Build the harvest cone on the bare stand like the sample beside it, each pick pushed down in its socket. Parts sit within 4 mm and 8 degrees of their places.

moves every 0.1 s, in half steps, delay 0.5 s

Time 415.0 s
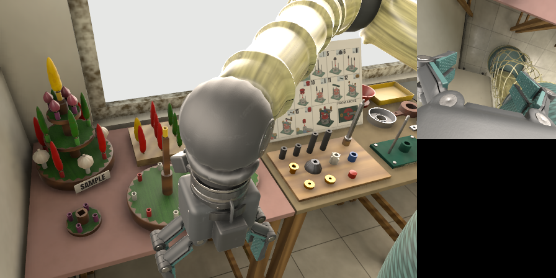C540 R504606313499600500595501532112e569550415

hold
B500500505
B501500517
B503500533
R499500497 B505500548
B505500559
R499500497 B505500566
B506500569
B506500567
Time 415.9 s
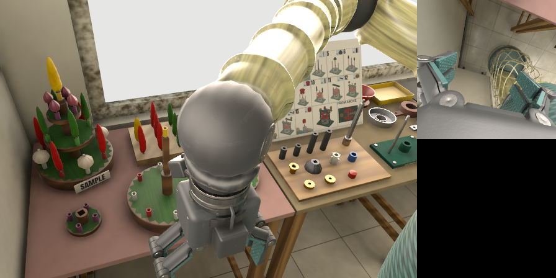C540 R503606308499600499593501537112e562550413

B505500559
B504500548
B503500535
R501500503 B502500518
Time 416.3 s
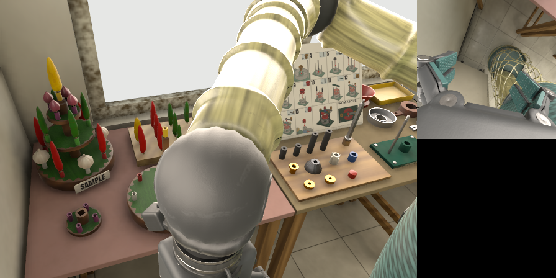C540 R501606288500600500584501554112e538550403

hold
hold
hold
hold
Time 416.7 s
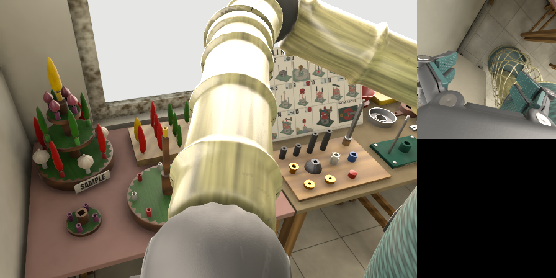C540 R501606273500600500575500566112e522550392

hold
Re507468499
Re514442498
Re518432495
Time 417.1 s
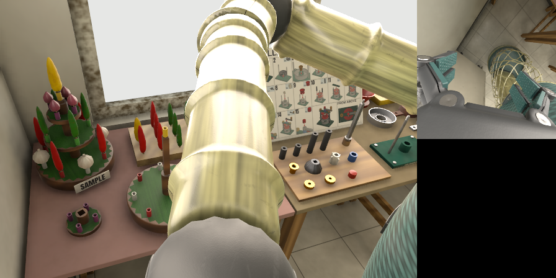C540 R502606273500600499574501567112e521550392

Re520432494
Re521434492
Re520440489
Re521440487
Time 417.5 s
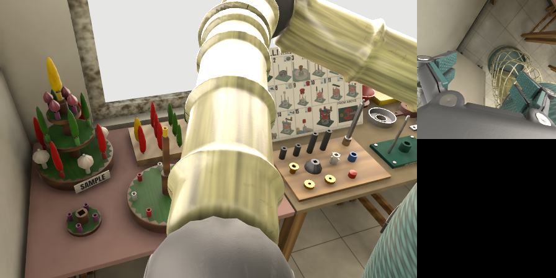C540 R501606273500600499574501567112e521548392

Re523440484
Re523440482
Re524442480
Re516462488
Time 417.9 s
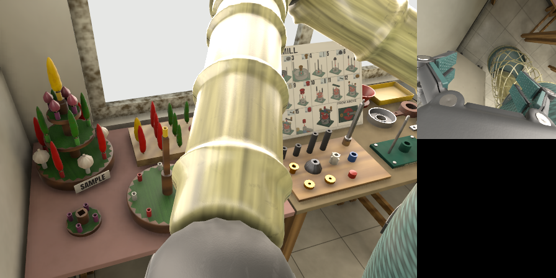C540 R502606273500600500574501567112e526533390

hold
R499500502
hold
hold
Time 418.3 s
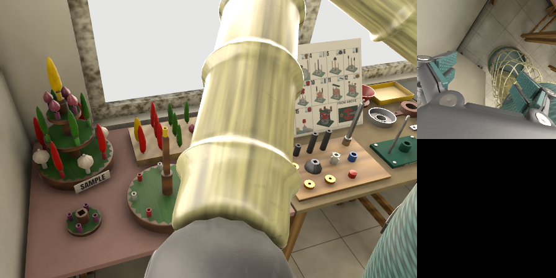C540 R502606273500600500574501567112e530520386

hold
R499500513
R495500531
R492498558
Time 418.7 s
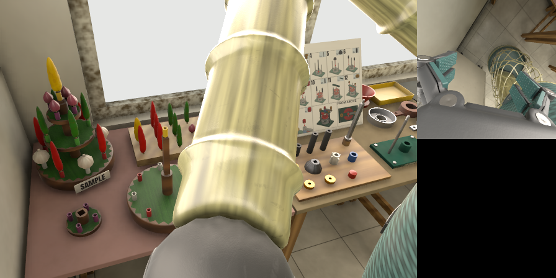C540 R501606273500600499574501567112e532515385

R490498581
R489500594
R489500598500498500500
R488500602e543506580
R486500601e547506578
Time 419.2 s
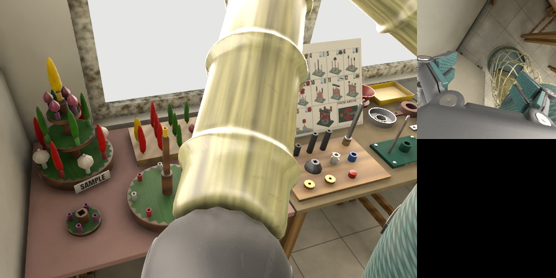C540 R501606277500600499574501567112e535515391

R486500601501498498500e548510574
R488500602e549512572
R488498602e551512568
R486500601e551514567
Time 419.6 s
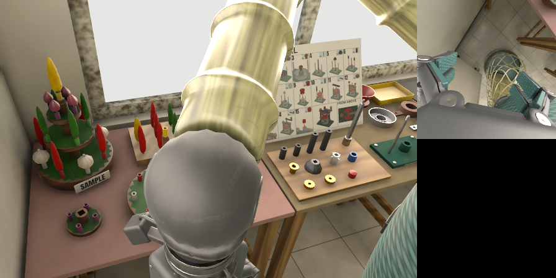C540 R499606298499600499574501568112e543517409

R487500599502498501500e551516562
R486498601
R486500601
R487500599500498500500
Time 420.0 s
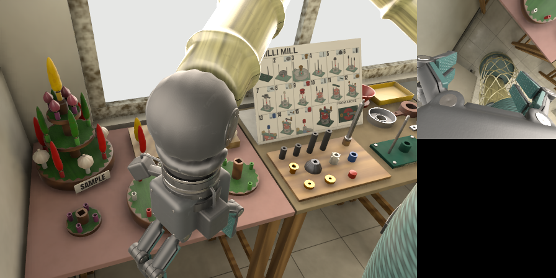C540 R496606318500600499573501568112e552520421

R487500599
R486500601503498499500
R487500599
R487500599502498501500
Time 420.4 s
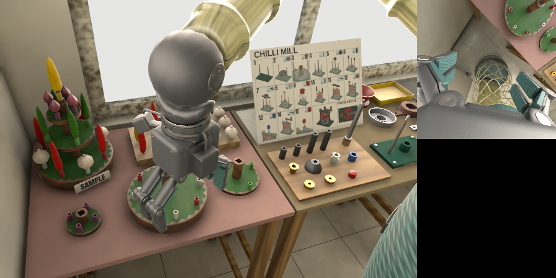C540 R493606343500600499572501569112e566524439

R489504603
R492508602
R496514599500498500500
R499520596
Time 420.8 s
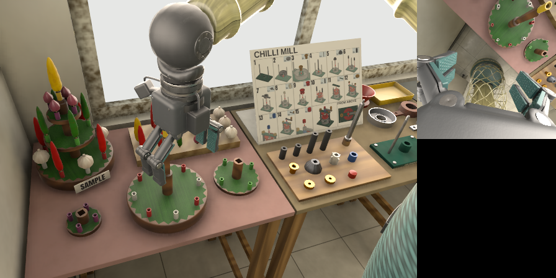C540 R491606363500600499571501570112e575528446

R505528596503498499500
R511534594
R513538593502498501500
R514542592
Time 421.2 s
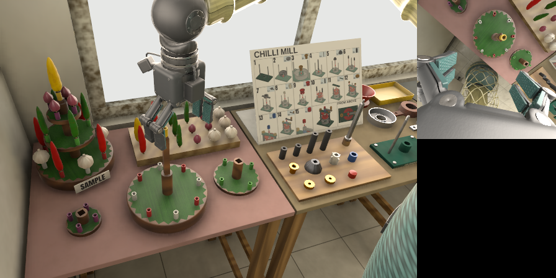C540 R489607385500600499571501571112e586532454

R515542590
R515542590e540536522
R515542590500498500500
R515542590
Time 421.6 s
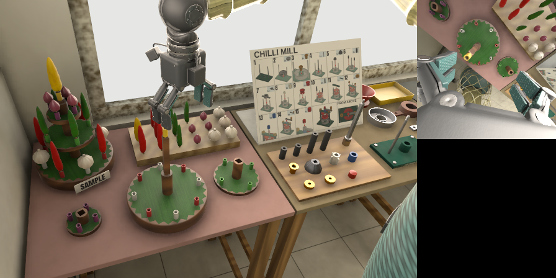C540 R490613406500600500569500572112e596538461

R514542592
R515540585
R513534574
R511528559
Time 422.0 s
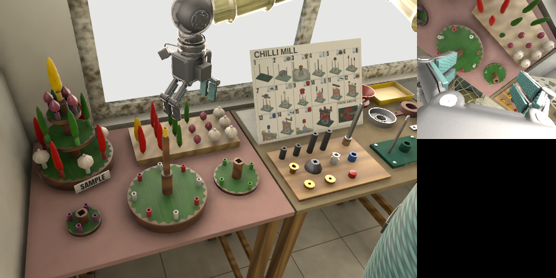C540 R494622427500600500569500573112e606545466

R506518540503498499500
R503510523
R500504509502500501500
hold
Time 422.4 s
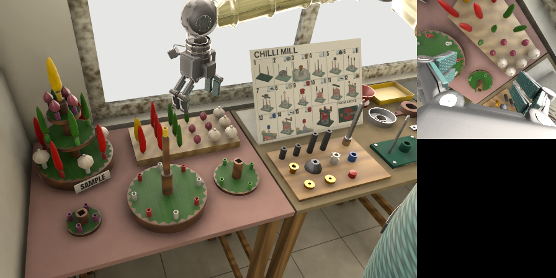C540 R497632449500600499568501573112e614553470

hold
hold
hold
hold
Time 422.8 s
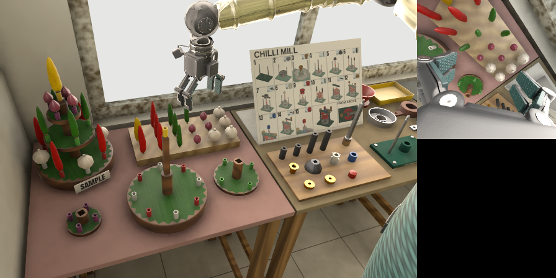C540 R499636456500600500567500574112e616555471

hold
R507506503500502500460
R517514512500508500460
R530526522500518500460
R538534528500526500460
R542538529500530500482
R541538531500532500500e540522509
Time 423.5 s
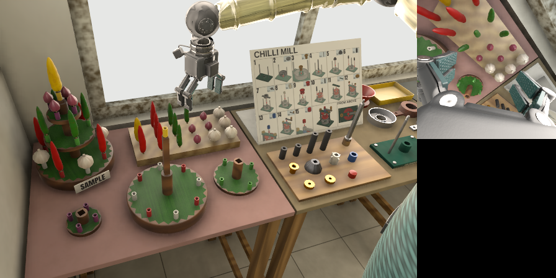C540 R499636457500600500568500574112e616555471

R541538531500532500500
R542536529500530500500
R539534526500526500500
R533532524500522500500
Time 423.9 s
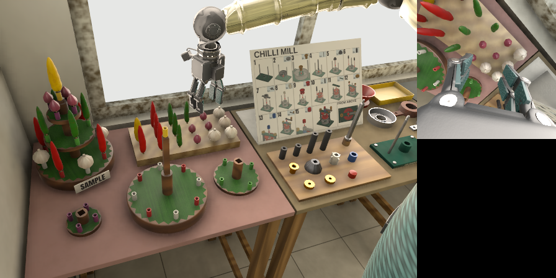C540 R506642462500600500578500563055e624557472

R524522519500514500500
R515512511500508500500
R507506503
hold
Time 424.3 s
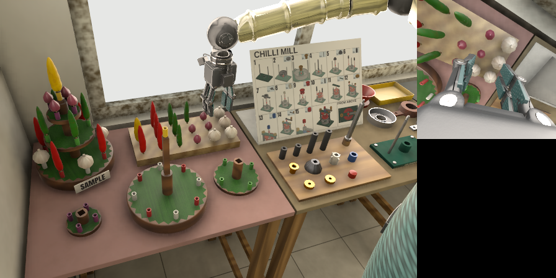C540 R514649468500600500589500545055e630561474

hold
R498498499
hold
hold
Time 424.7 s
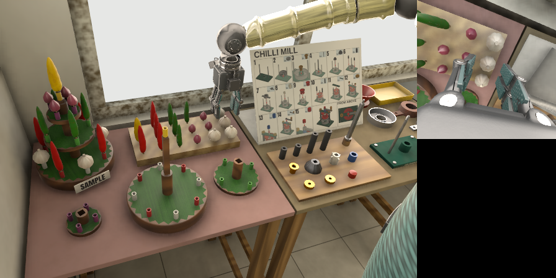C540 R520655472499600500594501534055e635563474

hold
R500512500
R501528498501500498500
R501542498
R500546500
R500538500
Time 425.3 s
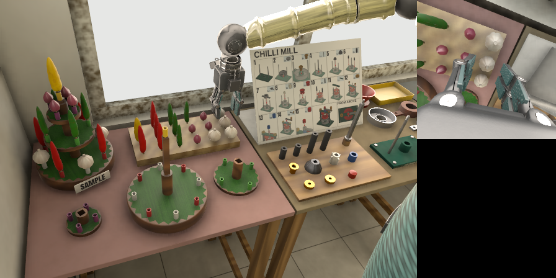C540 R520655472500600500594501534055e635563474

R499526497
hold
R500502500
R502498501500502500482
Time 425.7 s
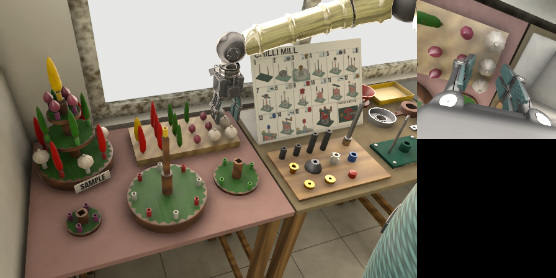C540 R520662472500600500594500534055e634565474

hold
hold
R498500499
hold
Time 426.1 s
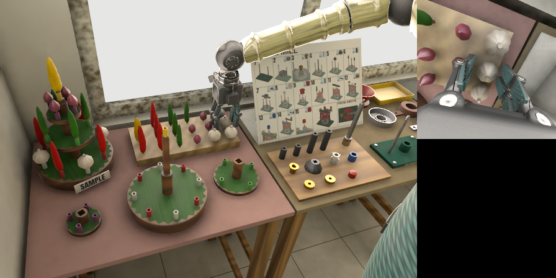C540 R520667472500600500594500534055e633568474

hold
hold
R501488498e506502501
R499472497
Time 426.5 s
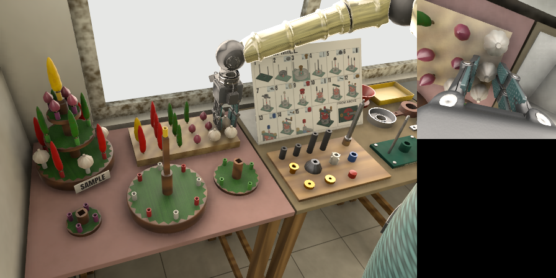C540 R520666472500600500594500533039e633568474

R499452493
R499438482
R500434456
R500438432
R500444417
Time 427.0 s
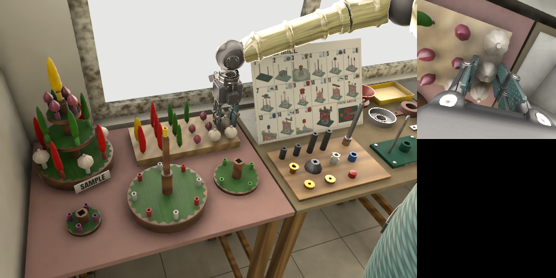C540 R520666472501600500594499533038e633568474

R500450410
R499454408e485480495
R499456408498498499500
R501458409
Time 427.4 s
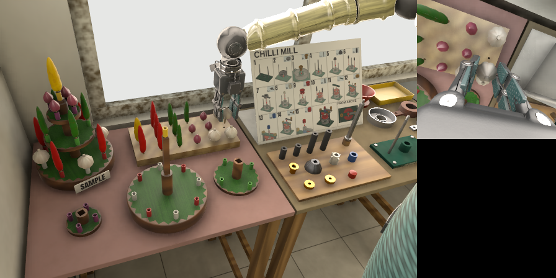C540 R520654467500600500594500533039e635562474

R499456408
R500454406
R500456406499500497500
R497460409
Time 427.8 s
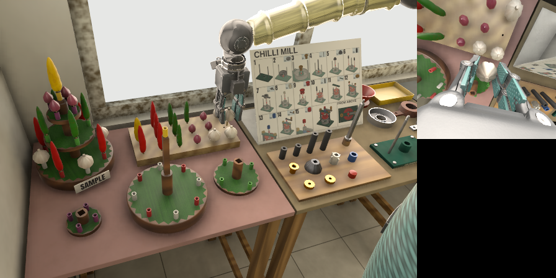C540 R520642448500600500594500533038e634556473

R491466406
R478478407498500499500e438484486
R466494408
R451518419
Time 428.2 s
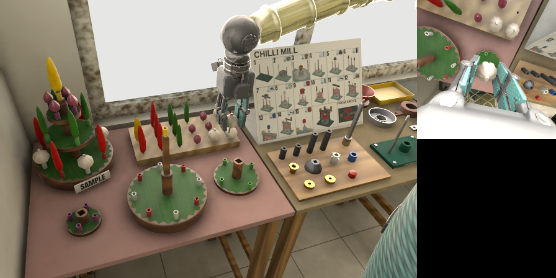C540 R520633428500600500594500534038e629549471

R439534429
R435544438
R434550442
R432552446e410536471
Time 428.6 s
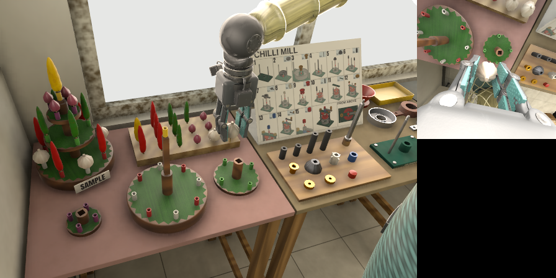C540 R518626408501600500594499534038e618543468

R435550449
R444542458
R456534465
R469522475
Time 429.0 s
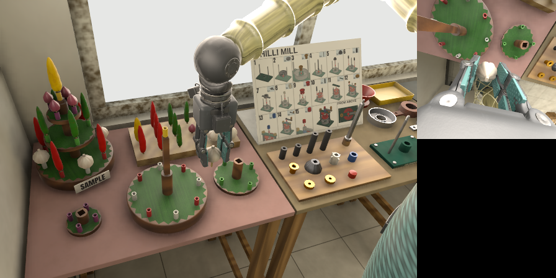C540 R505632392502600500594498534038e596544463

R482514487
R492506494
hold
hold
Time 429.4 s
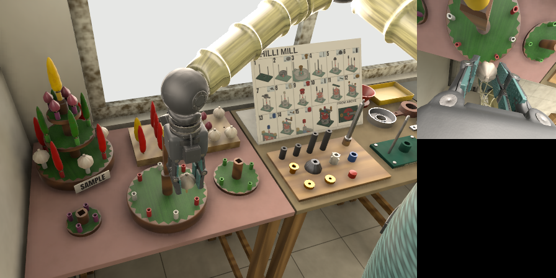C540 R491643381502600499594498534038e578550456

hold
hold
hold
hold
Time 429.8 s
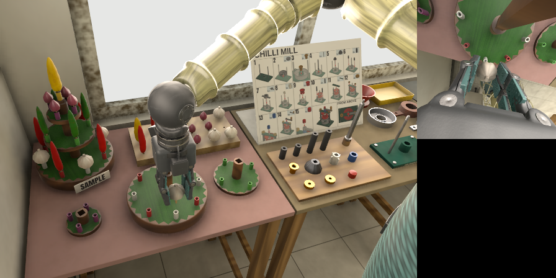C540 R487646378502600499594499534038e572553454

R500514500498500499500
R500528500496500498500
R500536500496500498500
R501536498
R501534498
R499530497
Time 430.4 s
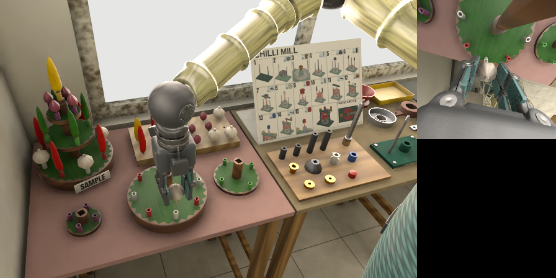C540 R487647378502600499594499534038e572554454

R500526500
R500520500
R500510500
R500504500
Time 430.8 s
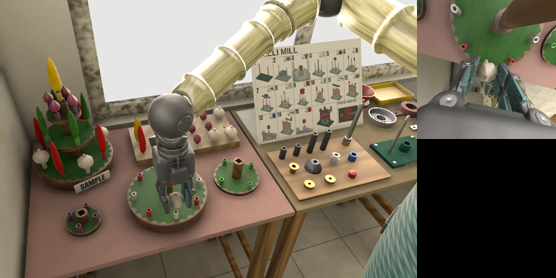C540 R487654378503600497594499534038e571557454

hold
hold
R500502500499500497512
hold
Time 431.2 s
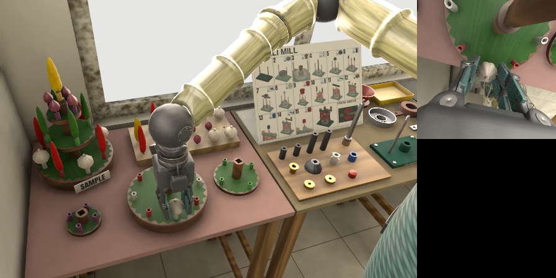C540 R486659377502600497594499534039e570561454

R500502500500500500500
hold
hold
hold
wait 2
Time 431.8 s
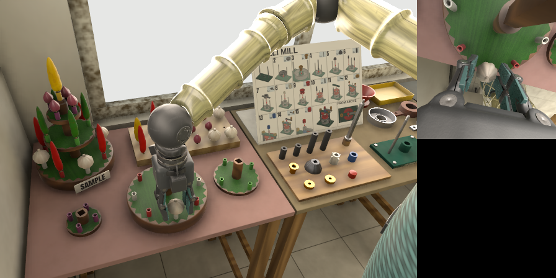C540 R486660378503600496594498534051e570561454

hold
hold
hold
hold
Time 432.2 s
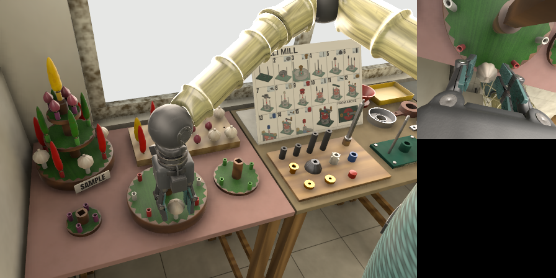C540 R486660378503600497594498534051e570561454

hold
R501488498
R501470498
R502444501e512474503
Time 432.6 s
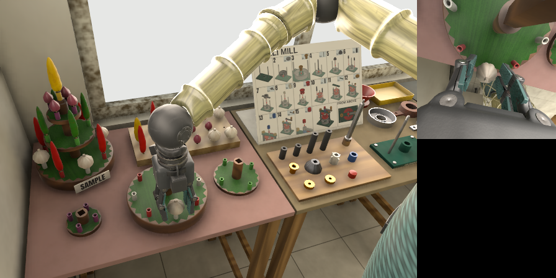C540 R486660378503600497594498534051e570561454

R503424503500500500503e521464507
R512414512500506500500
R524418524500514500500
R540432542500520500500
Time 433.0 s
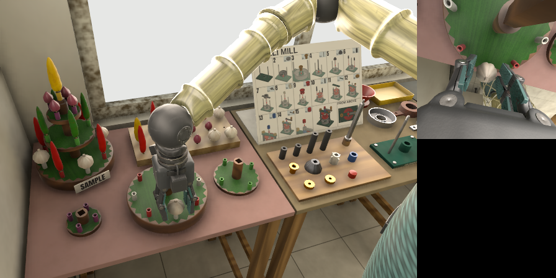C540 R486658377503600497594498534051e570559454

R556454556500524500500
R565474566500528500500
R568488568501532498500
R569494566503534499500e593496532
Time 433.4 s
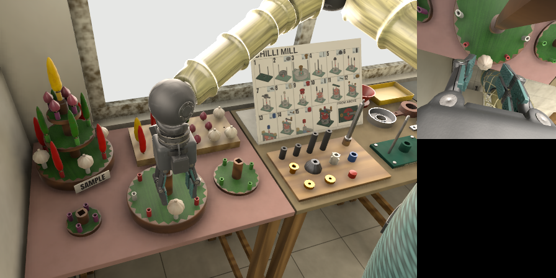C540 R489641379502600497595499531054e578550456

R567494567503534499500
R565496566501534498500
R562496563500534500500
R557498563502534501500
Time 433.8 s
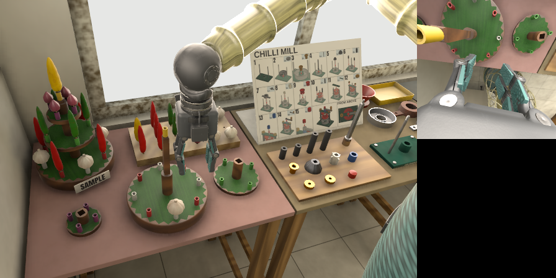C540 R499632390501600496599500515054e592545462

R554502566503536499500
R543512570501534498500e571516512
R534520576503534499500
R519532581503534499500
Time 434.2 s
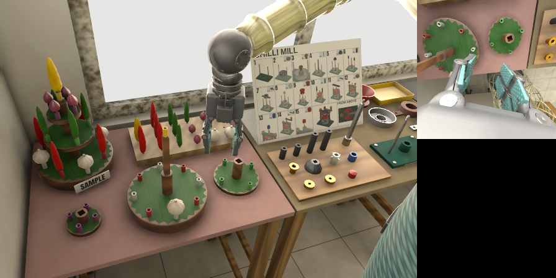C540 R514631405500600497599499489054e613544468

R505540581503534499500
R493548580503534499500
R486552581503532499500
R484552580503528499500
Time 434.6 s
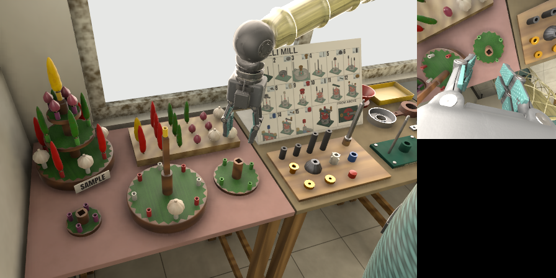C540 R527633421499600498592500460054e635546471

R483550578502526501500e498530505
R485544568502520501500e498530505
R488536552502514501500
R490522533502508501500
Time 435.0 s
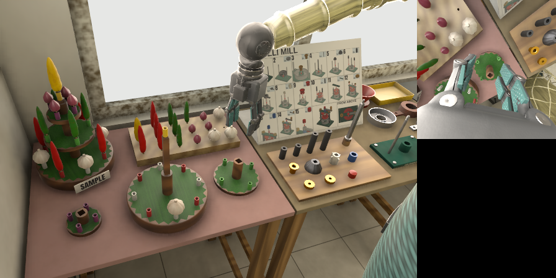C540 R528641437499600499580500440054e639550472

R494512519502504501500
R497504507
hold
R500500500
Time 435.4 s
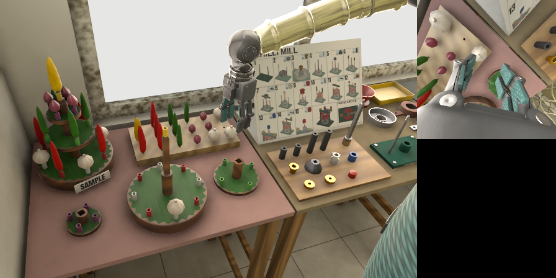C540 R526652454500600499567499426054e638556473

hold
hold
hold
hold
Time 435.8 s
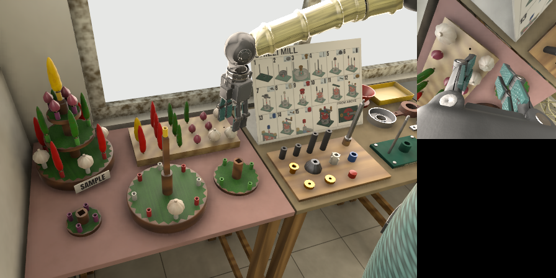C540 R524655459499600500564500423054e637558473

R500512500500502500500
R500526500
R500540500
R498546499
R501540498
R501526498
R499510497500500500500
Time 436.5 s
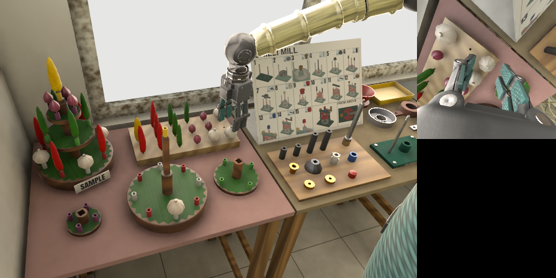C540 R524657459499600500563500423054e636559474

hold
hold
R500498500500500500483
hold
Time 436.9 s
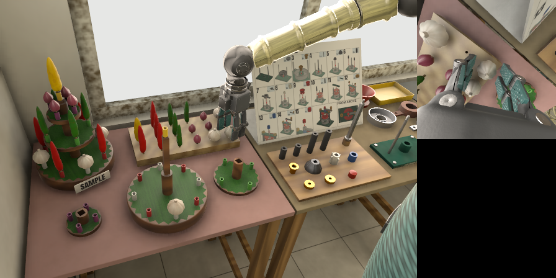C540 R524666459500600500563500423054e635562474

hold
hold
hold
hold
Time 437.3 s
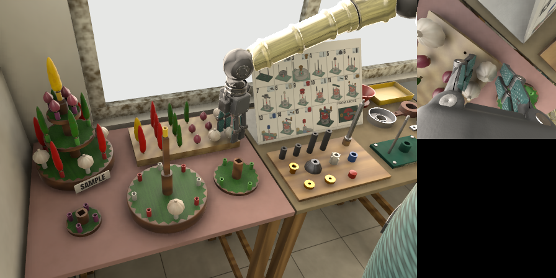C540 R524667459500600500563500422054e634563474

R500486500
R500468500
R499444497
R499424497e517472497
R500408500
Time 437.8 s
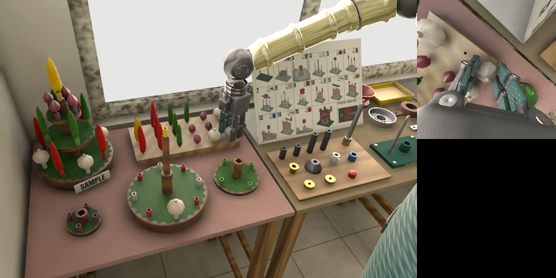C540 R524667459500600500563500422038e634562474

R499398502
R498394499
R499394497
R499392497e513460490
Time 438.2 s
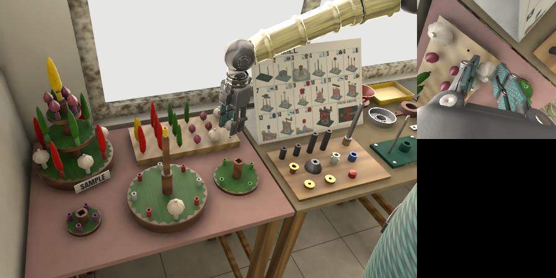C540 R524656459499600500563500423038e637558473

R500394500
R499394502
R496396498
R485398494
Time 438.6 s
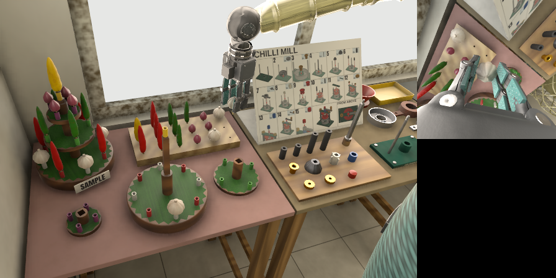C540 R524636459499600500563500422038e640550472

R471406491
R448426484
R426446478e427474487
R410472471e407484487
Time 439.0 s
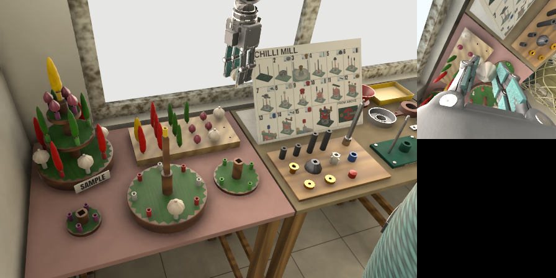C540 R524610459499600500563500423038e644538469

R402490470e402490485
R398498468
R399500466
R399502466
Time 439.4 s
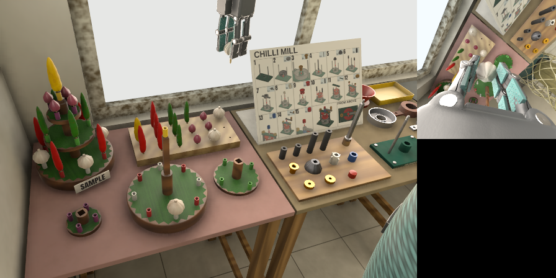C540 R516594457499600499563500423038e638532467

R398502468502500501500
R399502466
R401506462
R410520456
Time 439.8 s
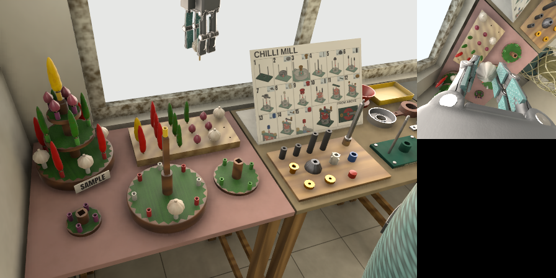C540 R492591449500600499563499423038e611528462

R425534447
R449552438
R472568431
R491576431
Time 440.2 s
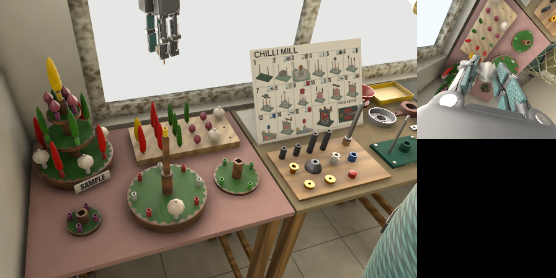C540 R472592443501600499563499423038e594528457

R502578431
R507580431
R508580429
R506578428
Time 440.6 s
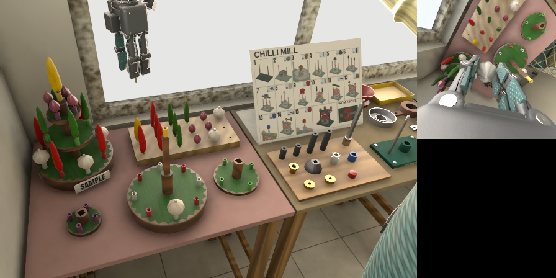C540 R457602429501600500563500423038e575533449

R505578430
R506578433
R505576434
R504564443
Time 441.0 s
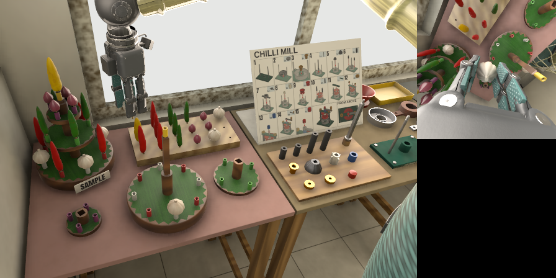C540 R458618416500600500563500423038e572537448

R504552451
R503534469
R502520481
R500508491
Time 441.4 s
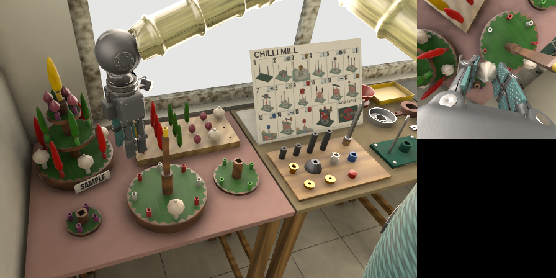C540 R459637399500600500563500423038e564544445

R500502496
hold
hold
hold
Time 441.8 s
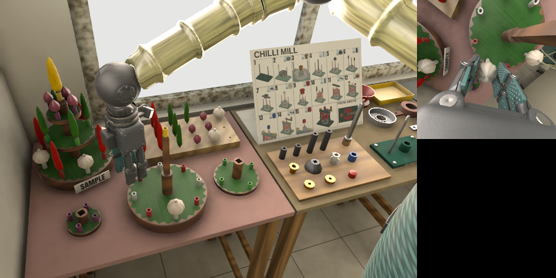C540 R459645392500600500563500423038e560547444

hold
hold
R502514501
R502528501
R501536498497498501500e496528505
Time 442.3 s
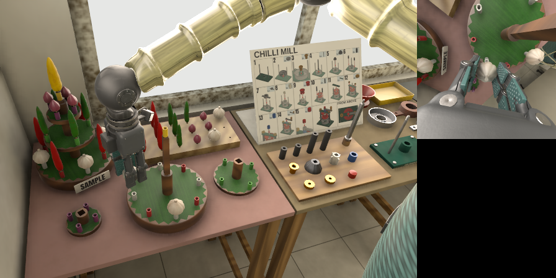C540 R459646391500600500563500423038e559548443

R501536498e498528505
R502534501500500500500e495524502
R500532500
R500526500
R500520500
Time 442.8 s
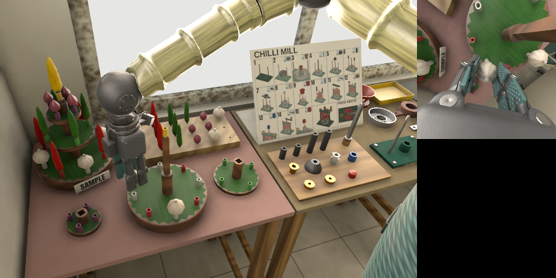C540 R459650391500600499563500423038e559550443

R501510498
hold
hold
R500504500500500500512
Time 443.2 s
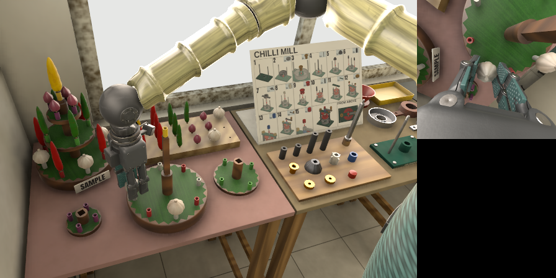C540 R459658391500600499564499423038e558556444

hold
hold
hold
hold
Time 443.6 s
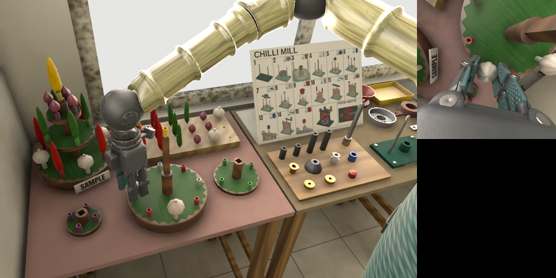C540 R459659391500600499564499423039e557556444

hold
hold
hold
hold
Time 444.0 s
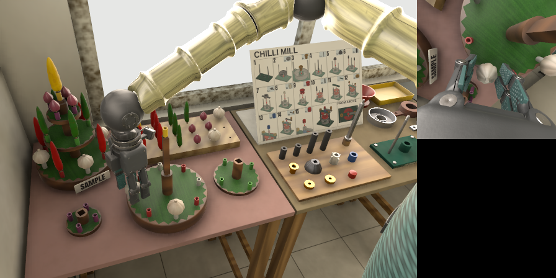C540 R459660391500600499564499423051e557557444

R500484500
R500466500
R500436500
R501414498500500500503
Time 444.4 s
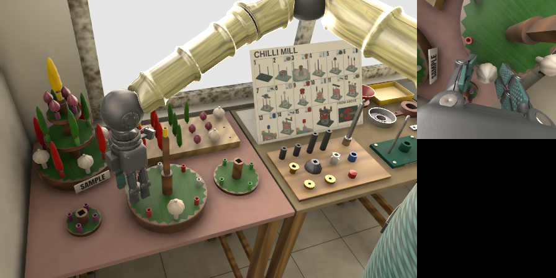C540 R459660391500600499564499423051e557557444

R500398500
R499396502
R502400514501502498500
R506408531500504500500
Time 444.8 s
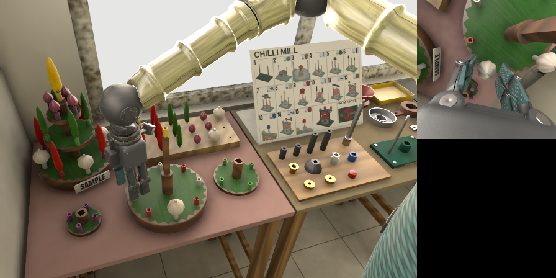C540 R459655391500600499564499423051e558555444

R512428558498504499500
R518450578498504499500
R521476595500506500500
R523492602501506498500
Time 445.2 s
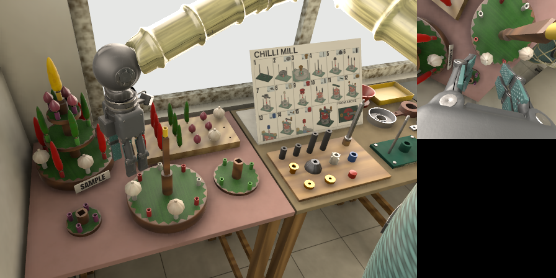C540 R459633391499600499564500423054e562543444

R524500605501506498500
R522500604500506500500
R524500605502508501500
R524500603502508501500
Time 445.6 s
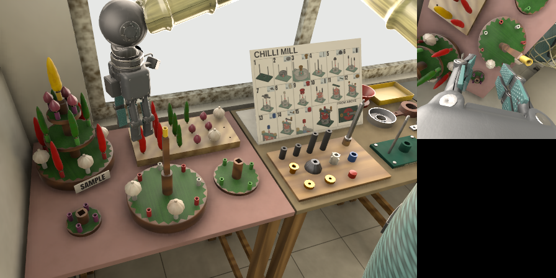C540 R463619405499600499561499421054e571536448

R524500603501506498500
R524502603501506498500
R530510601502508501500
R539520594502508501500
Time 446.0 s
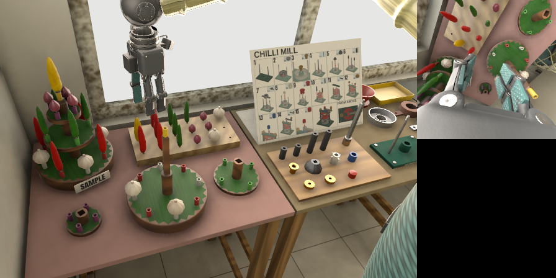C540 R468618428499600498557499418054e582538455

R551534582500508500500
R558546572500506500500
R566556558502506501500
R571564547503506499500e563532526
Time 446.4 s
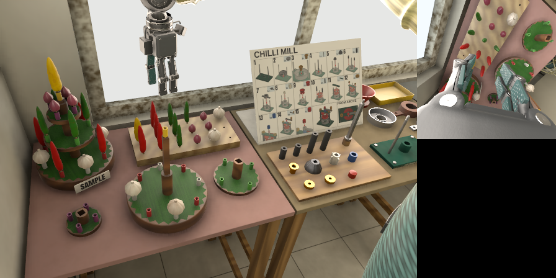C540 R475619453500600499552499415054e593541461

R572566541500506500500
R571566538500506500500
R572568539500506500500
R569564537500504500500
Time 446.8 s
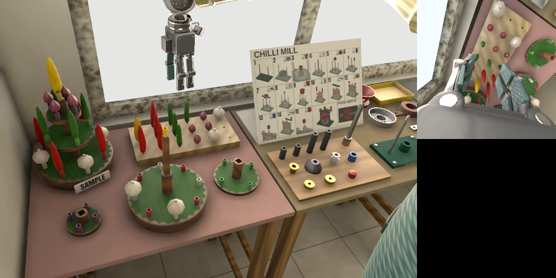C540 R488629470499600499547500412054e606546467

R560556533500504500500
R548546526
R531530518
R519516511
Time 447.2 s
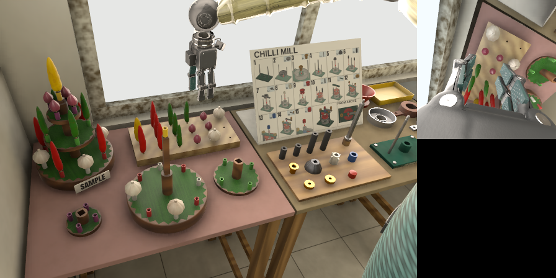C540 R504644478499600499543500410054e619553471

R509506504
hold
hold
hold
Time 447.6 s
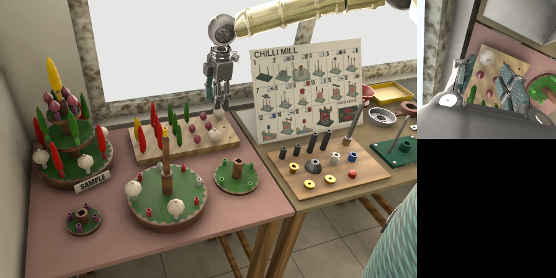C540 R514654484499600499542500409054e627557473

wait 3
R499512497501502498500
R499528497
R500542500
R500548500502500501500
R501540498
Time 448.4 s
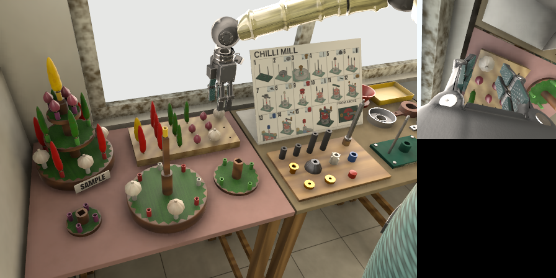C540 R516655485499600499542500409054e629558473

R499524497
R499510497
hold
R500500500
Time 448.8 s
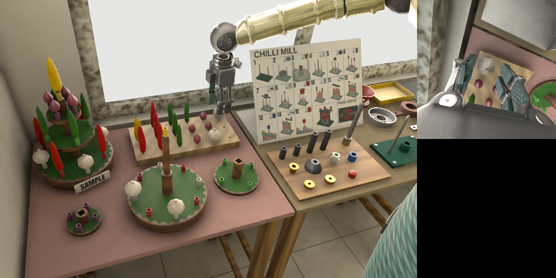C540 R516661485500600499541499409054e627560473

R500500500500500500483
hold
hold
hold
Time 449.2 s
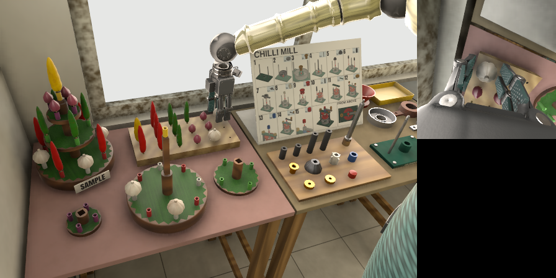C540 R515667485500600500541500409054e626563473

hold
hold
R500486500
R501472498
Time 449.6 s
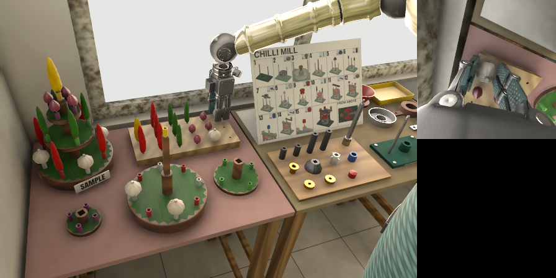C540 R515667485500600500541500409039e626563473

R499456493
R498446484
R502444457500498500500
R504454427498496499500e512474497
R505464410498494499500e508480497
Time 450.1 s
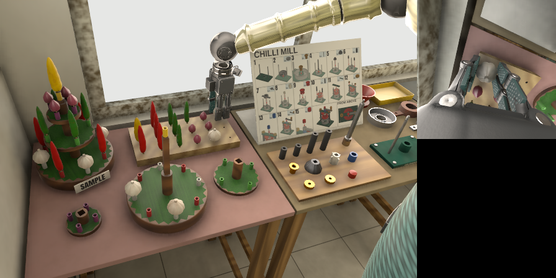C540 R516664485500600500541500409038e627561473

R505476404498494499500e502482496
R504480401498494499500e495482496
R504480401498494499500e491482496
R503480400498492499500e485484495
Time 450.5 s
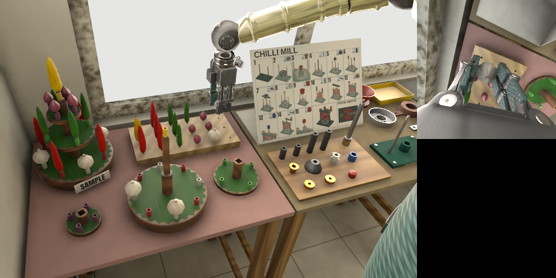C540 R516654478499600500542501409038e629557473

R501482400498492499500
R495486399498494499500
R485486401498494499500
R473488403498492499500
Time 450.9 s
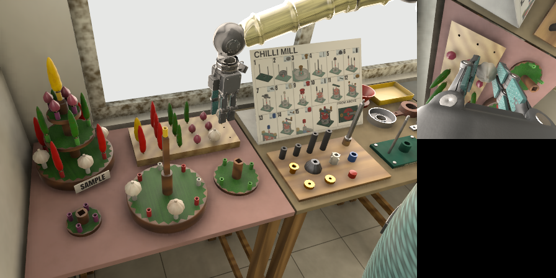C540 R517648455500600500547500412038e629551472

R465492406498492499500
R457496411498494499500e425494482
R451498419498496499500e423502481
R456500432500496500500
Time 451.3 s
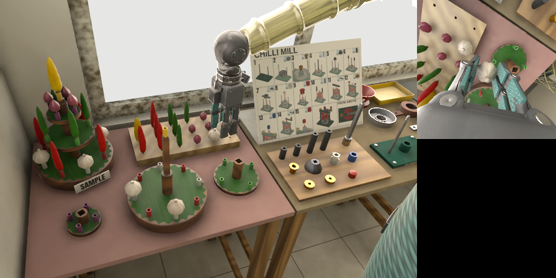C540 R515645433500600499551499414038e622547470

R464500447
R475500463499498502500
R484500477
R493500490
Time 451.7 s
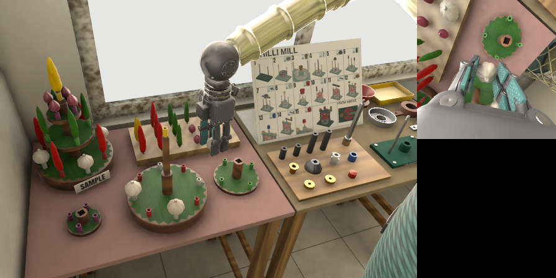C540 R506644414501600499555498417038e606545466

hold
hold
hold
hold
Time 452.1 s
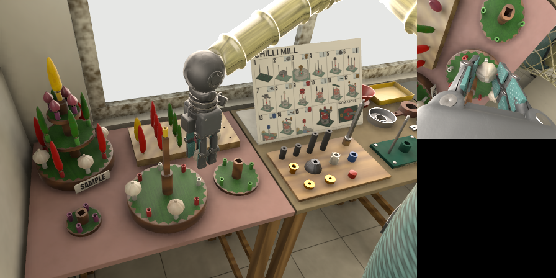C540 R500644405500600499557499418038e597545463

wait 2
R500510500
R500522500
R501534498498500499500
R501542498
R500540500
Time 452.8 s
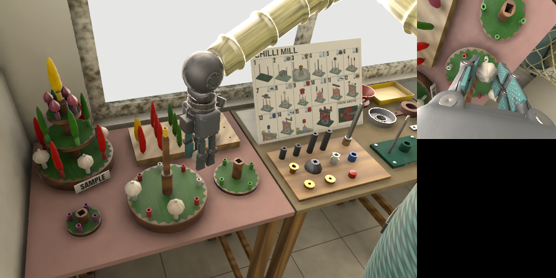C540 R500644405500600499557499418038e597545463

R500532500
R500526500
R501524498
R500522500
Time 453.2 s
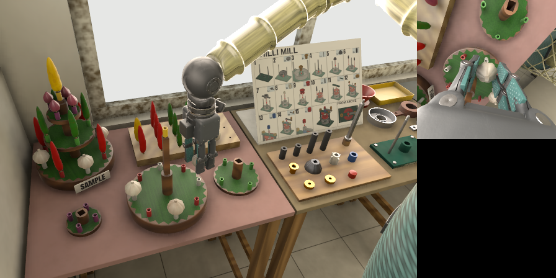C540 R500648405500600498557498418038e596547464

R500516500
R500508500
hold
hold
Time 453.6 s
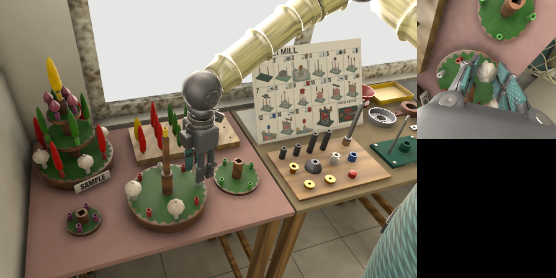C540 R500657405501600498557498418038e593552464

R500502500500500500512
hold
hold
hold
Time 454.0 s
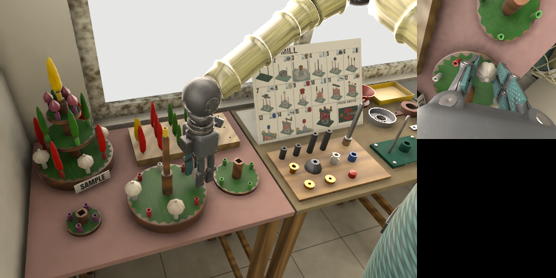C540 R500659405500600498557498418038e593553464

hold
hold
hold
R500486500
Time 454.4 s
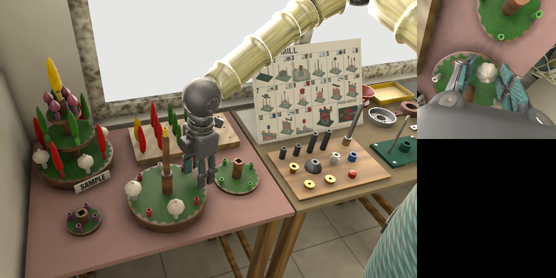C540 R500660405500600498557498418051e593553464

R502470501500498500504
R509456510500492500500e524486506
R515454524500484500500e535484509
R522466538500474500500e543484511
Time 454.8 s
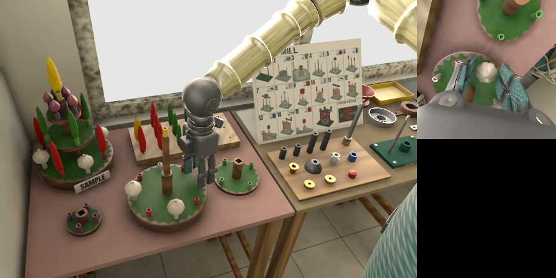C540 R500660405500600498557498418051e593553464

R528480545500468500500e552496516
R531490544501466498500
R529496543501464498500
R525498542500464500500
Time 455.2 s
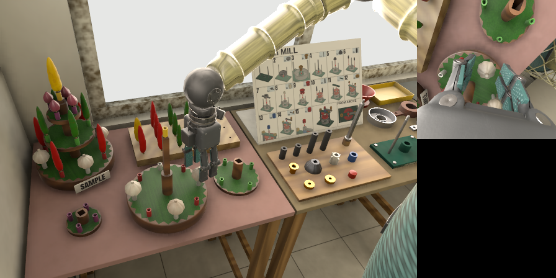C540 R501653407500600498560498420055e596551464

R522498538500464500500
R522500538500464500500
R518502539502464501500
R515504540502466501500
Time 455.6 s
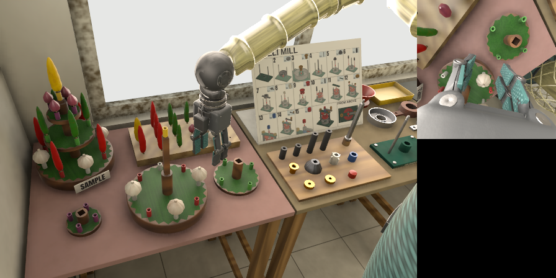C540 R508649417501600498580498440055e608549468

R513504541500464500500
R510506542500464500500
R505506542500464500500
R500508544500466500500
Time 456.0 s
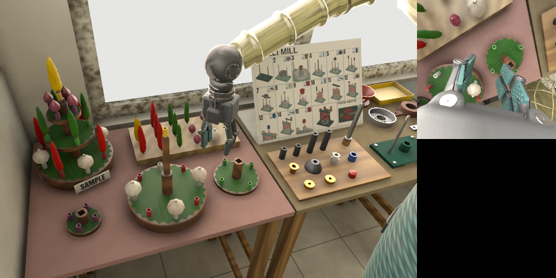C540 R512649425501600499592499461055e615550470

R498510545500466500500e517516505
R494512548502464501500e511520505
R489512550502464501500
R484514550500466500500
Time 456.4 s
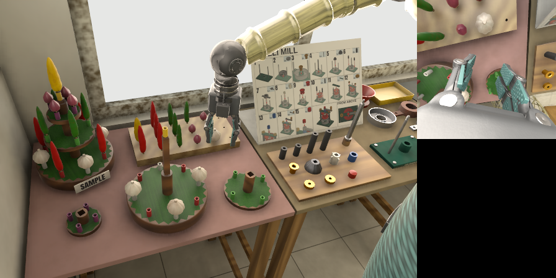C540 R515650434501600499599499487055e621551471

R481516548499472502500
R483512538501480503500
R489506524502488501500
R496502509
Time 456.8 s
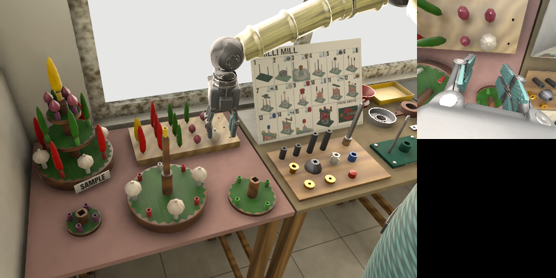C540 R514652444500600500599500514055e624555472

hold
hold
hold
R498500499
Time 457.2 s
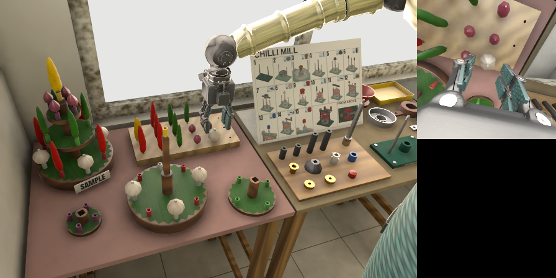C540 R511655454500600499595500532055e624558473

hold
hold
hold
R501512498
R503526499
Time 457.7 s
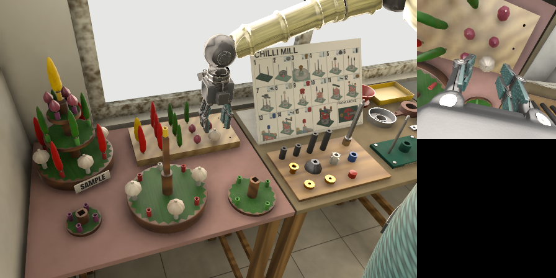C540 R511655455500600500594500533055e623558472

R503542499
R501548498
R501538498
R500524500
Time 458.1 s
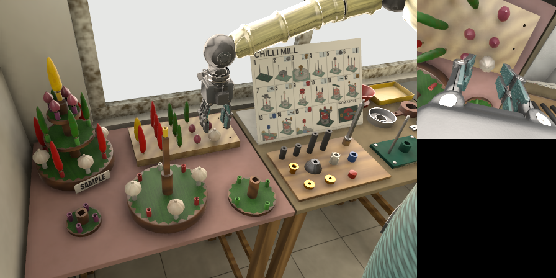C540 R511656455500600500594500533055e623559473

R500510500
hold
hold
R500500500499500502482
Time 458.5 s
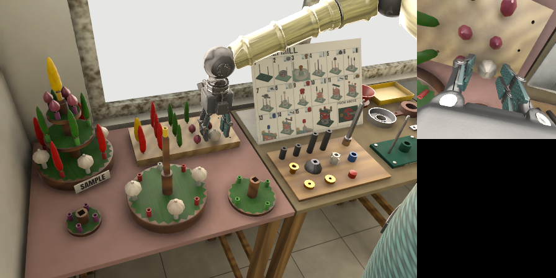C540 R511665454500600500594500533055e621562473

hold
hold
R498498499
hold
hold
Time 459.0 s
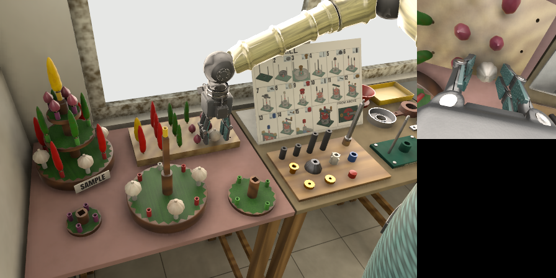C540 R511667454500600500594500533055e621563473

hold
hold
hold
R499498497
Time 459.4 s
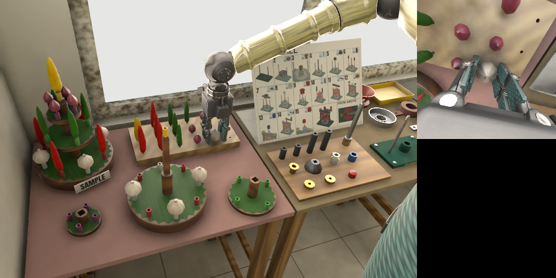C540 R511667455499600499594501533038e621564473

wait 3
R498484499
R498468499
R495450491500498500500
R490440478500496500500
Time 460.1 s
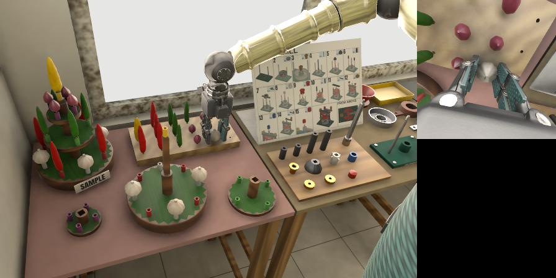C540 R511667454499600500594501533038e621564473

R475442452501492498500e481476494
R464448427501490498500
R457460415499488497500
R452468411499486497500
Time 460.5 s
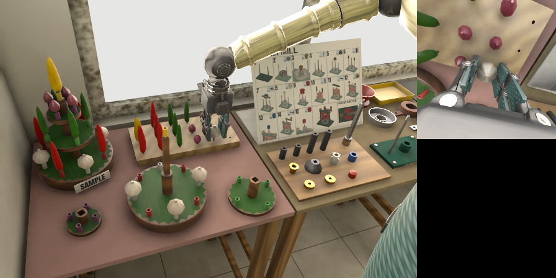C540 R511662454499600500594501533039e622562473

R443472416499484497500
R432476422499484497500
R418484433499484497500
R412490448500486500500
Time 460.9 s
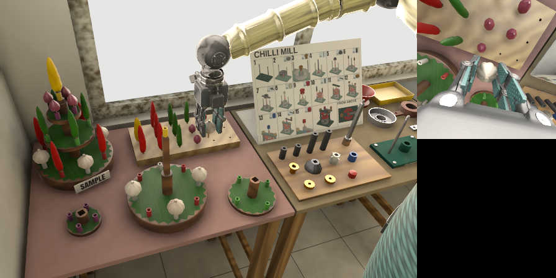C540 R505650442500600500592500539038e617556471

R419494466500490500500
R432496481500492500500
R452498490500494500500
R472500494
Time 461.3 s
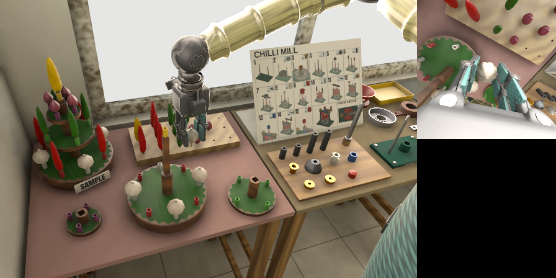C540 R489644423503600500586498551038e595552464

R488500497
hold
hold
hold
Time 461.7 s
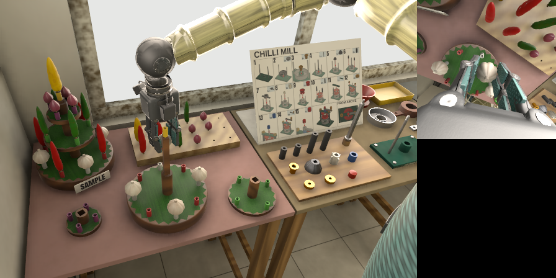C540 R474644418504600500582497557038e580553458

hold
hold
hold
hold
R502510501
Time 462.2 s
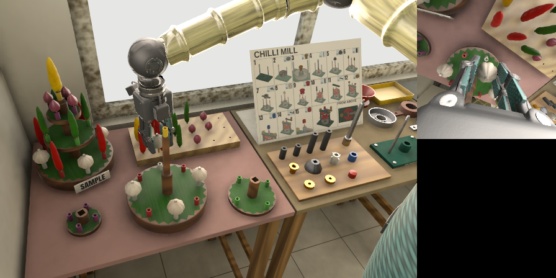C540 R472644418503600500582497557038e579553458

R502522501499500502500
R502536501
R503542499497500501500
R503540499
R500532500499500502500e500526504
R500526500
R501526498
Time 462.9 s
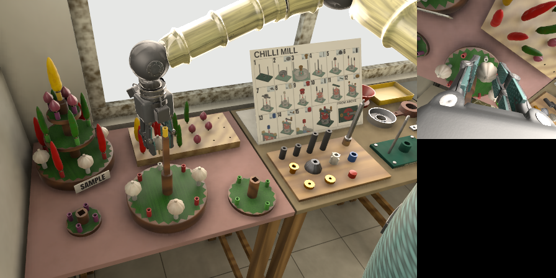C540 R472647418503600499582498557038e579556458

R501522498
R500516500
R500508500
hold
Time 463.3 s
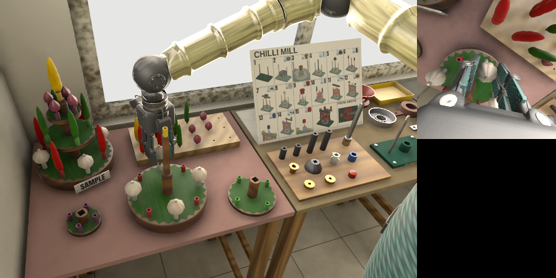C540 R473655418502600498582500557039e579561459

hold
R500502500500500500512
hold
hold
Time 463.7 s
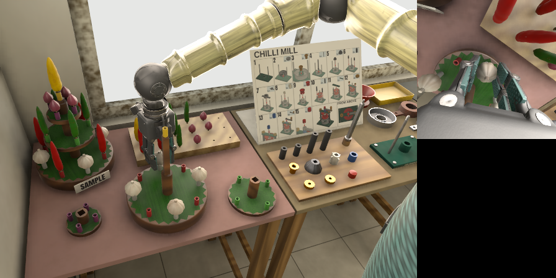C540 R473660418502600498582500557039e578563459

R500498500
hold
hold
hold
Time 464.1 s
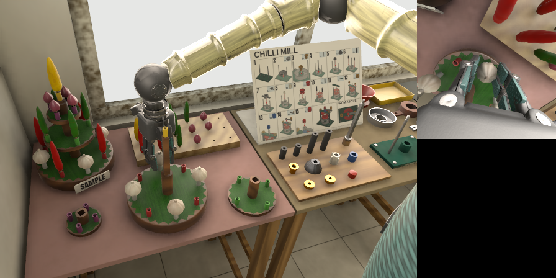C540 R473660418502600498582500557043e578563459

hold
hold
R500488500
R500474500500500500482
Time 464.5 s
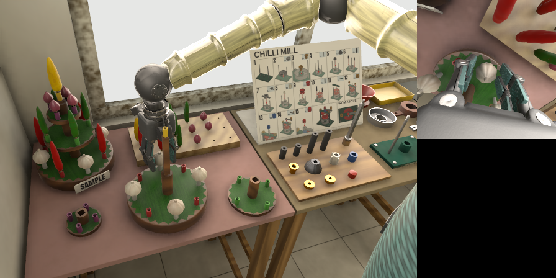C540 R473660418502600498582500557051e578563459

R499454506500504500500
R498438514500508500500
R497430536502514501500
R495432555502522501500
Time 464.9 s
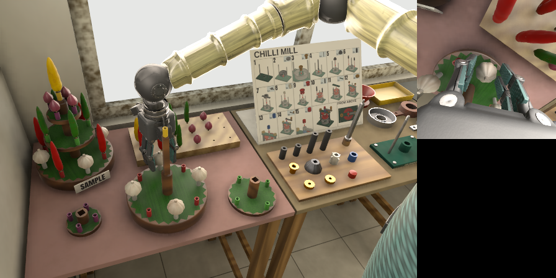C540 R473660418502600498582500557051e578563459

R495444566502524501493
R493460569502522501504
R495488561502518501500
R497510547502514501500
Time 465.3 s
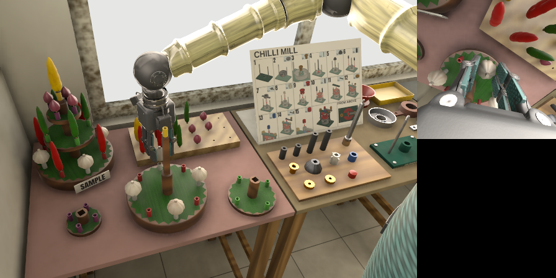C540 R472649420501600498584500553037e582556459

R498518530502508501500
R498514514
R500512504
R499510502500500500500
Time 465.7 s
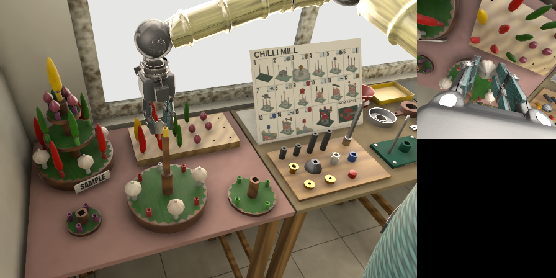C540 R472638433500600499592500540037e585552460

R500506500
hold
hold
hold
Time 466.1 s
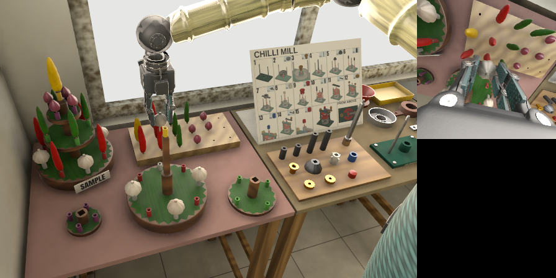C540 R471640440500600500594500534037e586553461

hold
R499518502
R498536504
R498566504
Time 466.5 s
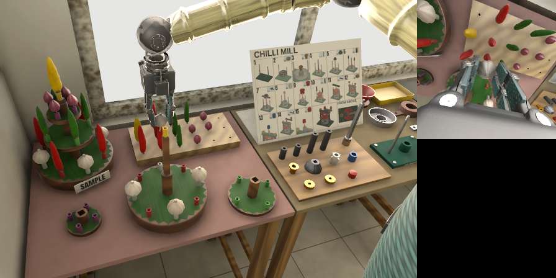C540 R471640441500600500594501533037e586554461

R498586505
R499584506
R502576510504502502500
R502552505
R498528499
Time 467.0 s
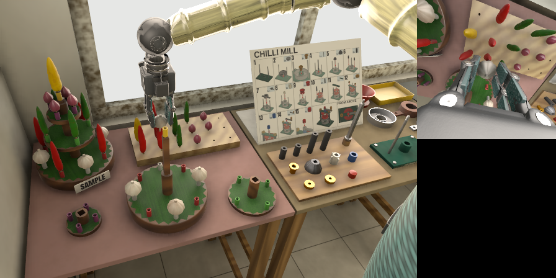C540 R471644440500600499594500534037e585557461

R500526500501500498490
R499526502
R500524504500498500500
hold
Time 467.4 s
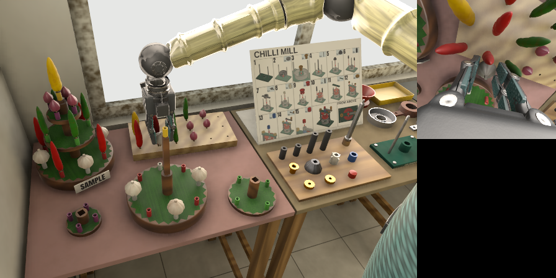C540 R471659441500600500594501533038e584563462

R500524504500500500500
hold
hold
hold
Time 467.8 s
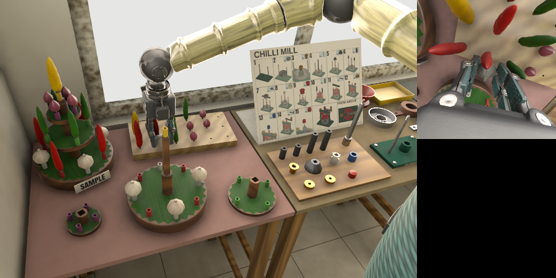C540 R471660441500600500594500533037e583564461

hold
R498512504
R499498502
R498472499
R495444487
R488430462
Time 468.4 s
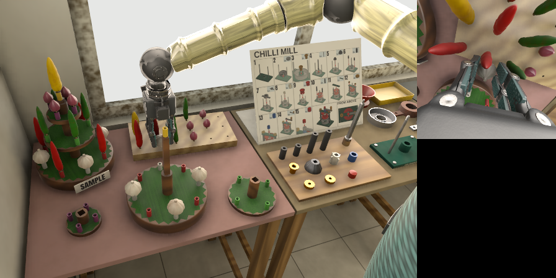C540 R471660441499600500594501533037e583564462

R482434437
R475442423
R473448418500500500500
R474450416e465478476
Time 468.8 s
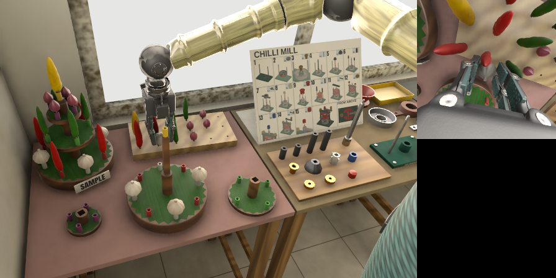C540 R471654440499600500594501533037e584560461

R476454415501500503500
R481462410
R487470407
R500490406
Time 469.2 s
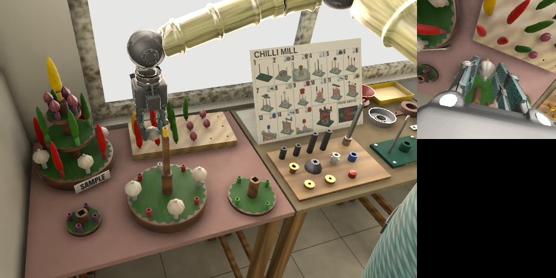C540 R466641425499600500594501533037e578552457

R515510408
R527526416
R531536424500498500500
R532536438
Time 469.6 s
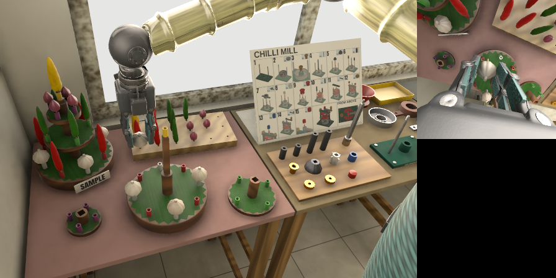C540 R462633408498600501594501533037e572548452

R526530452500500500500
R518520469
R512512479
R504506491
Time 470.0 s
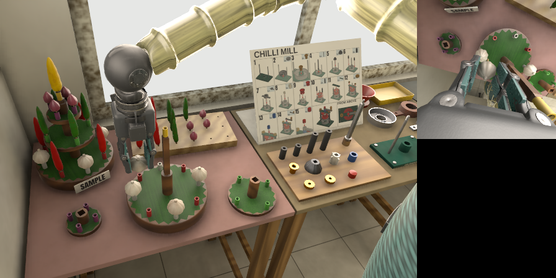C540 R465636389498600501594501533037e566546448

hold
hold
hold
hold
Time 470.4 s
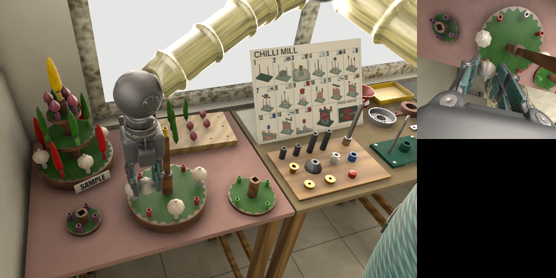C540 R470642379498600502594501534037e563547446

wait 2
R499488502
R493474510499500502508
R477466531496500500500
R459468552493500497500
R448480569489500495500
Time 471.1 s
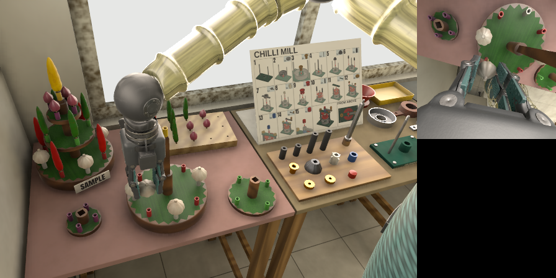C540 R470642379498600502594501534037e563547446

R444492578485500494500
R450500583483500495500
R459506587483500495500
R484512585483500495500
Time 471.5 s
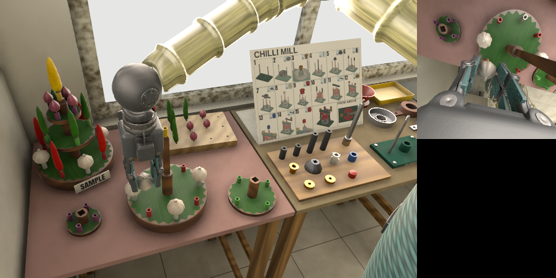C540 R467637383498600499594502534038e565547447

R510518581483500495500
R540522572485500495500
R560526566485500494500
R560522553487502494500
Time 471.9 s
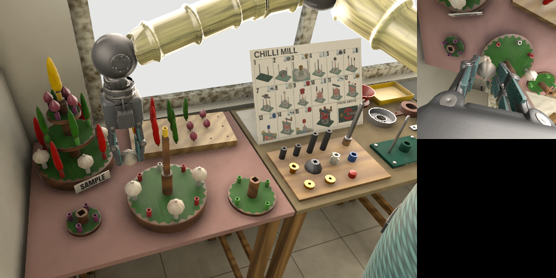C540 R456635401503599487594501534038e565556450

R549520537491500496500
R531512523
R520506513499500497500
R510502507
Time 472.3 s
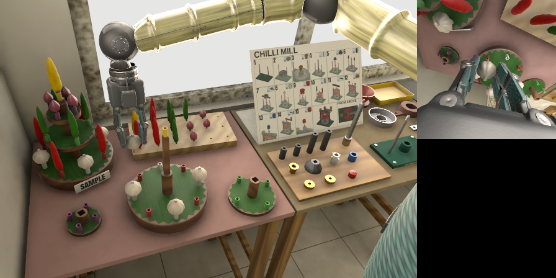C540 R459639416507597476594502534038e571562455

R504502502
hold
hold
hold
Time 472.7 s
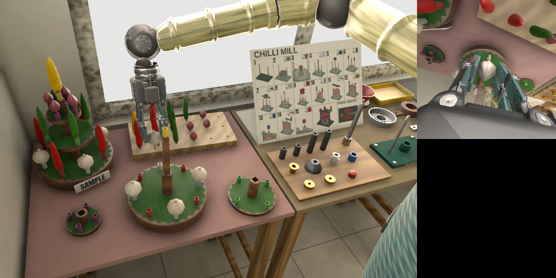C540 R470643425509595469594502533038e582567461

hold
R498500499
hold
hold
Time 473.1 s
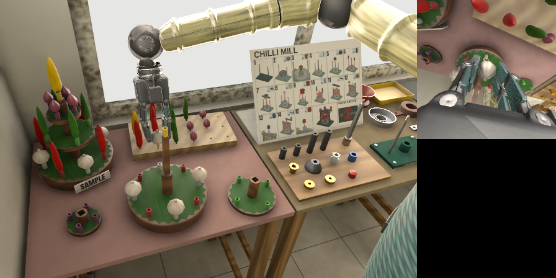C540 R471643426510595469594501533038e582567461

hold
R503504488
R506510476
R507520470498500499500
R507530470
R504534480
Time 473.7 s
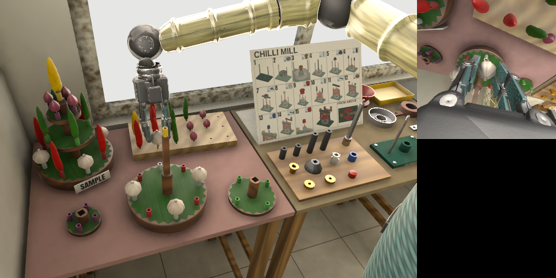C540 R471644426510595469594501533038e582567461

R503532493
R501528498
R500528500
R498524499
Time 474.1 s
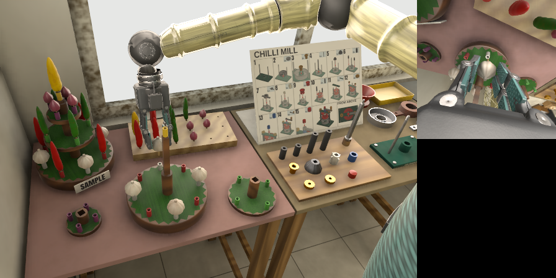C540 R472648420510594468594501533038e582569461

R500518500
R501508498
hold
R500502500
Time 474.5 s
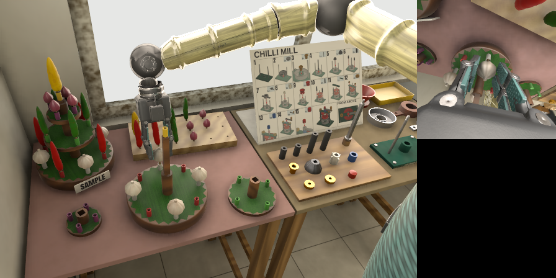C540 R472655420510594468594501533038e581572461

hold
R500502500500500500513
hold
hold
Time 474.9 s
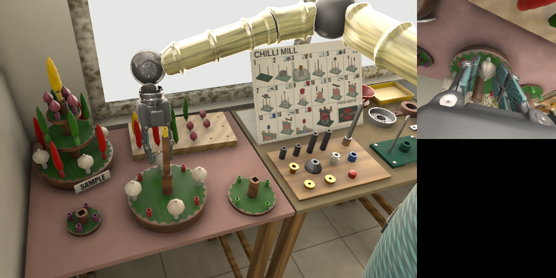C540 R472657419510594468594501533038e581574461

hold
hold
hold
R500488500
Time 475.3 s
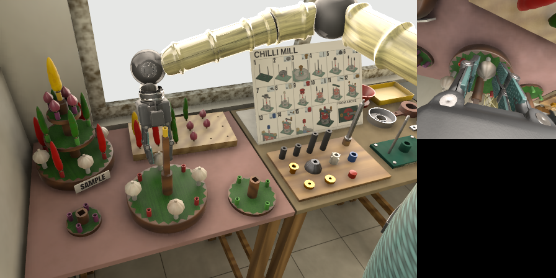C540 R472657420510594468594501533050e581574461

R499472502
R498454510504500502500
R494442524505500502500
R488440547512500503500
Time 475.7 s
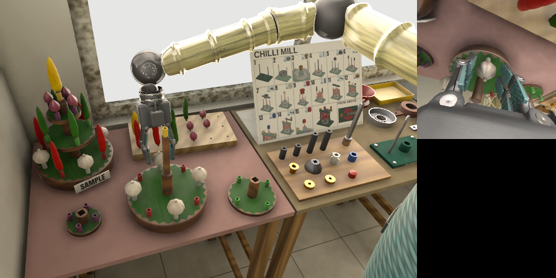C540 R472657420510594468594501533051e581574461

R484448571517500505481
R482458584523500508500
R482466590525498509500
R480478590525498509500
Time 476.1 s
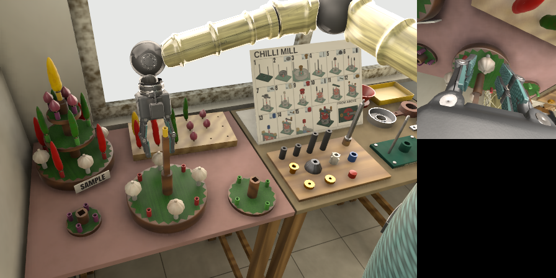C540 R472650421509595470594502533051e582571461

R481492588521500507500
R485508574517500505500
R488516556514500504500
R494518534
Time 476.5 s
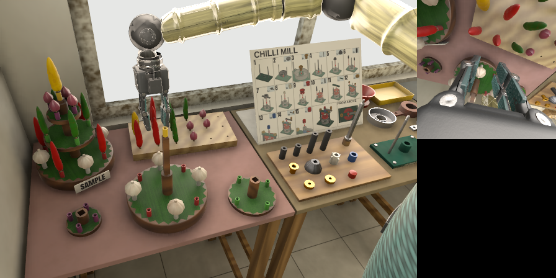C540 R468638440504599485594501534032e583560461

R496514518504500502500
R497508507504500502500
hold
hold
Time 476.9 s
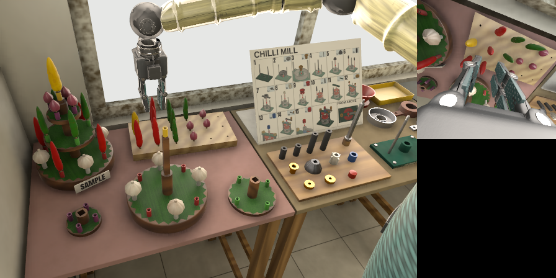C540 R465639456500600498594501534032e583558461

hold
hold
hold
hold
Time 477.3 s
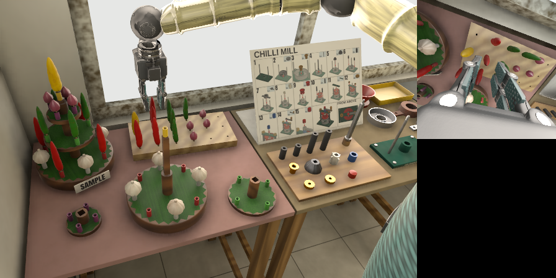C540 R464641459499600500594501534032e583559461

R502512501
R501530503499500497500
R501556503
R500574500
R502572501
R502560501
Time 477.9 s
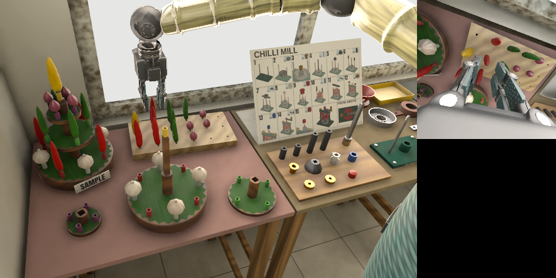C540 R464641459499600500594501534032e583560461

R500540500
R500524500
R500512500
hold
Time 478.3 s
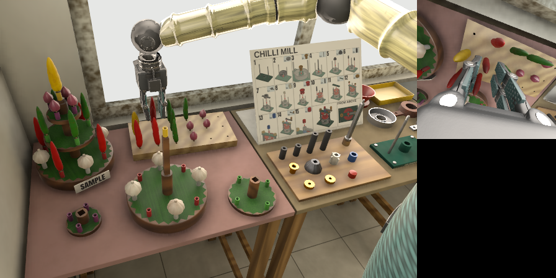C540 R465654459501600499594500534032e580567461

hold
R501498498500500500481
hold
hold
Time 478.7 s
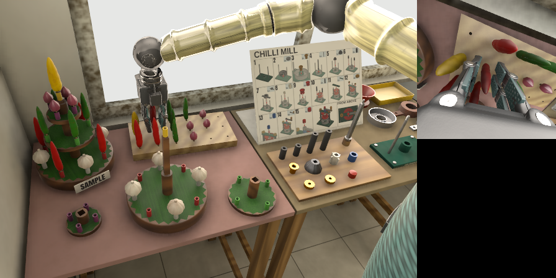C540 R465662459501600500594500534032e580570460

hold
hold
R500500500500500500496
hold
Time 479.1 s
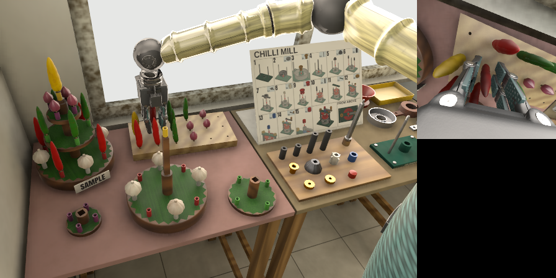C540 R465662459501600500594500534018e580570460

hold
hold
hold
hold
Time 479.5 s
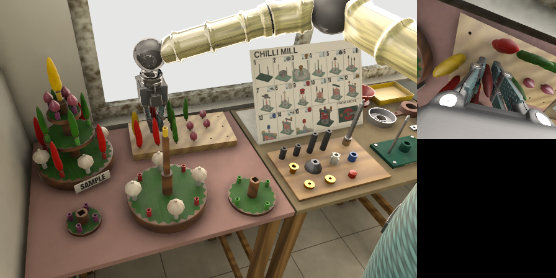C540 R465662459501600500594500534015e580570460

hold
R500486500
R500470500
R500444500
R501424498
R499404497
R498398490500500500500
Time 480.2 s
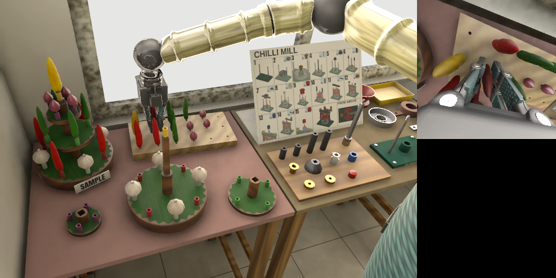C540 R465662459500600500594500534015e580570461

R495406472
R493420451
R489442425
R489464407503500499500
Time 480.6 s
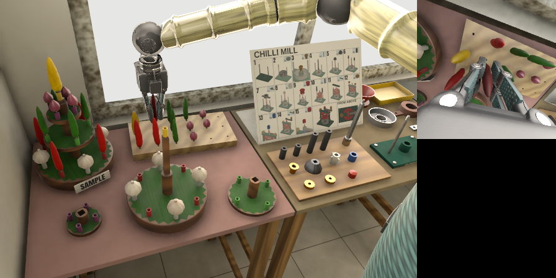C540 R465649459500600500594500534015e581564461

R488482398
R487490396
R488496394500500500500
R488498394
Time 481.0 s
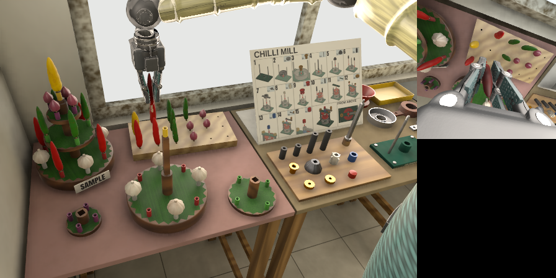C540 R463628449500600500594500534015e582551459

R495502393502500501500
R505508395e470494478
R519518399e478504486
R528530403500500500500e480502487
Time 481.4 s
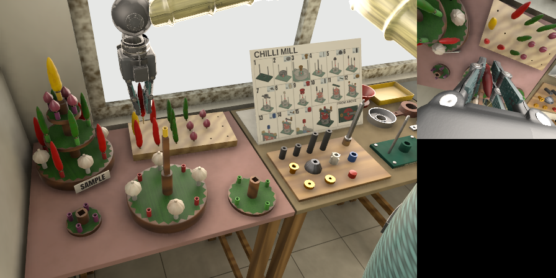C540 R461626429500600502594499534015e577547455

R537538411e485500489
R544540417e486504492
R541538428e486506492
R533532445500500500500e488506492
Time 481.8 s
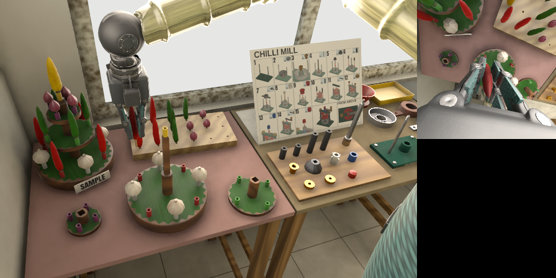C540 R461628403500600503594499534015e569545449

R521522463
R514512478
R507504490
hold
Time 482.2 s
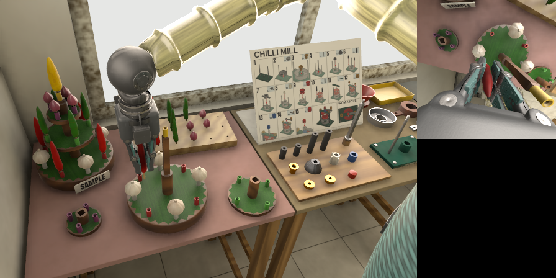C540 R468635387500600504594499533015e566545448

hold
hold
hold
hold
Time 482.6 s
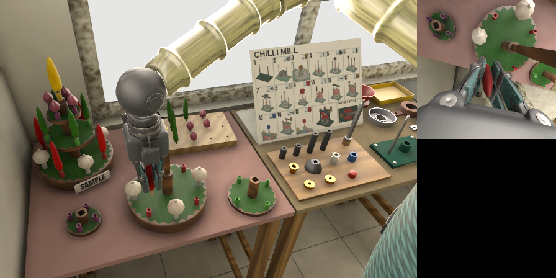C540 R473639379500600504594499533015e564546446

hold
R497510497
R492520492502500501500
R491534491
R490542493503500503500
R495540496
R500532500
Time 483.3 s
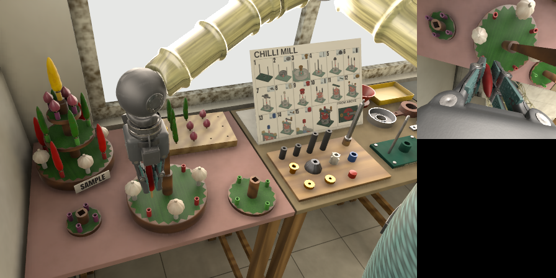C540 R472640379500600504594499533015e564546446

R501526498
R501526498
R500522500
R500516500
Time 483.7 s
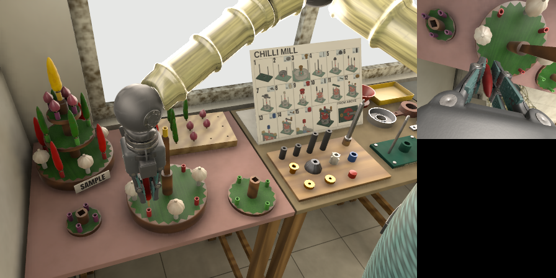C540 R470648378498600505594500533015e560550445

R500508500
hold
hold
R500500500500500500513
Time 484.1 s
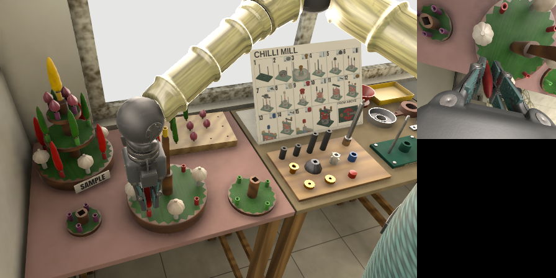C540 R471653378498600505594500533015e560552445

hold
hold
hold
hold
hold
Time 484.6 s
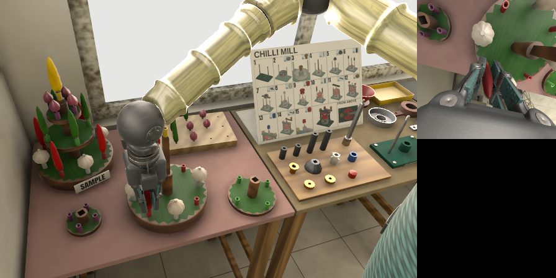C540 R471655378498600505594500533015e559554445

hold
R501486498
R500468500
R499442502
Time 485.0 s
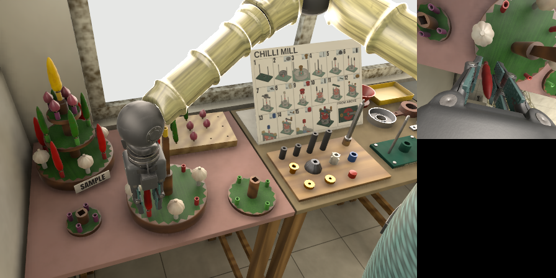C540 R470655378498600505594500533028e559554445

R498420505500500500504
R490410517
R482420536498500499500
R470440559
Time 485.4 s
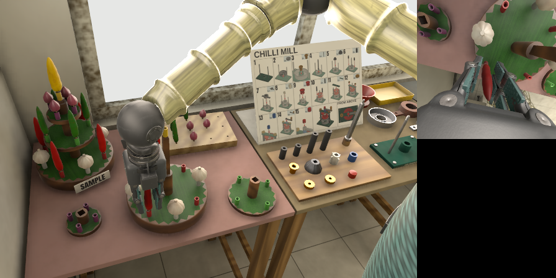C540 R471654378498600505594500533028e559553445

R461462577
R456482585498500499500
R453494591
R452500593
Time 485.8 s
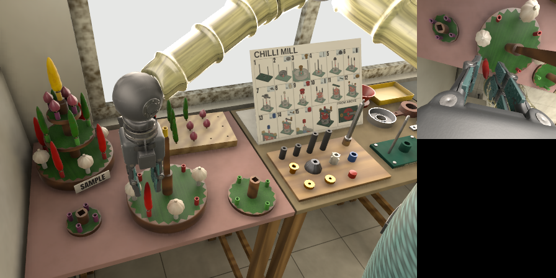C540 R469636381498600505594500533032e564543445

R453500591500500500500
R453500591498500499500
R455502592
R460506596499500502500
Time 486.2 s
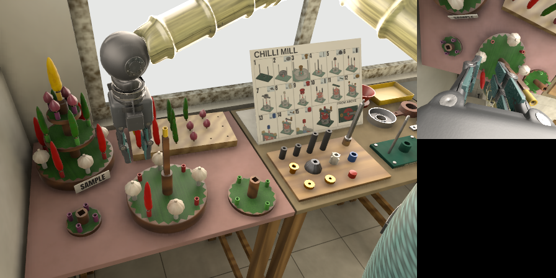C540 R462629395498600504594500533032e567543447

R470508598
R488512600
R506518599500500500500
R523524596
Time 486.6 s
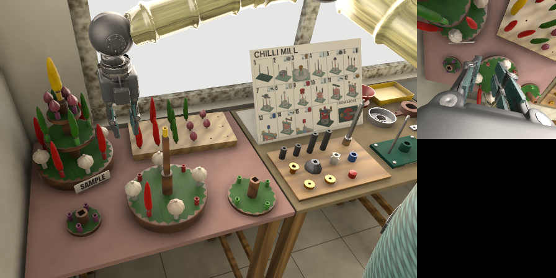C540 R451629418500600502594500533032e565550448

R534528592500500500500
R542530589
R544528583500500500500
R538524572
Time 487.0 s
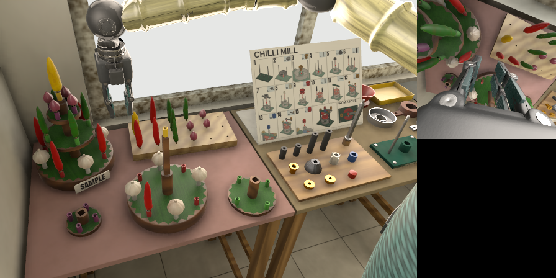C540 R447631440499600501594500533032e566555450

R531518558500500500500
R521512538
R512508523
R505504509500500500500
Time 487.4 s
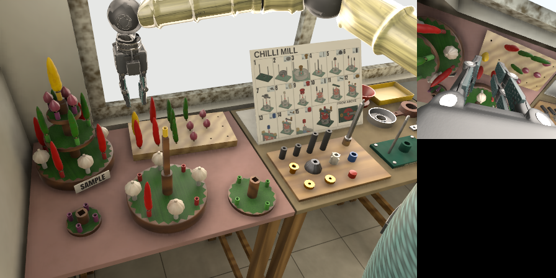C540 R455637460500600500594500533032e574560456

R502500501
hold
hold
hold
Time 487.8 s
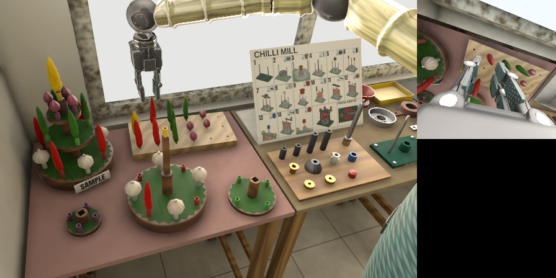C540 R461641471499600500594501533032e579562459

R498500499
hold
hold
hold
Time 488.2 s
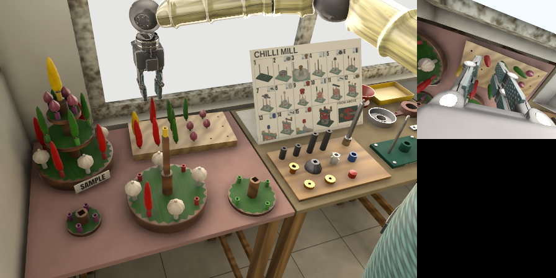C540 R461641472499600499594501533032e579562459

R500512500
R500528500
R500554500
R500572500
R500574500
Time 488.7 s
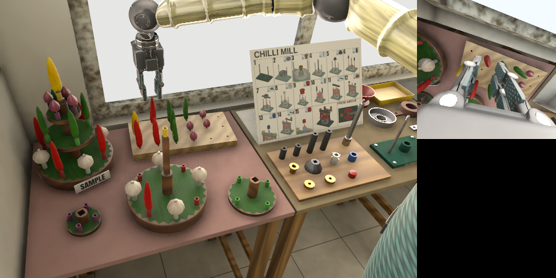C540 R461641472499600499594501533032e579562459

R499558502
R502540501
R503524499
R501510498
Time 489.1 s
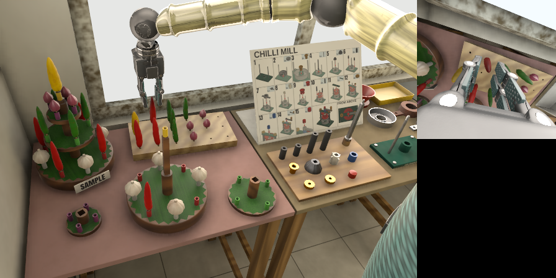C540 R461650472499600499594501533032e578565459

hold
R500500500
R500500500500500500481
hold
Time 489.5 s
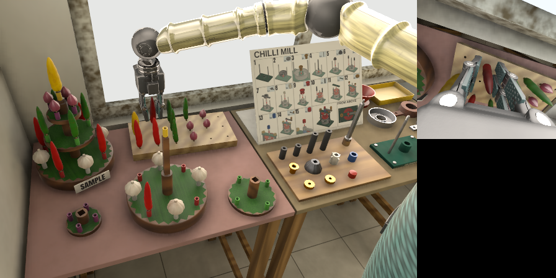C540 R461661472500600499594501533032e577572459

hold
hold
hold
R500500500500500500497
hold
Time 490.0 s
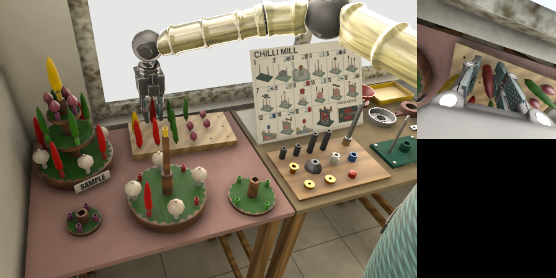C540 R461662472499600499594501533026e577573459

hold
R500486500
R501470498
R502446496
R504430491
R512422473
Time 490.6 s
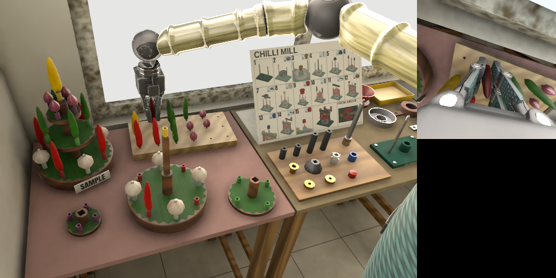C540 R461662472499600499594501533015e577573459

R524426451
R535440432
R541456418501500498500
R543470412e535472511
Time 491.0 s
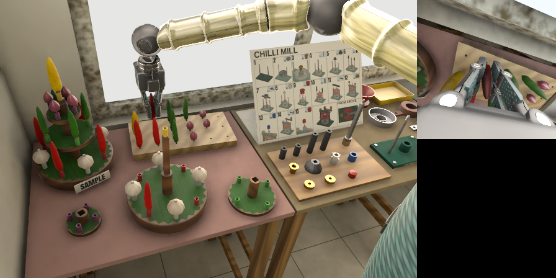C540 R461656472499600499594501533015e578570459

R544478410
R547480409
R548478407
R546478407500500500500
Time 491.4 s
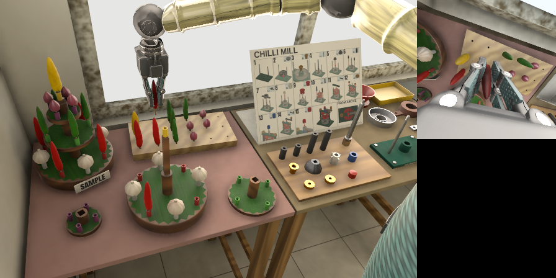C540 R467640460499600500594501533015e586557462

R545480408
R545482408
R545484408
R546496407499500497500
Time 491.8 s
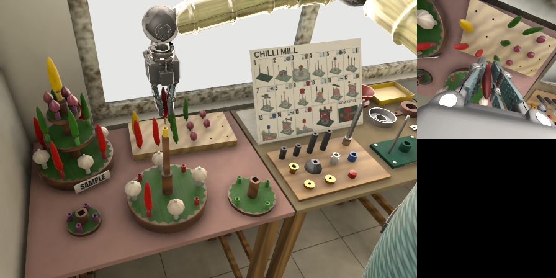C540 R475635443499600501594500533015e592552463

R546510407
R544528410e486504496
R540540419500500500500e482514496
R532544433
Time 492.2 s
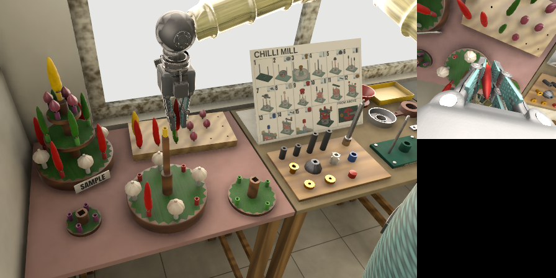C540 R486630420499600501594501533015e596545463

R525538450
R516528468
R511518481
R504508491
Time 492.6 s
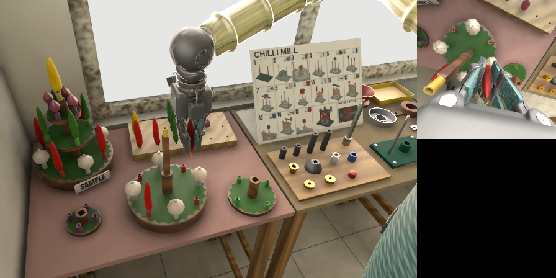C540 R496634401499600502594500533015e593544462

hold
R500500500
hold
hold
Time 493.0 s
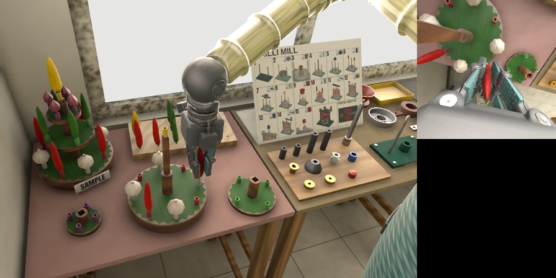C540 R500641392499600502594500533015e590546461

hold
hold
R493510490
R489522484497500501500
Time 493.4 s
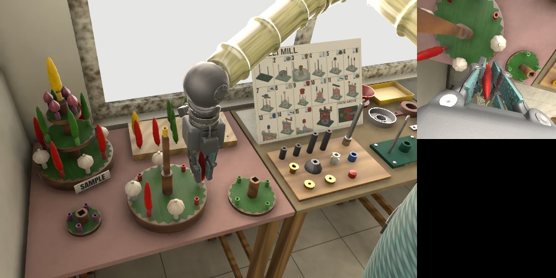C540 R501642390499600502594500533015e590546461

R491534485
R494540493
R499538497499500502500
R501532498
R500526500
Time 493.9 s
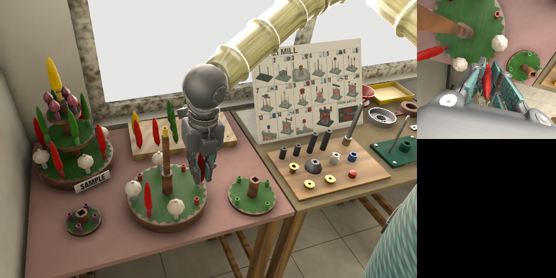C540 R500644389499600501594500533015e588548461

R500520500
R500512500
hold
hold
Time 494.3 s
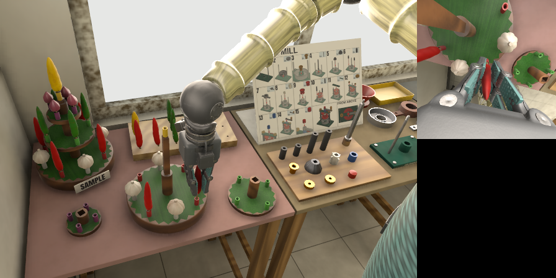C540 R499652388499600500594501533015e586552461

R500502500500500500514
hold
hold
hold
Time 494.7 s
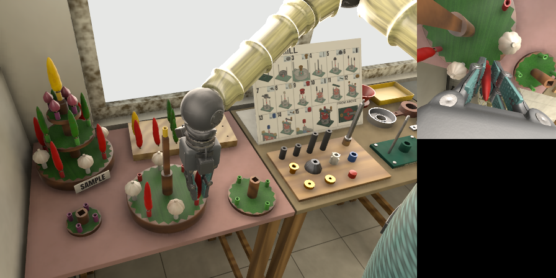C540 R499655388498600500594501533014e585554461

hold
hold
R501486498
R500468500
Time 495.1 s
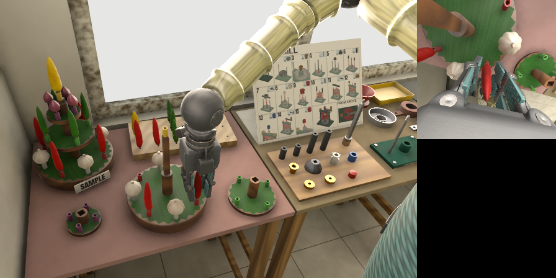C540 R499655388498600500594502533029e585554461

R499440502e513472499
R498418505500500500504e522462501
R496410520e530458502
R491418540501502498500
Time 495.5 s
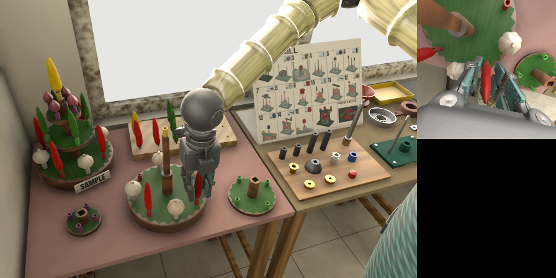C540 R499654388498600500594502533029e585553461

R484440565
R478464584498504499500
R477484595498504499500
R477496601501504498500
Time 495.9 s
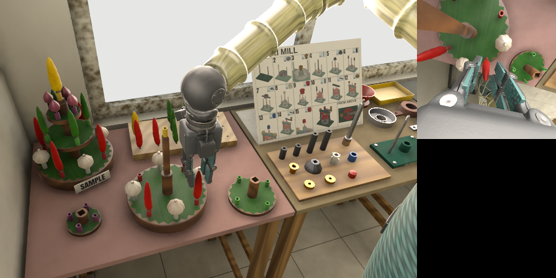C540 R499641389498600500594502533033e588548461

R471504601503504499500
R464508596502504501500
R454516589500504500500e491528505
R444524582500504500500e474534499
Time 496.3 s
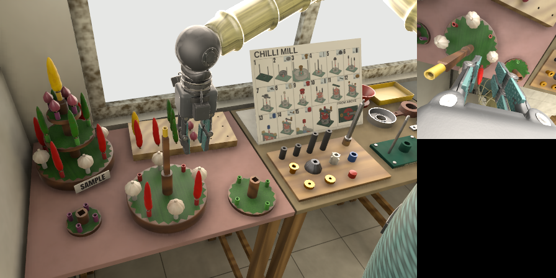C540 R495629407499600499595501531033e598543463

R433534571502504501500
R429538561502504501500
R434534545
R444530532502502501500
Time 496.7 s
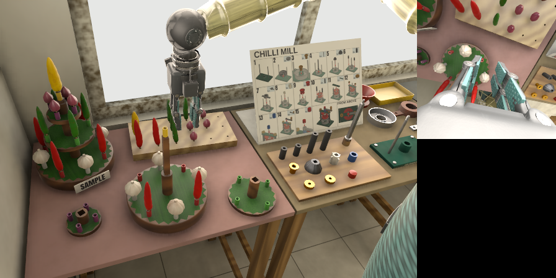C540 R489630426499600500596501528033e600545465

R461522520
R475512511
hold
R496502498
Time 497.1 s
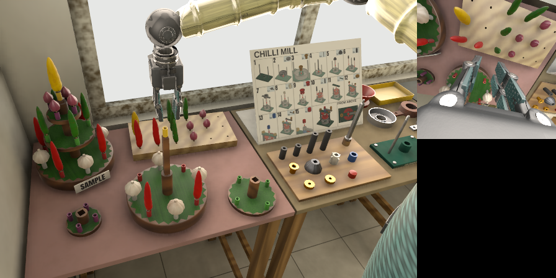C540 R475637442500600499597500526033e592553464

hold
hold
hold
hold
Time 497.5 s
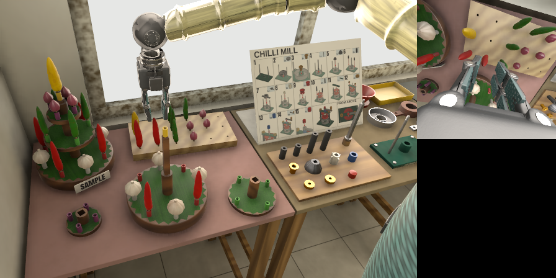C540 R468641446500600499597500525033e584557461

hold
R502512501
R503528499
R503554499
R501572498
R501572498502500501500
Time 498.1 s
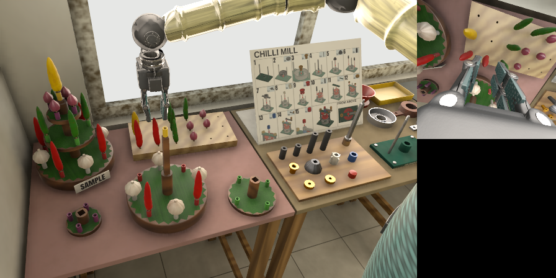C540 R468641446500600500597500525033e584557461

R501560498
R501540498
R500526500
hold
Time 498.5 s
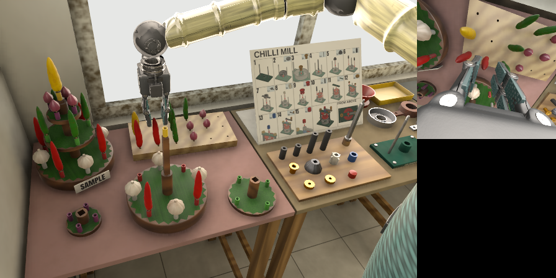C540 R468647446500600500597500525033e584560461

hold
R501498498500500500480
hold
hold
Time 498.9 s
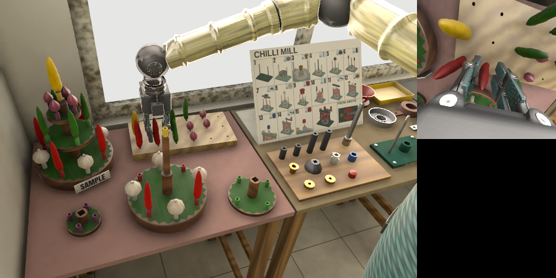C540 R468661446500600500597500525033e582566461

hold
hold
hold
R498488499
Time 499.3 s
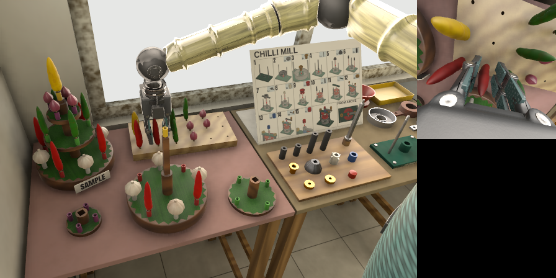C540 R468662446500600500597500525021e582567461

R498474499
R499454497
R499442488
R494432469
R490428449
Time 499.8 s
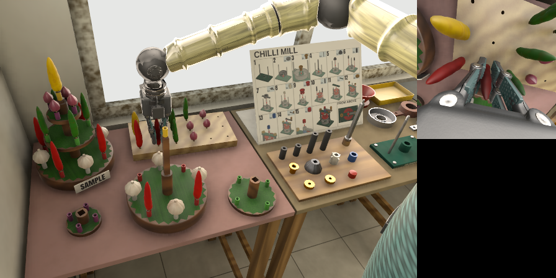C540 R468661446500600500597500525014e582567461

R486432437503500499500
R485438430
R485448425501500498500
R486460424501500498500
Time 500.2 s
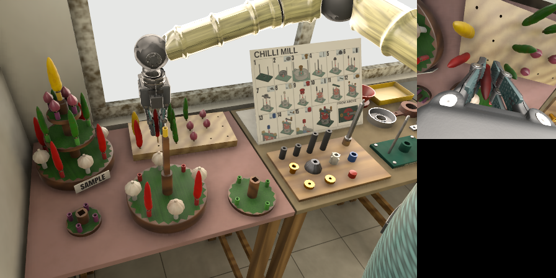C540 R468650443499600500597501525014e582560461

R484486427501500498500
R485510430e465506480
R489530445501500498500e468516484
R492536464e478520490
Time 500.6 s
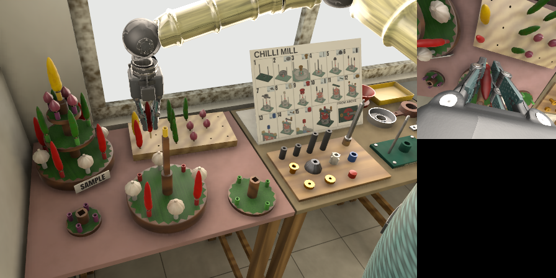C540 R464636428500600502597500525014e578551456

R496530479e484514493
R498520486e493508497
hold
R500502500
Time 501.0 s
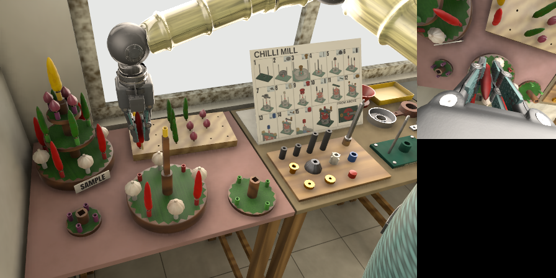C540 R461637413501600503597498525014e570551452

hold
hold
hold
hold
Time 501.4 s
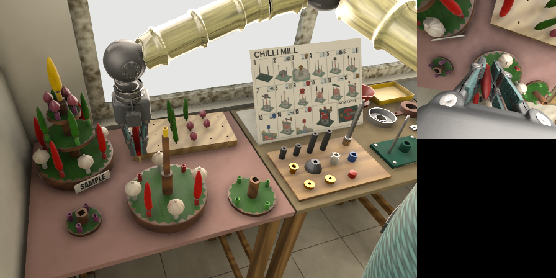C540 R460642410501600503597498525014e568553451

hold
R500512489498500504500
R500524480498500505500
R501534483498500505500
R501538492498500505500
R502538496
R501534498
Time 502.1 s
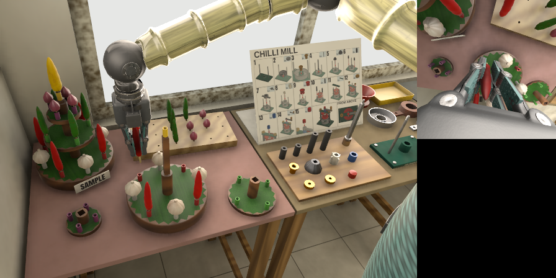C540 R460642410501600503597498525014e568553451

R498528499
R500520500
R500510500
R500504500
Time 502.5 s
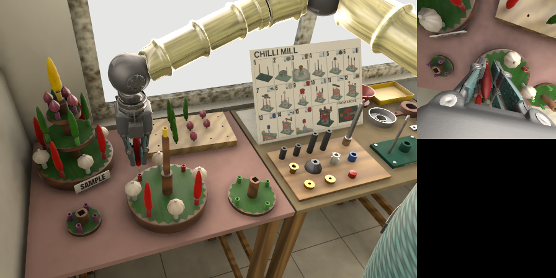C540 R460648407497600501597503525014e568557452

hold
hold
R500504500500500500514
hold
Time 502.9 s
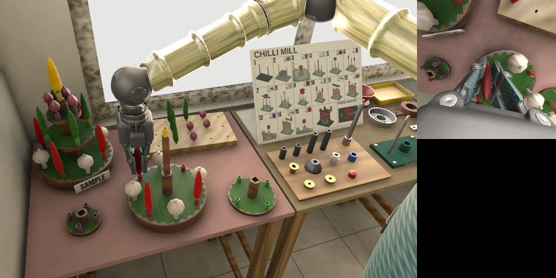C540 R460655407497600501597503525014e567560452

hold
R500498500
hold
hold
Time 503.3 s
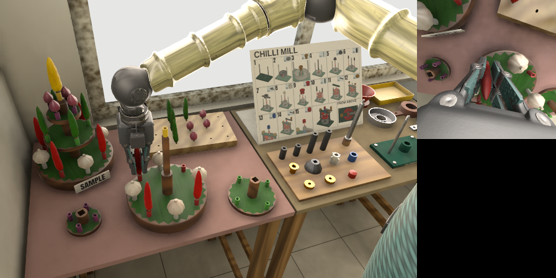C540 R460655407497600501597503525014e567560452

hold
hold
hold
R501486498
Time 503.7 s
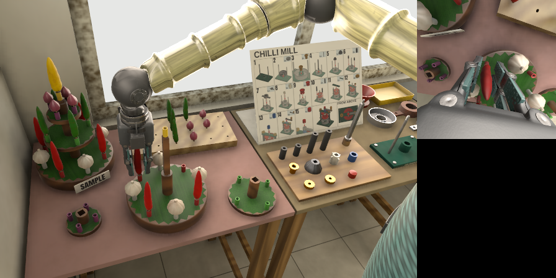C540 R460655407497600501597503525028e567561452

R500468500
R499438502
R499418506500500500504
R496418520501500498500
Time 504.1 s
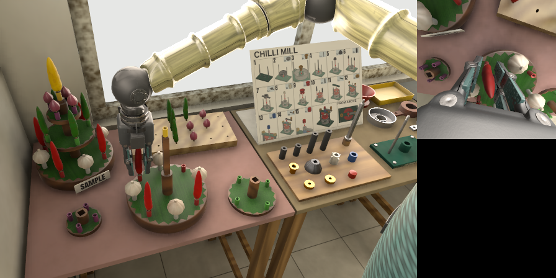C540 R460655407497600501597503525028e567561452

R491434540
R486464566499500497500
R485494583
R485516594499500497500
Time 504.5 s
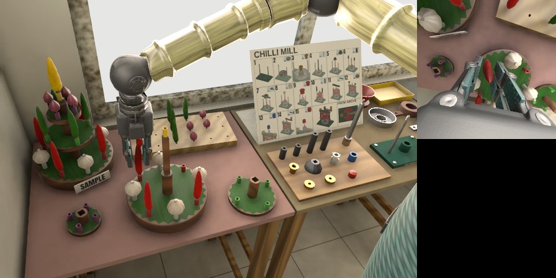C540 R460645408496600501597503525028e569557452

R483526593
R484528580501498498500
R489524565
R492516542
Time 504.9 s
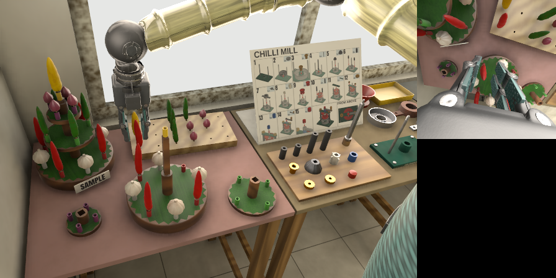C540 R458634421498600500597502525032e572552453

R495510526
hold
R499500502
hold
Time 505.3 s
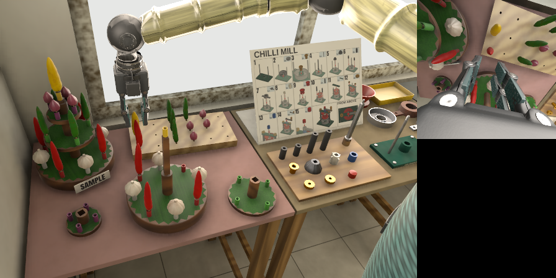C540 R455639437500600500597500526032e572556454

hold
hold
hold
hold
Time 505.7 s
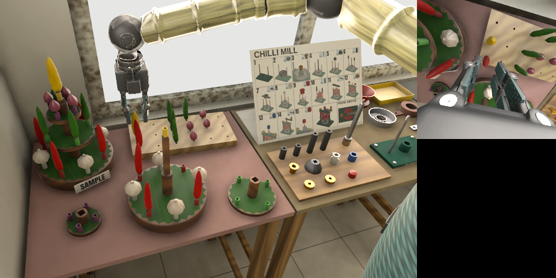C540 R455641443500600500597500526032e572559455

R501512498500502500500
R502530496
R501556498
R501572498498500499500
R503572499
R500558500
R500540500
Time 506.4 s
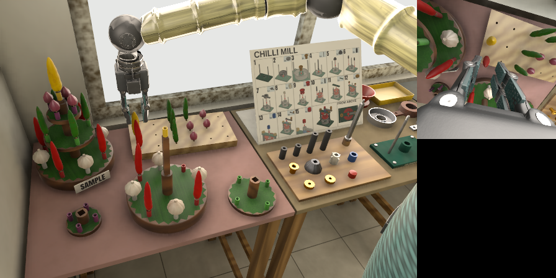C540 R455643442499600500597500525032e572560455

R500526500
hold
hold
hold
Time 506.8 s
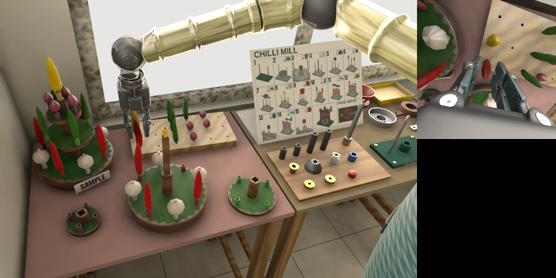C540 R455656442500600499597500525032e570566455

R501500498500500500481
hold
R500500500
R500500500500500500496
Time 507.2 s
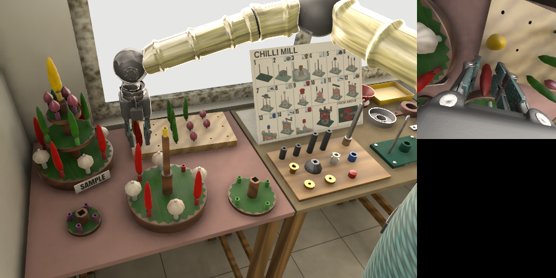C540 R455662442500600499597500525032e569570454

hold
hold
R500486500
R500470500
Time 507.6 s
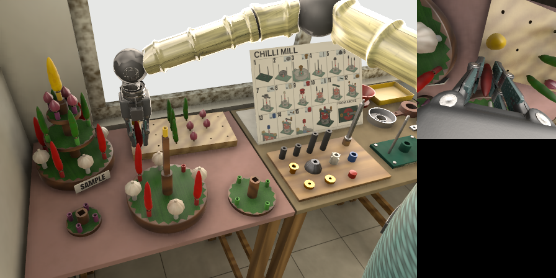C540 R455662442500600499597500525016e569570455

R506452496
R516444489
R540446474502500501500
R566456459
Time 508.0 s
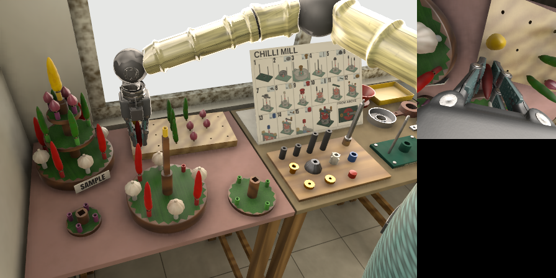C540 R455661442500600499597500525015e570569455

R581468451e560468529
R585476446501500498500e558474526
R585482446
R584482448
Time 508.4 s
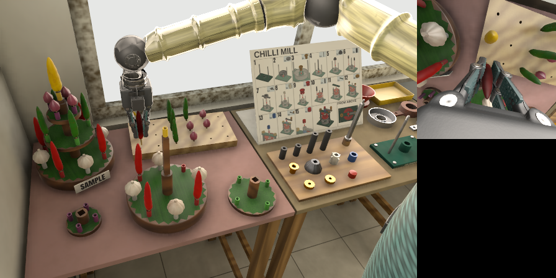C540 R457652441499600500597501525015e572564456

R573484454
R557488464500500500500
R539492476
R523496484
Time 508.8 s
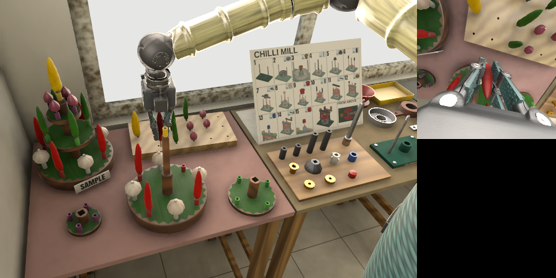C540 R477645428499600502597501525015e588555462

R510500491
hold
hold
hold
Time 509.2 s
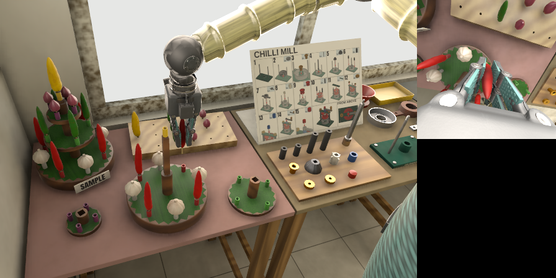C540 R490642420498600502597501525015e597550465

hold
hold
hold
R492510492499500497500
R487522485
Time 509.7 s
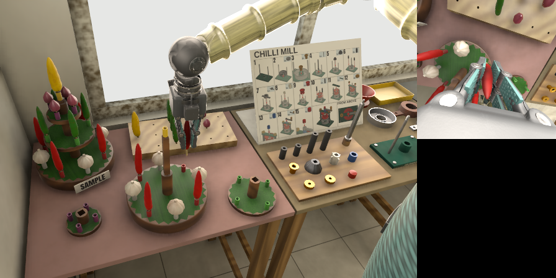C540 R491642419499600502597501525015e597550465

R488534488
R494538495
R500536500500500500500
R503532499
R501526498
R499520497
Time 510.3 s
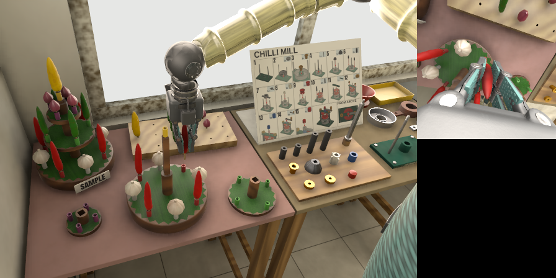C540 R489645417500600501597500525015e594551464

R500512500
R500504500
hold
hold
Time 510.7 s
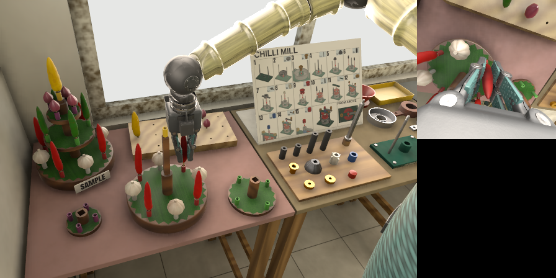C540 R489654417500600501597499525015e592556464

R501500498498500499513
hold
R500500500500500500500
hold
hold
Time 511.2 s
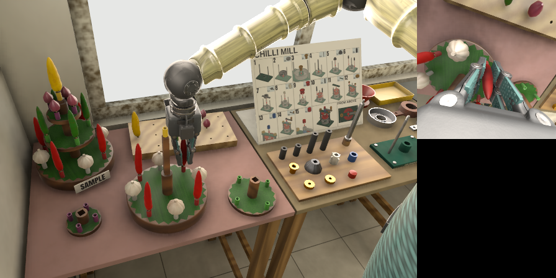C540 R489655417500600501597500525015e591556464

hold
R500486500
R500468500
R501442498
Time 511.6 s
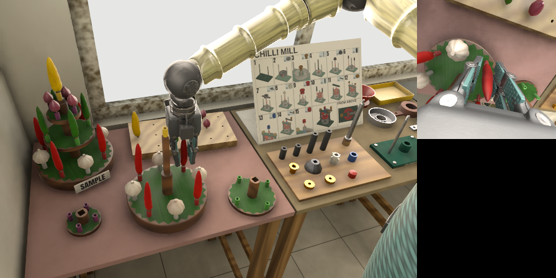C540 R489655417500600501597499525028e591557464

R505420498500500500524e518464499
R519412496e531460503
R537418490
R561438481500498500500
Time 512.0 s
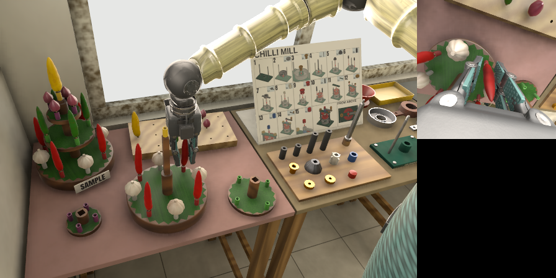C540 R489653417500600501597499525028e592555464

R582460477
R595482474498496499500
R599498474
R598518471
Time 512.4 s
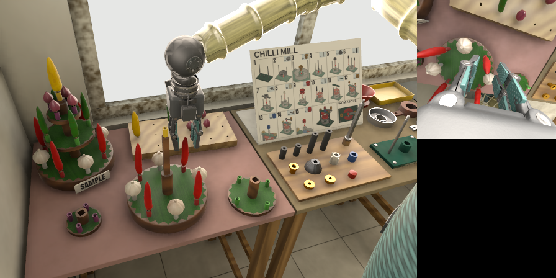C540 R491639416500600501597500525050e596548464

R594534472499498497500e561516516
R583550476498496499500e552532516
R572562482e541538516
R554566487498498499500
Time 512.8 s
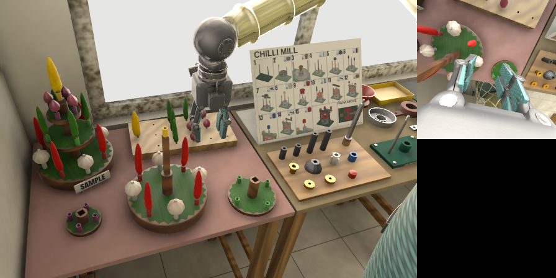C540 R507629412499600501596500527052e610541466

R535558489
R521540492
R511522494
R505510498
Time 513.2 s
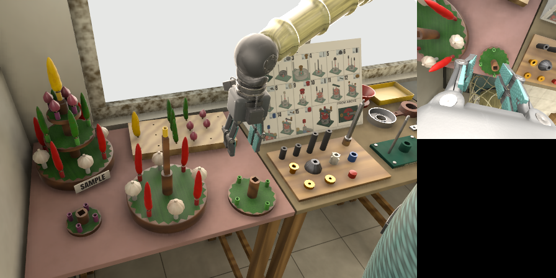C540 R527635406499600501596501529052e624544470

hold
hold
hold
hold
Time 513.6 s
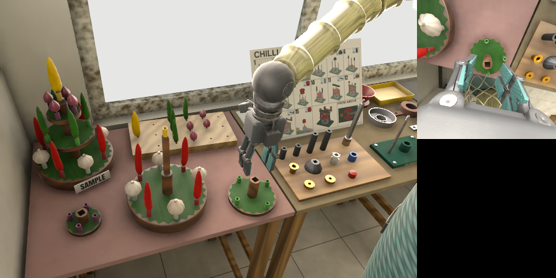C540 R536648403499600500596501530052e627551472

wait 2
R501510498500500500494
R501520498
R501534498501498498500
R499544497
R499544497500500500500
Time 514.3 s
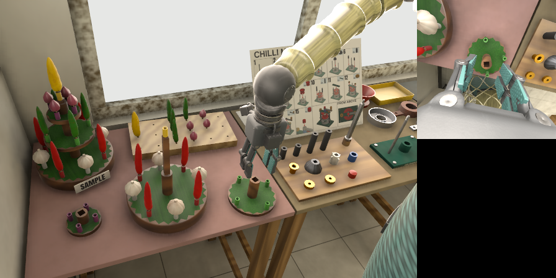C540 R537649403499600500596501529052e628551472

R501536498e496528505
R503524499
R500516500
hold
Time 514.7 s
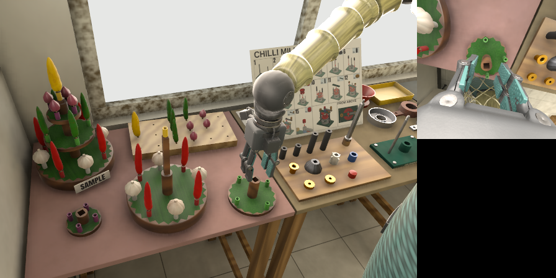C540 R537653403500600500595500530046e626553472

hold
R500498500500500500476
hold
hold
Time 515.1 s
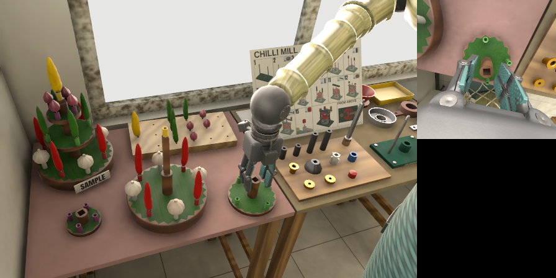C540 R537662403500600500595500530046e624559473

hold
R500500500
R500500500500500500494
hold
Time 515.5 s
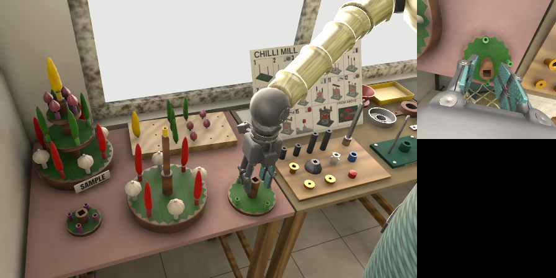C540 R537662403500600500595500530032e624559473

hold
R500488500
R498470499
R492446499500502500500
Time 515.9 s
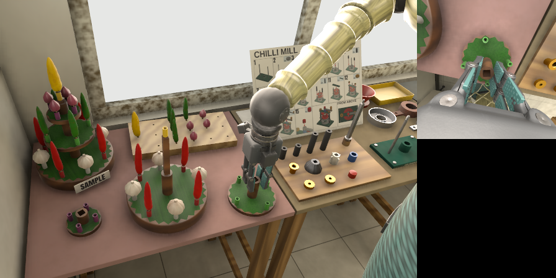C540 R537662403500600500595500530026e624559473

R484424497500504500500
R470414498500508500500e496454489
R460410497500510500500e486456487
R451412498501512498500e474452484
R449414497501514498500e471452483
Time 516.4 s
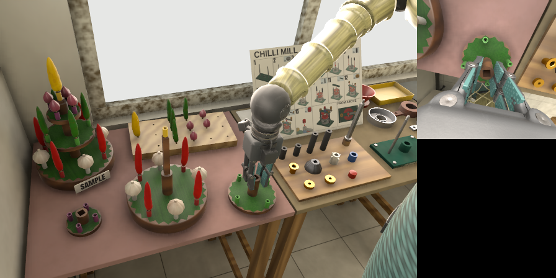C540 R537658403500600500595500530026e625555472

R446414498500516500500e471454481
R447414496499516502500e475458482
R447414496500516500500
R447416496502514501500
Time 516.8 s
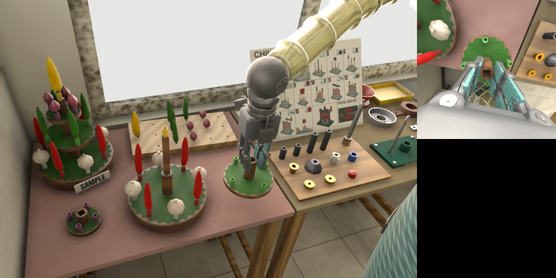C540 R530639403500600500597500524026e622545470

R446416498502514501500
R451420498500512500500
R459430499500508500500
R466446498502506501500
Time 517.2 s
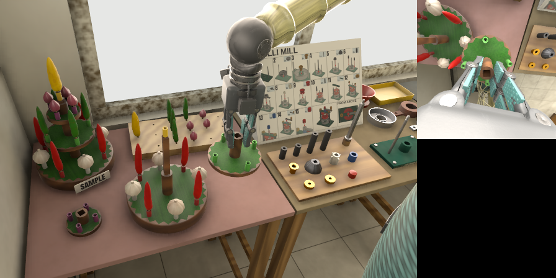C540 R518620402500600499599500512026e616535465

R477464498
R486476498499502502500
hold
hold
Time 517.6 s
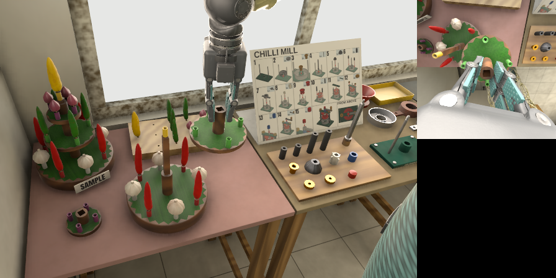C540 R507602402501600500600500502026e610526460

R500500500
hold
hold
hold
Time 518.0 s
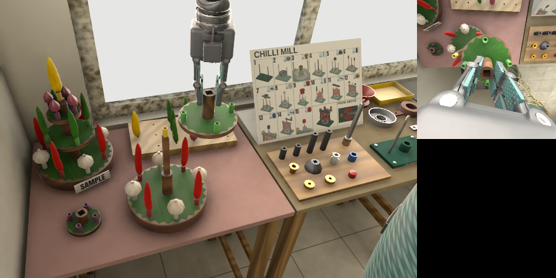C540 R503595402500600500600500500026e608523459

hold
R488500497
R472500494
R448498490
R429498484
R420500482
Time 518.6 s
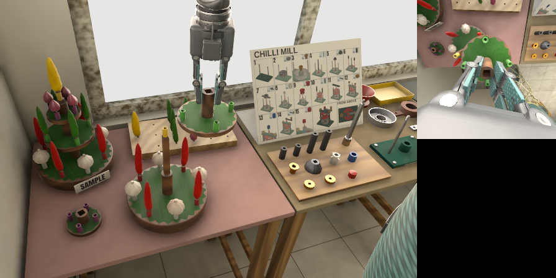C540 R503595402500600500600500500026e608523459

R424502484
R446510489e448514484
R469518495
R487520499
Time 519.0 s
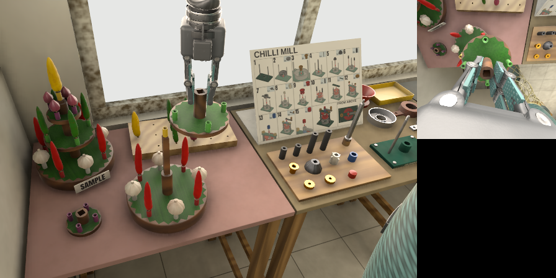C540 R497595401500600499600500500026e602523457

R496518498500500500500
R501516498
R501514498
R500508500
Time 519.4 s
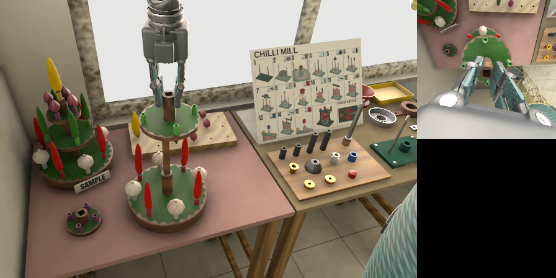C540 R481596397500600500600500500026e587525452

hold
hold
hold
hold
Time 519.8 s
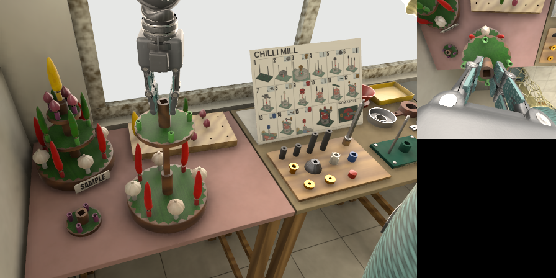C540 R480600397500600500600500500026e586527452

R500508500
R501518498
R501526498
R500530500
R500542500
R501552498
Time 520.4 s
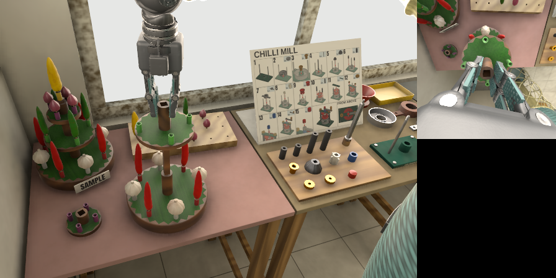C540 R480601397500600500600500500026e585528452

R501560498
R500562500
R500564500
R500562500
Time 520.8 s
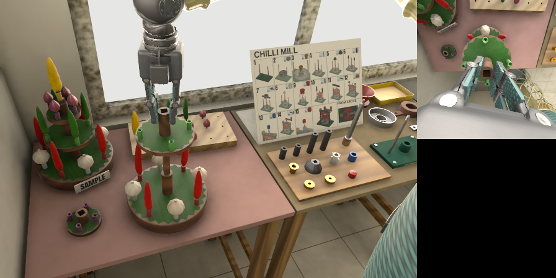C540 R480607397500600500600500500026e585530453

R503558499
R503550499
R500536500
R500522500
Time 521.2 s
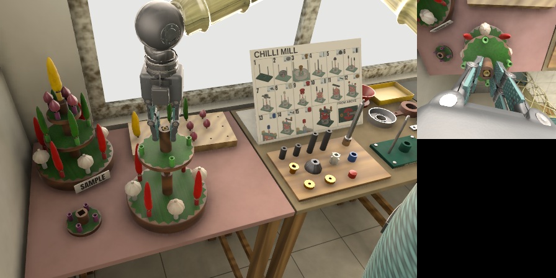C540 R480619397500600500600500500026e582535454

R500510500
hold
hold
R500502500500500500516
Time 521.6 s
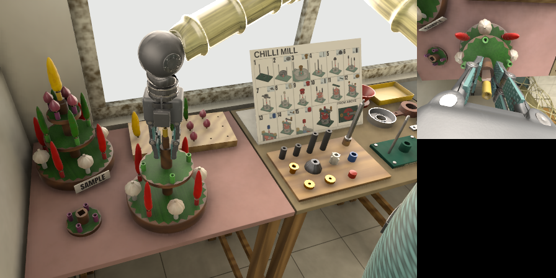C540 R480633397500600500600500500026e580542455

hold
hold
hold
hold
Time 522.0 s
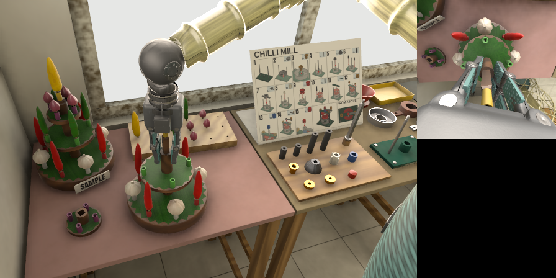C540 R480635397500600500600500500026e579543455

hold
R500486500
R500466500
R501438498
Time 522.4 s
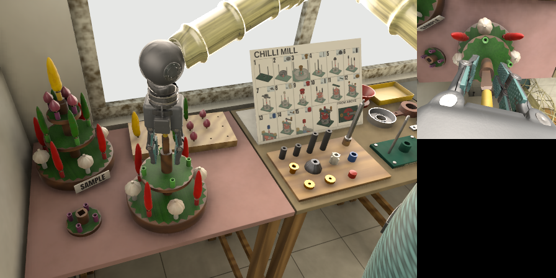C540 R480635397500600500600500500042e579543455

R500416500500500500488
R499404506
R501410513
R499440532
R500478555e523506512
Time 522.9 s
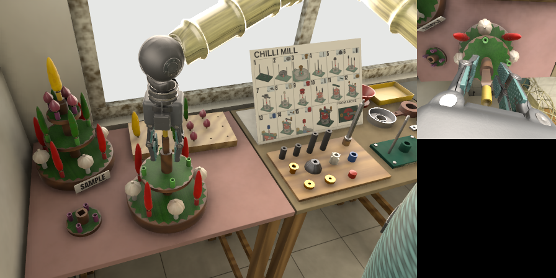C540 R480632398500600500600500500042e580541455

R501520572
R501552581
R503566582
R503568582
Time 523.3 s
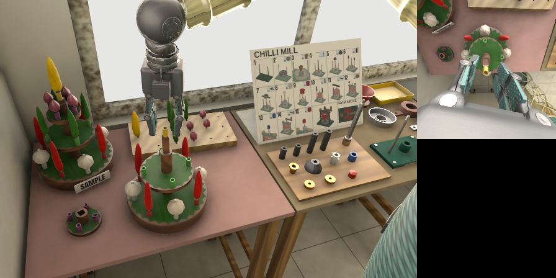C540 R480613399499600500600501500042e585532454

R501568581
R503568582
R502568580
R503564578
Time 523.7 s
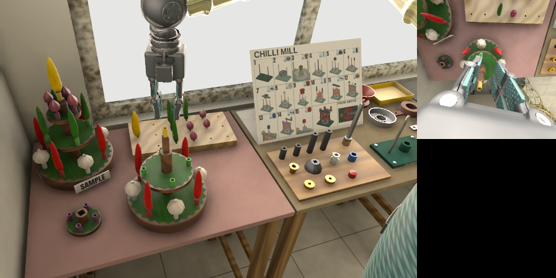C540 R480615414500600499600500500030e590536458

R503556567
R501544553
R500530535
R499518522
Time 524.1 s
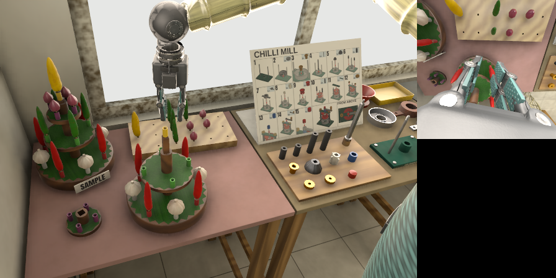C540 R481632434500600499600500500030e595548463

hold
hold
hold
hold
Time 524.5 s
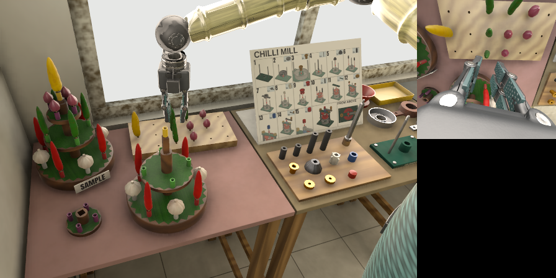C540 R482643448500600499600500500030e596554465

R500500500
hold
hold
hold
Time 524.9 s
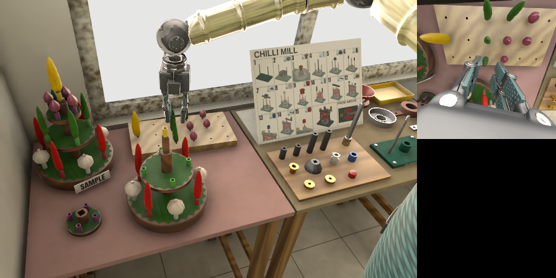C540 R482645450500600500600500500030e596555466

R501510498500502500500
R501526498
R500548500
R500562500
R503562499
R501552498
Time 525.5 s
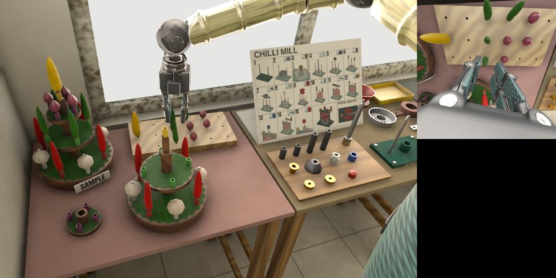C540 R482645450500600500600500500030e596555466

R498536499
R500522500
R500510500
hold
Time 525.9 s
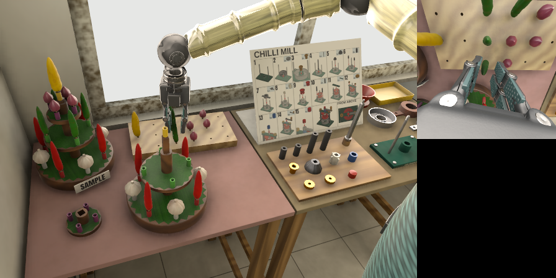C540 R482658450500600500600500499030e595561466

hold
R500498500500500500481
hold
hold
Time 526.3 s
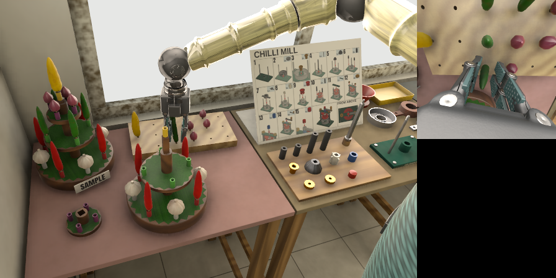C540 R482664450500600500600500499030e594564466

hold
hold
hold
R501486498
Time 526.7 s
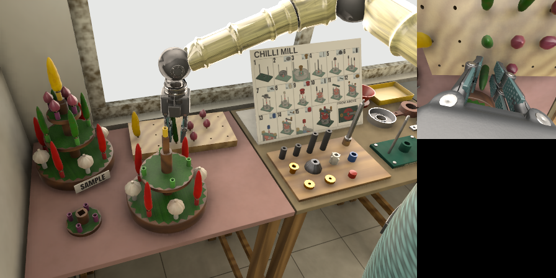C540 R482663450500600500600500499012e594564466

R501470498
R500446496
R502428490e515466500
R508414477e520456500
R516412459e521450498
R524418441e517452497
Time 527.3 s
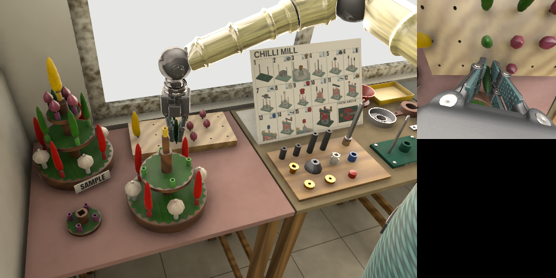C540 R482662450500600500600500499012e594563466

R528430427503500499500e519452496
R531440420e514454493
R533444416e510458491
R532448413e504464491
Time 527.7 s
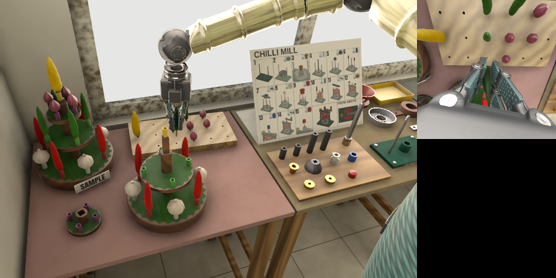C540 R483646446499600500600501499012e598553466

R527450409501500498500
R516456404
R503466400
R487476400
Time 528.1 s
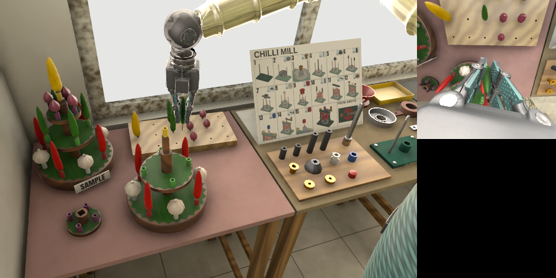C540 R489631430499600502600501499012e601543464

R477486404500500500500
R471494417
R473496433500500500500
R480498456
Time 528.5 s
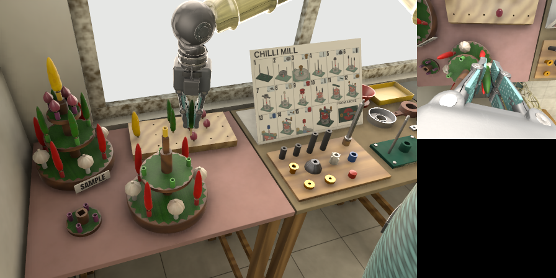C540 R494621413499600503600501499012e600536462

R489500475
R497502488
R500500496
hold
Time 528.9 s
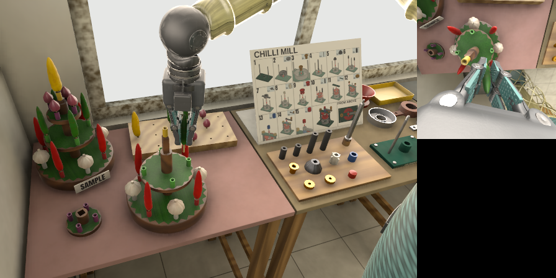C540 R489617391500600503600500499012e585531453

hold
hold
hold
hold
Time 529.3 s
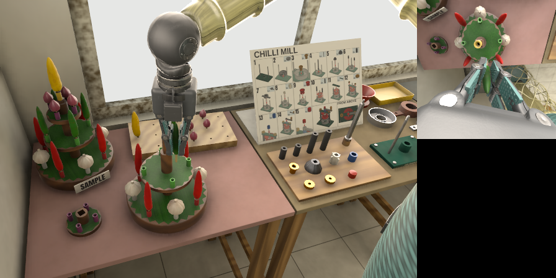C540 R487617386500600503600500499012e582530452

R496512498
R494526495
R491542491498500499500
R489552491
R492548494
R496536498500500500500
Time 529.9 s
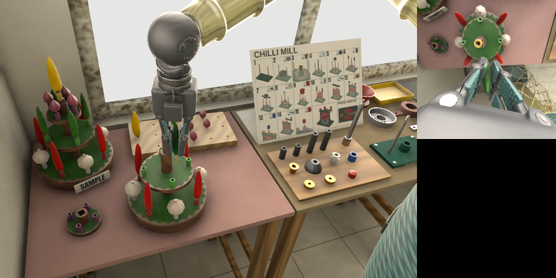C540 R486618386500600503600500499012e581531452

R500530500
R503528499
R500524500
R500518500
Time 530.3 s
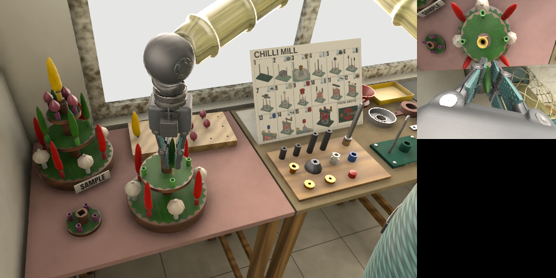C540 R484628384500600502600500499012e577536451

hold
R501502498
hold
hold
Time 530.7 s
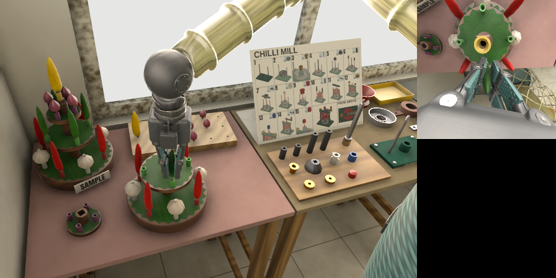C540 R484635384500600502600500499012e576539452

R500502500500500500514
hold
hold
hold
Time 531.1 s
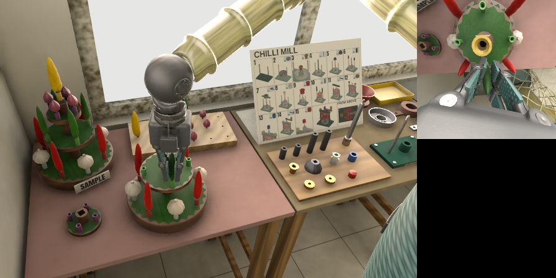C540 R484636384500600502600500499012e575540452

hold
hold
R500484500
R500466500e508490501
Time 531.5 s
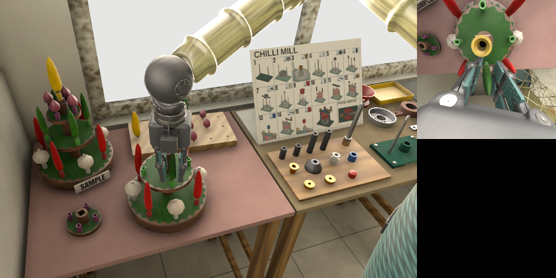C540 R484636384500600502600500499026e575540452

R500440500
R498418499500500500504
R498400499
R499396502
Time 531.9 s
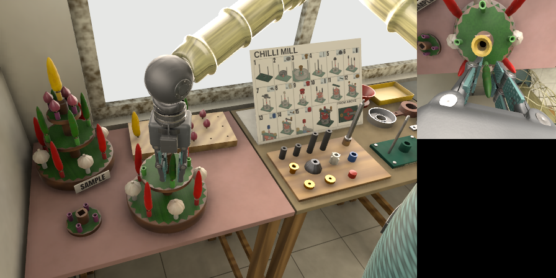C540 R484635384500600502600500499026e576539452

R499406513
R497422527498498499500
R495460550
R494496574500498500500
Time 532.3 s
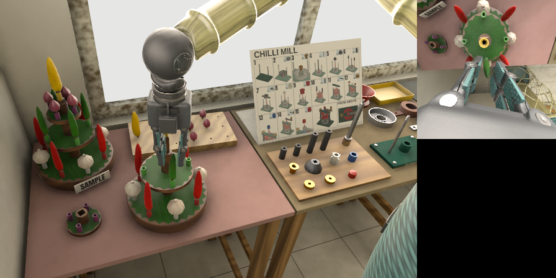C540 R484618384500600502600500499030e579532451

R491530584
R491548588500498500500
R491558588500496500500
R491558588500496500500
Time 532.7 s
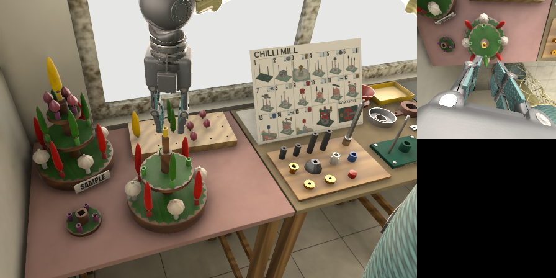C540 R484602389500600501600500500030e584525450

R491556588500496500500
R492556586500496500500
R491556588
R491556588499498502500
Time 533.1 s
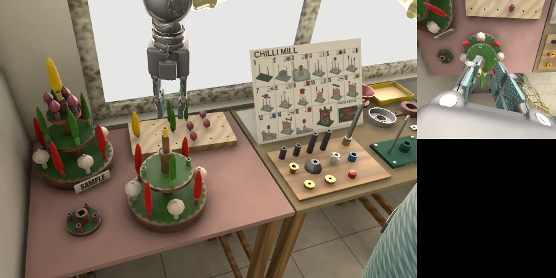C540 R482611409500600501600500502030e591533457

R492556586499496502500e512550518
R492556586502496501500
R492556586
R491552584502498501500
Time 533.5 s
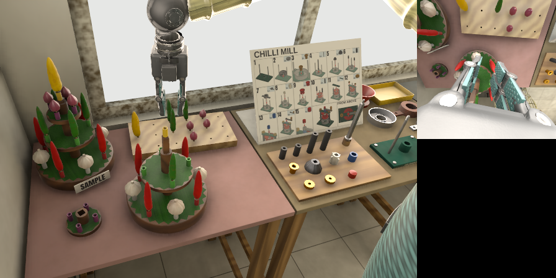C540 R481623429500600500600500504030e594542462

R492546573
R494538558499498502500
R496524538
R497514521502500501500
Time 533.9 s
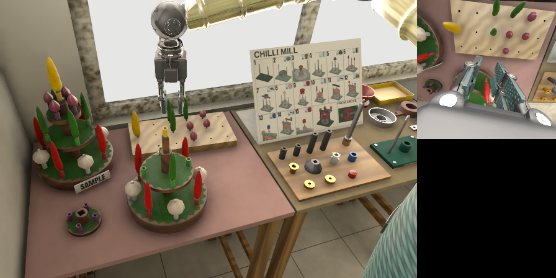C540 R479634446500600499600500507030e596550464

R499506508
hold
hold
R500498500
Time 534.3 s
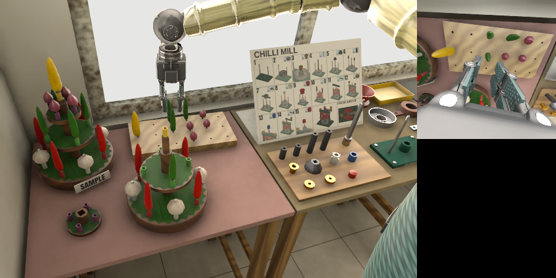C540 R478644461500600499600501508030e595558466

hold
hold
hold
R501510498
R501526498
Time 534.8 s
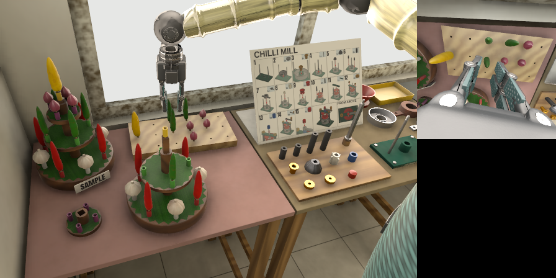C540 R478645463499600500600501508030e595559466

R501548498
R501562498
R501564498
R501552498
R500534500
R500522500
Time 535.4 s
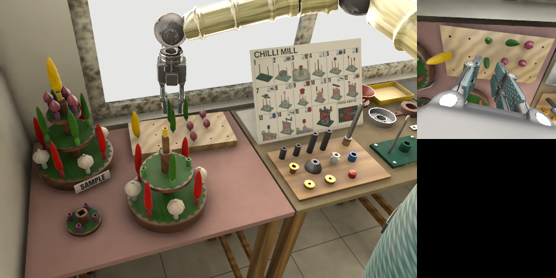C540 R478647463499600500600501508030e595560466

R500510500
hold
hold
R501498498500500500481
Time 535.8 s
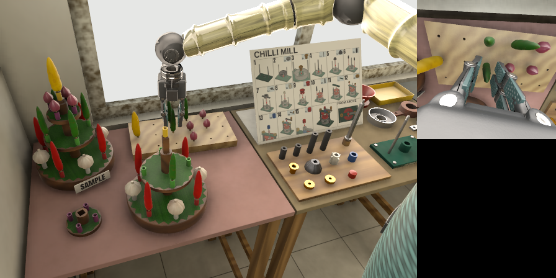C540 R478661463500600499600500508030e593567466

hold
hold
hold
R498500499500500500497
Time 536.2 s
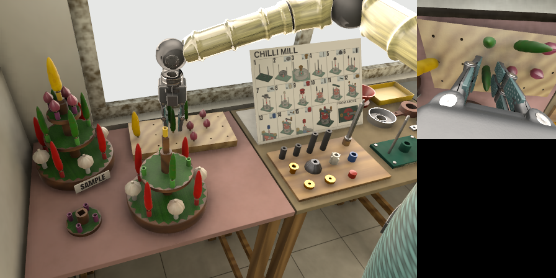C540 R478663463499600500600501508030e593568466

hold
hold
hold
R500486500
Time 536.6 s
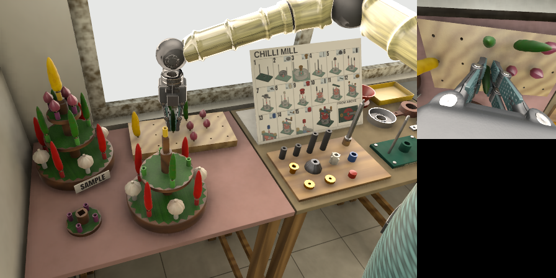C540 R479663463499600500600501508012e593568466

R501470498500500500496
R499448493500500500508
R497432481
R495426458501500498500
R489426436
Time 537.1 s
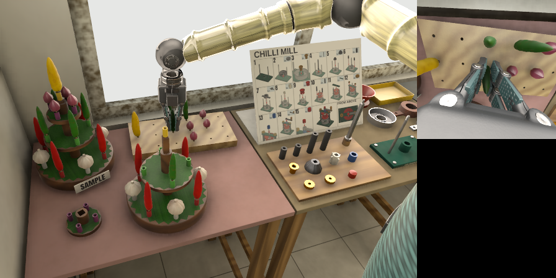C540 R478663463500600499600501508012e593568466

R487432422
R488438418
R488440418500500500500
R487440416
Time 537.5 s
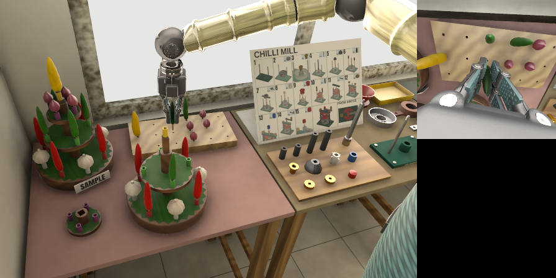C540 R478653461499600500600501508012e594562466

R485438415501500498500e474466480
R487440416
R485444415500500500500
R486452413500500500500
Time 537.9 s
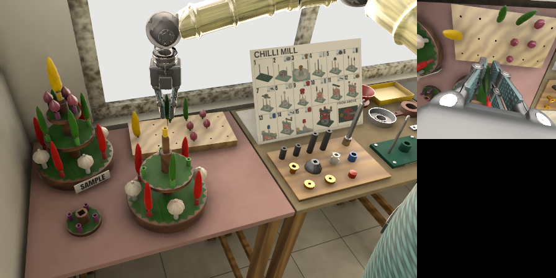C540 R475637443500600500600500508012e590550462

R485464406
R486482404
R486500417502500501500
R491512437
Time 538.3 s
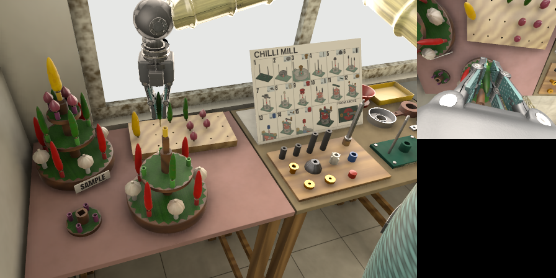C540 R472625427500600501600500508012e586544459

R495514456
R496510474498500499500
R499506488
hold
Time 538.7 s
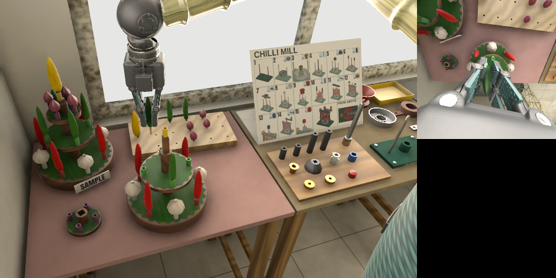C540 R469617404500600502600500508012e575538451

hold
hold
hold
hold
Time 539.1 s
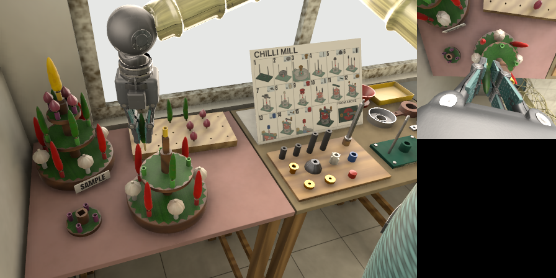C540 R467620396500600502600500508012e572538449

hold
R498508495
R497520488499500502500
R496534485497500503500
R497542488495500502500
R499540493
R499532497
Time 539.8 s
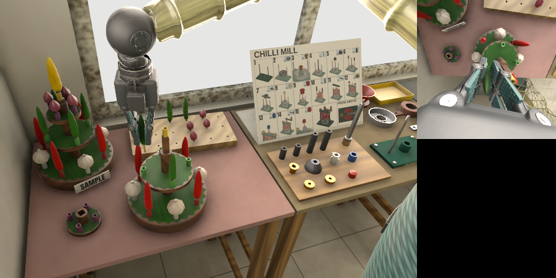C540 R467620396500600502600500508012e572538449

R501528498
R501526498
R500522500
R500516500
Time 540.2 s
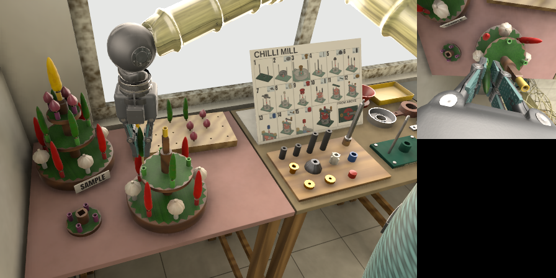C540 R466629393499600499600501508012e570543449

R500508500
hold
hold
hold
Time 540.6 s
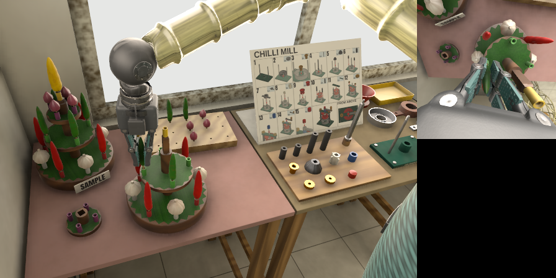C540 R466634393499600499600501508012e569545450

R500500500500500500514
hold
hold
hold
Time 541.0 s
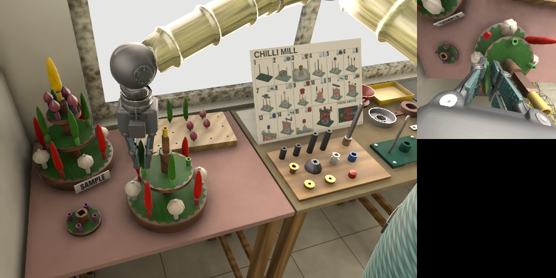C540 R466635393499600499600501508012e569547450

hold
hold
hold
R501486498
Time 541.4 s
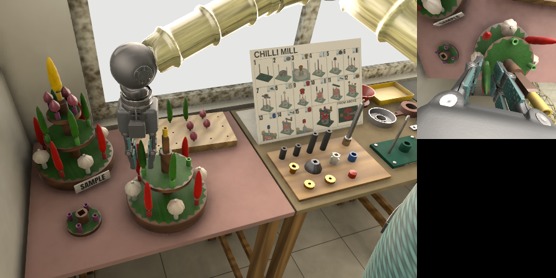C540 R466636393499600499600501508026e569547450

R501468498
R500442500
R500418500500500500504
R500406504
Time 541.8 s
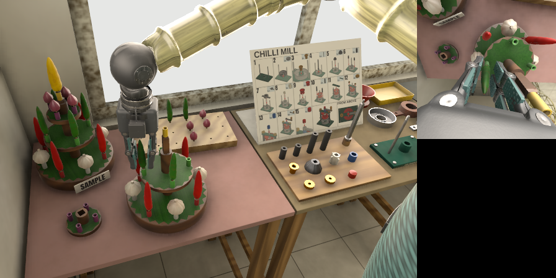C540 R466635393499600499600501508026e569547450

R502406514
R507428534
R512458556
R519494576
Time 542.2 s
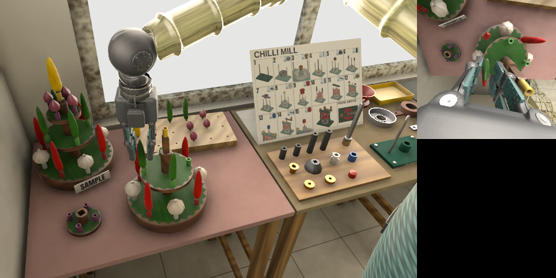C540 R466624393498600499600502508027e571541449

R520524588
R520540592
R520544592e542538534
R523546591
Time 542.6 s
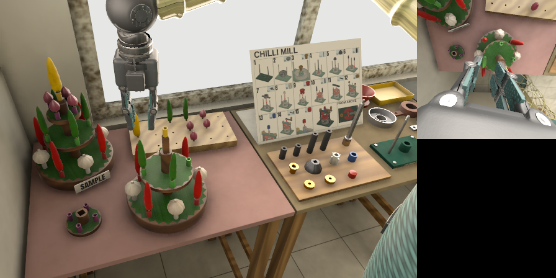C540 R468608400499600499600502508030e577534451

R523546591
R522544589
R522544589
R521544590
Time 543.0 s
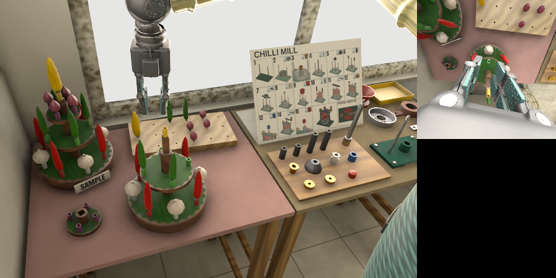C540 R472614417499600499600501508030e584538456

R521546590
R521546590
R521544590
R520544588
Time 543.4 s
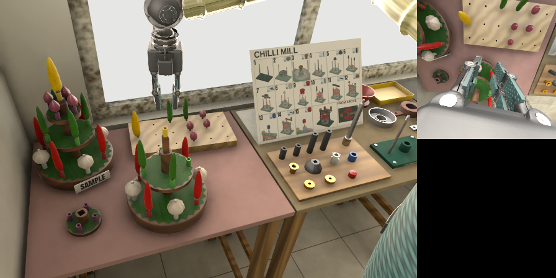C540 R478624437499600499600501508030e593545462

R521542586
R518536574501500498500
R513528558
R509518539
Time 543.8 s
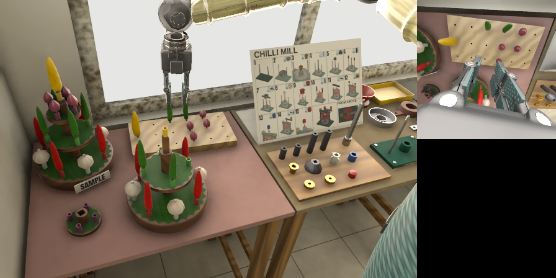C540 R483634457499600499600501508030e600552466

R505512522502500501500
R502504510
hold
hold
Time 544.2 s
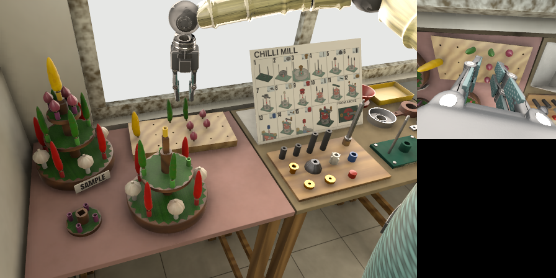C540 R487643475500600499600501508030e604558469

hold
hold
hold
hold
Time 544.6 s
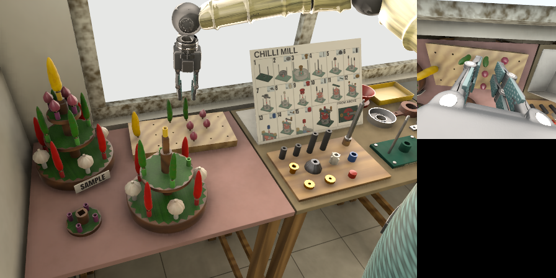C540 R488645480499600499600501508030e605560469

R499512497
R499526497
R499548497
R500562500
R501564498
R500550500
R500534500
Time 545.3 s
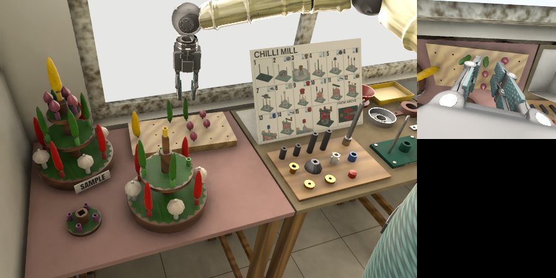C540 R488646479499600500600501508030e605561469

R501522498
R501510498
hold
hold
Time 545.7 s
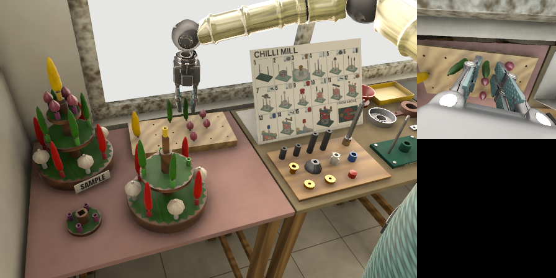C540 R488659479500600499600500508030e603568469

R500498500500500500481
hold
hold
hold
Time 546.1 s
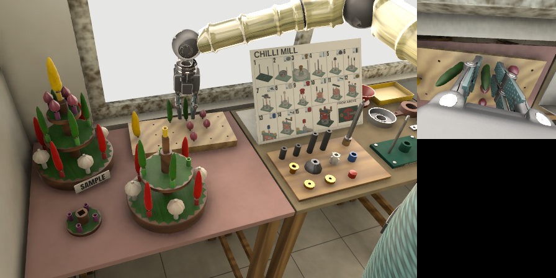C540 R488664479499600500600501508030e603569469

hold
hold
R499486497500500500497
R499470497500500500497
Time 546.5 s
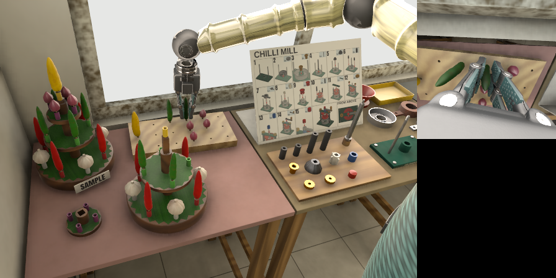C540 R488663479499600500600501508013e603569469

R500448491501500498506e509476500
R503434477e511470500
R505432450
R507436424502500501500
R509446410
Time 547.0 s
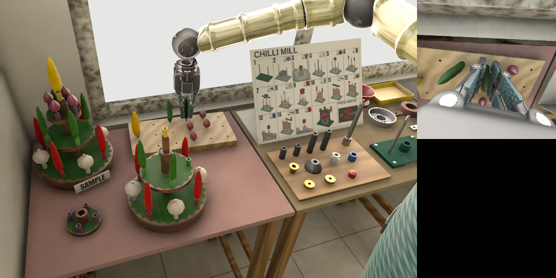C540 R488662479499600500600501508013e603569469

R509450406
R510454404499500497500
R511454402
R509454401501500498500
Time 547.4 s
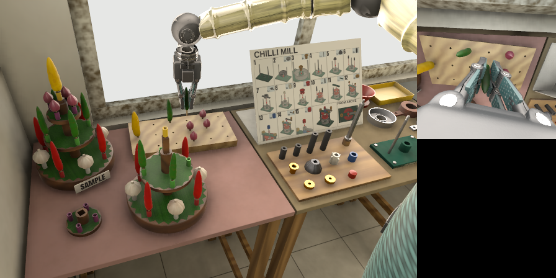C540 R489648471500600500600500508012e605562469

R509456401
R509458401e483474488
R510460399
R510466399501500498500
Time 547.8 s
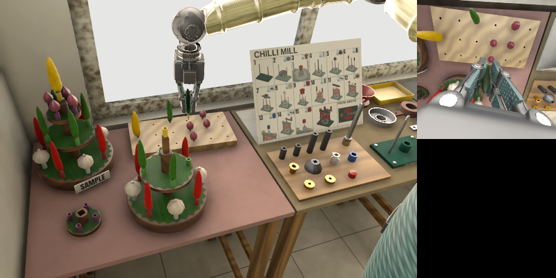C540 R491637451500600502600500508012e607553468

R510472399
R509484412
R508490429
R506496452
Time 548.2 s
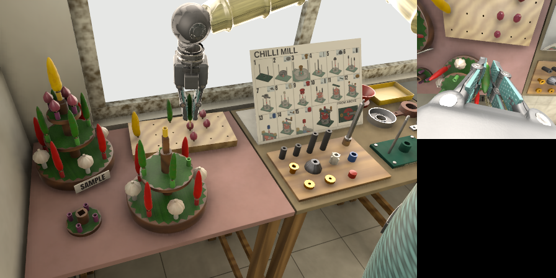C540 R493628430500600502600500508012e605545466

R502498470
R500500485
hold
hold
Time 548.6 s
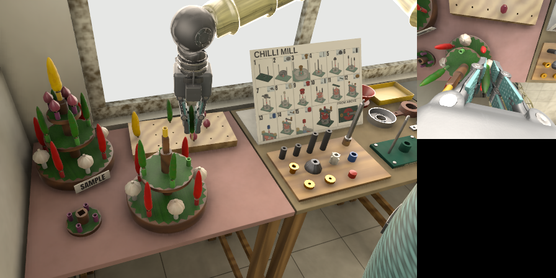C540 R495623409500600504600499508012e599539462

hold
hold
hold
hold
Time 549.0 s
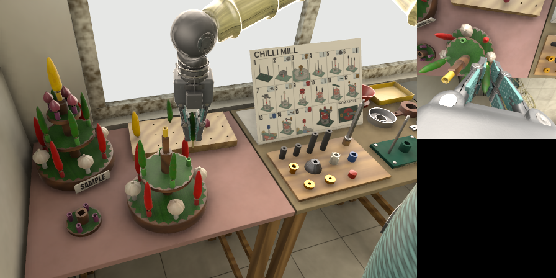C540 R495622404501600503600499508012e596538461

R494512495498500504500
R487524490497500507500
R491534491497500507500
R496538494
R499536497
R500532500499500502500
R500528500
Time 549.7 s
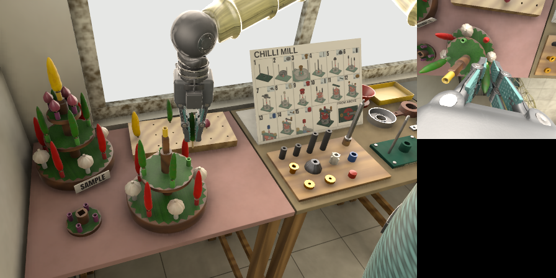C540 R495623403500600502600500508012e596538461

R500522500e497518503
Re500516504
R500502500
hold
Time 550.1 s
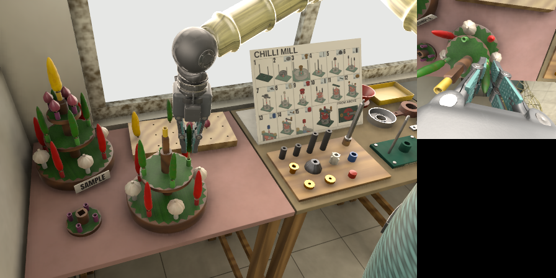C540 R493632402496600501600503508012e594543462

hold
hold
R500500500498500499514
hold
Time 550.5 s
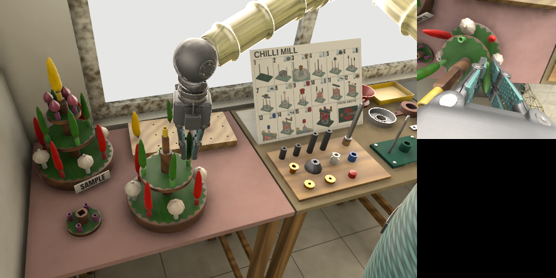C540 R493636402496600501600504508012e594546463

hold
hold
R499500497
hold
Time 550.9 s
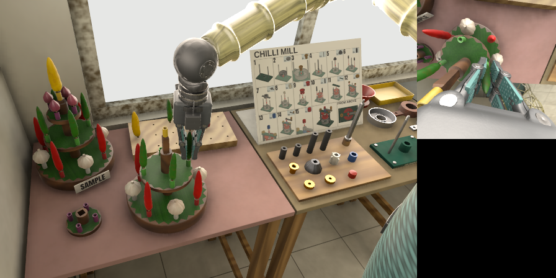C540 R493636402496600500600504508012e594547463

hold
hold
hold
hold
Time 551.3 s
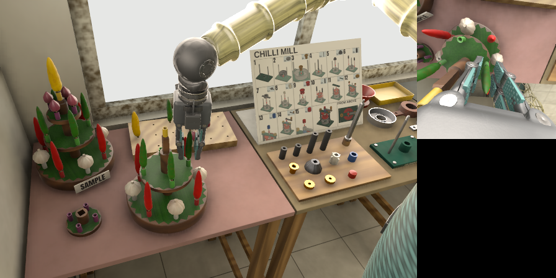C540 R493636402496600500600504508026e594547463

R500486500
R500468500
R500440500
R498420505501500498504
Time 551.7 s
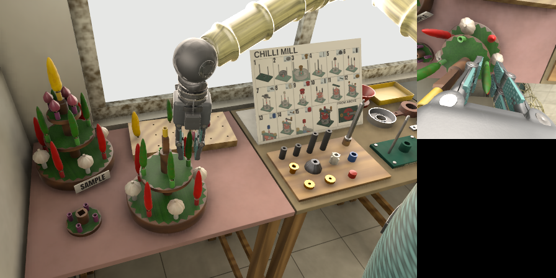C540 R493636402496600500600504508026e594547463

R493420521
R489436539
R483470563
R478502580
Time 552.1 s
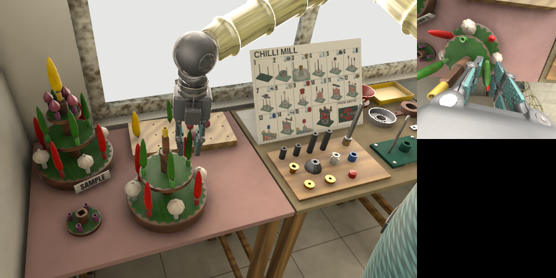C540 R493631402496600500600504508026e595545463

R475528590
R475540590501500498500
R475546590
R475544590
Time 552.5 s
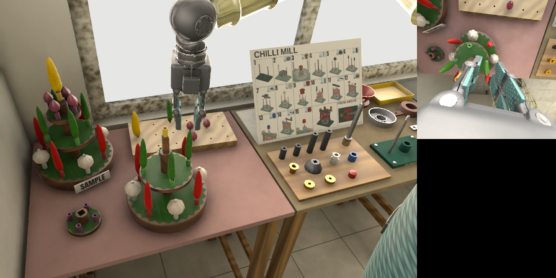C540 R491615411497600500600503508030e600537462

R477546591503500499500
R476546592
R475546592e487540505
R473544591501500498500e481542503
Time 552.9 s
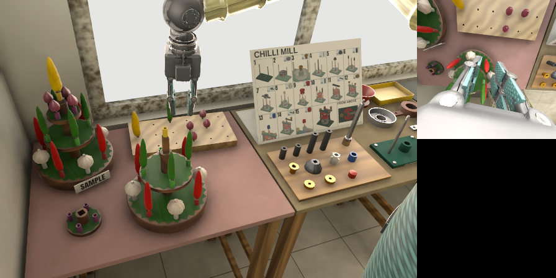C540 R486623431498600500600502508030e601544464

R476544588
R475544585
R478538574
R484530561
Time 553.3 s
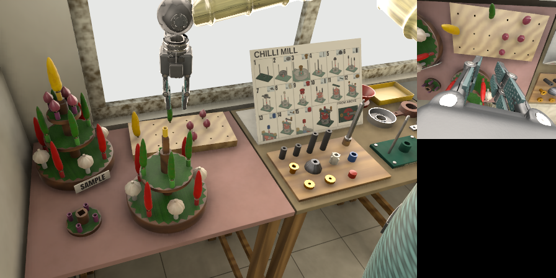C540 R481633451499600500600501508030e599552466

R488520541
R492512523
hold
R499500502
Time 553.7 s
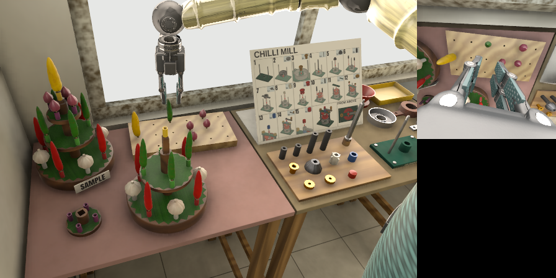C540 R476642470500600499600500508030e594560466

hold
R500500500
hold
hold
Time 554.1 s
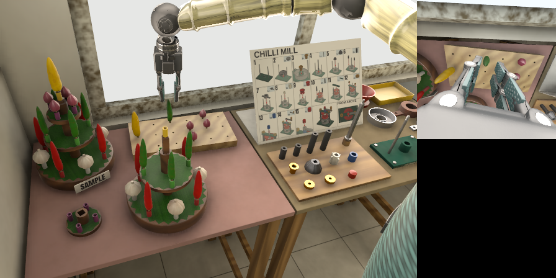C540 R475645476500600500600500508030e592562465

hold
R501510498
R501526498
R500548500
R500564500
R501564498
R501552498
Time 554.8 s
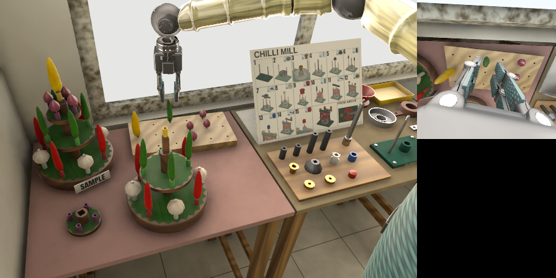C540 R475645476499600500600501508030e592562465

R500534500
R501522498
R498510499
hold
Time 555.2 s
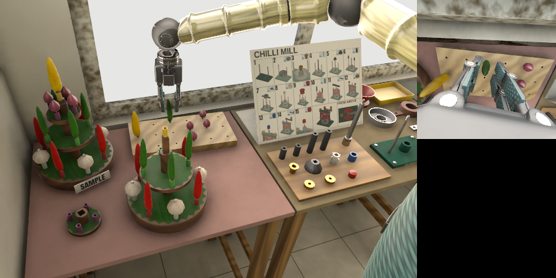C540 R475658476500600500600500508030e591569465

hold
R501498498500500500481
hold
hold
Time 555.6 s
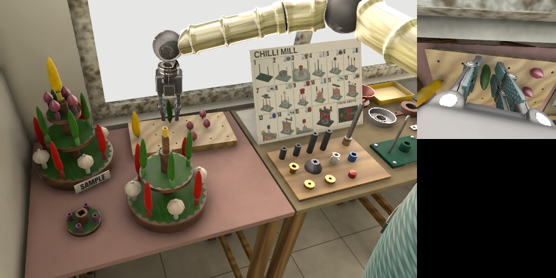C540 R475663476500600500600500508030e590571465

hold
R500500500501500498496
hold
hold
R500486500
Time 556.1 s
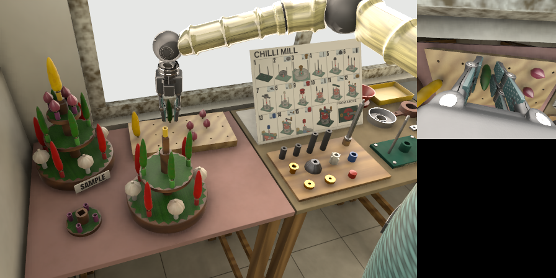C540 R475664476499600500600501508018e590571465

R499470497
R500448491
R501436478
R502432451
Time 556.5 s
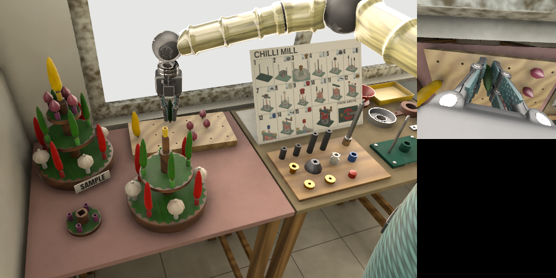C540 R475664476500600500600500508013e590571465

R503438425
R505446410
R505452404
R505456404501502498500
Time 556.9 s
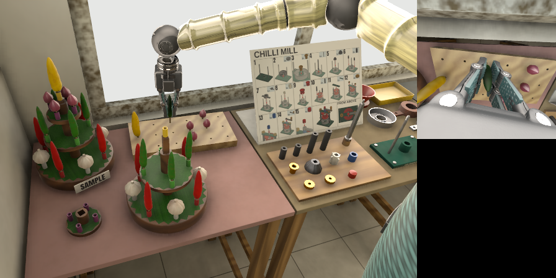C540 R475658475500600501600500508013e590568465

R506456402
R504456401e490470489
R504458401e486472487
R504458403501500498500e482472486
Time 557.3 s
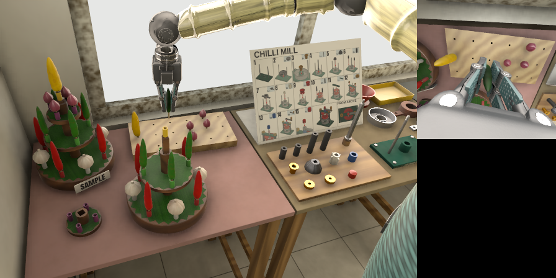C540 R475644461500600501600500508013e592559465

R503458405e479468482
R502462416e481472483
R503470434
R502480457
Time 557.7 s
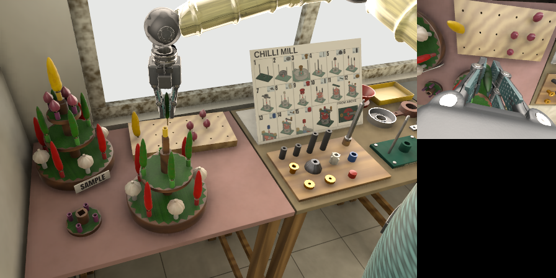C540 R476634439500600502600500507013e591551463

R501488474
R501496487
hold
R500500500
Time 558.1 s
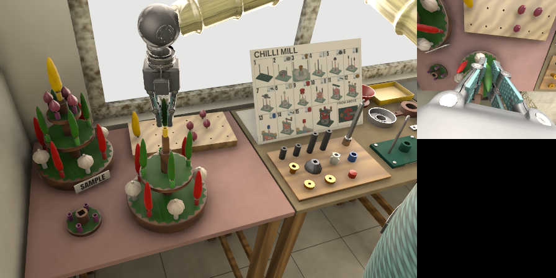C540 R477625417501600503600499507013e586543458

hold
hold
hold
hold
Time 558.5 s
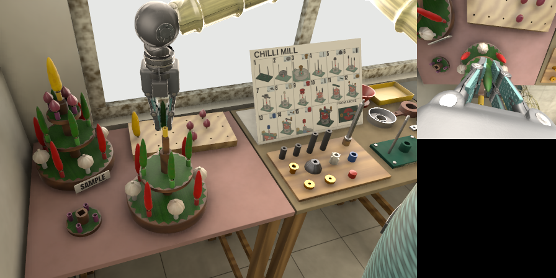C540 R477622413501600502600499507013e585542458

R496506494
R490514489502500501500
R490526489504500502500
R493534490503500503500
R496534494
R499528497
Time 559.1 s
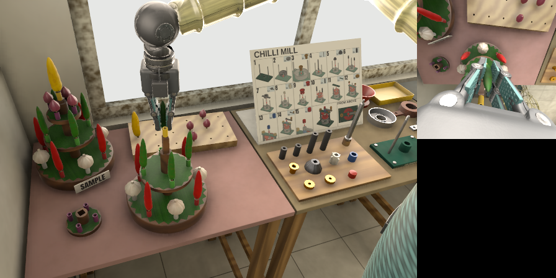C540 R477623413501600502600499507013e585542457

R500526500
R500526500
R500522500
R500514500
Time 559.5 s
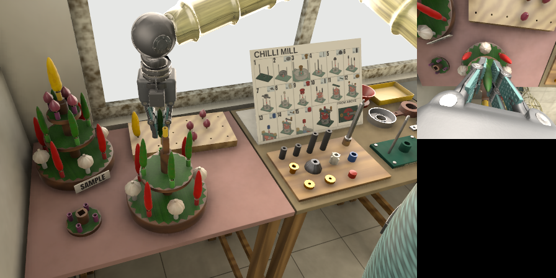C540 R475628410500600504600500507013e582544457

R499506497
hold
R500502500
hold
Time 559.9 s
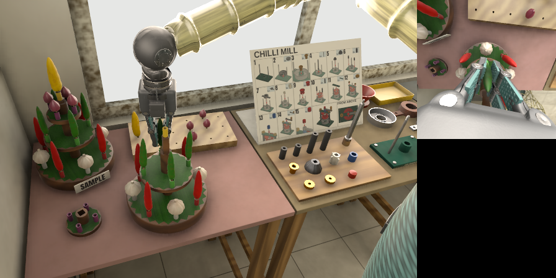C540 R475635410500600504600500507013e581547457

R500502500500500500513
hold
hold
hold
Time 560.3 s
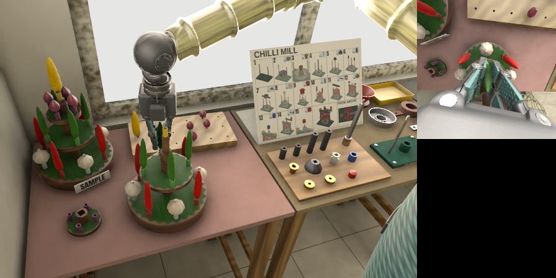C540 R475636410499600504600500507013e581547457

hold
hold
R500486500
R500466500500500500518
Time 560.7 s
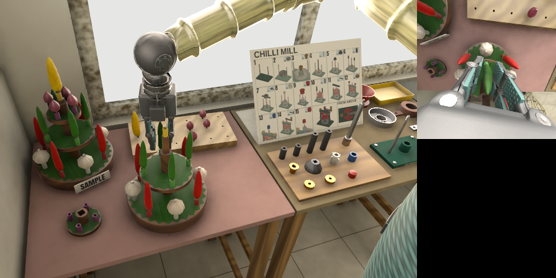C540 R475636410500600504600500507026e581548457

R498436499
R493416497
R475412491
R455418484
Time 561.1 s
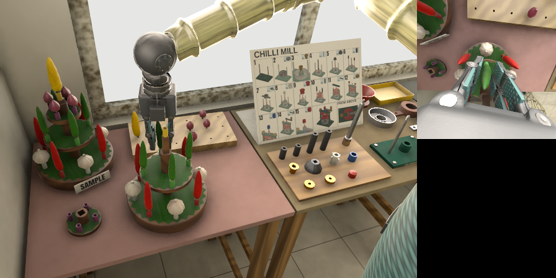C540 R475636410499600504600500507026e581547457

R429442477498502499500
R411466474
R402492470500502500500
R401508467500504500500
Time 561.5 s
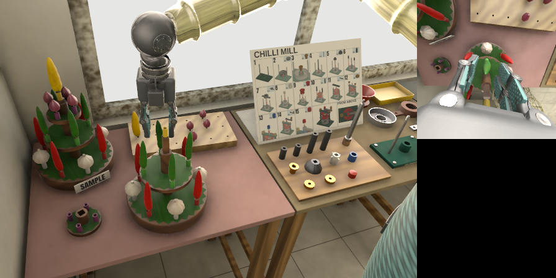C540 R475624410499600504600500507044e582541456

R407530459499504502500
R417550455499504502500
R440572454
R459586454499502502500
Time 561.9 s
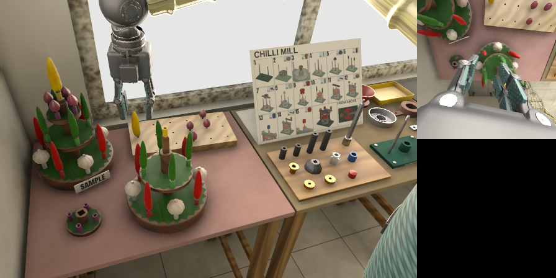C540 R460610406500600503600500506044e571537448

R475596454498504504500
R481598454
R483598455499502502500
R483596455
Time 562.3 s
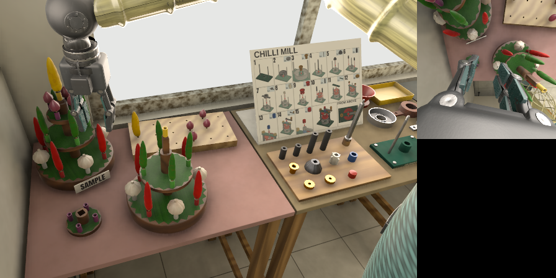C540 R439617397501600502600499503044e550545433

R486582463499502502500
R491566470
R494544480
R495526487
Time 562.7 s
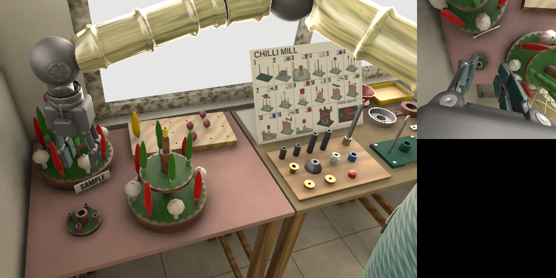C540 R433635388500600501600500501044e543554430

hold
R501502498
hold
hold
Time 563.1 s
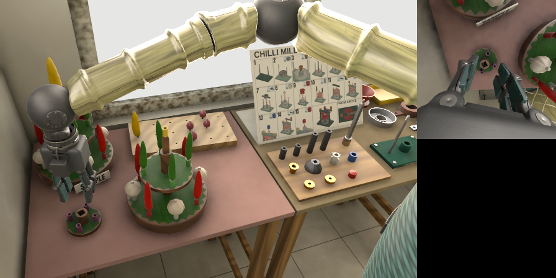C540 R430655379500600500600500500044e536565424

hold
hold
hold
R500512500498502499494
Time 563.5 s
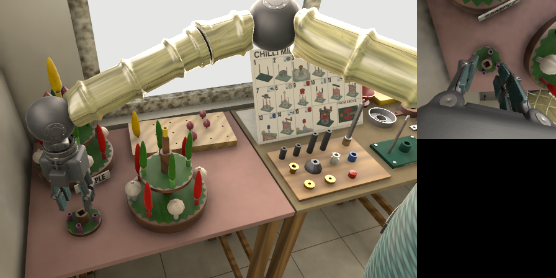C540 R429657378499600500600501500044e536566423

R500526500
R500538500
R501542498
R503536499
R500522500
R500510500
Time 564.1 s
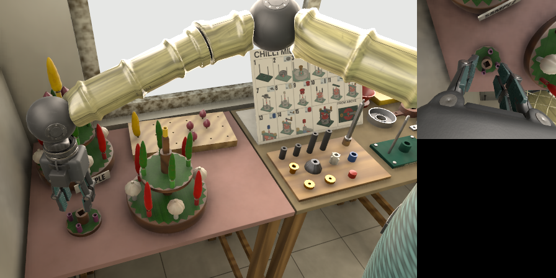C540 R429659378500600500600500499041e536568423

hold
hold
R500498500500500500484
hold
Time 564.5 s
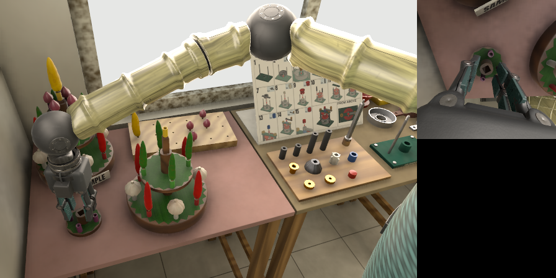C540 R429666378500600499600500499038e535572423

hold
hold
hold
R500500500500500500495
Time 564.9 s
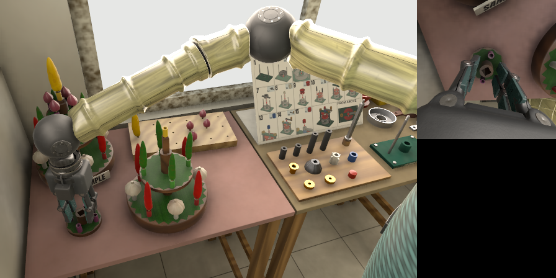C540 R429668378500600499600500499037e535573423

hold
hold
R501488498
R501470498
R500444500
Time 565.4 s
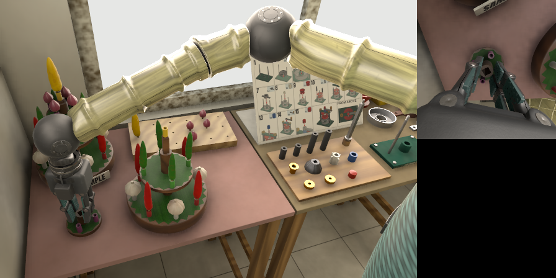C540 R429667378500600499600500499025e535573423

R501420503
R508406508498506499500
R515404511498510499500
R524406519501512498500
R533410524501516498500
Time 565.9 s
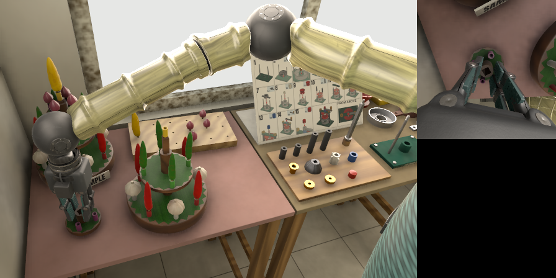C540 R429665378500600499600500499025e535571423

R541414531500520500500
R547418536498520499500
R552422541499522497500
R554424541501522498500
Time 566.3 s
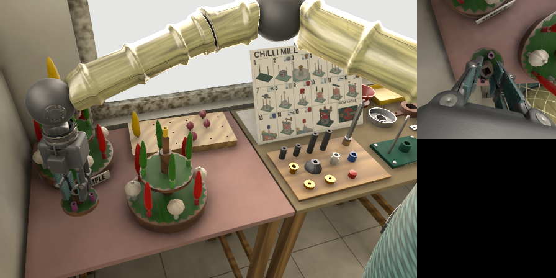C540 R432643380499600499600501494025e541557427

R554426541501522498500
R555426544501522498500
R557434545498520499500
R558442546498516499500
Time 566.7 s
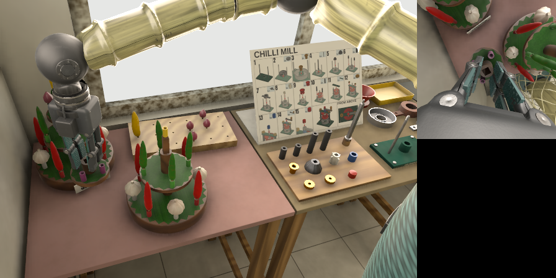C540 R440627386499600499598501482025e549547433

R556458542501512498500
R545472536501510498500
R531486525
R519496517
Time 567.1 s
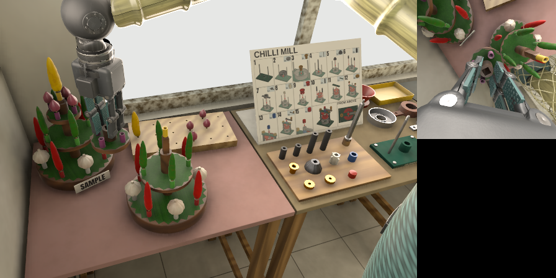C540 R452610394499600500594501466025e562536441

R509500509500502500500
hold
hold
hold
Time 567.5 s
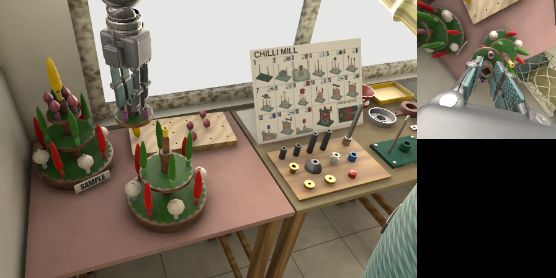C540 R464600404499600499590500456025e577529448

hold
hold
hold
R512500492
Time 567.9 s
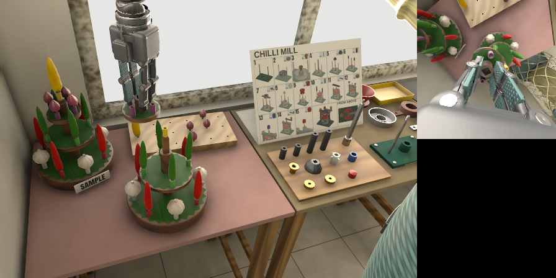C540 R466600405499600499589500455025e578529449

R526500485
R546498475500498500500
R558500467
R552508471
R535516481499500497500
R516520489
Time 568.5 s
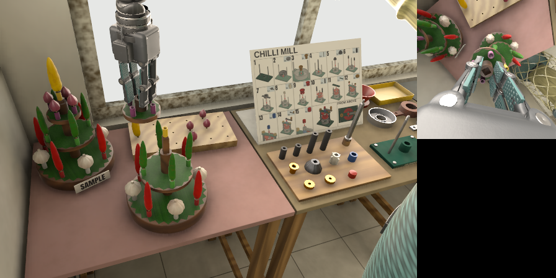C540 R468600404499600499589500455025e580529450

R503520497
R501518498
R501514498
R500508500
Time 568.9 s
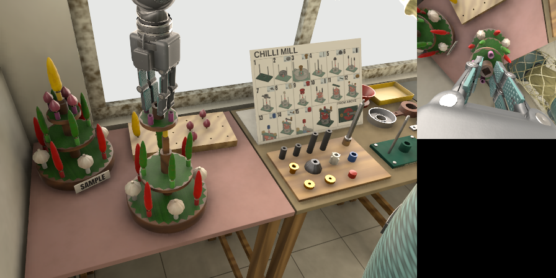C540 R479601398499600500590501456025e586527452

hold
hold
hold
R501508498
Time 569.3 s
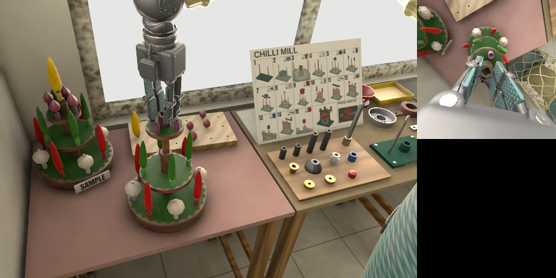C540 R480606398500600499590500456025e585529452

R501516498
R500524500
R500526500
R501534498
R500540500
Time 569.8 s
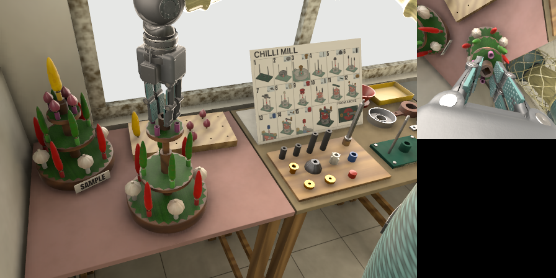C540 R480606398500600499590500456025e585529453

R500542500
R500540500
R500530500
R501518498
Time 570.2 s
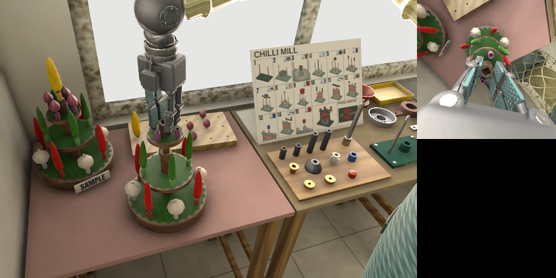C540 R480612398500600499590500456025e584532453

hold
R500502500
hold
hold
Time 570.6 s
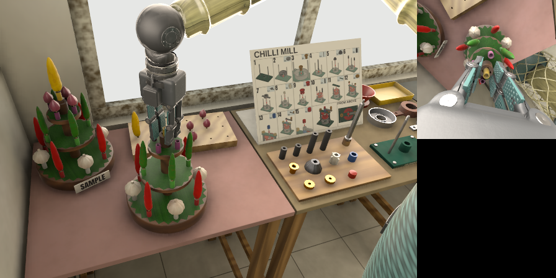C540 R480621398500600499590499456025e582536454

hold
R500502500500500500510
hold
hold
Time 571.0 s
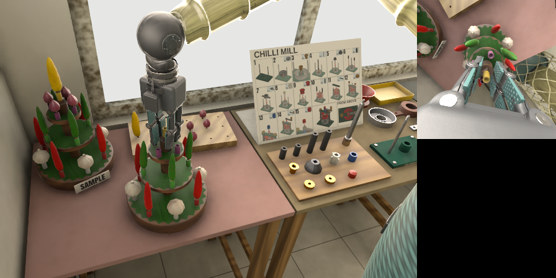C540 R480622398500600499590500456025e582536454

hold
hold
hold
R500486500
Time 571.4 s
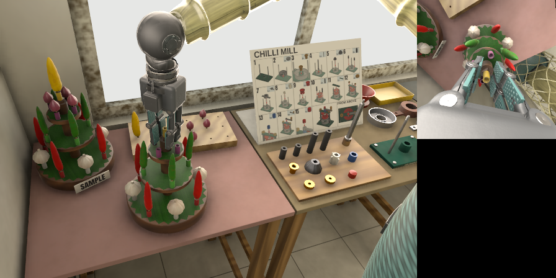C540 R480623398500600499590500456035e582536454

R500468500
R499442506
R498426519
R495432546500498500500
R494448572
R492472593500498500500
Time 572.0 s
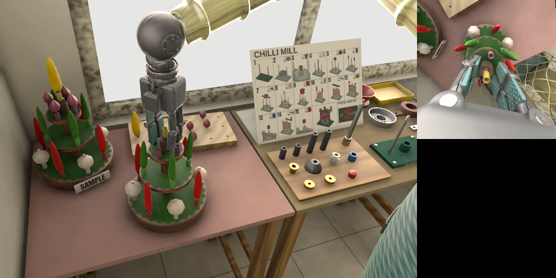C540 R480621398500600499590500456036e583534454

R490492601e526520520
R494512602502496501500e524530524
R503530597
R512554582502496501500
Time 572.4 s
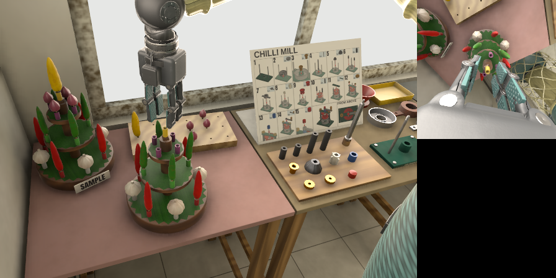C540 R479608403500600499590500457036e587530454

R519574565500496500500
R525588548500496500500
R528596535502496501500
R532598527502496501500
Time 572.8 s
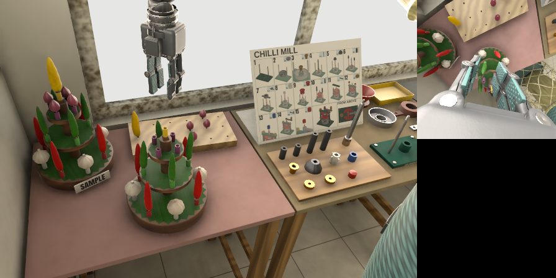C540 R478606427500600499591500459036e594535459

R532596525502496501500
R531596525
R530592526500498500500
R525580522500496500500
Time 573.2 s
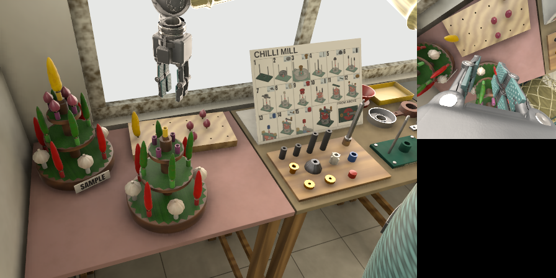C540 R483623440500600499592500461036e600545464

R521564518
R515544511e512526508
R508522506e505520504
R504510502
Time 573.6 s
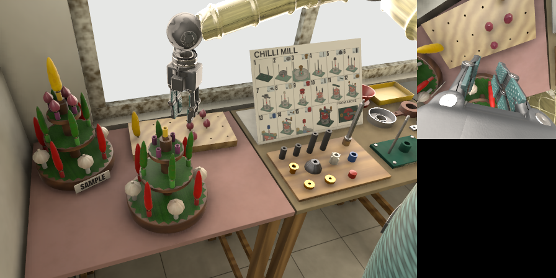C540 R490644446499600500593501464036e604555468

hold
hold
hold
hold
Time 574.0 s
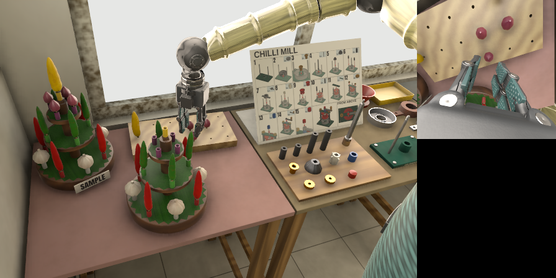C540 R494657449499600500594501465036e606560470

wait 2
R500510500
R500522500
R497534501
R497538501
R500532500
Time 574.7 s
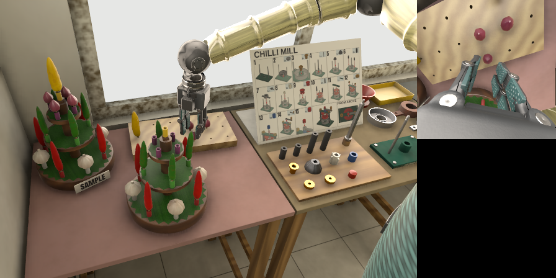C540 R494658450499600500594501465036e606561470

R503522499
hold
hold
R498498499500500500486
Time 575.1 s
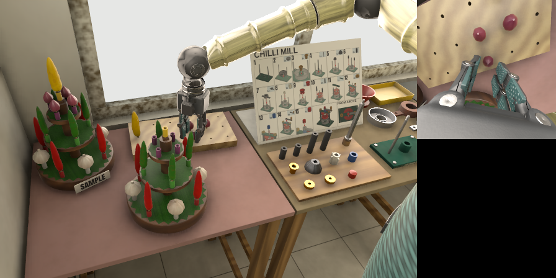C540 R494664450499600500594500465036e605564470

hold
hold
hold
hold
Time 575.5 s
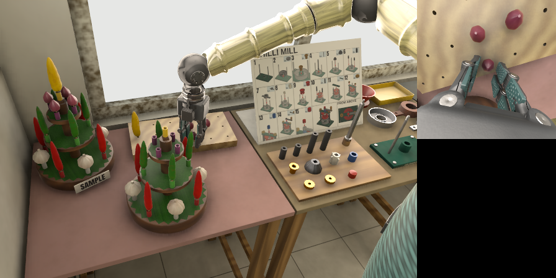C540 R494667450499600500594501465036e604565470

hold
R500488500
R500474500
R500452496
R497436488
R492424473
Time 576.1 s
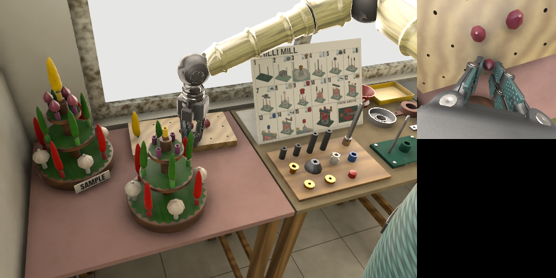C540 R494667450499600500594500465023e604565470

R488418458501500498500
R485418445
R484420438
R484424438e482462486
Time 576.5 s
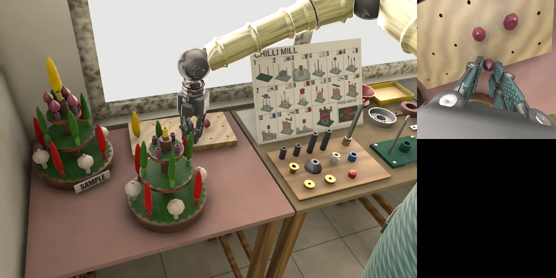C540 R494661450499600500594501465023e605562470

R484424438e479466484
R484426438
R485424436
R483424435
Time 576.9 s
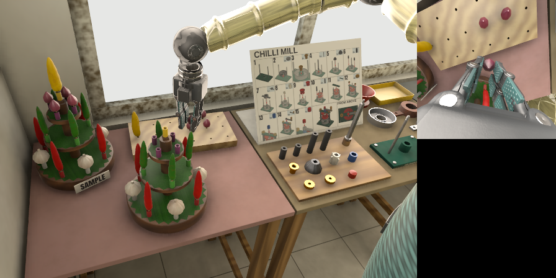C540 R492644441500600500594500465023e604552468

R484424438
R484426438
R482426437
R483436431499500497500
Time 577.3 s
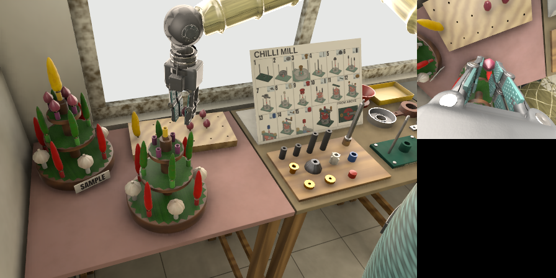C540 R488625426500600500594500465023e598541463

R480450426
R479482423
R480508426
R484528438
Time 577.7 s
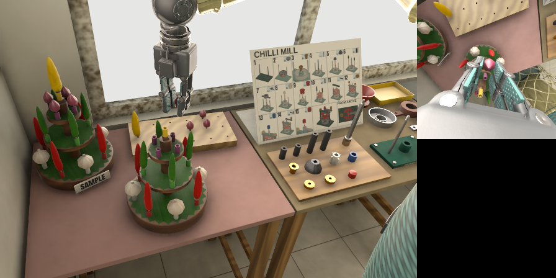C540 R484609412500600500594500465023e593531457

R488534453
R492530468
R497518483
R500508491
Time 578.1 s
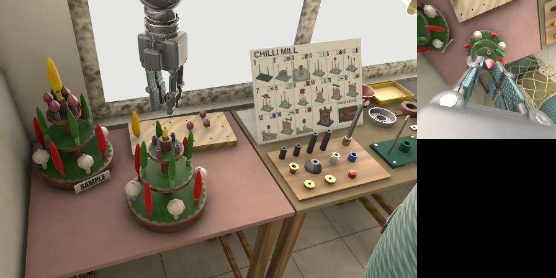C540 R480601396501600500594499465023e583527450

hold
hold
hold
R500500500
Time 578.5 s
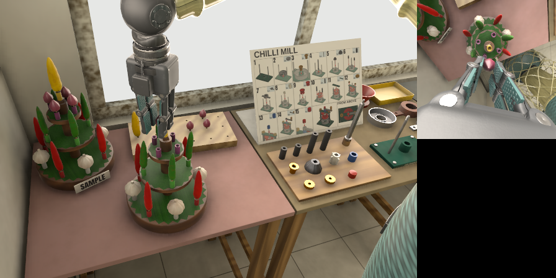C540 R477607387501600500594499465023e577528448

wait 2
R495514502503500503500
R489526504506500507500
R492534503506500507500
R496536500504500506500
R498536499
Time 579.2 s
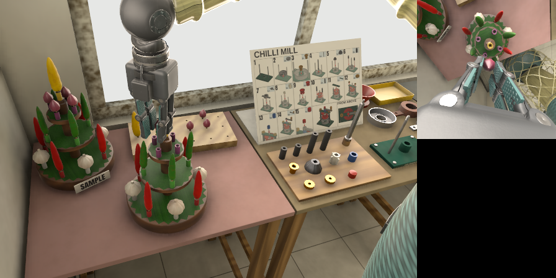C540 R477608386501600500594499465023e577528448

R500532500e495520506
R500526500
R500520500
R500512500
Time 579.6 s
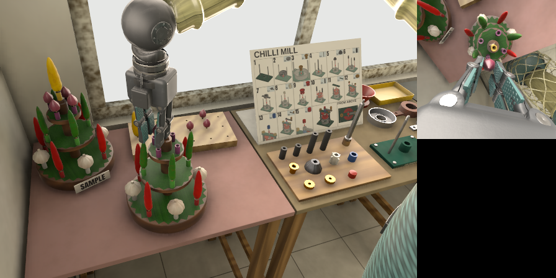C540 R475614387497600503594504465023e576530448

R500504500500500500497
hold
hold
hold
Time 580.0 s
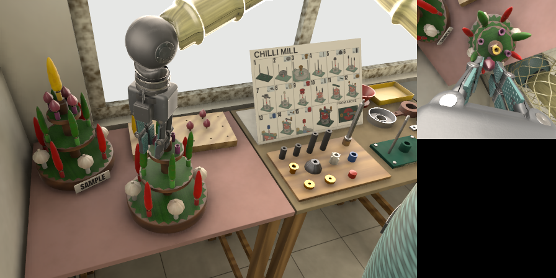C540 R475620387496600504594505465023e575533449

hold
hold
hold
hold
R500502500500500500509
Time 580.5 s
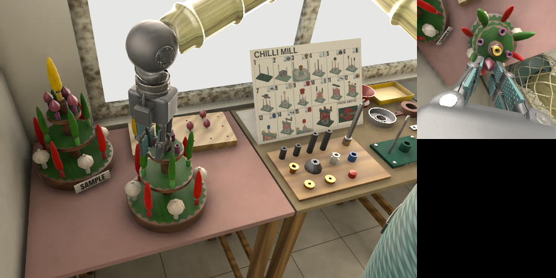C540 R475621387496600504594505465023e575534449

hold
hold
hold
hold
hold
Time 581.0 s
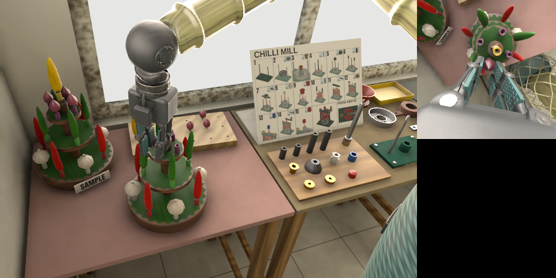C540 R475621387496600504594505465023e575534449

hold
R500486500
R502470501500500500505
R508456512
R514454528
R528464556
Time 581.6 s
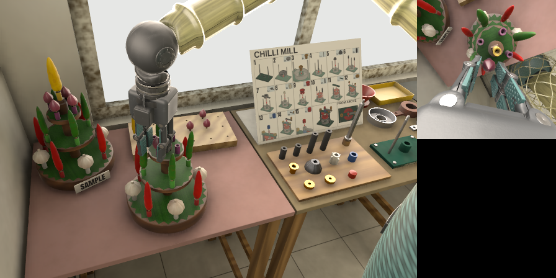C540 R475622387496600504594505465032e575534449

R539478581498500499500
R543490591
R544496594
R544500592499500497500
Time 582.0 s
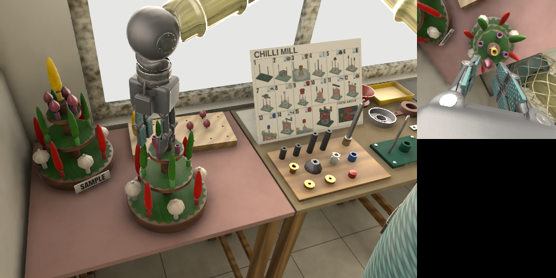C540 R476615389496600504594505465037e577531449

R544500592e570518533
R544500594e569520531
R544500594
R544504592499502497500
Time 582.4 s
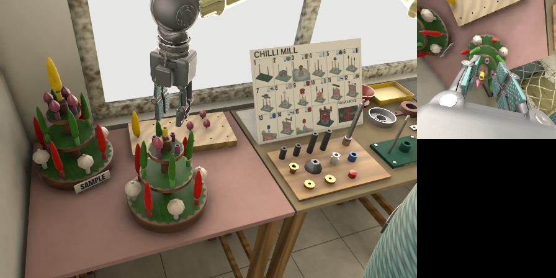C540 R485610406496600503594505465037e591530456

R540510592
R532524591
R525538588501500498500
R514554583
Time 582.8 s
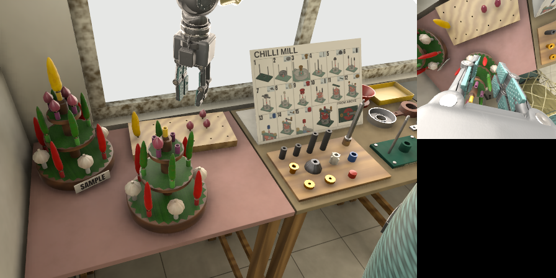C540 R496610429496600502594504465037e611535464

R506568575499500497500
R500576570
R497580566e495550511
R496580564
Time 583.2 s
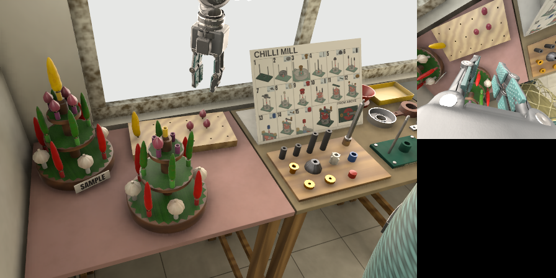C540 R504615449498600501593503464037e622540468

R495578561500500500500
R493578560
R494576558
R496566553
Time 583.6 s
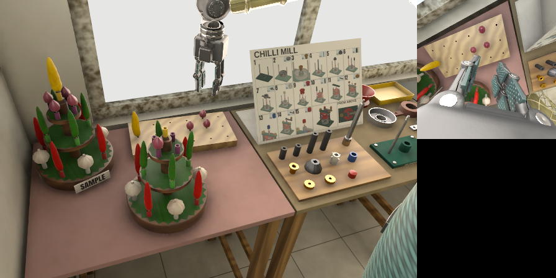C540 R505632465499600500593501464037e623549471

R497552542
R497536527
R496520514
R498506505
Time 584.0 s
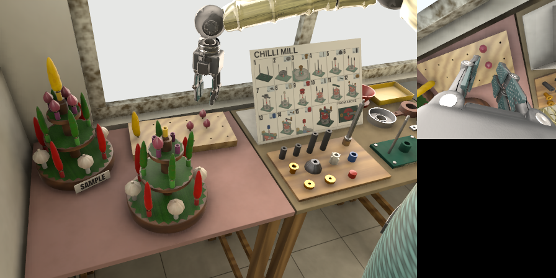C540 R504649479500600499593500464037e620559472

R500502500
hold
hold
hold
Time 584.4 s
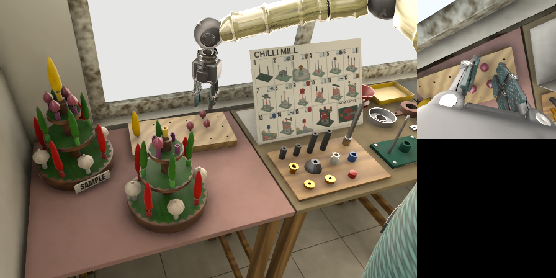C540 R503657486499600499593500464037e618563472

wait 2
R500508500498498499500
R499520502
R499534502
R499538502
R499530502
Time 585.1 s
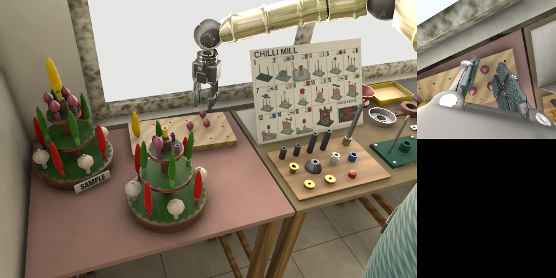C540 R503658486499600500593501464037e618564472

R502520501
hold
R501502498
R499498497501500498484
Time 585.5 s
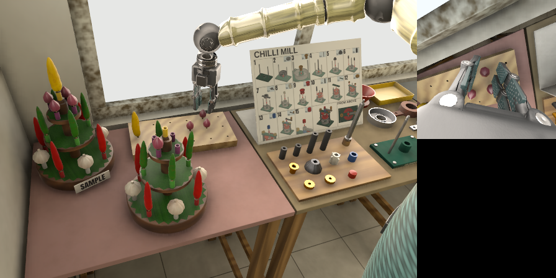C540 R503663487500600499594500465037e616567473

hold
hold
R500500500
hold
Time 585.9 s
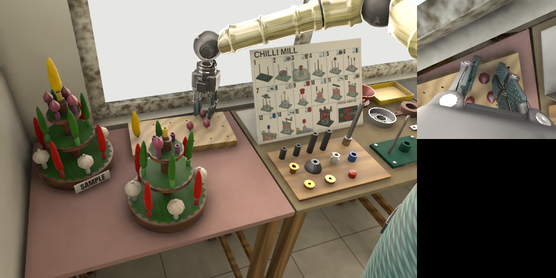C540 R503667487500600499594500465037e616569473

hold
R500488500
R500472500
R498452495
R496440485
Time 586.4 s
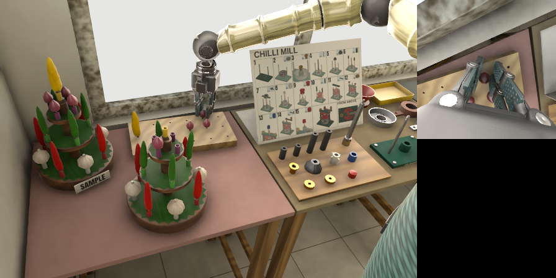C540 R503667487500600499594499465023e615568472

R490432463502502501500
R487432440e502466496
R483436425501502498500
R481444419
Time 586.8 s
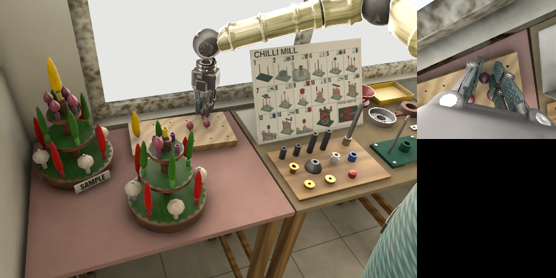C540 R503664487500600499594499465023e616567472

R479448419501502498500
R480448417501504498500
R481448415
R482448418499504497500
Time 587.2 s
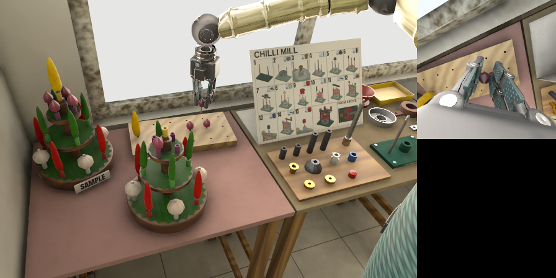C540 R501649477500600500593500464023e616558471

R480448417
R480448417501502498500
R480448417501504498500
R480448417e465472480
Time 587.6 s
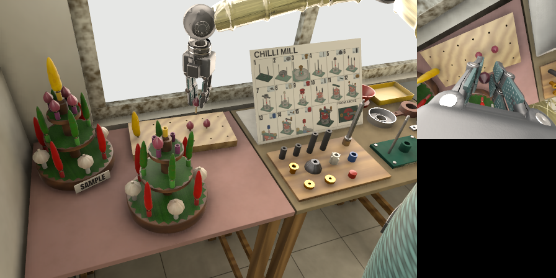C540 R497637459501600501593500462023e612550469

R480450417501502498500e465474480
R481450419501502498500e462468477
R480448417
R483450420500502500500
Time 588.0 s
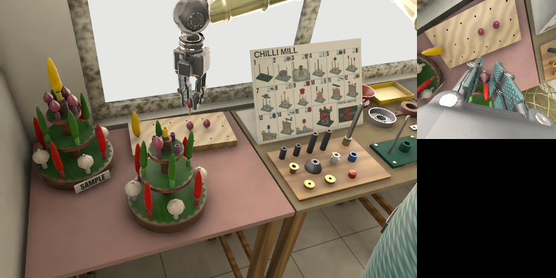C540 R493627444502600502592499461023e607543466

R485460434
R487468450500502500500
R491480465
R495488476
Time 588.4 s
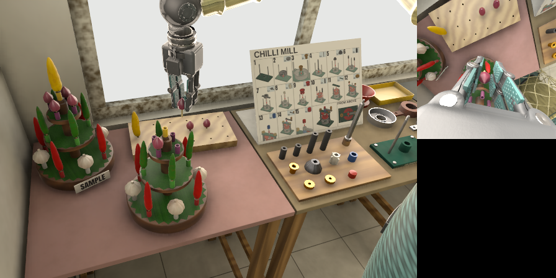C540 R488616426503600502591498458023e599536461

R498494490
R499498497498500499500
hold
R500500500
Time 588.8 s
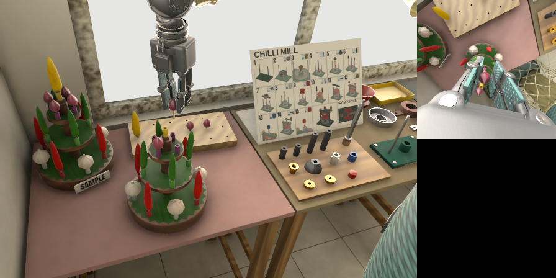C540 R485607411503600503590498457023e592530456

hold
hold
hold
R502510501
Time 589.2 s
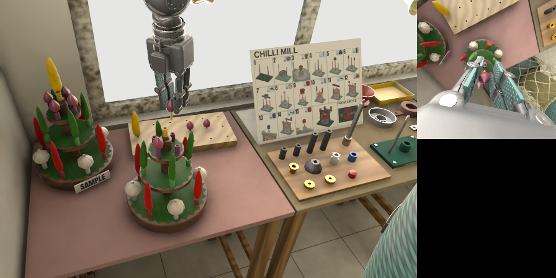C540 R484605408504600502590498457023e590529455

R503522499502500501500
R503536499
R503544499501500503500
R503540499
R500532500
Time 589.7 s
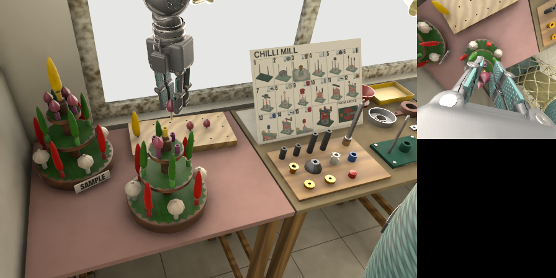C540 R484606408504600502590498457023e590529455

R500526500
R500526500
R500522500
R500516500
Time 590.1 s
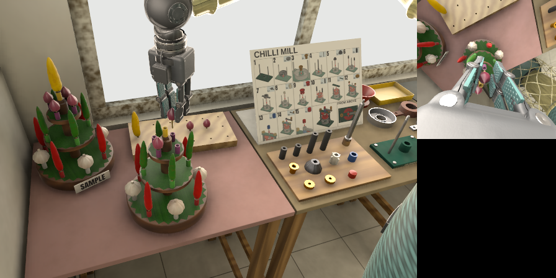C540 R485614408503600503590499457023e590532456

R501508498
hold
hold
hold
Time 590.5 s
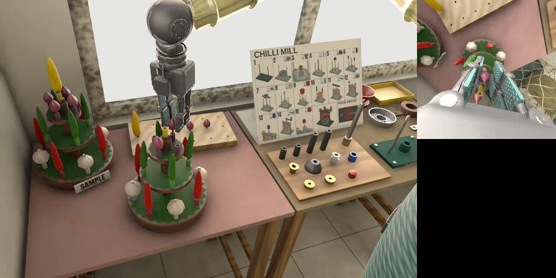C540 R485620408502600503590499457023e589535457

hold
R500502500501500498509
hold
hold
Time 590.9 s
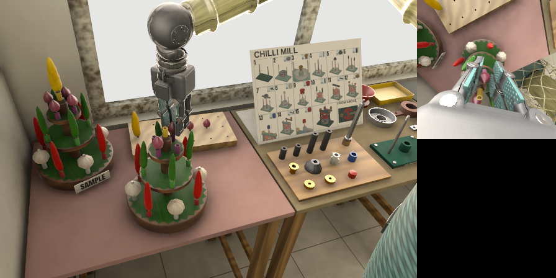C540 R485621408502600503590499457023e589535457

hold
hold
hold
hold
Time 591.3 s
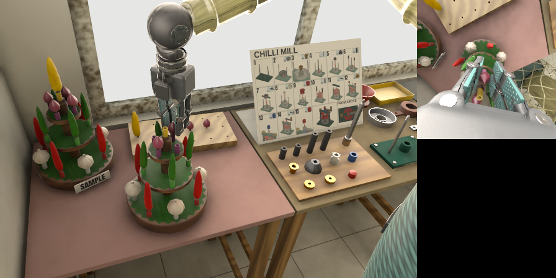C540 R485621408503600503590499457028e589535457

R498486499
R500470500500500500505
R500450504
R501442513500498500500
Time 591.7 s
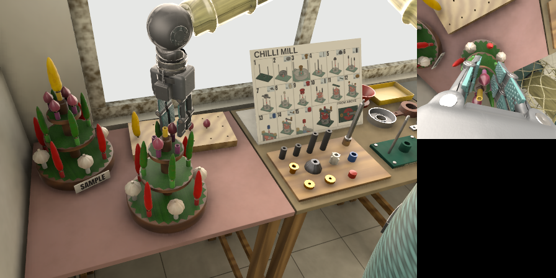C540 R485621408503600503590499457032e588535457

R505464533499494502500
R508500552499488502500
R508536565500482500500
R508560571498476499500e526552529
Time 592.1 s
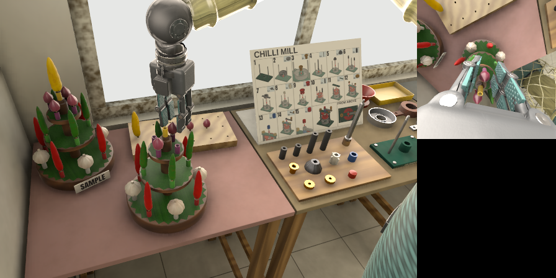C540 R485615408503600503590499457037e590532456

R510572572497470501500
R511574575499468502500
R511574573499466502500
R510574570497466501500
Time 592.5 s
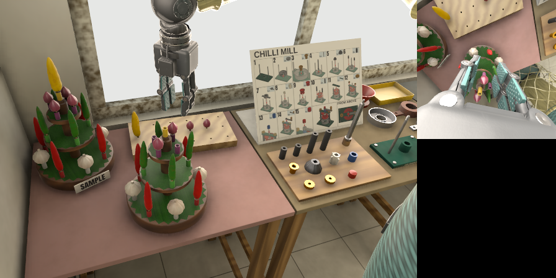C540 R486612417502600503593500463037e594532458

R510574572497466501500
R510572572499468502500
R509572569499470502500
R509568568499474502500
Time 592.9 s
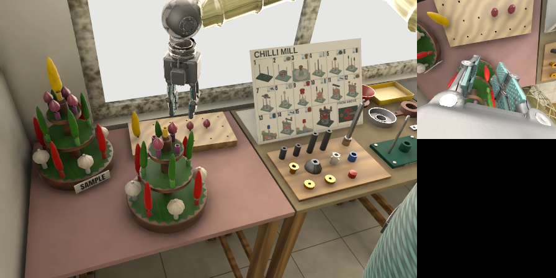C540 R488628433501600502599500485037e600543464

R509560559500480500500
R508548547500486500500
R503532532500492500500
R501518518502496501500
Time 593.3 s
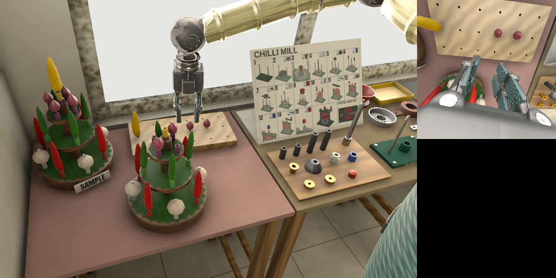C540 R491646451500600500599500513037e606557469

R501506507502498501500
hold
hold
hold
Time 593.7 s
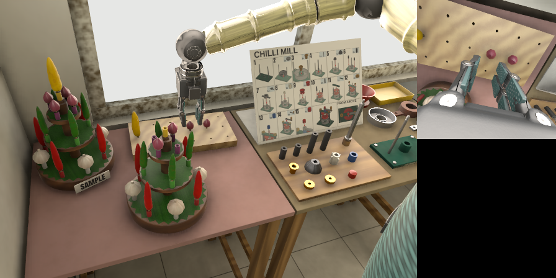C540 R493656461500600499597501524037e607563470

R498500499
hold
hold
hold
R500508500
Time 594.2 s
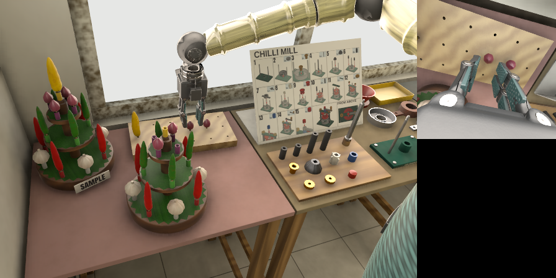C540 R493658463499600499597501525037e608564470

R500520500
R499534502
R499538502
R500532500e497522501
R501520498e497518501
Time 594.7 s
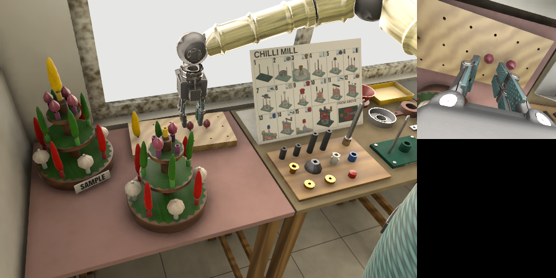C540 R493659463499600499597501525037e607565470

R500508500
hold
hold
R501500498500500500484
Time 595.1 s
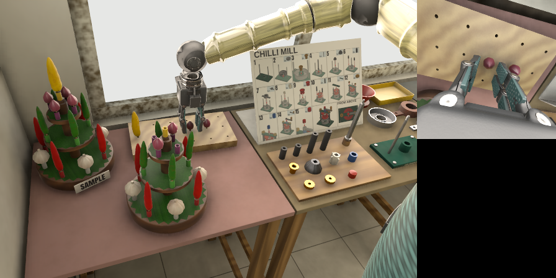C540 R493666463500600499597501525037e606569470

hold
hold
hold
hold
hold
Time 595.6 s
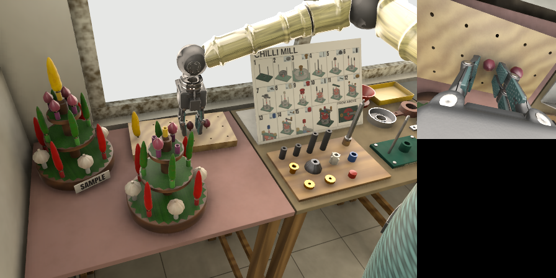C540 R493667463500600499597501525037e606570471

R500486500
R498470499
R501446494502496501500
R503430484502492501500
R507420464500486500500
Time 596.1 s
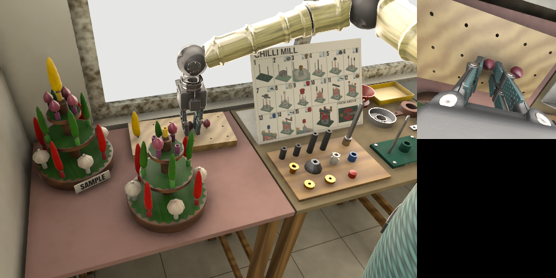C540 R493667463499600499597501525023e606570471

R512418448501480498500
R515420437501476498500
R516422429501472498500
R517426427500470500500
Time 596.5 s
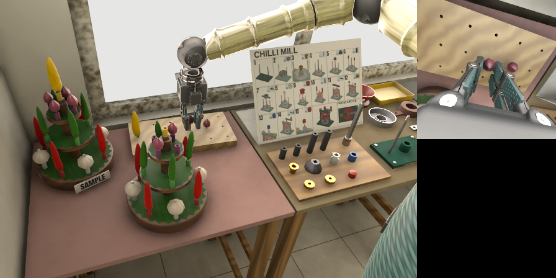C540 R493657461499600500596501528023e608564471

R516428429500468500500e509468495
R516428429499466497500e507468494
R517426427499466497500e500466491
R514428423501464498500
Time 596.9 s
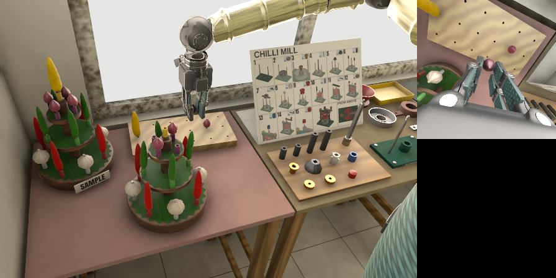C540 R496639448499600501590500544023e611554470

R509432421500466500500
R496444415500468500500
R483454409500468500500
R472470406501470498500
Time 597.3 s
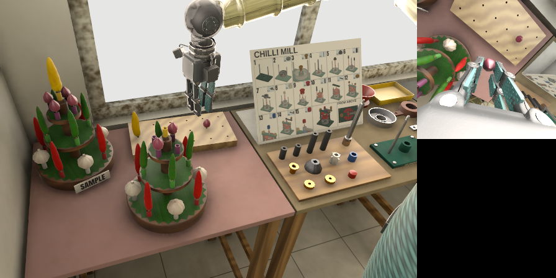C540 R500623433499600501576500565023e613546468

R464482409500476500500
R462492422500482500500
R468498440500486500500
R477500459
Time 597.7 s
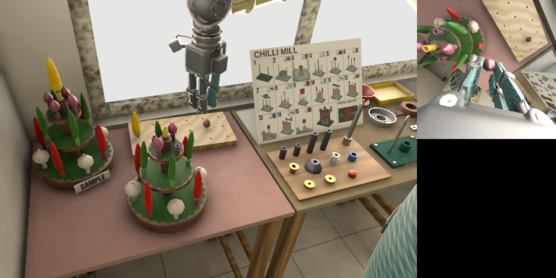C540 R500612417498600502560499580023e610540466

R485500476497496501500
R494500489
R499500497
R500500500500500500500
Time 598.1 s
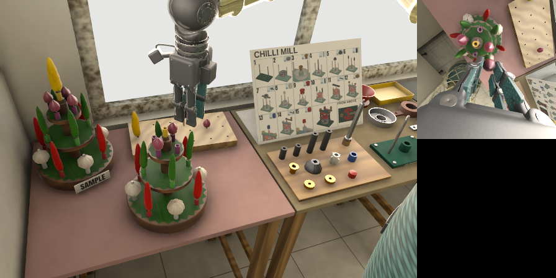C540 R491608398498600503545498589023e594535459

hold
hold
hold
hold
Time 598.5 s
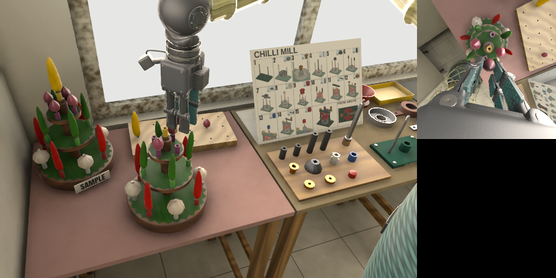C540 R489608394498600502543499590023e591535458

R505510494499500502500
R508524486497500503500
R507534490497500503500
R502538496497500503500e501530512
R501536498
R500532500
R501526498
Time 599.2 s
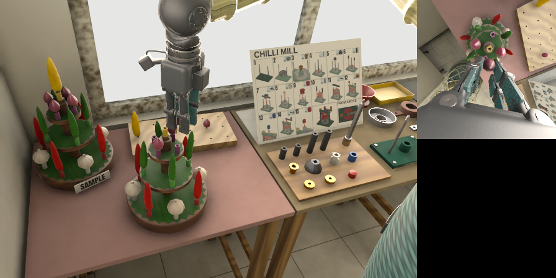C540 R490610393497600501543500590023e591537459

R501522498
R500512500
hold
R500500500500500500497
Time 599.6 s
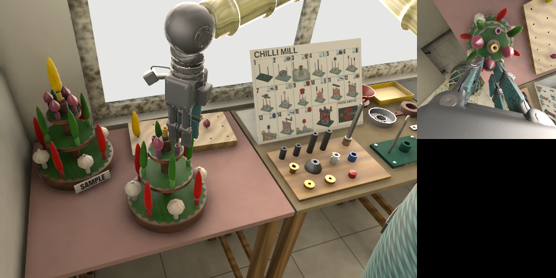C540 R490618393496600499543502590023e591542460

hold
hold
hold
hold
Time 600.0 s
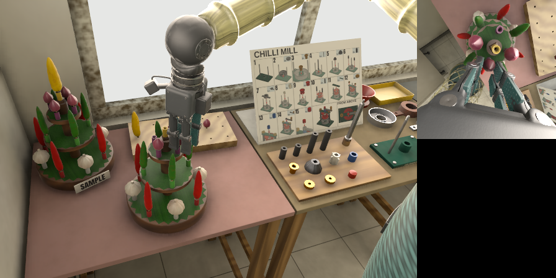C540 R491621392496600499543503590023e590543460

R500500500500500500509
hold
hold
hold
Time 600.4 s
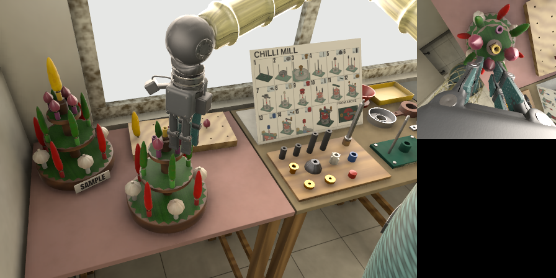C540 R491621392496600499543503590023e590543460

hold
hold
hold
hold
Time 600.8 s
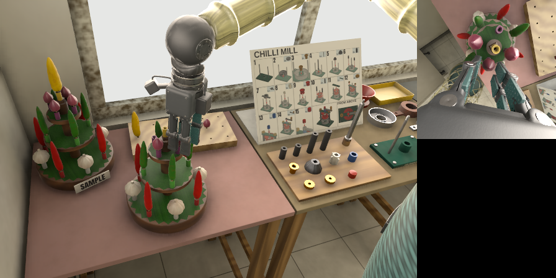C540 R491621393496600499543503590032e591543461

hold
hold
hold
hold
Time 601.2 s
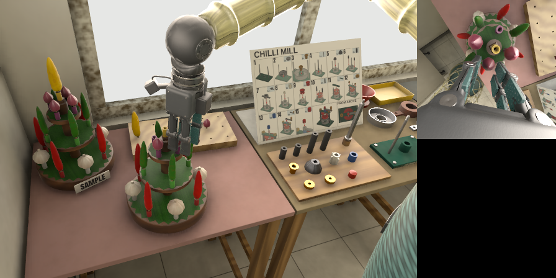C540 R491621393496600499543503590032e591543461

hold
hold
hold
R498488499
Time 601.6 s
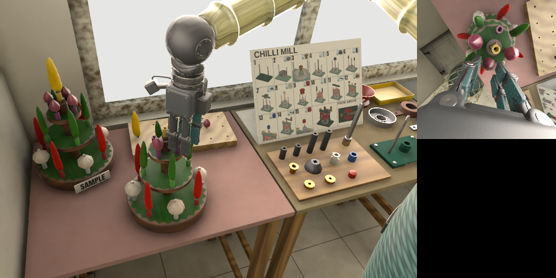C540 R491621393496600499543503590032e591543461

R498470499
R500444500
R501426503500500500505
R502426514
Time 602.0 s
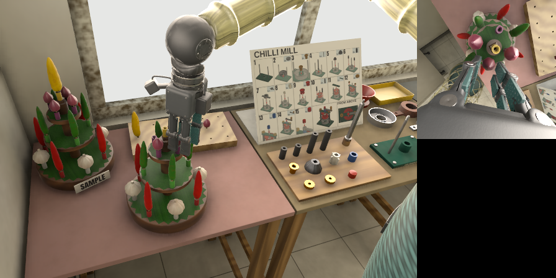C540 R491621393496600499543503590032e591543461

R504442530
R506476551
R509512569501500498500
R510542577
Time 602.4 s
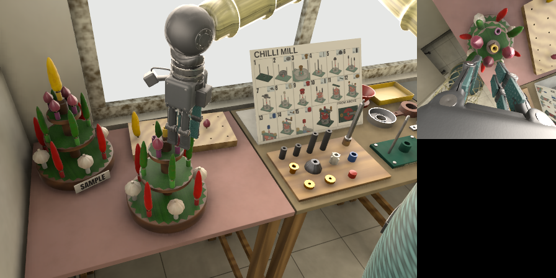C540 R490613393495600499543503590032e592538460

R509556578
R510562577501500498500e531548525
R512562577
R510562577
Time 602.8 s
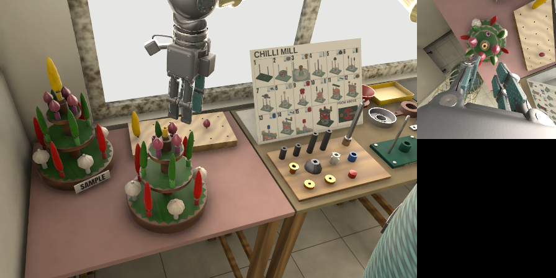C540 R492603401495600499543503590037e599536462

R510560577501500498500
R510562577
R509562578
R512562577
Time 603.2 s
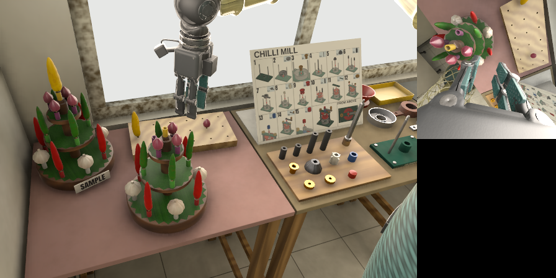C540 R494614416497600499543502590037e605543466

R510560577
R510562577501500498500
R510560577
R511558575
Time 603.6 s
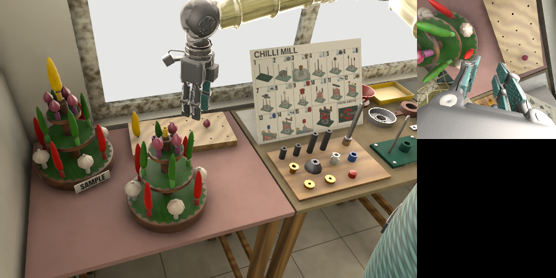C540 R496628434498600499543502590037e611552469

R511558573
R507550562
R505538548503500499500e501526503
R503524532
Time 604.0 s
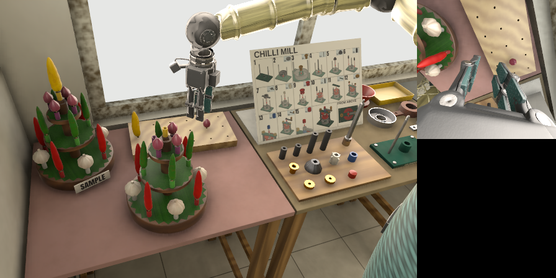C540 R499641451499600499543501590037e615559471

R503514519
R501504507
hold
R498500499
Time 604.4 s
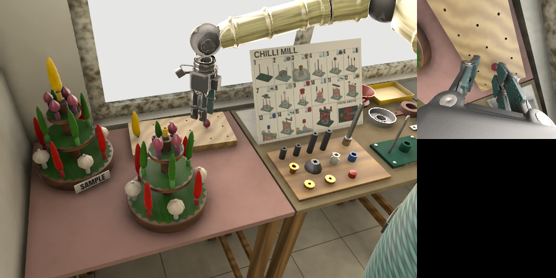C540 R501654466499600499543501590037e618566473

hold
hold
hold
hold
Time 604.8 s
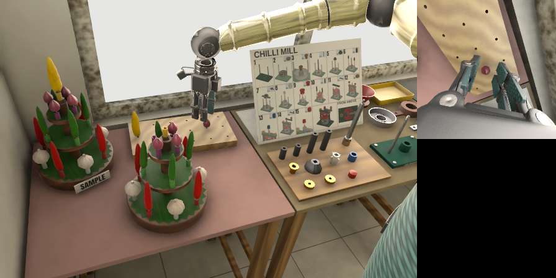C540 R502658472500600500543500590037e618569473

hold
R500510500
R502520501
R503532499
R501538498
R500534500
R500520500
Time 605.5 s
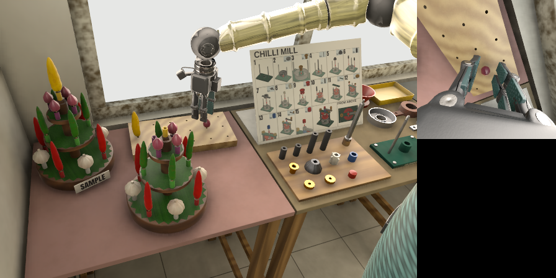C540 R502658472499600500543500590037e618569473

hold
R499500497
R498500499500500500484
hold
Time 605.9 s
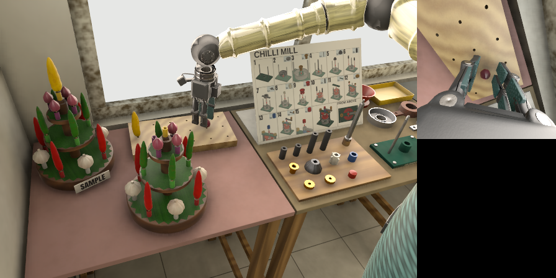C540 R502665472500600500543500590037e617572473

hold
hold
hold
hold
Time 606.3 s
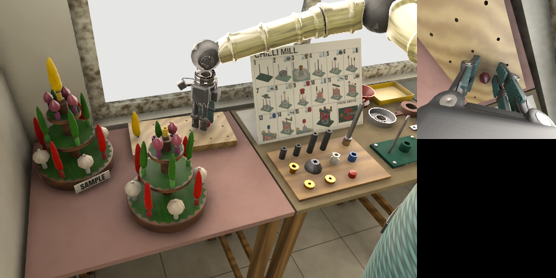C540 R502667472499600500543500590037e617573473

R501486498
R499468497
R497446492
R492430483
R482422461500500500497
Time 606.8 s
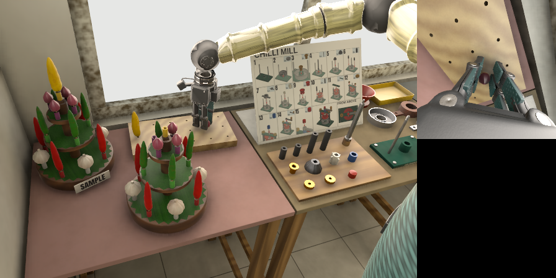C540 R502667472500600500543500590023e617573473

R473422442e479468493
R467426431
R465430425
R466434424500502500500
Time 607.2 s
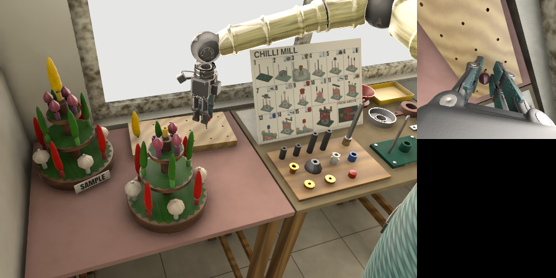C540 R501657470499600500543500590023e618567473

R465434425
R465434425500500500500
R465434425
R466434424
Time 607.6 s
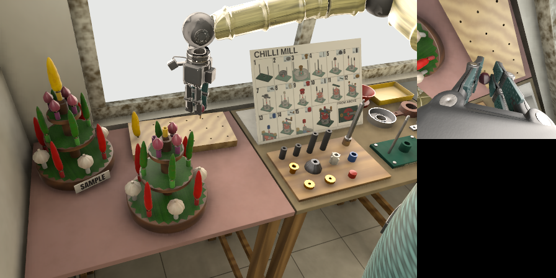C540 R495640456499600500543500590023e612559471

R466434424500500500500
R464438423
R461440419e449468471
R461450415502500501500e446474469
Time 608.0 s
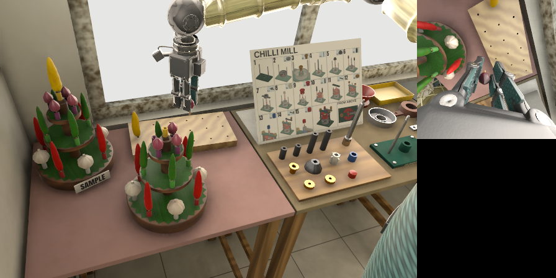C540 R487626440499600501543500590023e603551467

R461460415
R464474423
R471486437
R482494457
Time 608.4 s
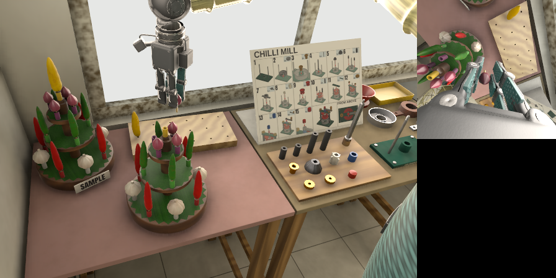C540 R480614425499600501543500590023e595544463

R489498475
R494498489
hold
R500500500499500502500
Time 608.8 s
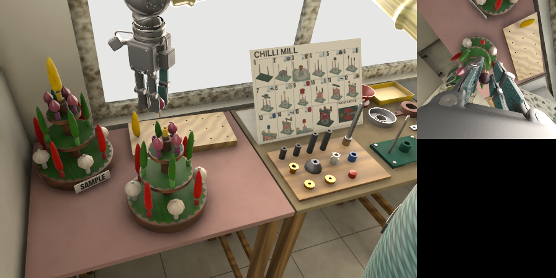C540 R471606406499600502543499590023e581538454

hold
hold
hold
hold
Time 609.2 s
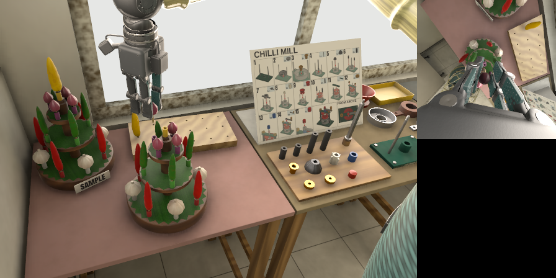C540 R469605403499600502543499590023e579538453

R501510498
R501522498499500497500
R500536500497500497500
R500544500497500497500
R500540500496500498500
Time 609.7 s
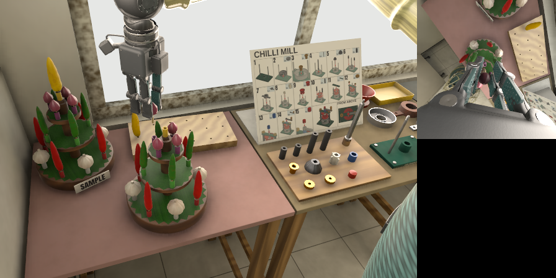C540 R469606403498600501543500590023e579538453

R500532500
R501528498500500500500
R501526498
R500522500
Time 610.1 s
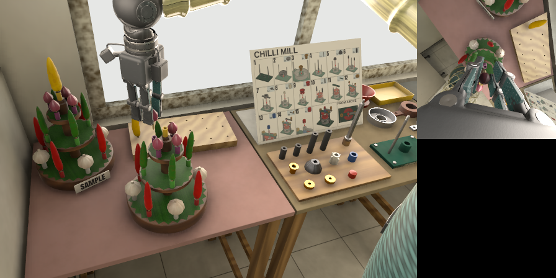C540 R470613403500600500543500590023e578542454

R500516500
hold
R501502498
hold
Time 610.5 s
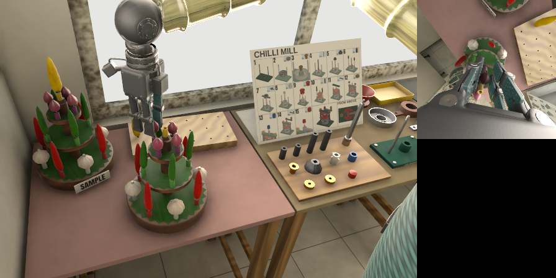C540 R470619403500600499543501590023e577545454

hold
R500502500500500500509
hold
hold
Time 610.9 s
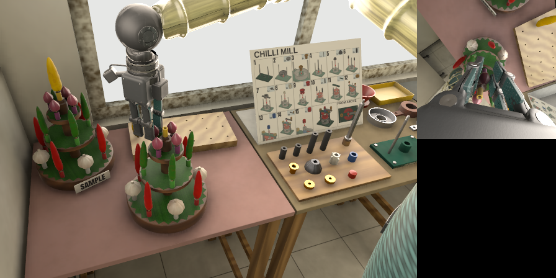C540 R470621403500600499543501590023e577546455

hold
hold
hold
hold
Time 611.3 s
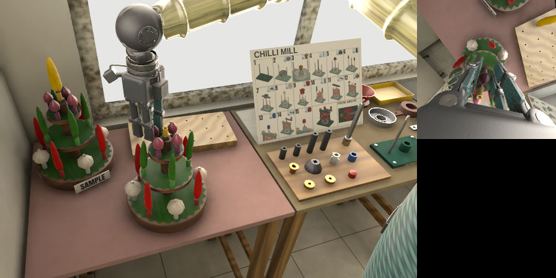C540 R470622403500600499543501590032e577546455

hold
hold
hold
hold
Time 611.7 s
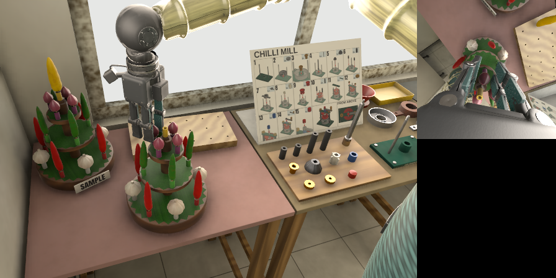C540 R470622403500600499543501590032e577546455

hold
R500484500
R500468500500500500505
R498446505
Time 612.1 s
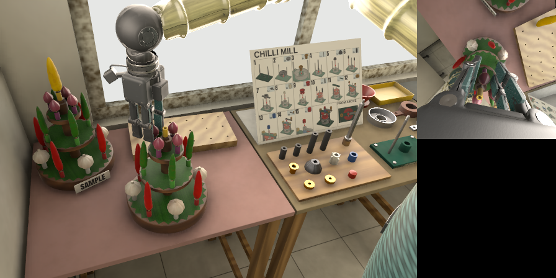C540 R470622403500600499543501590032e577546455

R493438516
R485462539
R478498560500502500500
R470532577500504500500
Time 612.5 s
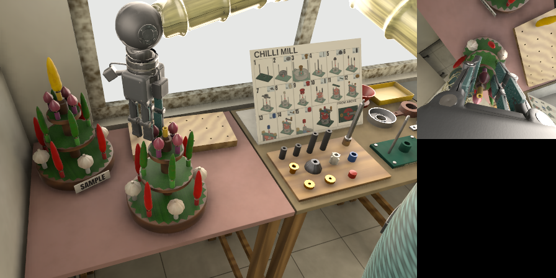C540 R470619403500600499543501590032e577546455

R469552580500504500500
R469562580502504501500
R471562581502504501500
R471564581502504501500
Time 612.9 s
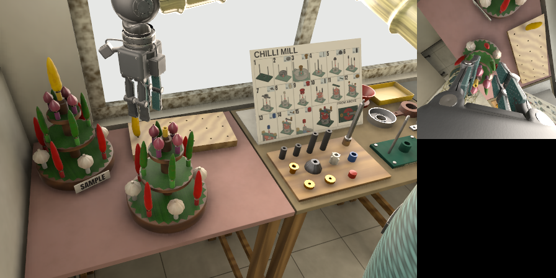C540 R467610411500600499544501590037e578542454

R469564580502504501500
R470564578501504503500
R470562577501504503500
R476554568502504501500
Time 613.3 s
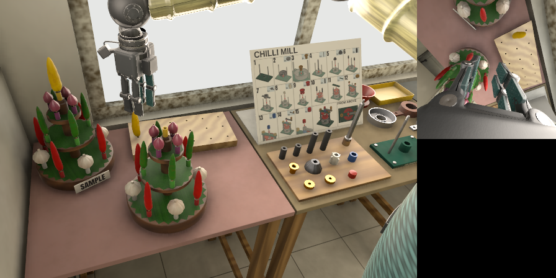C540 R461621426500600499546501589037e577548455

R480544555
R485528535
R491516520
R496506509
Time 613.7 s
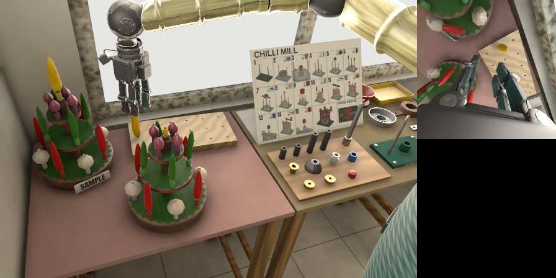C540 R454636446500600499549501587037e573561455

hold
R500500500
hold
hold
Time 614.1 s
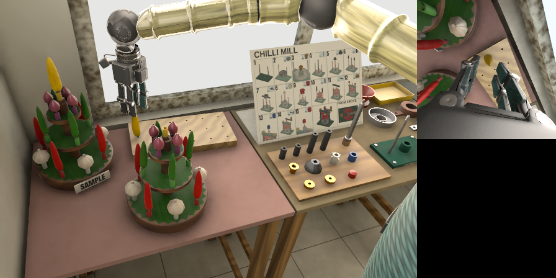C540 R451643455500600499550501586037e570565454

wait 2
R501512498502502501500
R502528496
R503552497
R501568498
R500568500
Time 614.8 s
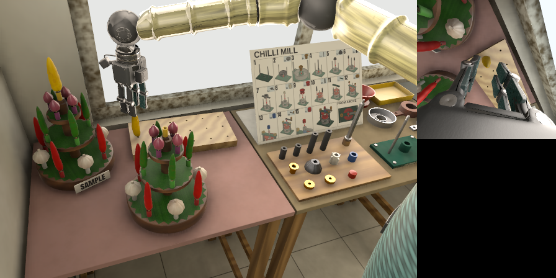C540 R451643456500600499550501586037e570566454

R500554500
R501538498
R501524498
hold
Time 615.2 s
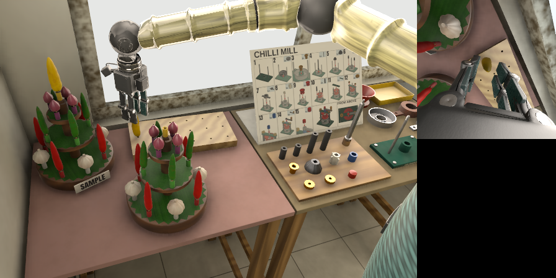C540 R451652455499600500551500586037e569569454

hold
R500500500500500500482
hold
hold
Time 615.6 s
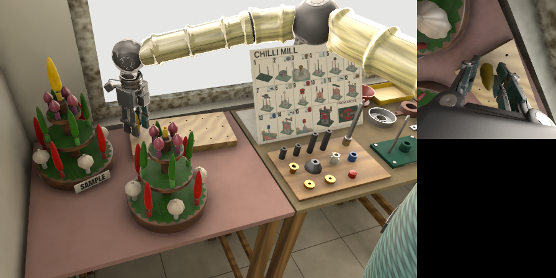C540 R451663455499600500551500586037e568575454

hold
R501498498500500500497
hold
hold
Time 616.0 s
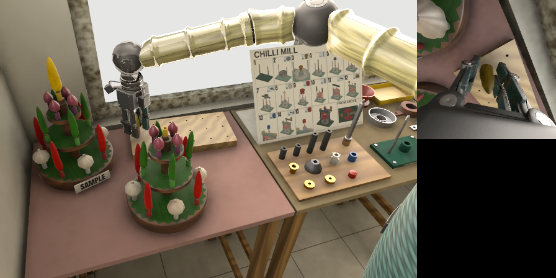C540 R451663455499600500551500586032e568576454

R498500499
hold
hold
R500488500
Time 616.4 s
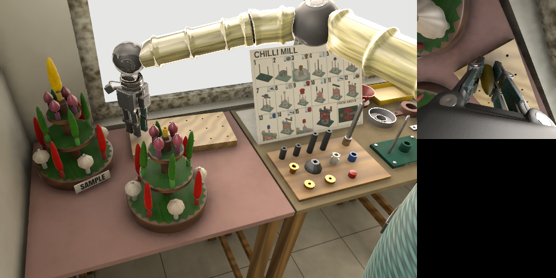C540 R451663455499600500551500586020e568576454

R501472498
R502450495
R505432489
R513420475
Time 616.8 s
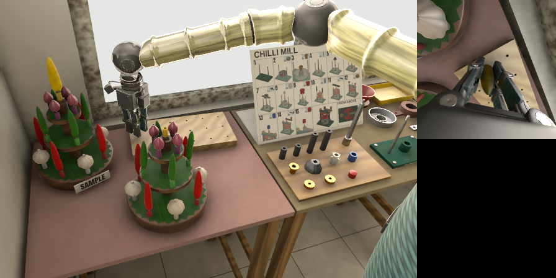C540 R451663455500600500551500586020e568576454

R522416460
R528418447500500500500
R530420441
R531424439500500500500e531456509
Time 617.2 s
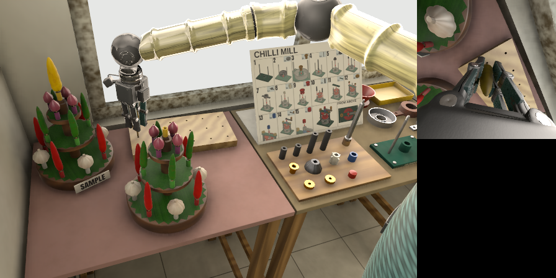C540 R452654454499600500551500586020e569570455

R531424439499500502500
R531424439
R531424439500500500500
R530424437
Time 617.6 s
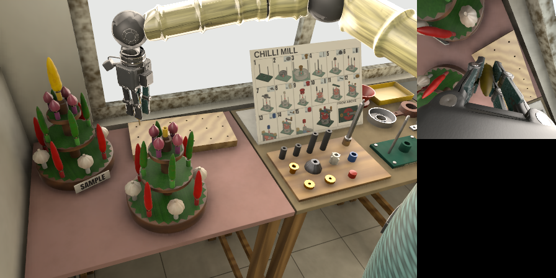C540 R456638445499600501551500586020e574561456

R531424439
R531426439500500500500
R533430436
R535438430
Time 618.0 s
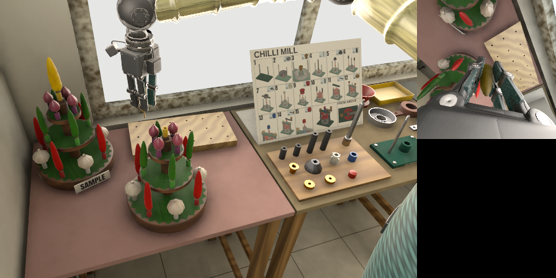C540 R463621432497600501551501586020e580551458

R537450427
R535466432
R529480445
R520492461498500499500
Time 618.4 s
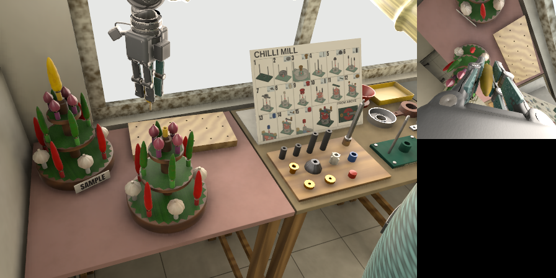C540 R471603417496600502551500586020e585538456

R511496476
R505498489
R502500496
hold
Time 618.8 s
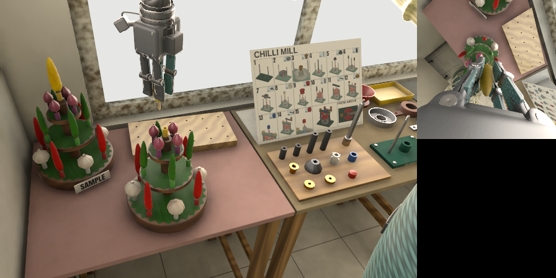C540 R478595403496600502551500586020e587531455

hold
hold
hold
hold
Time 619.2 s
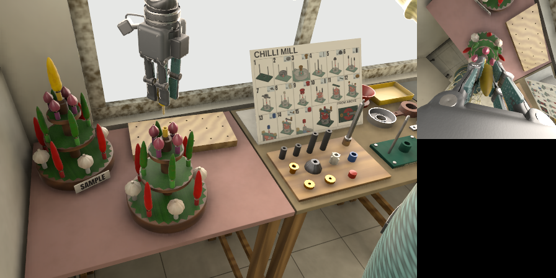C540 R479595400496600502551500586020e588530455

R501512492
R504524486497500501500
R503534488496498500500
R502538496496500498500
R503536499
R501532498
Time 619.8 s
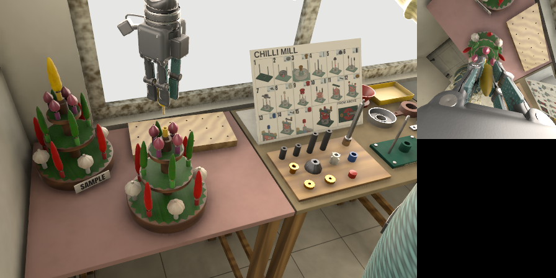C540 R479595399497600501551501586020e588531455

R501526498
R500520500
R499510502
R500504500
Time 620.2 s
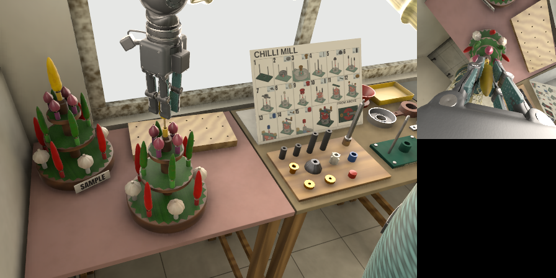C540 R480604398497600499551502586020e587535456

hold
hold
R500502500500500500514
hold
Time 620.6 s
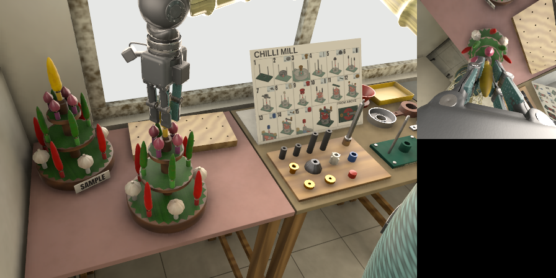C540 R480608398497600499551502586020e586537456

hold
hold
hold
hold
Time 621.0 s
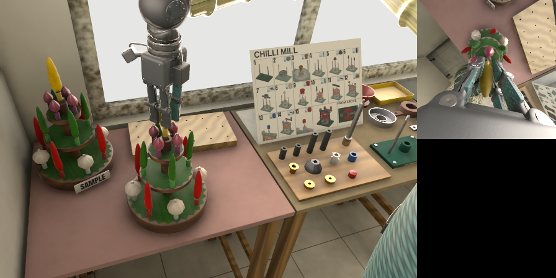C540 R480608398497600499551502586020e586537456

hold
hold
R498484499500500500540
R498466499500500500540
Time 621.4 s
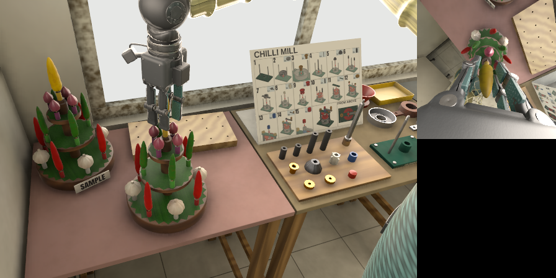C540 R480608398497600499551502586034e586537457

R501440498500500500540
R501418498500500500521
R501414494e505468489
R499428482
R501448454
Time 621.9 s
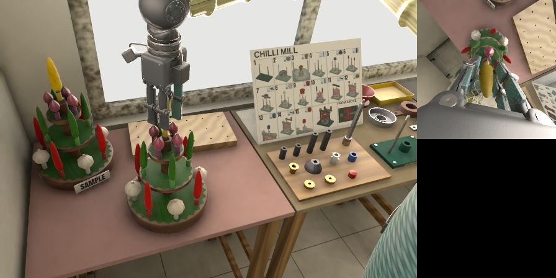C540 R480607398497600499551503586038e586537456

R504466423
R505484404
R505494399
R504500412
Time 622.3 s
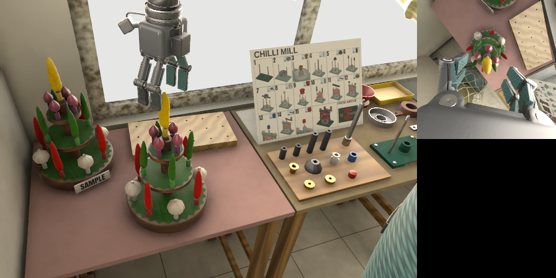C540 R480590397497600499551503586080e588529454

R503500429
R504500451
R503500473
R501500487
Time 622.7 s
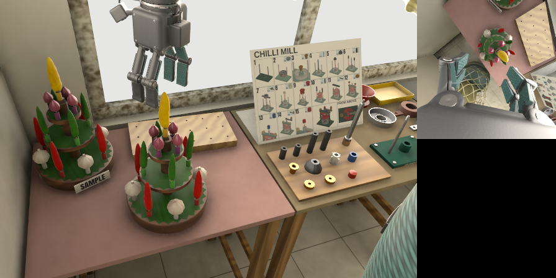C540 R481583380497600499551502586080e581523447

hold
hold
hold
hold
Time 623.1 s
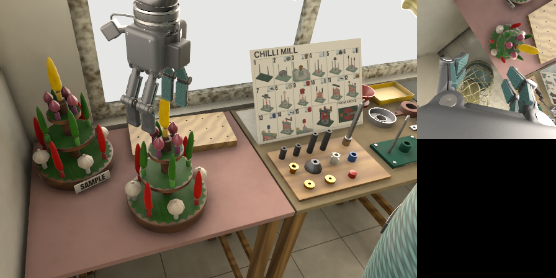C540 R481583366497600499551502586080e576520443

hold
hold
hold
hold
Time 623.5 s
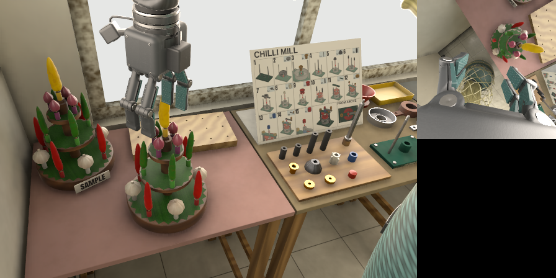C540 R481583365497600499551502586080e575520443

hold
hold
hold
hold
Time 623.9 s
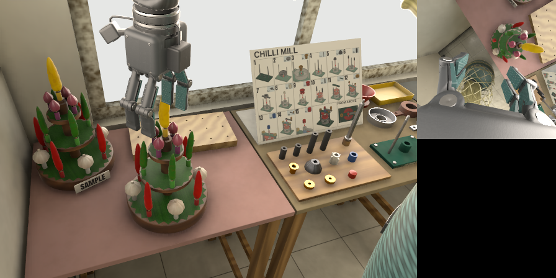C540 R481583365497600499551503586080e575520443

hold
hold
hold
hold
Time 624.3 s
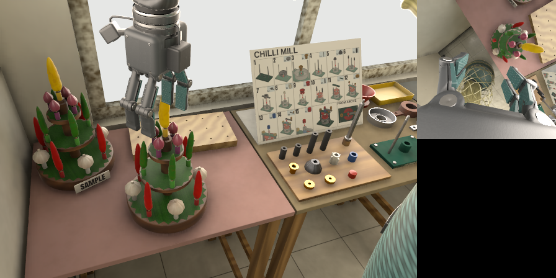C540 R481583365497600499551503586080e575520443

done
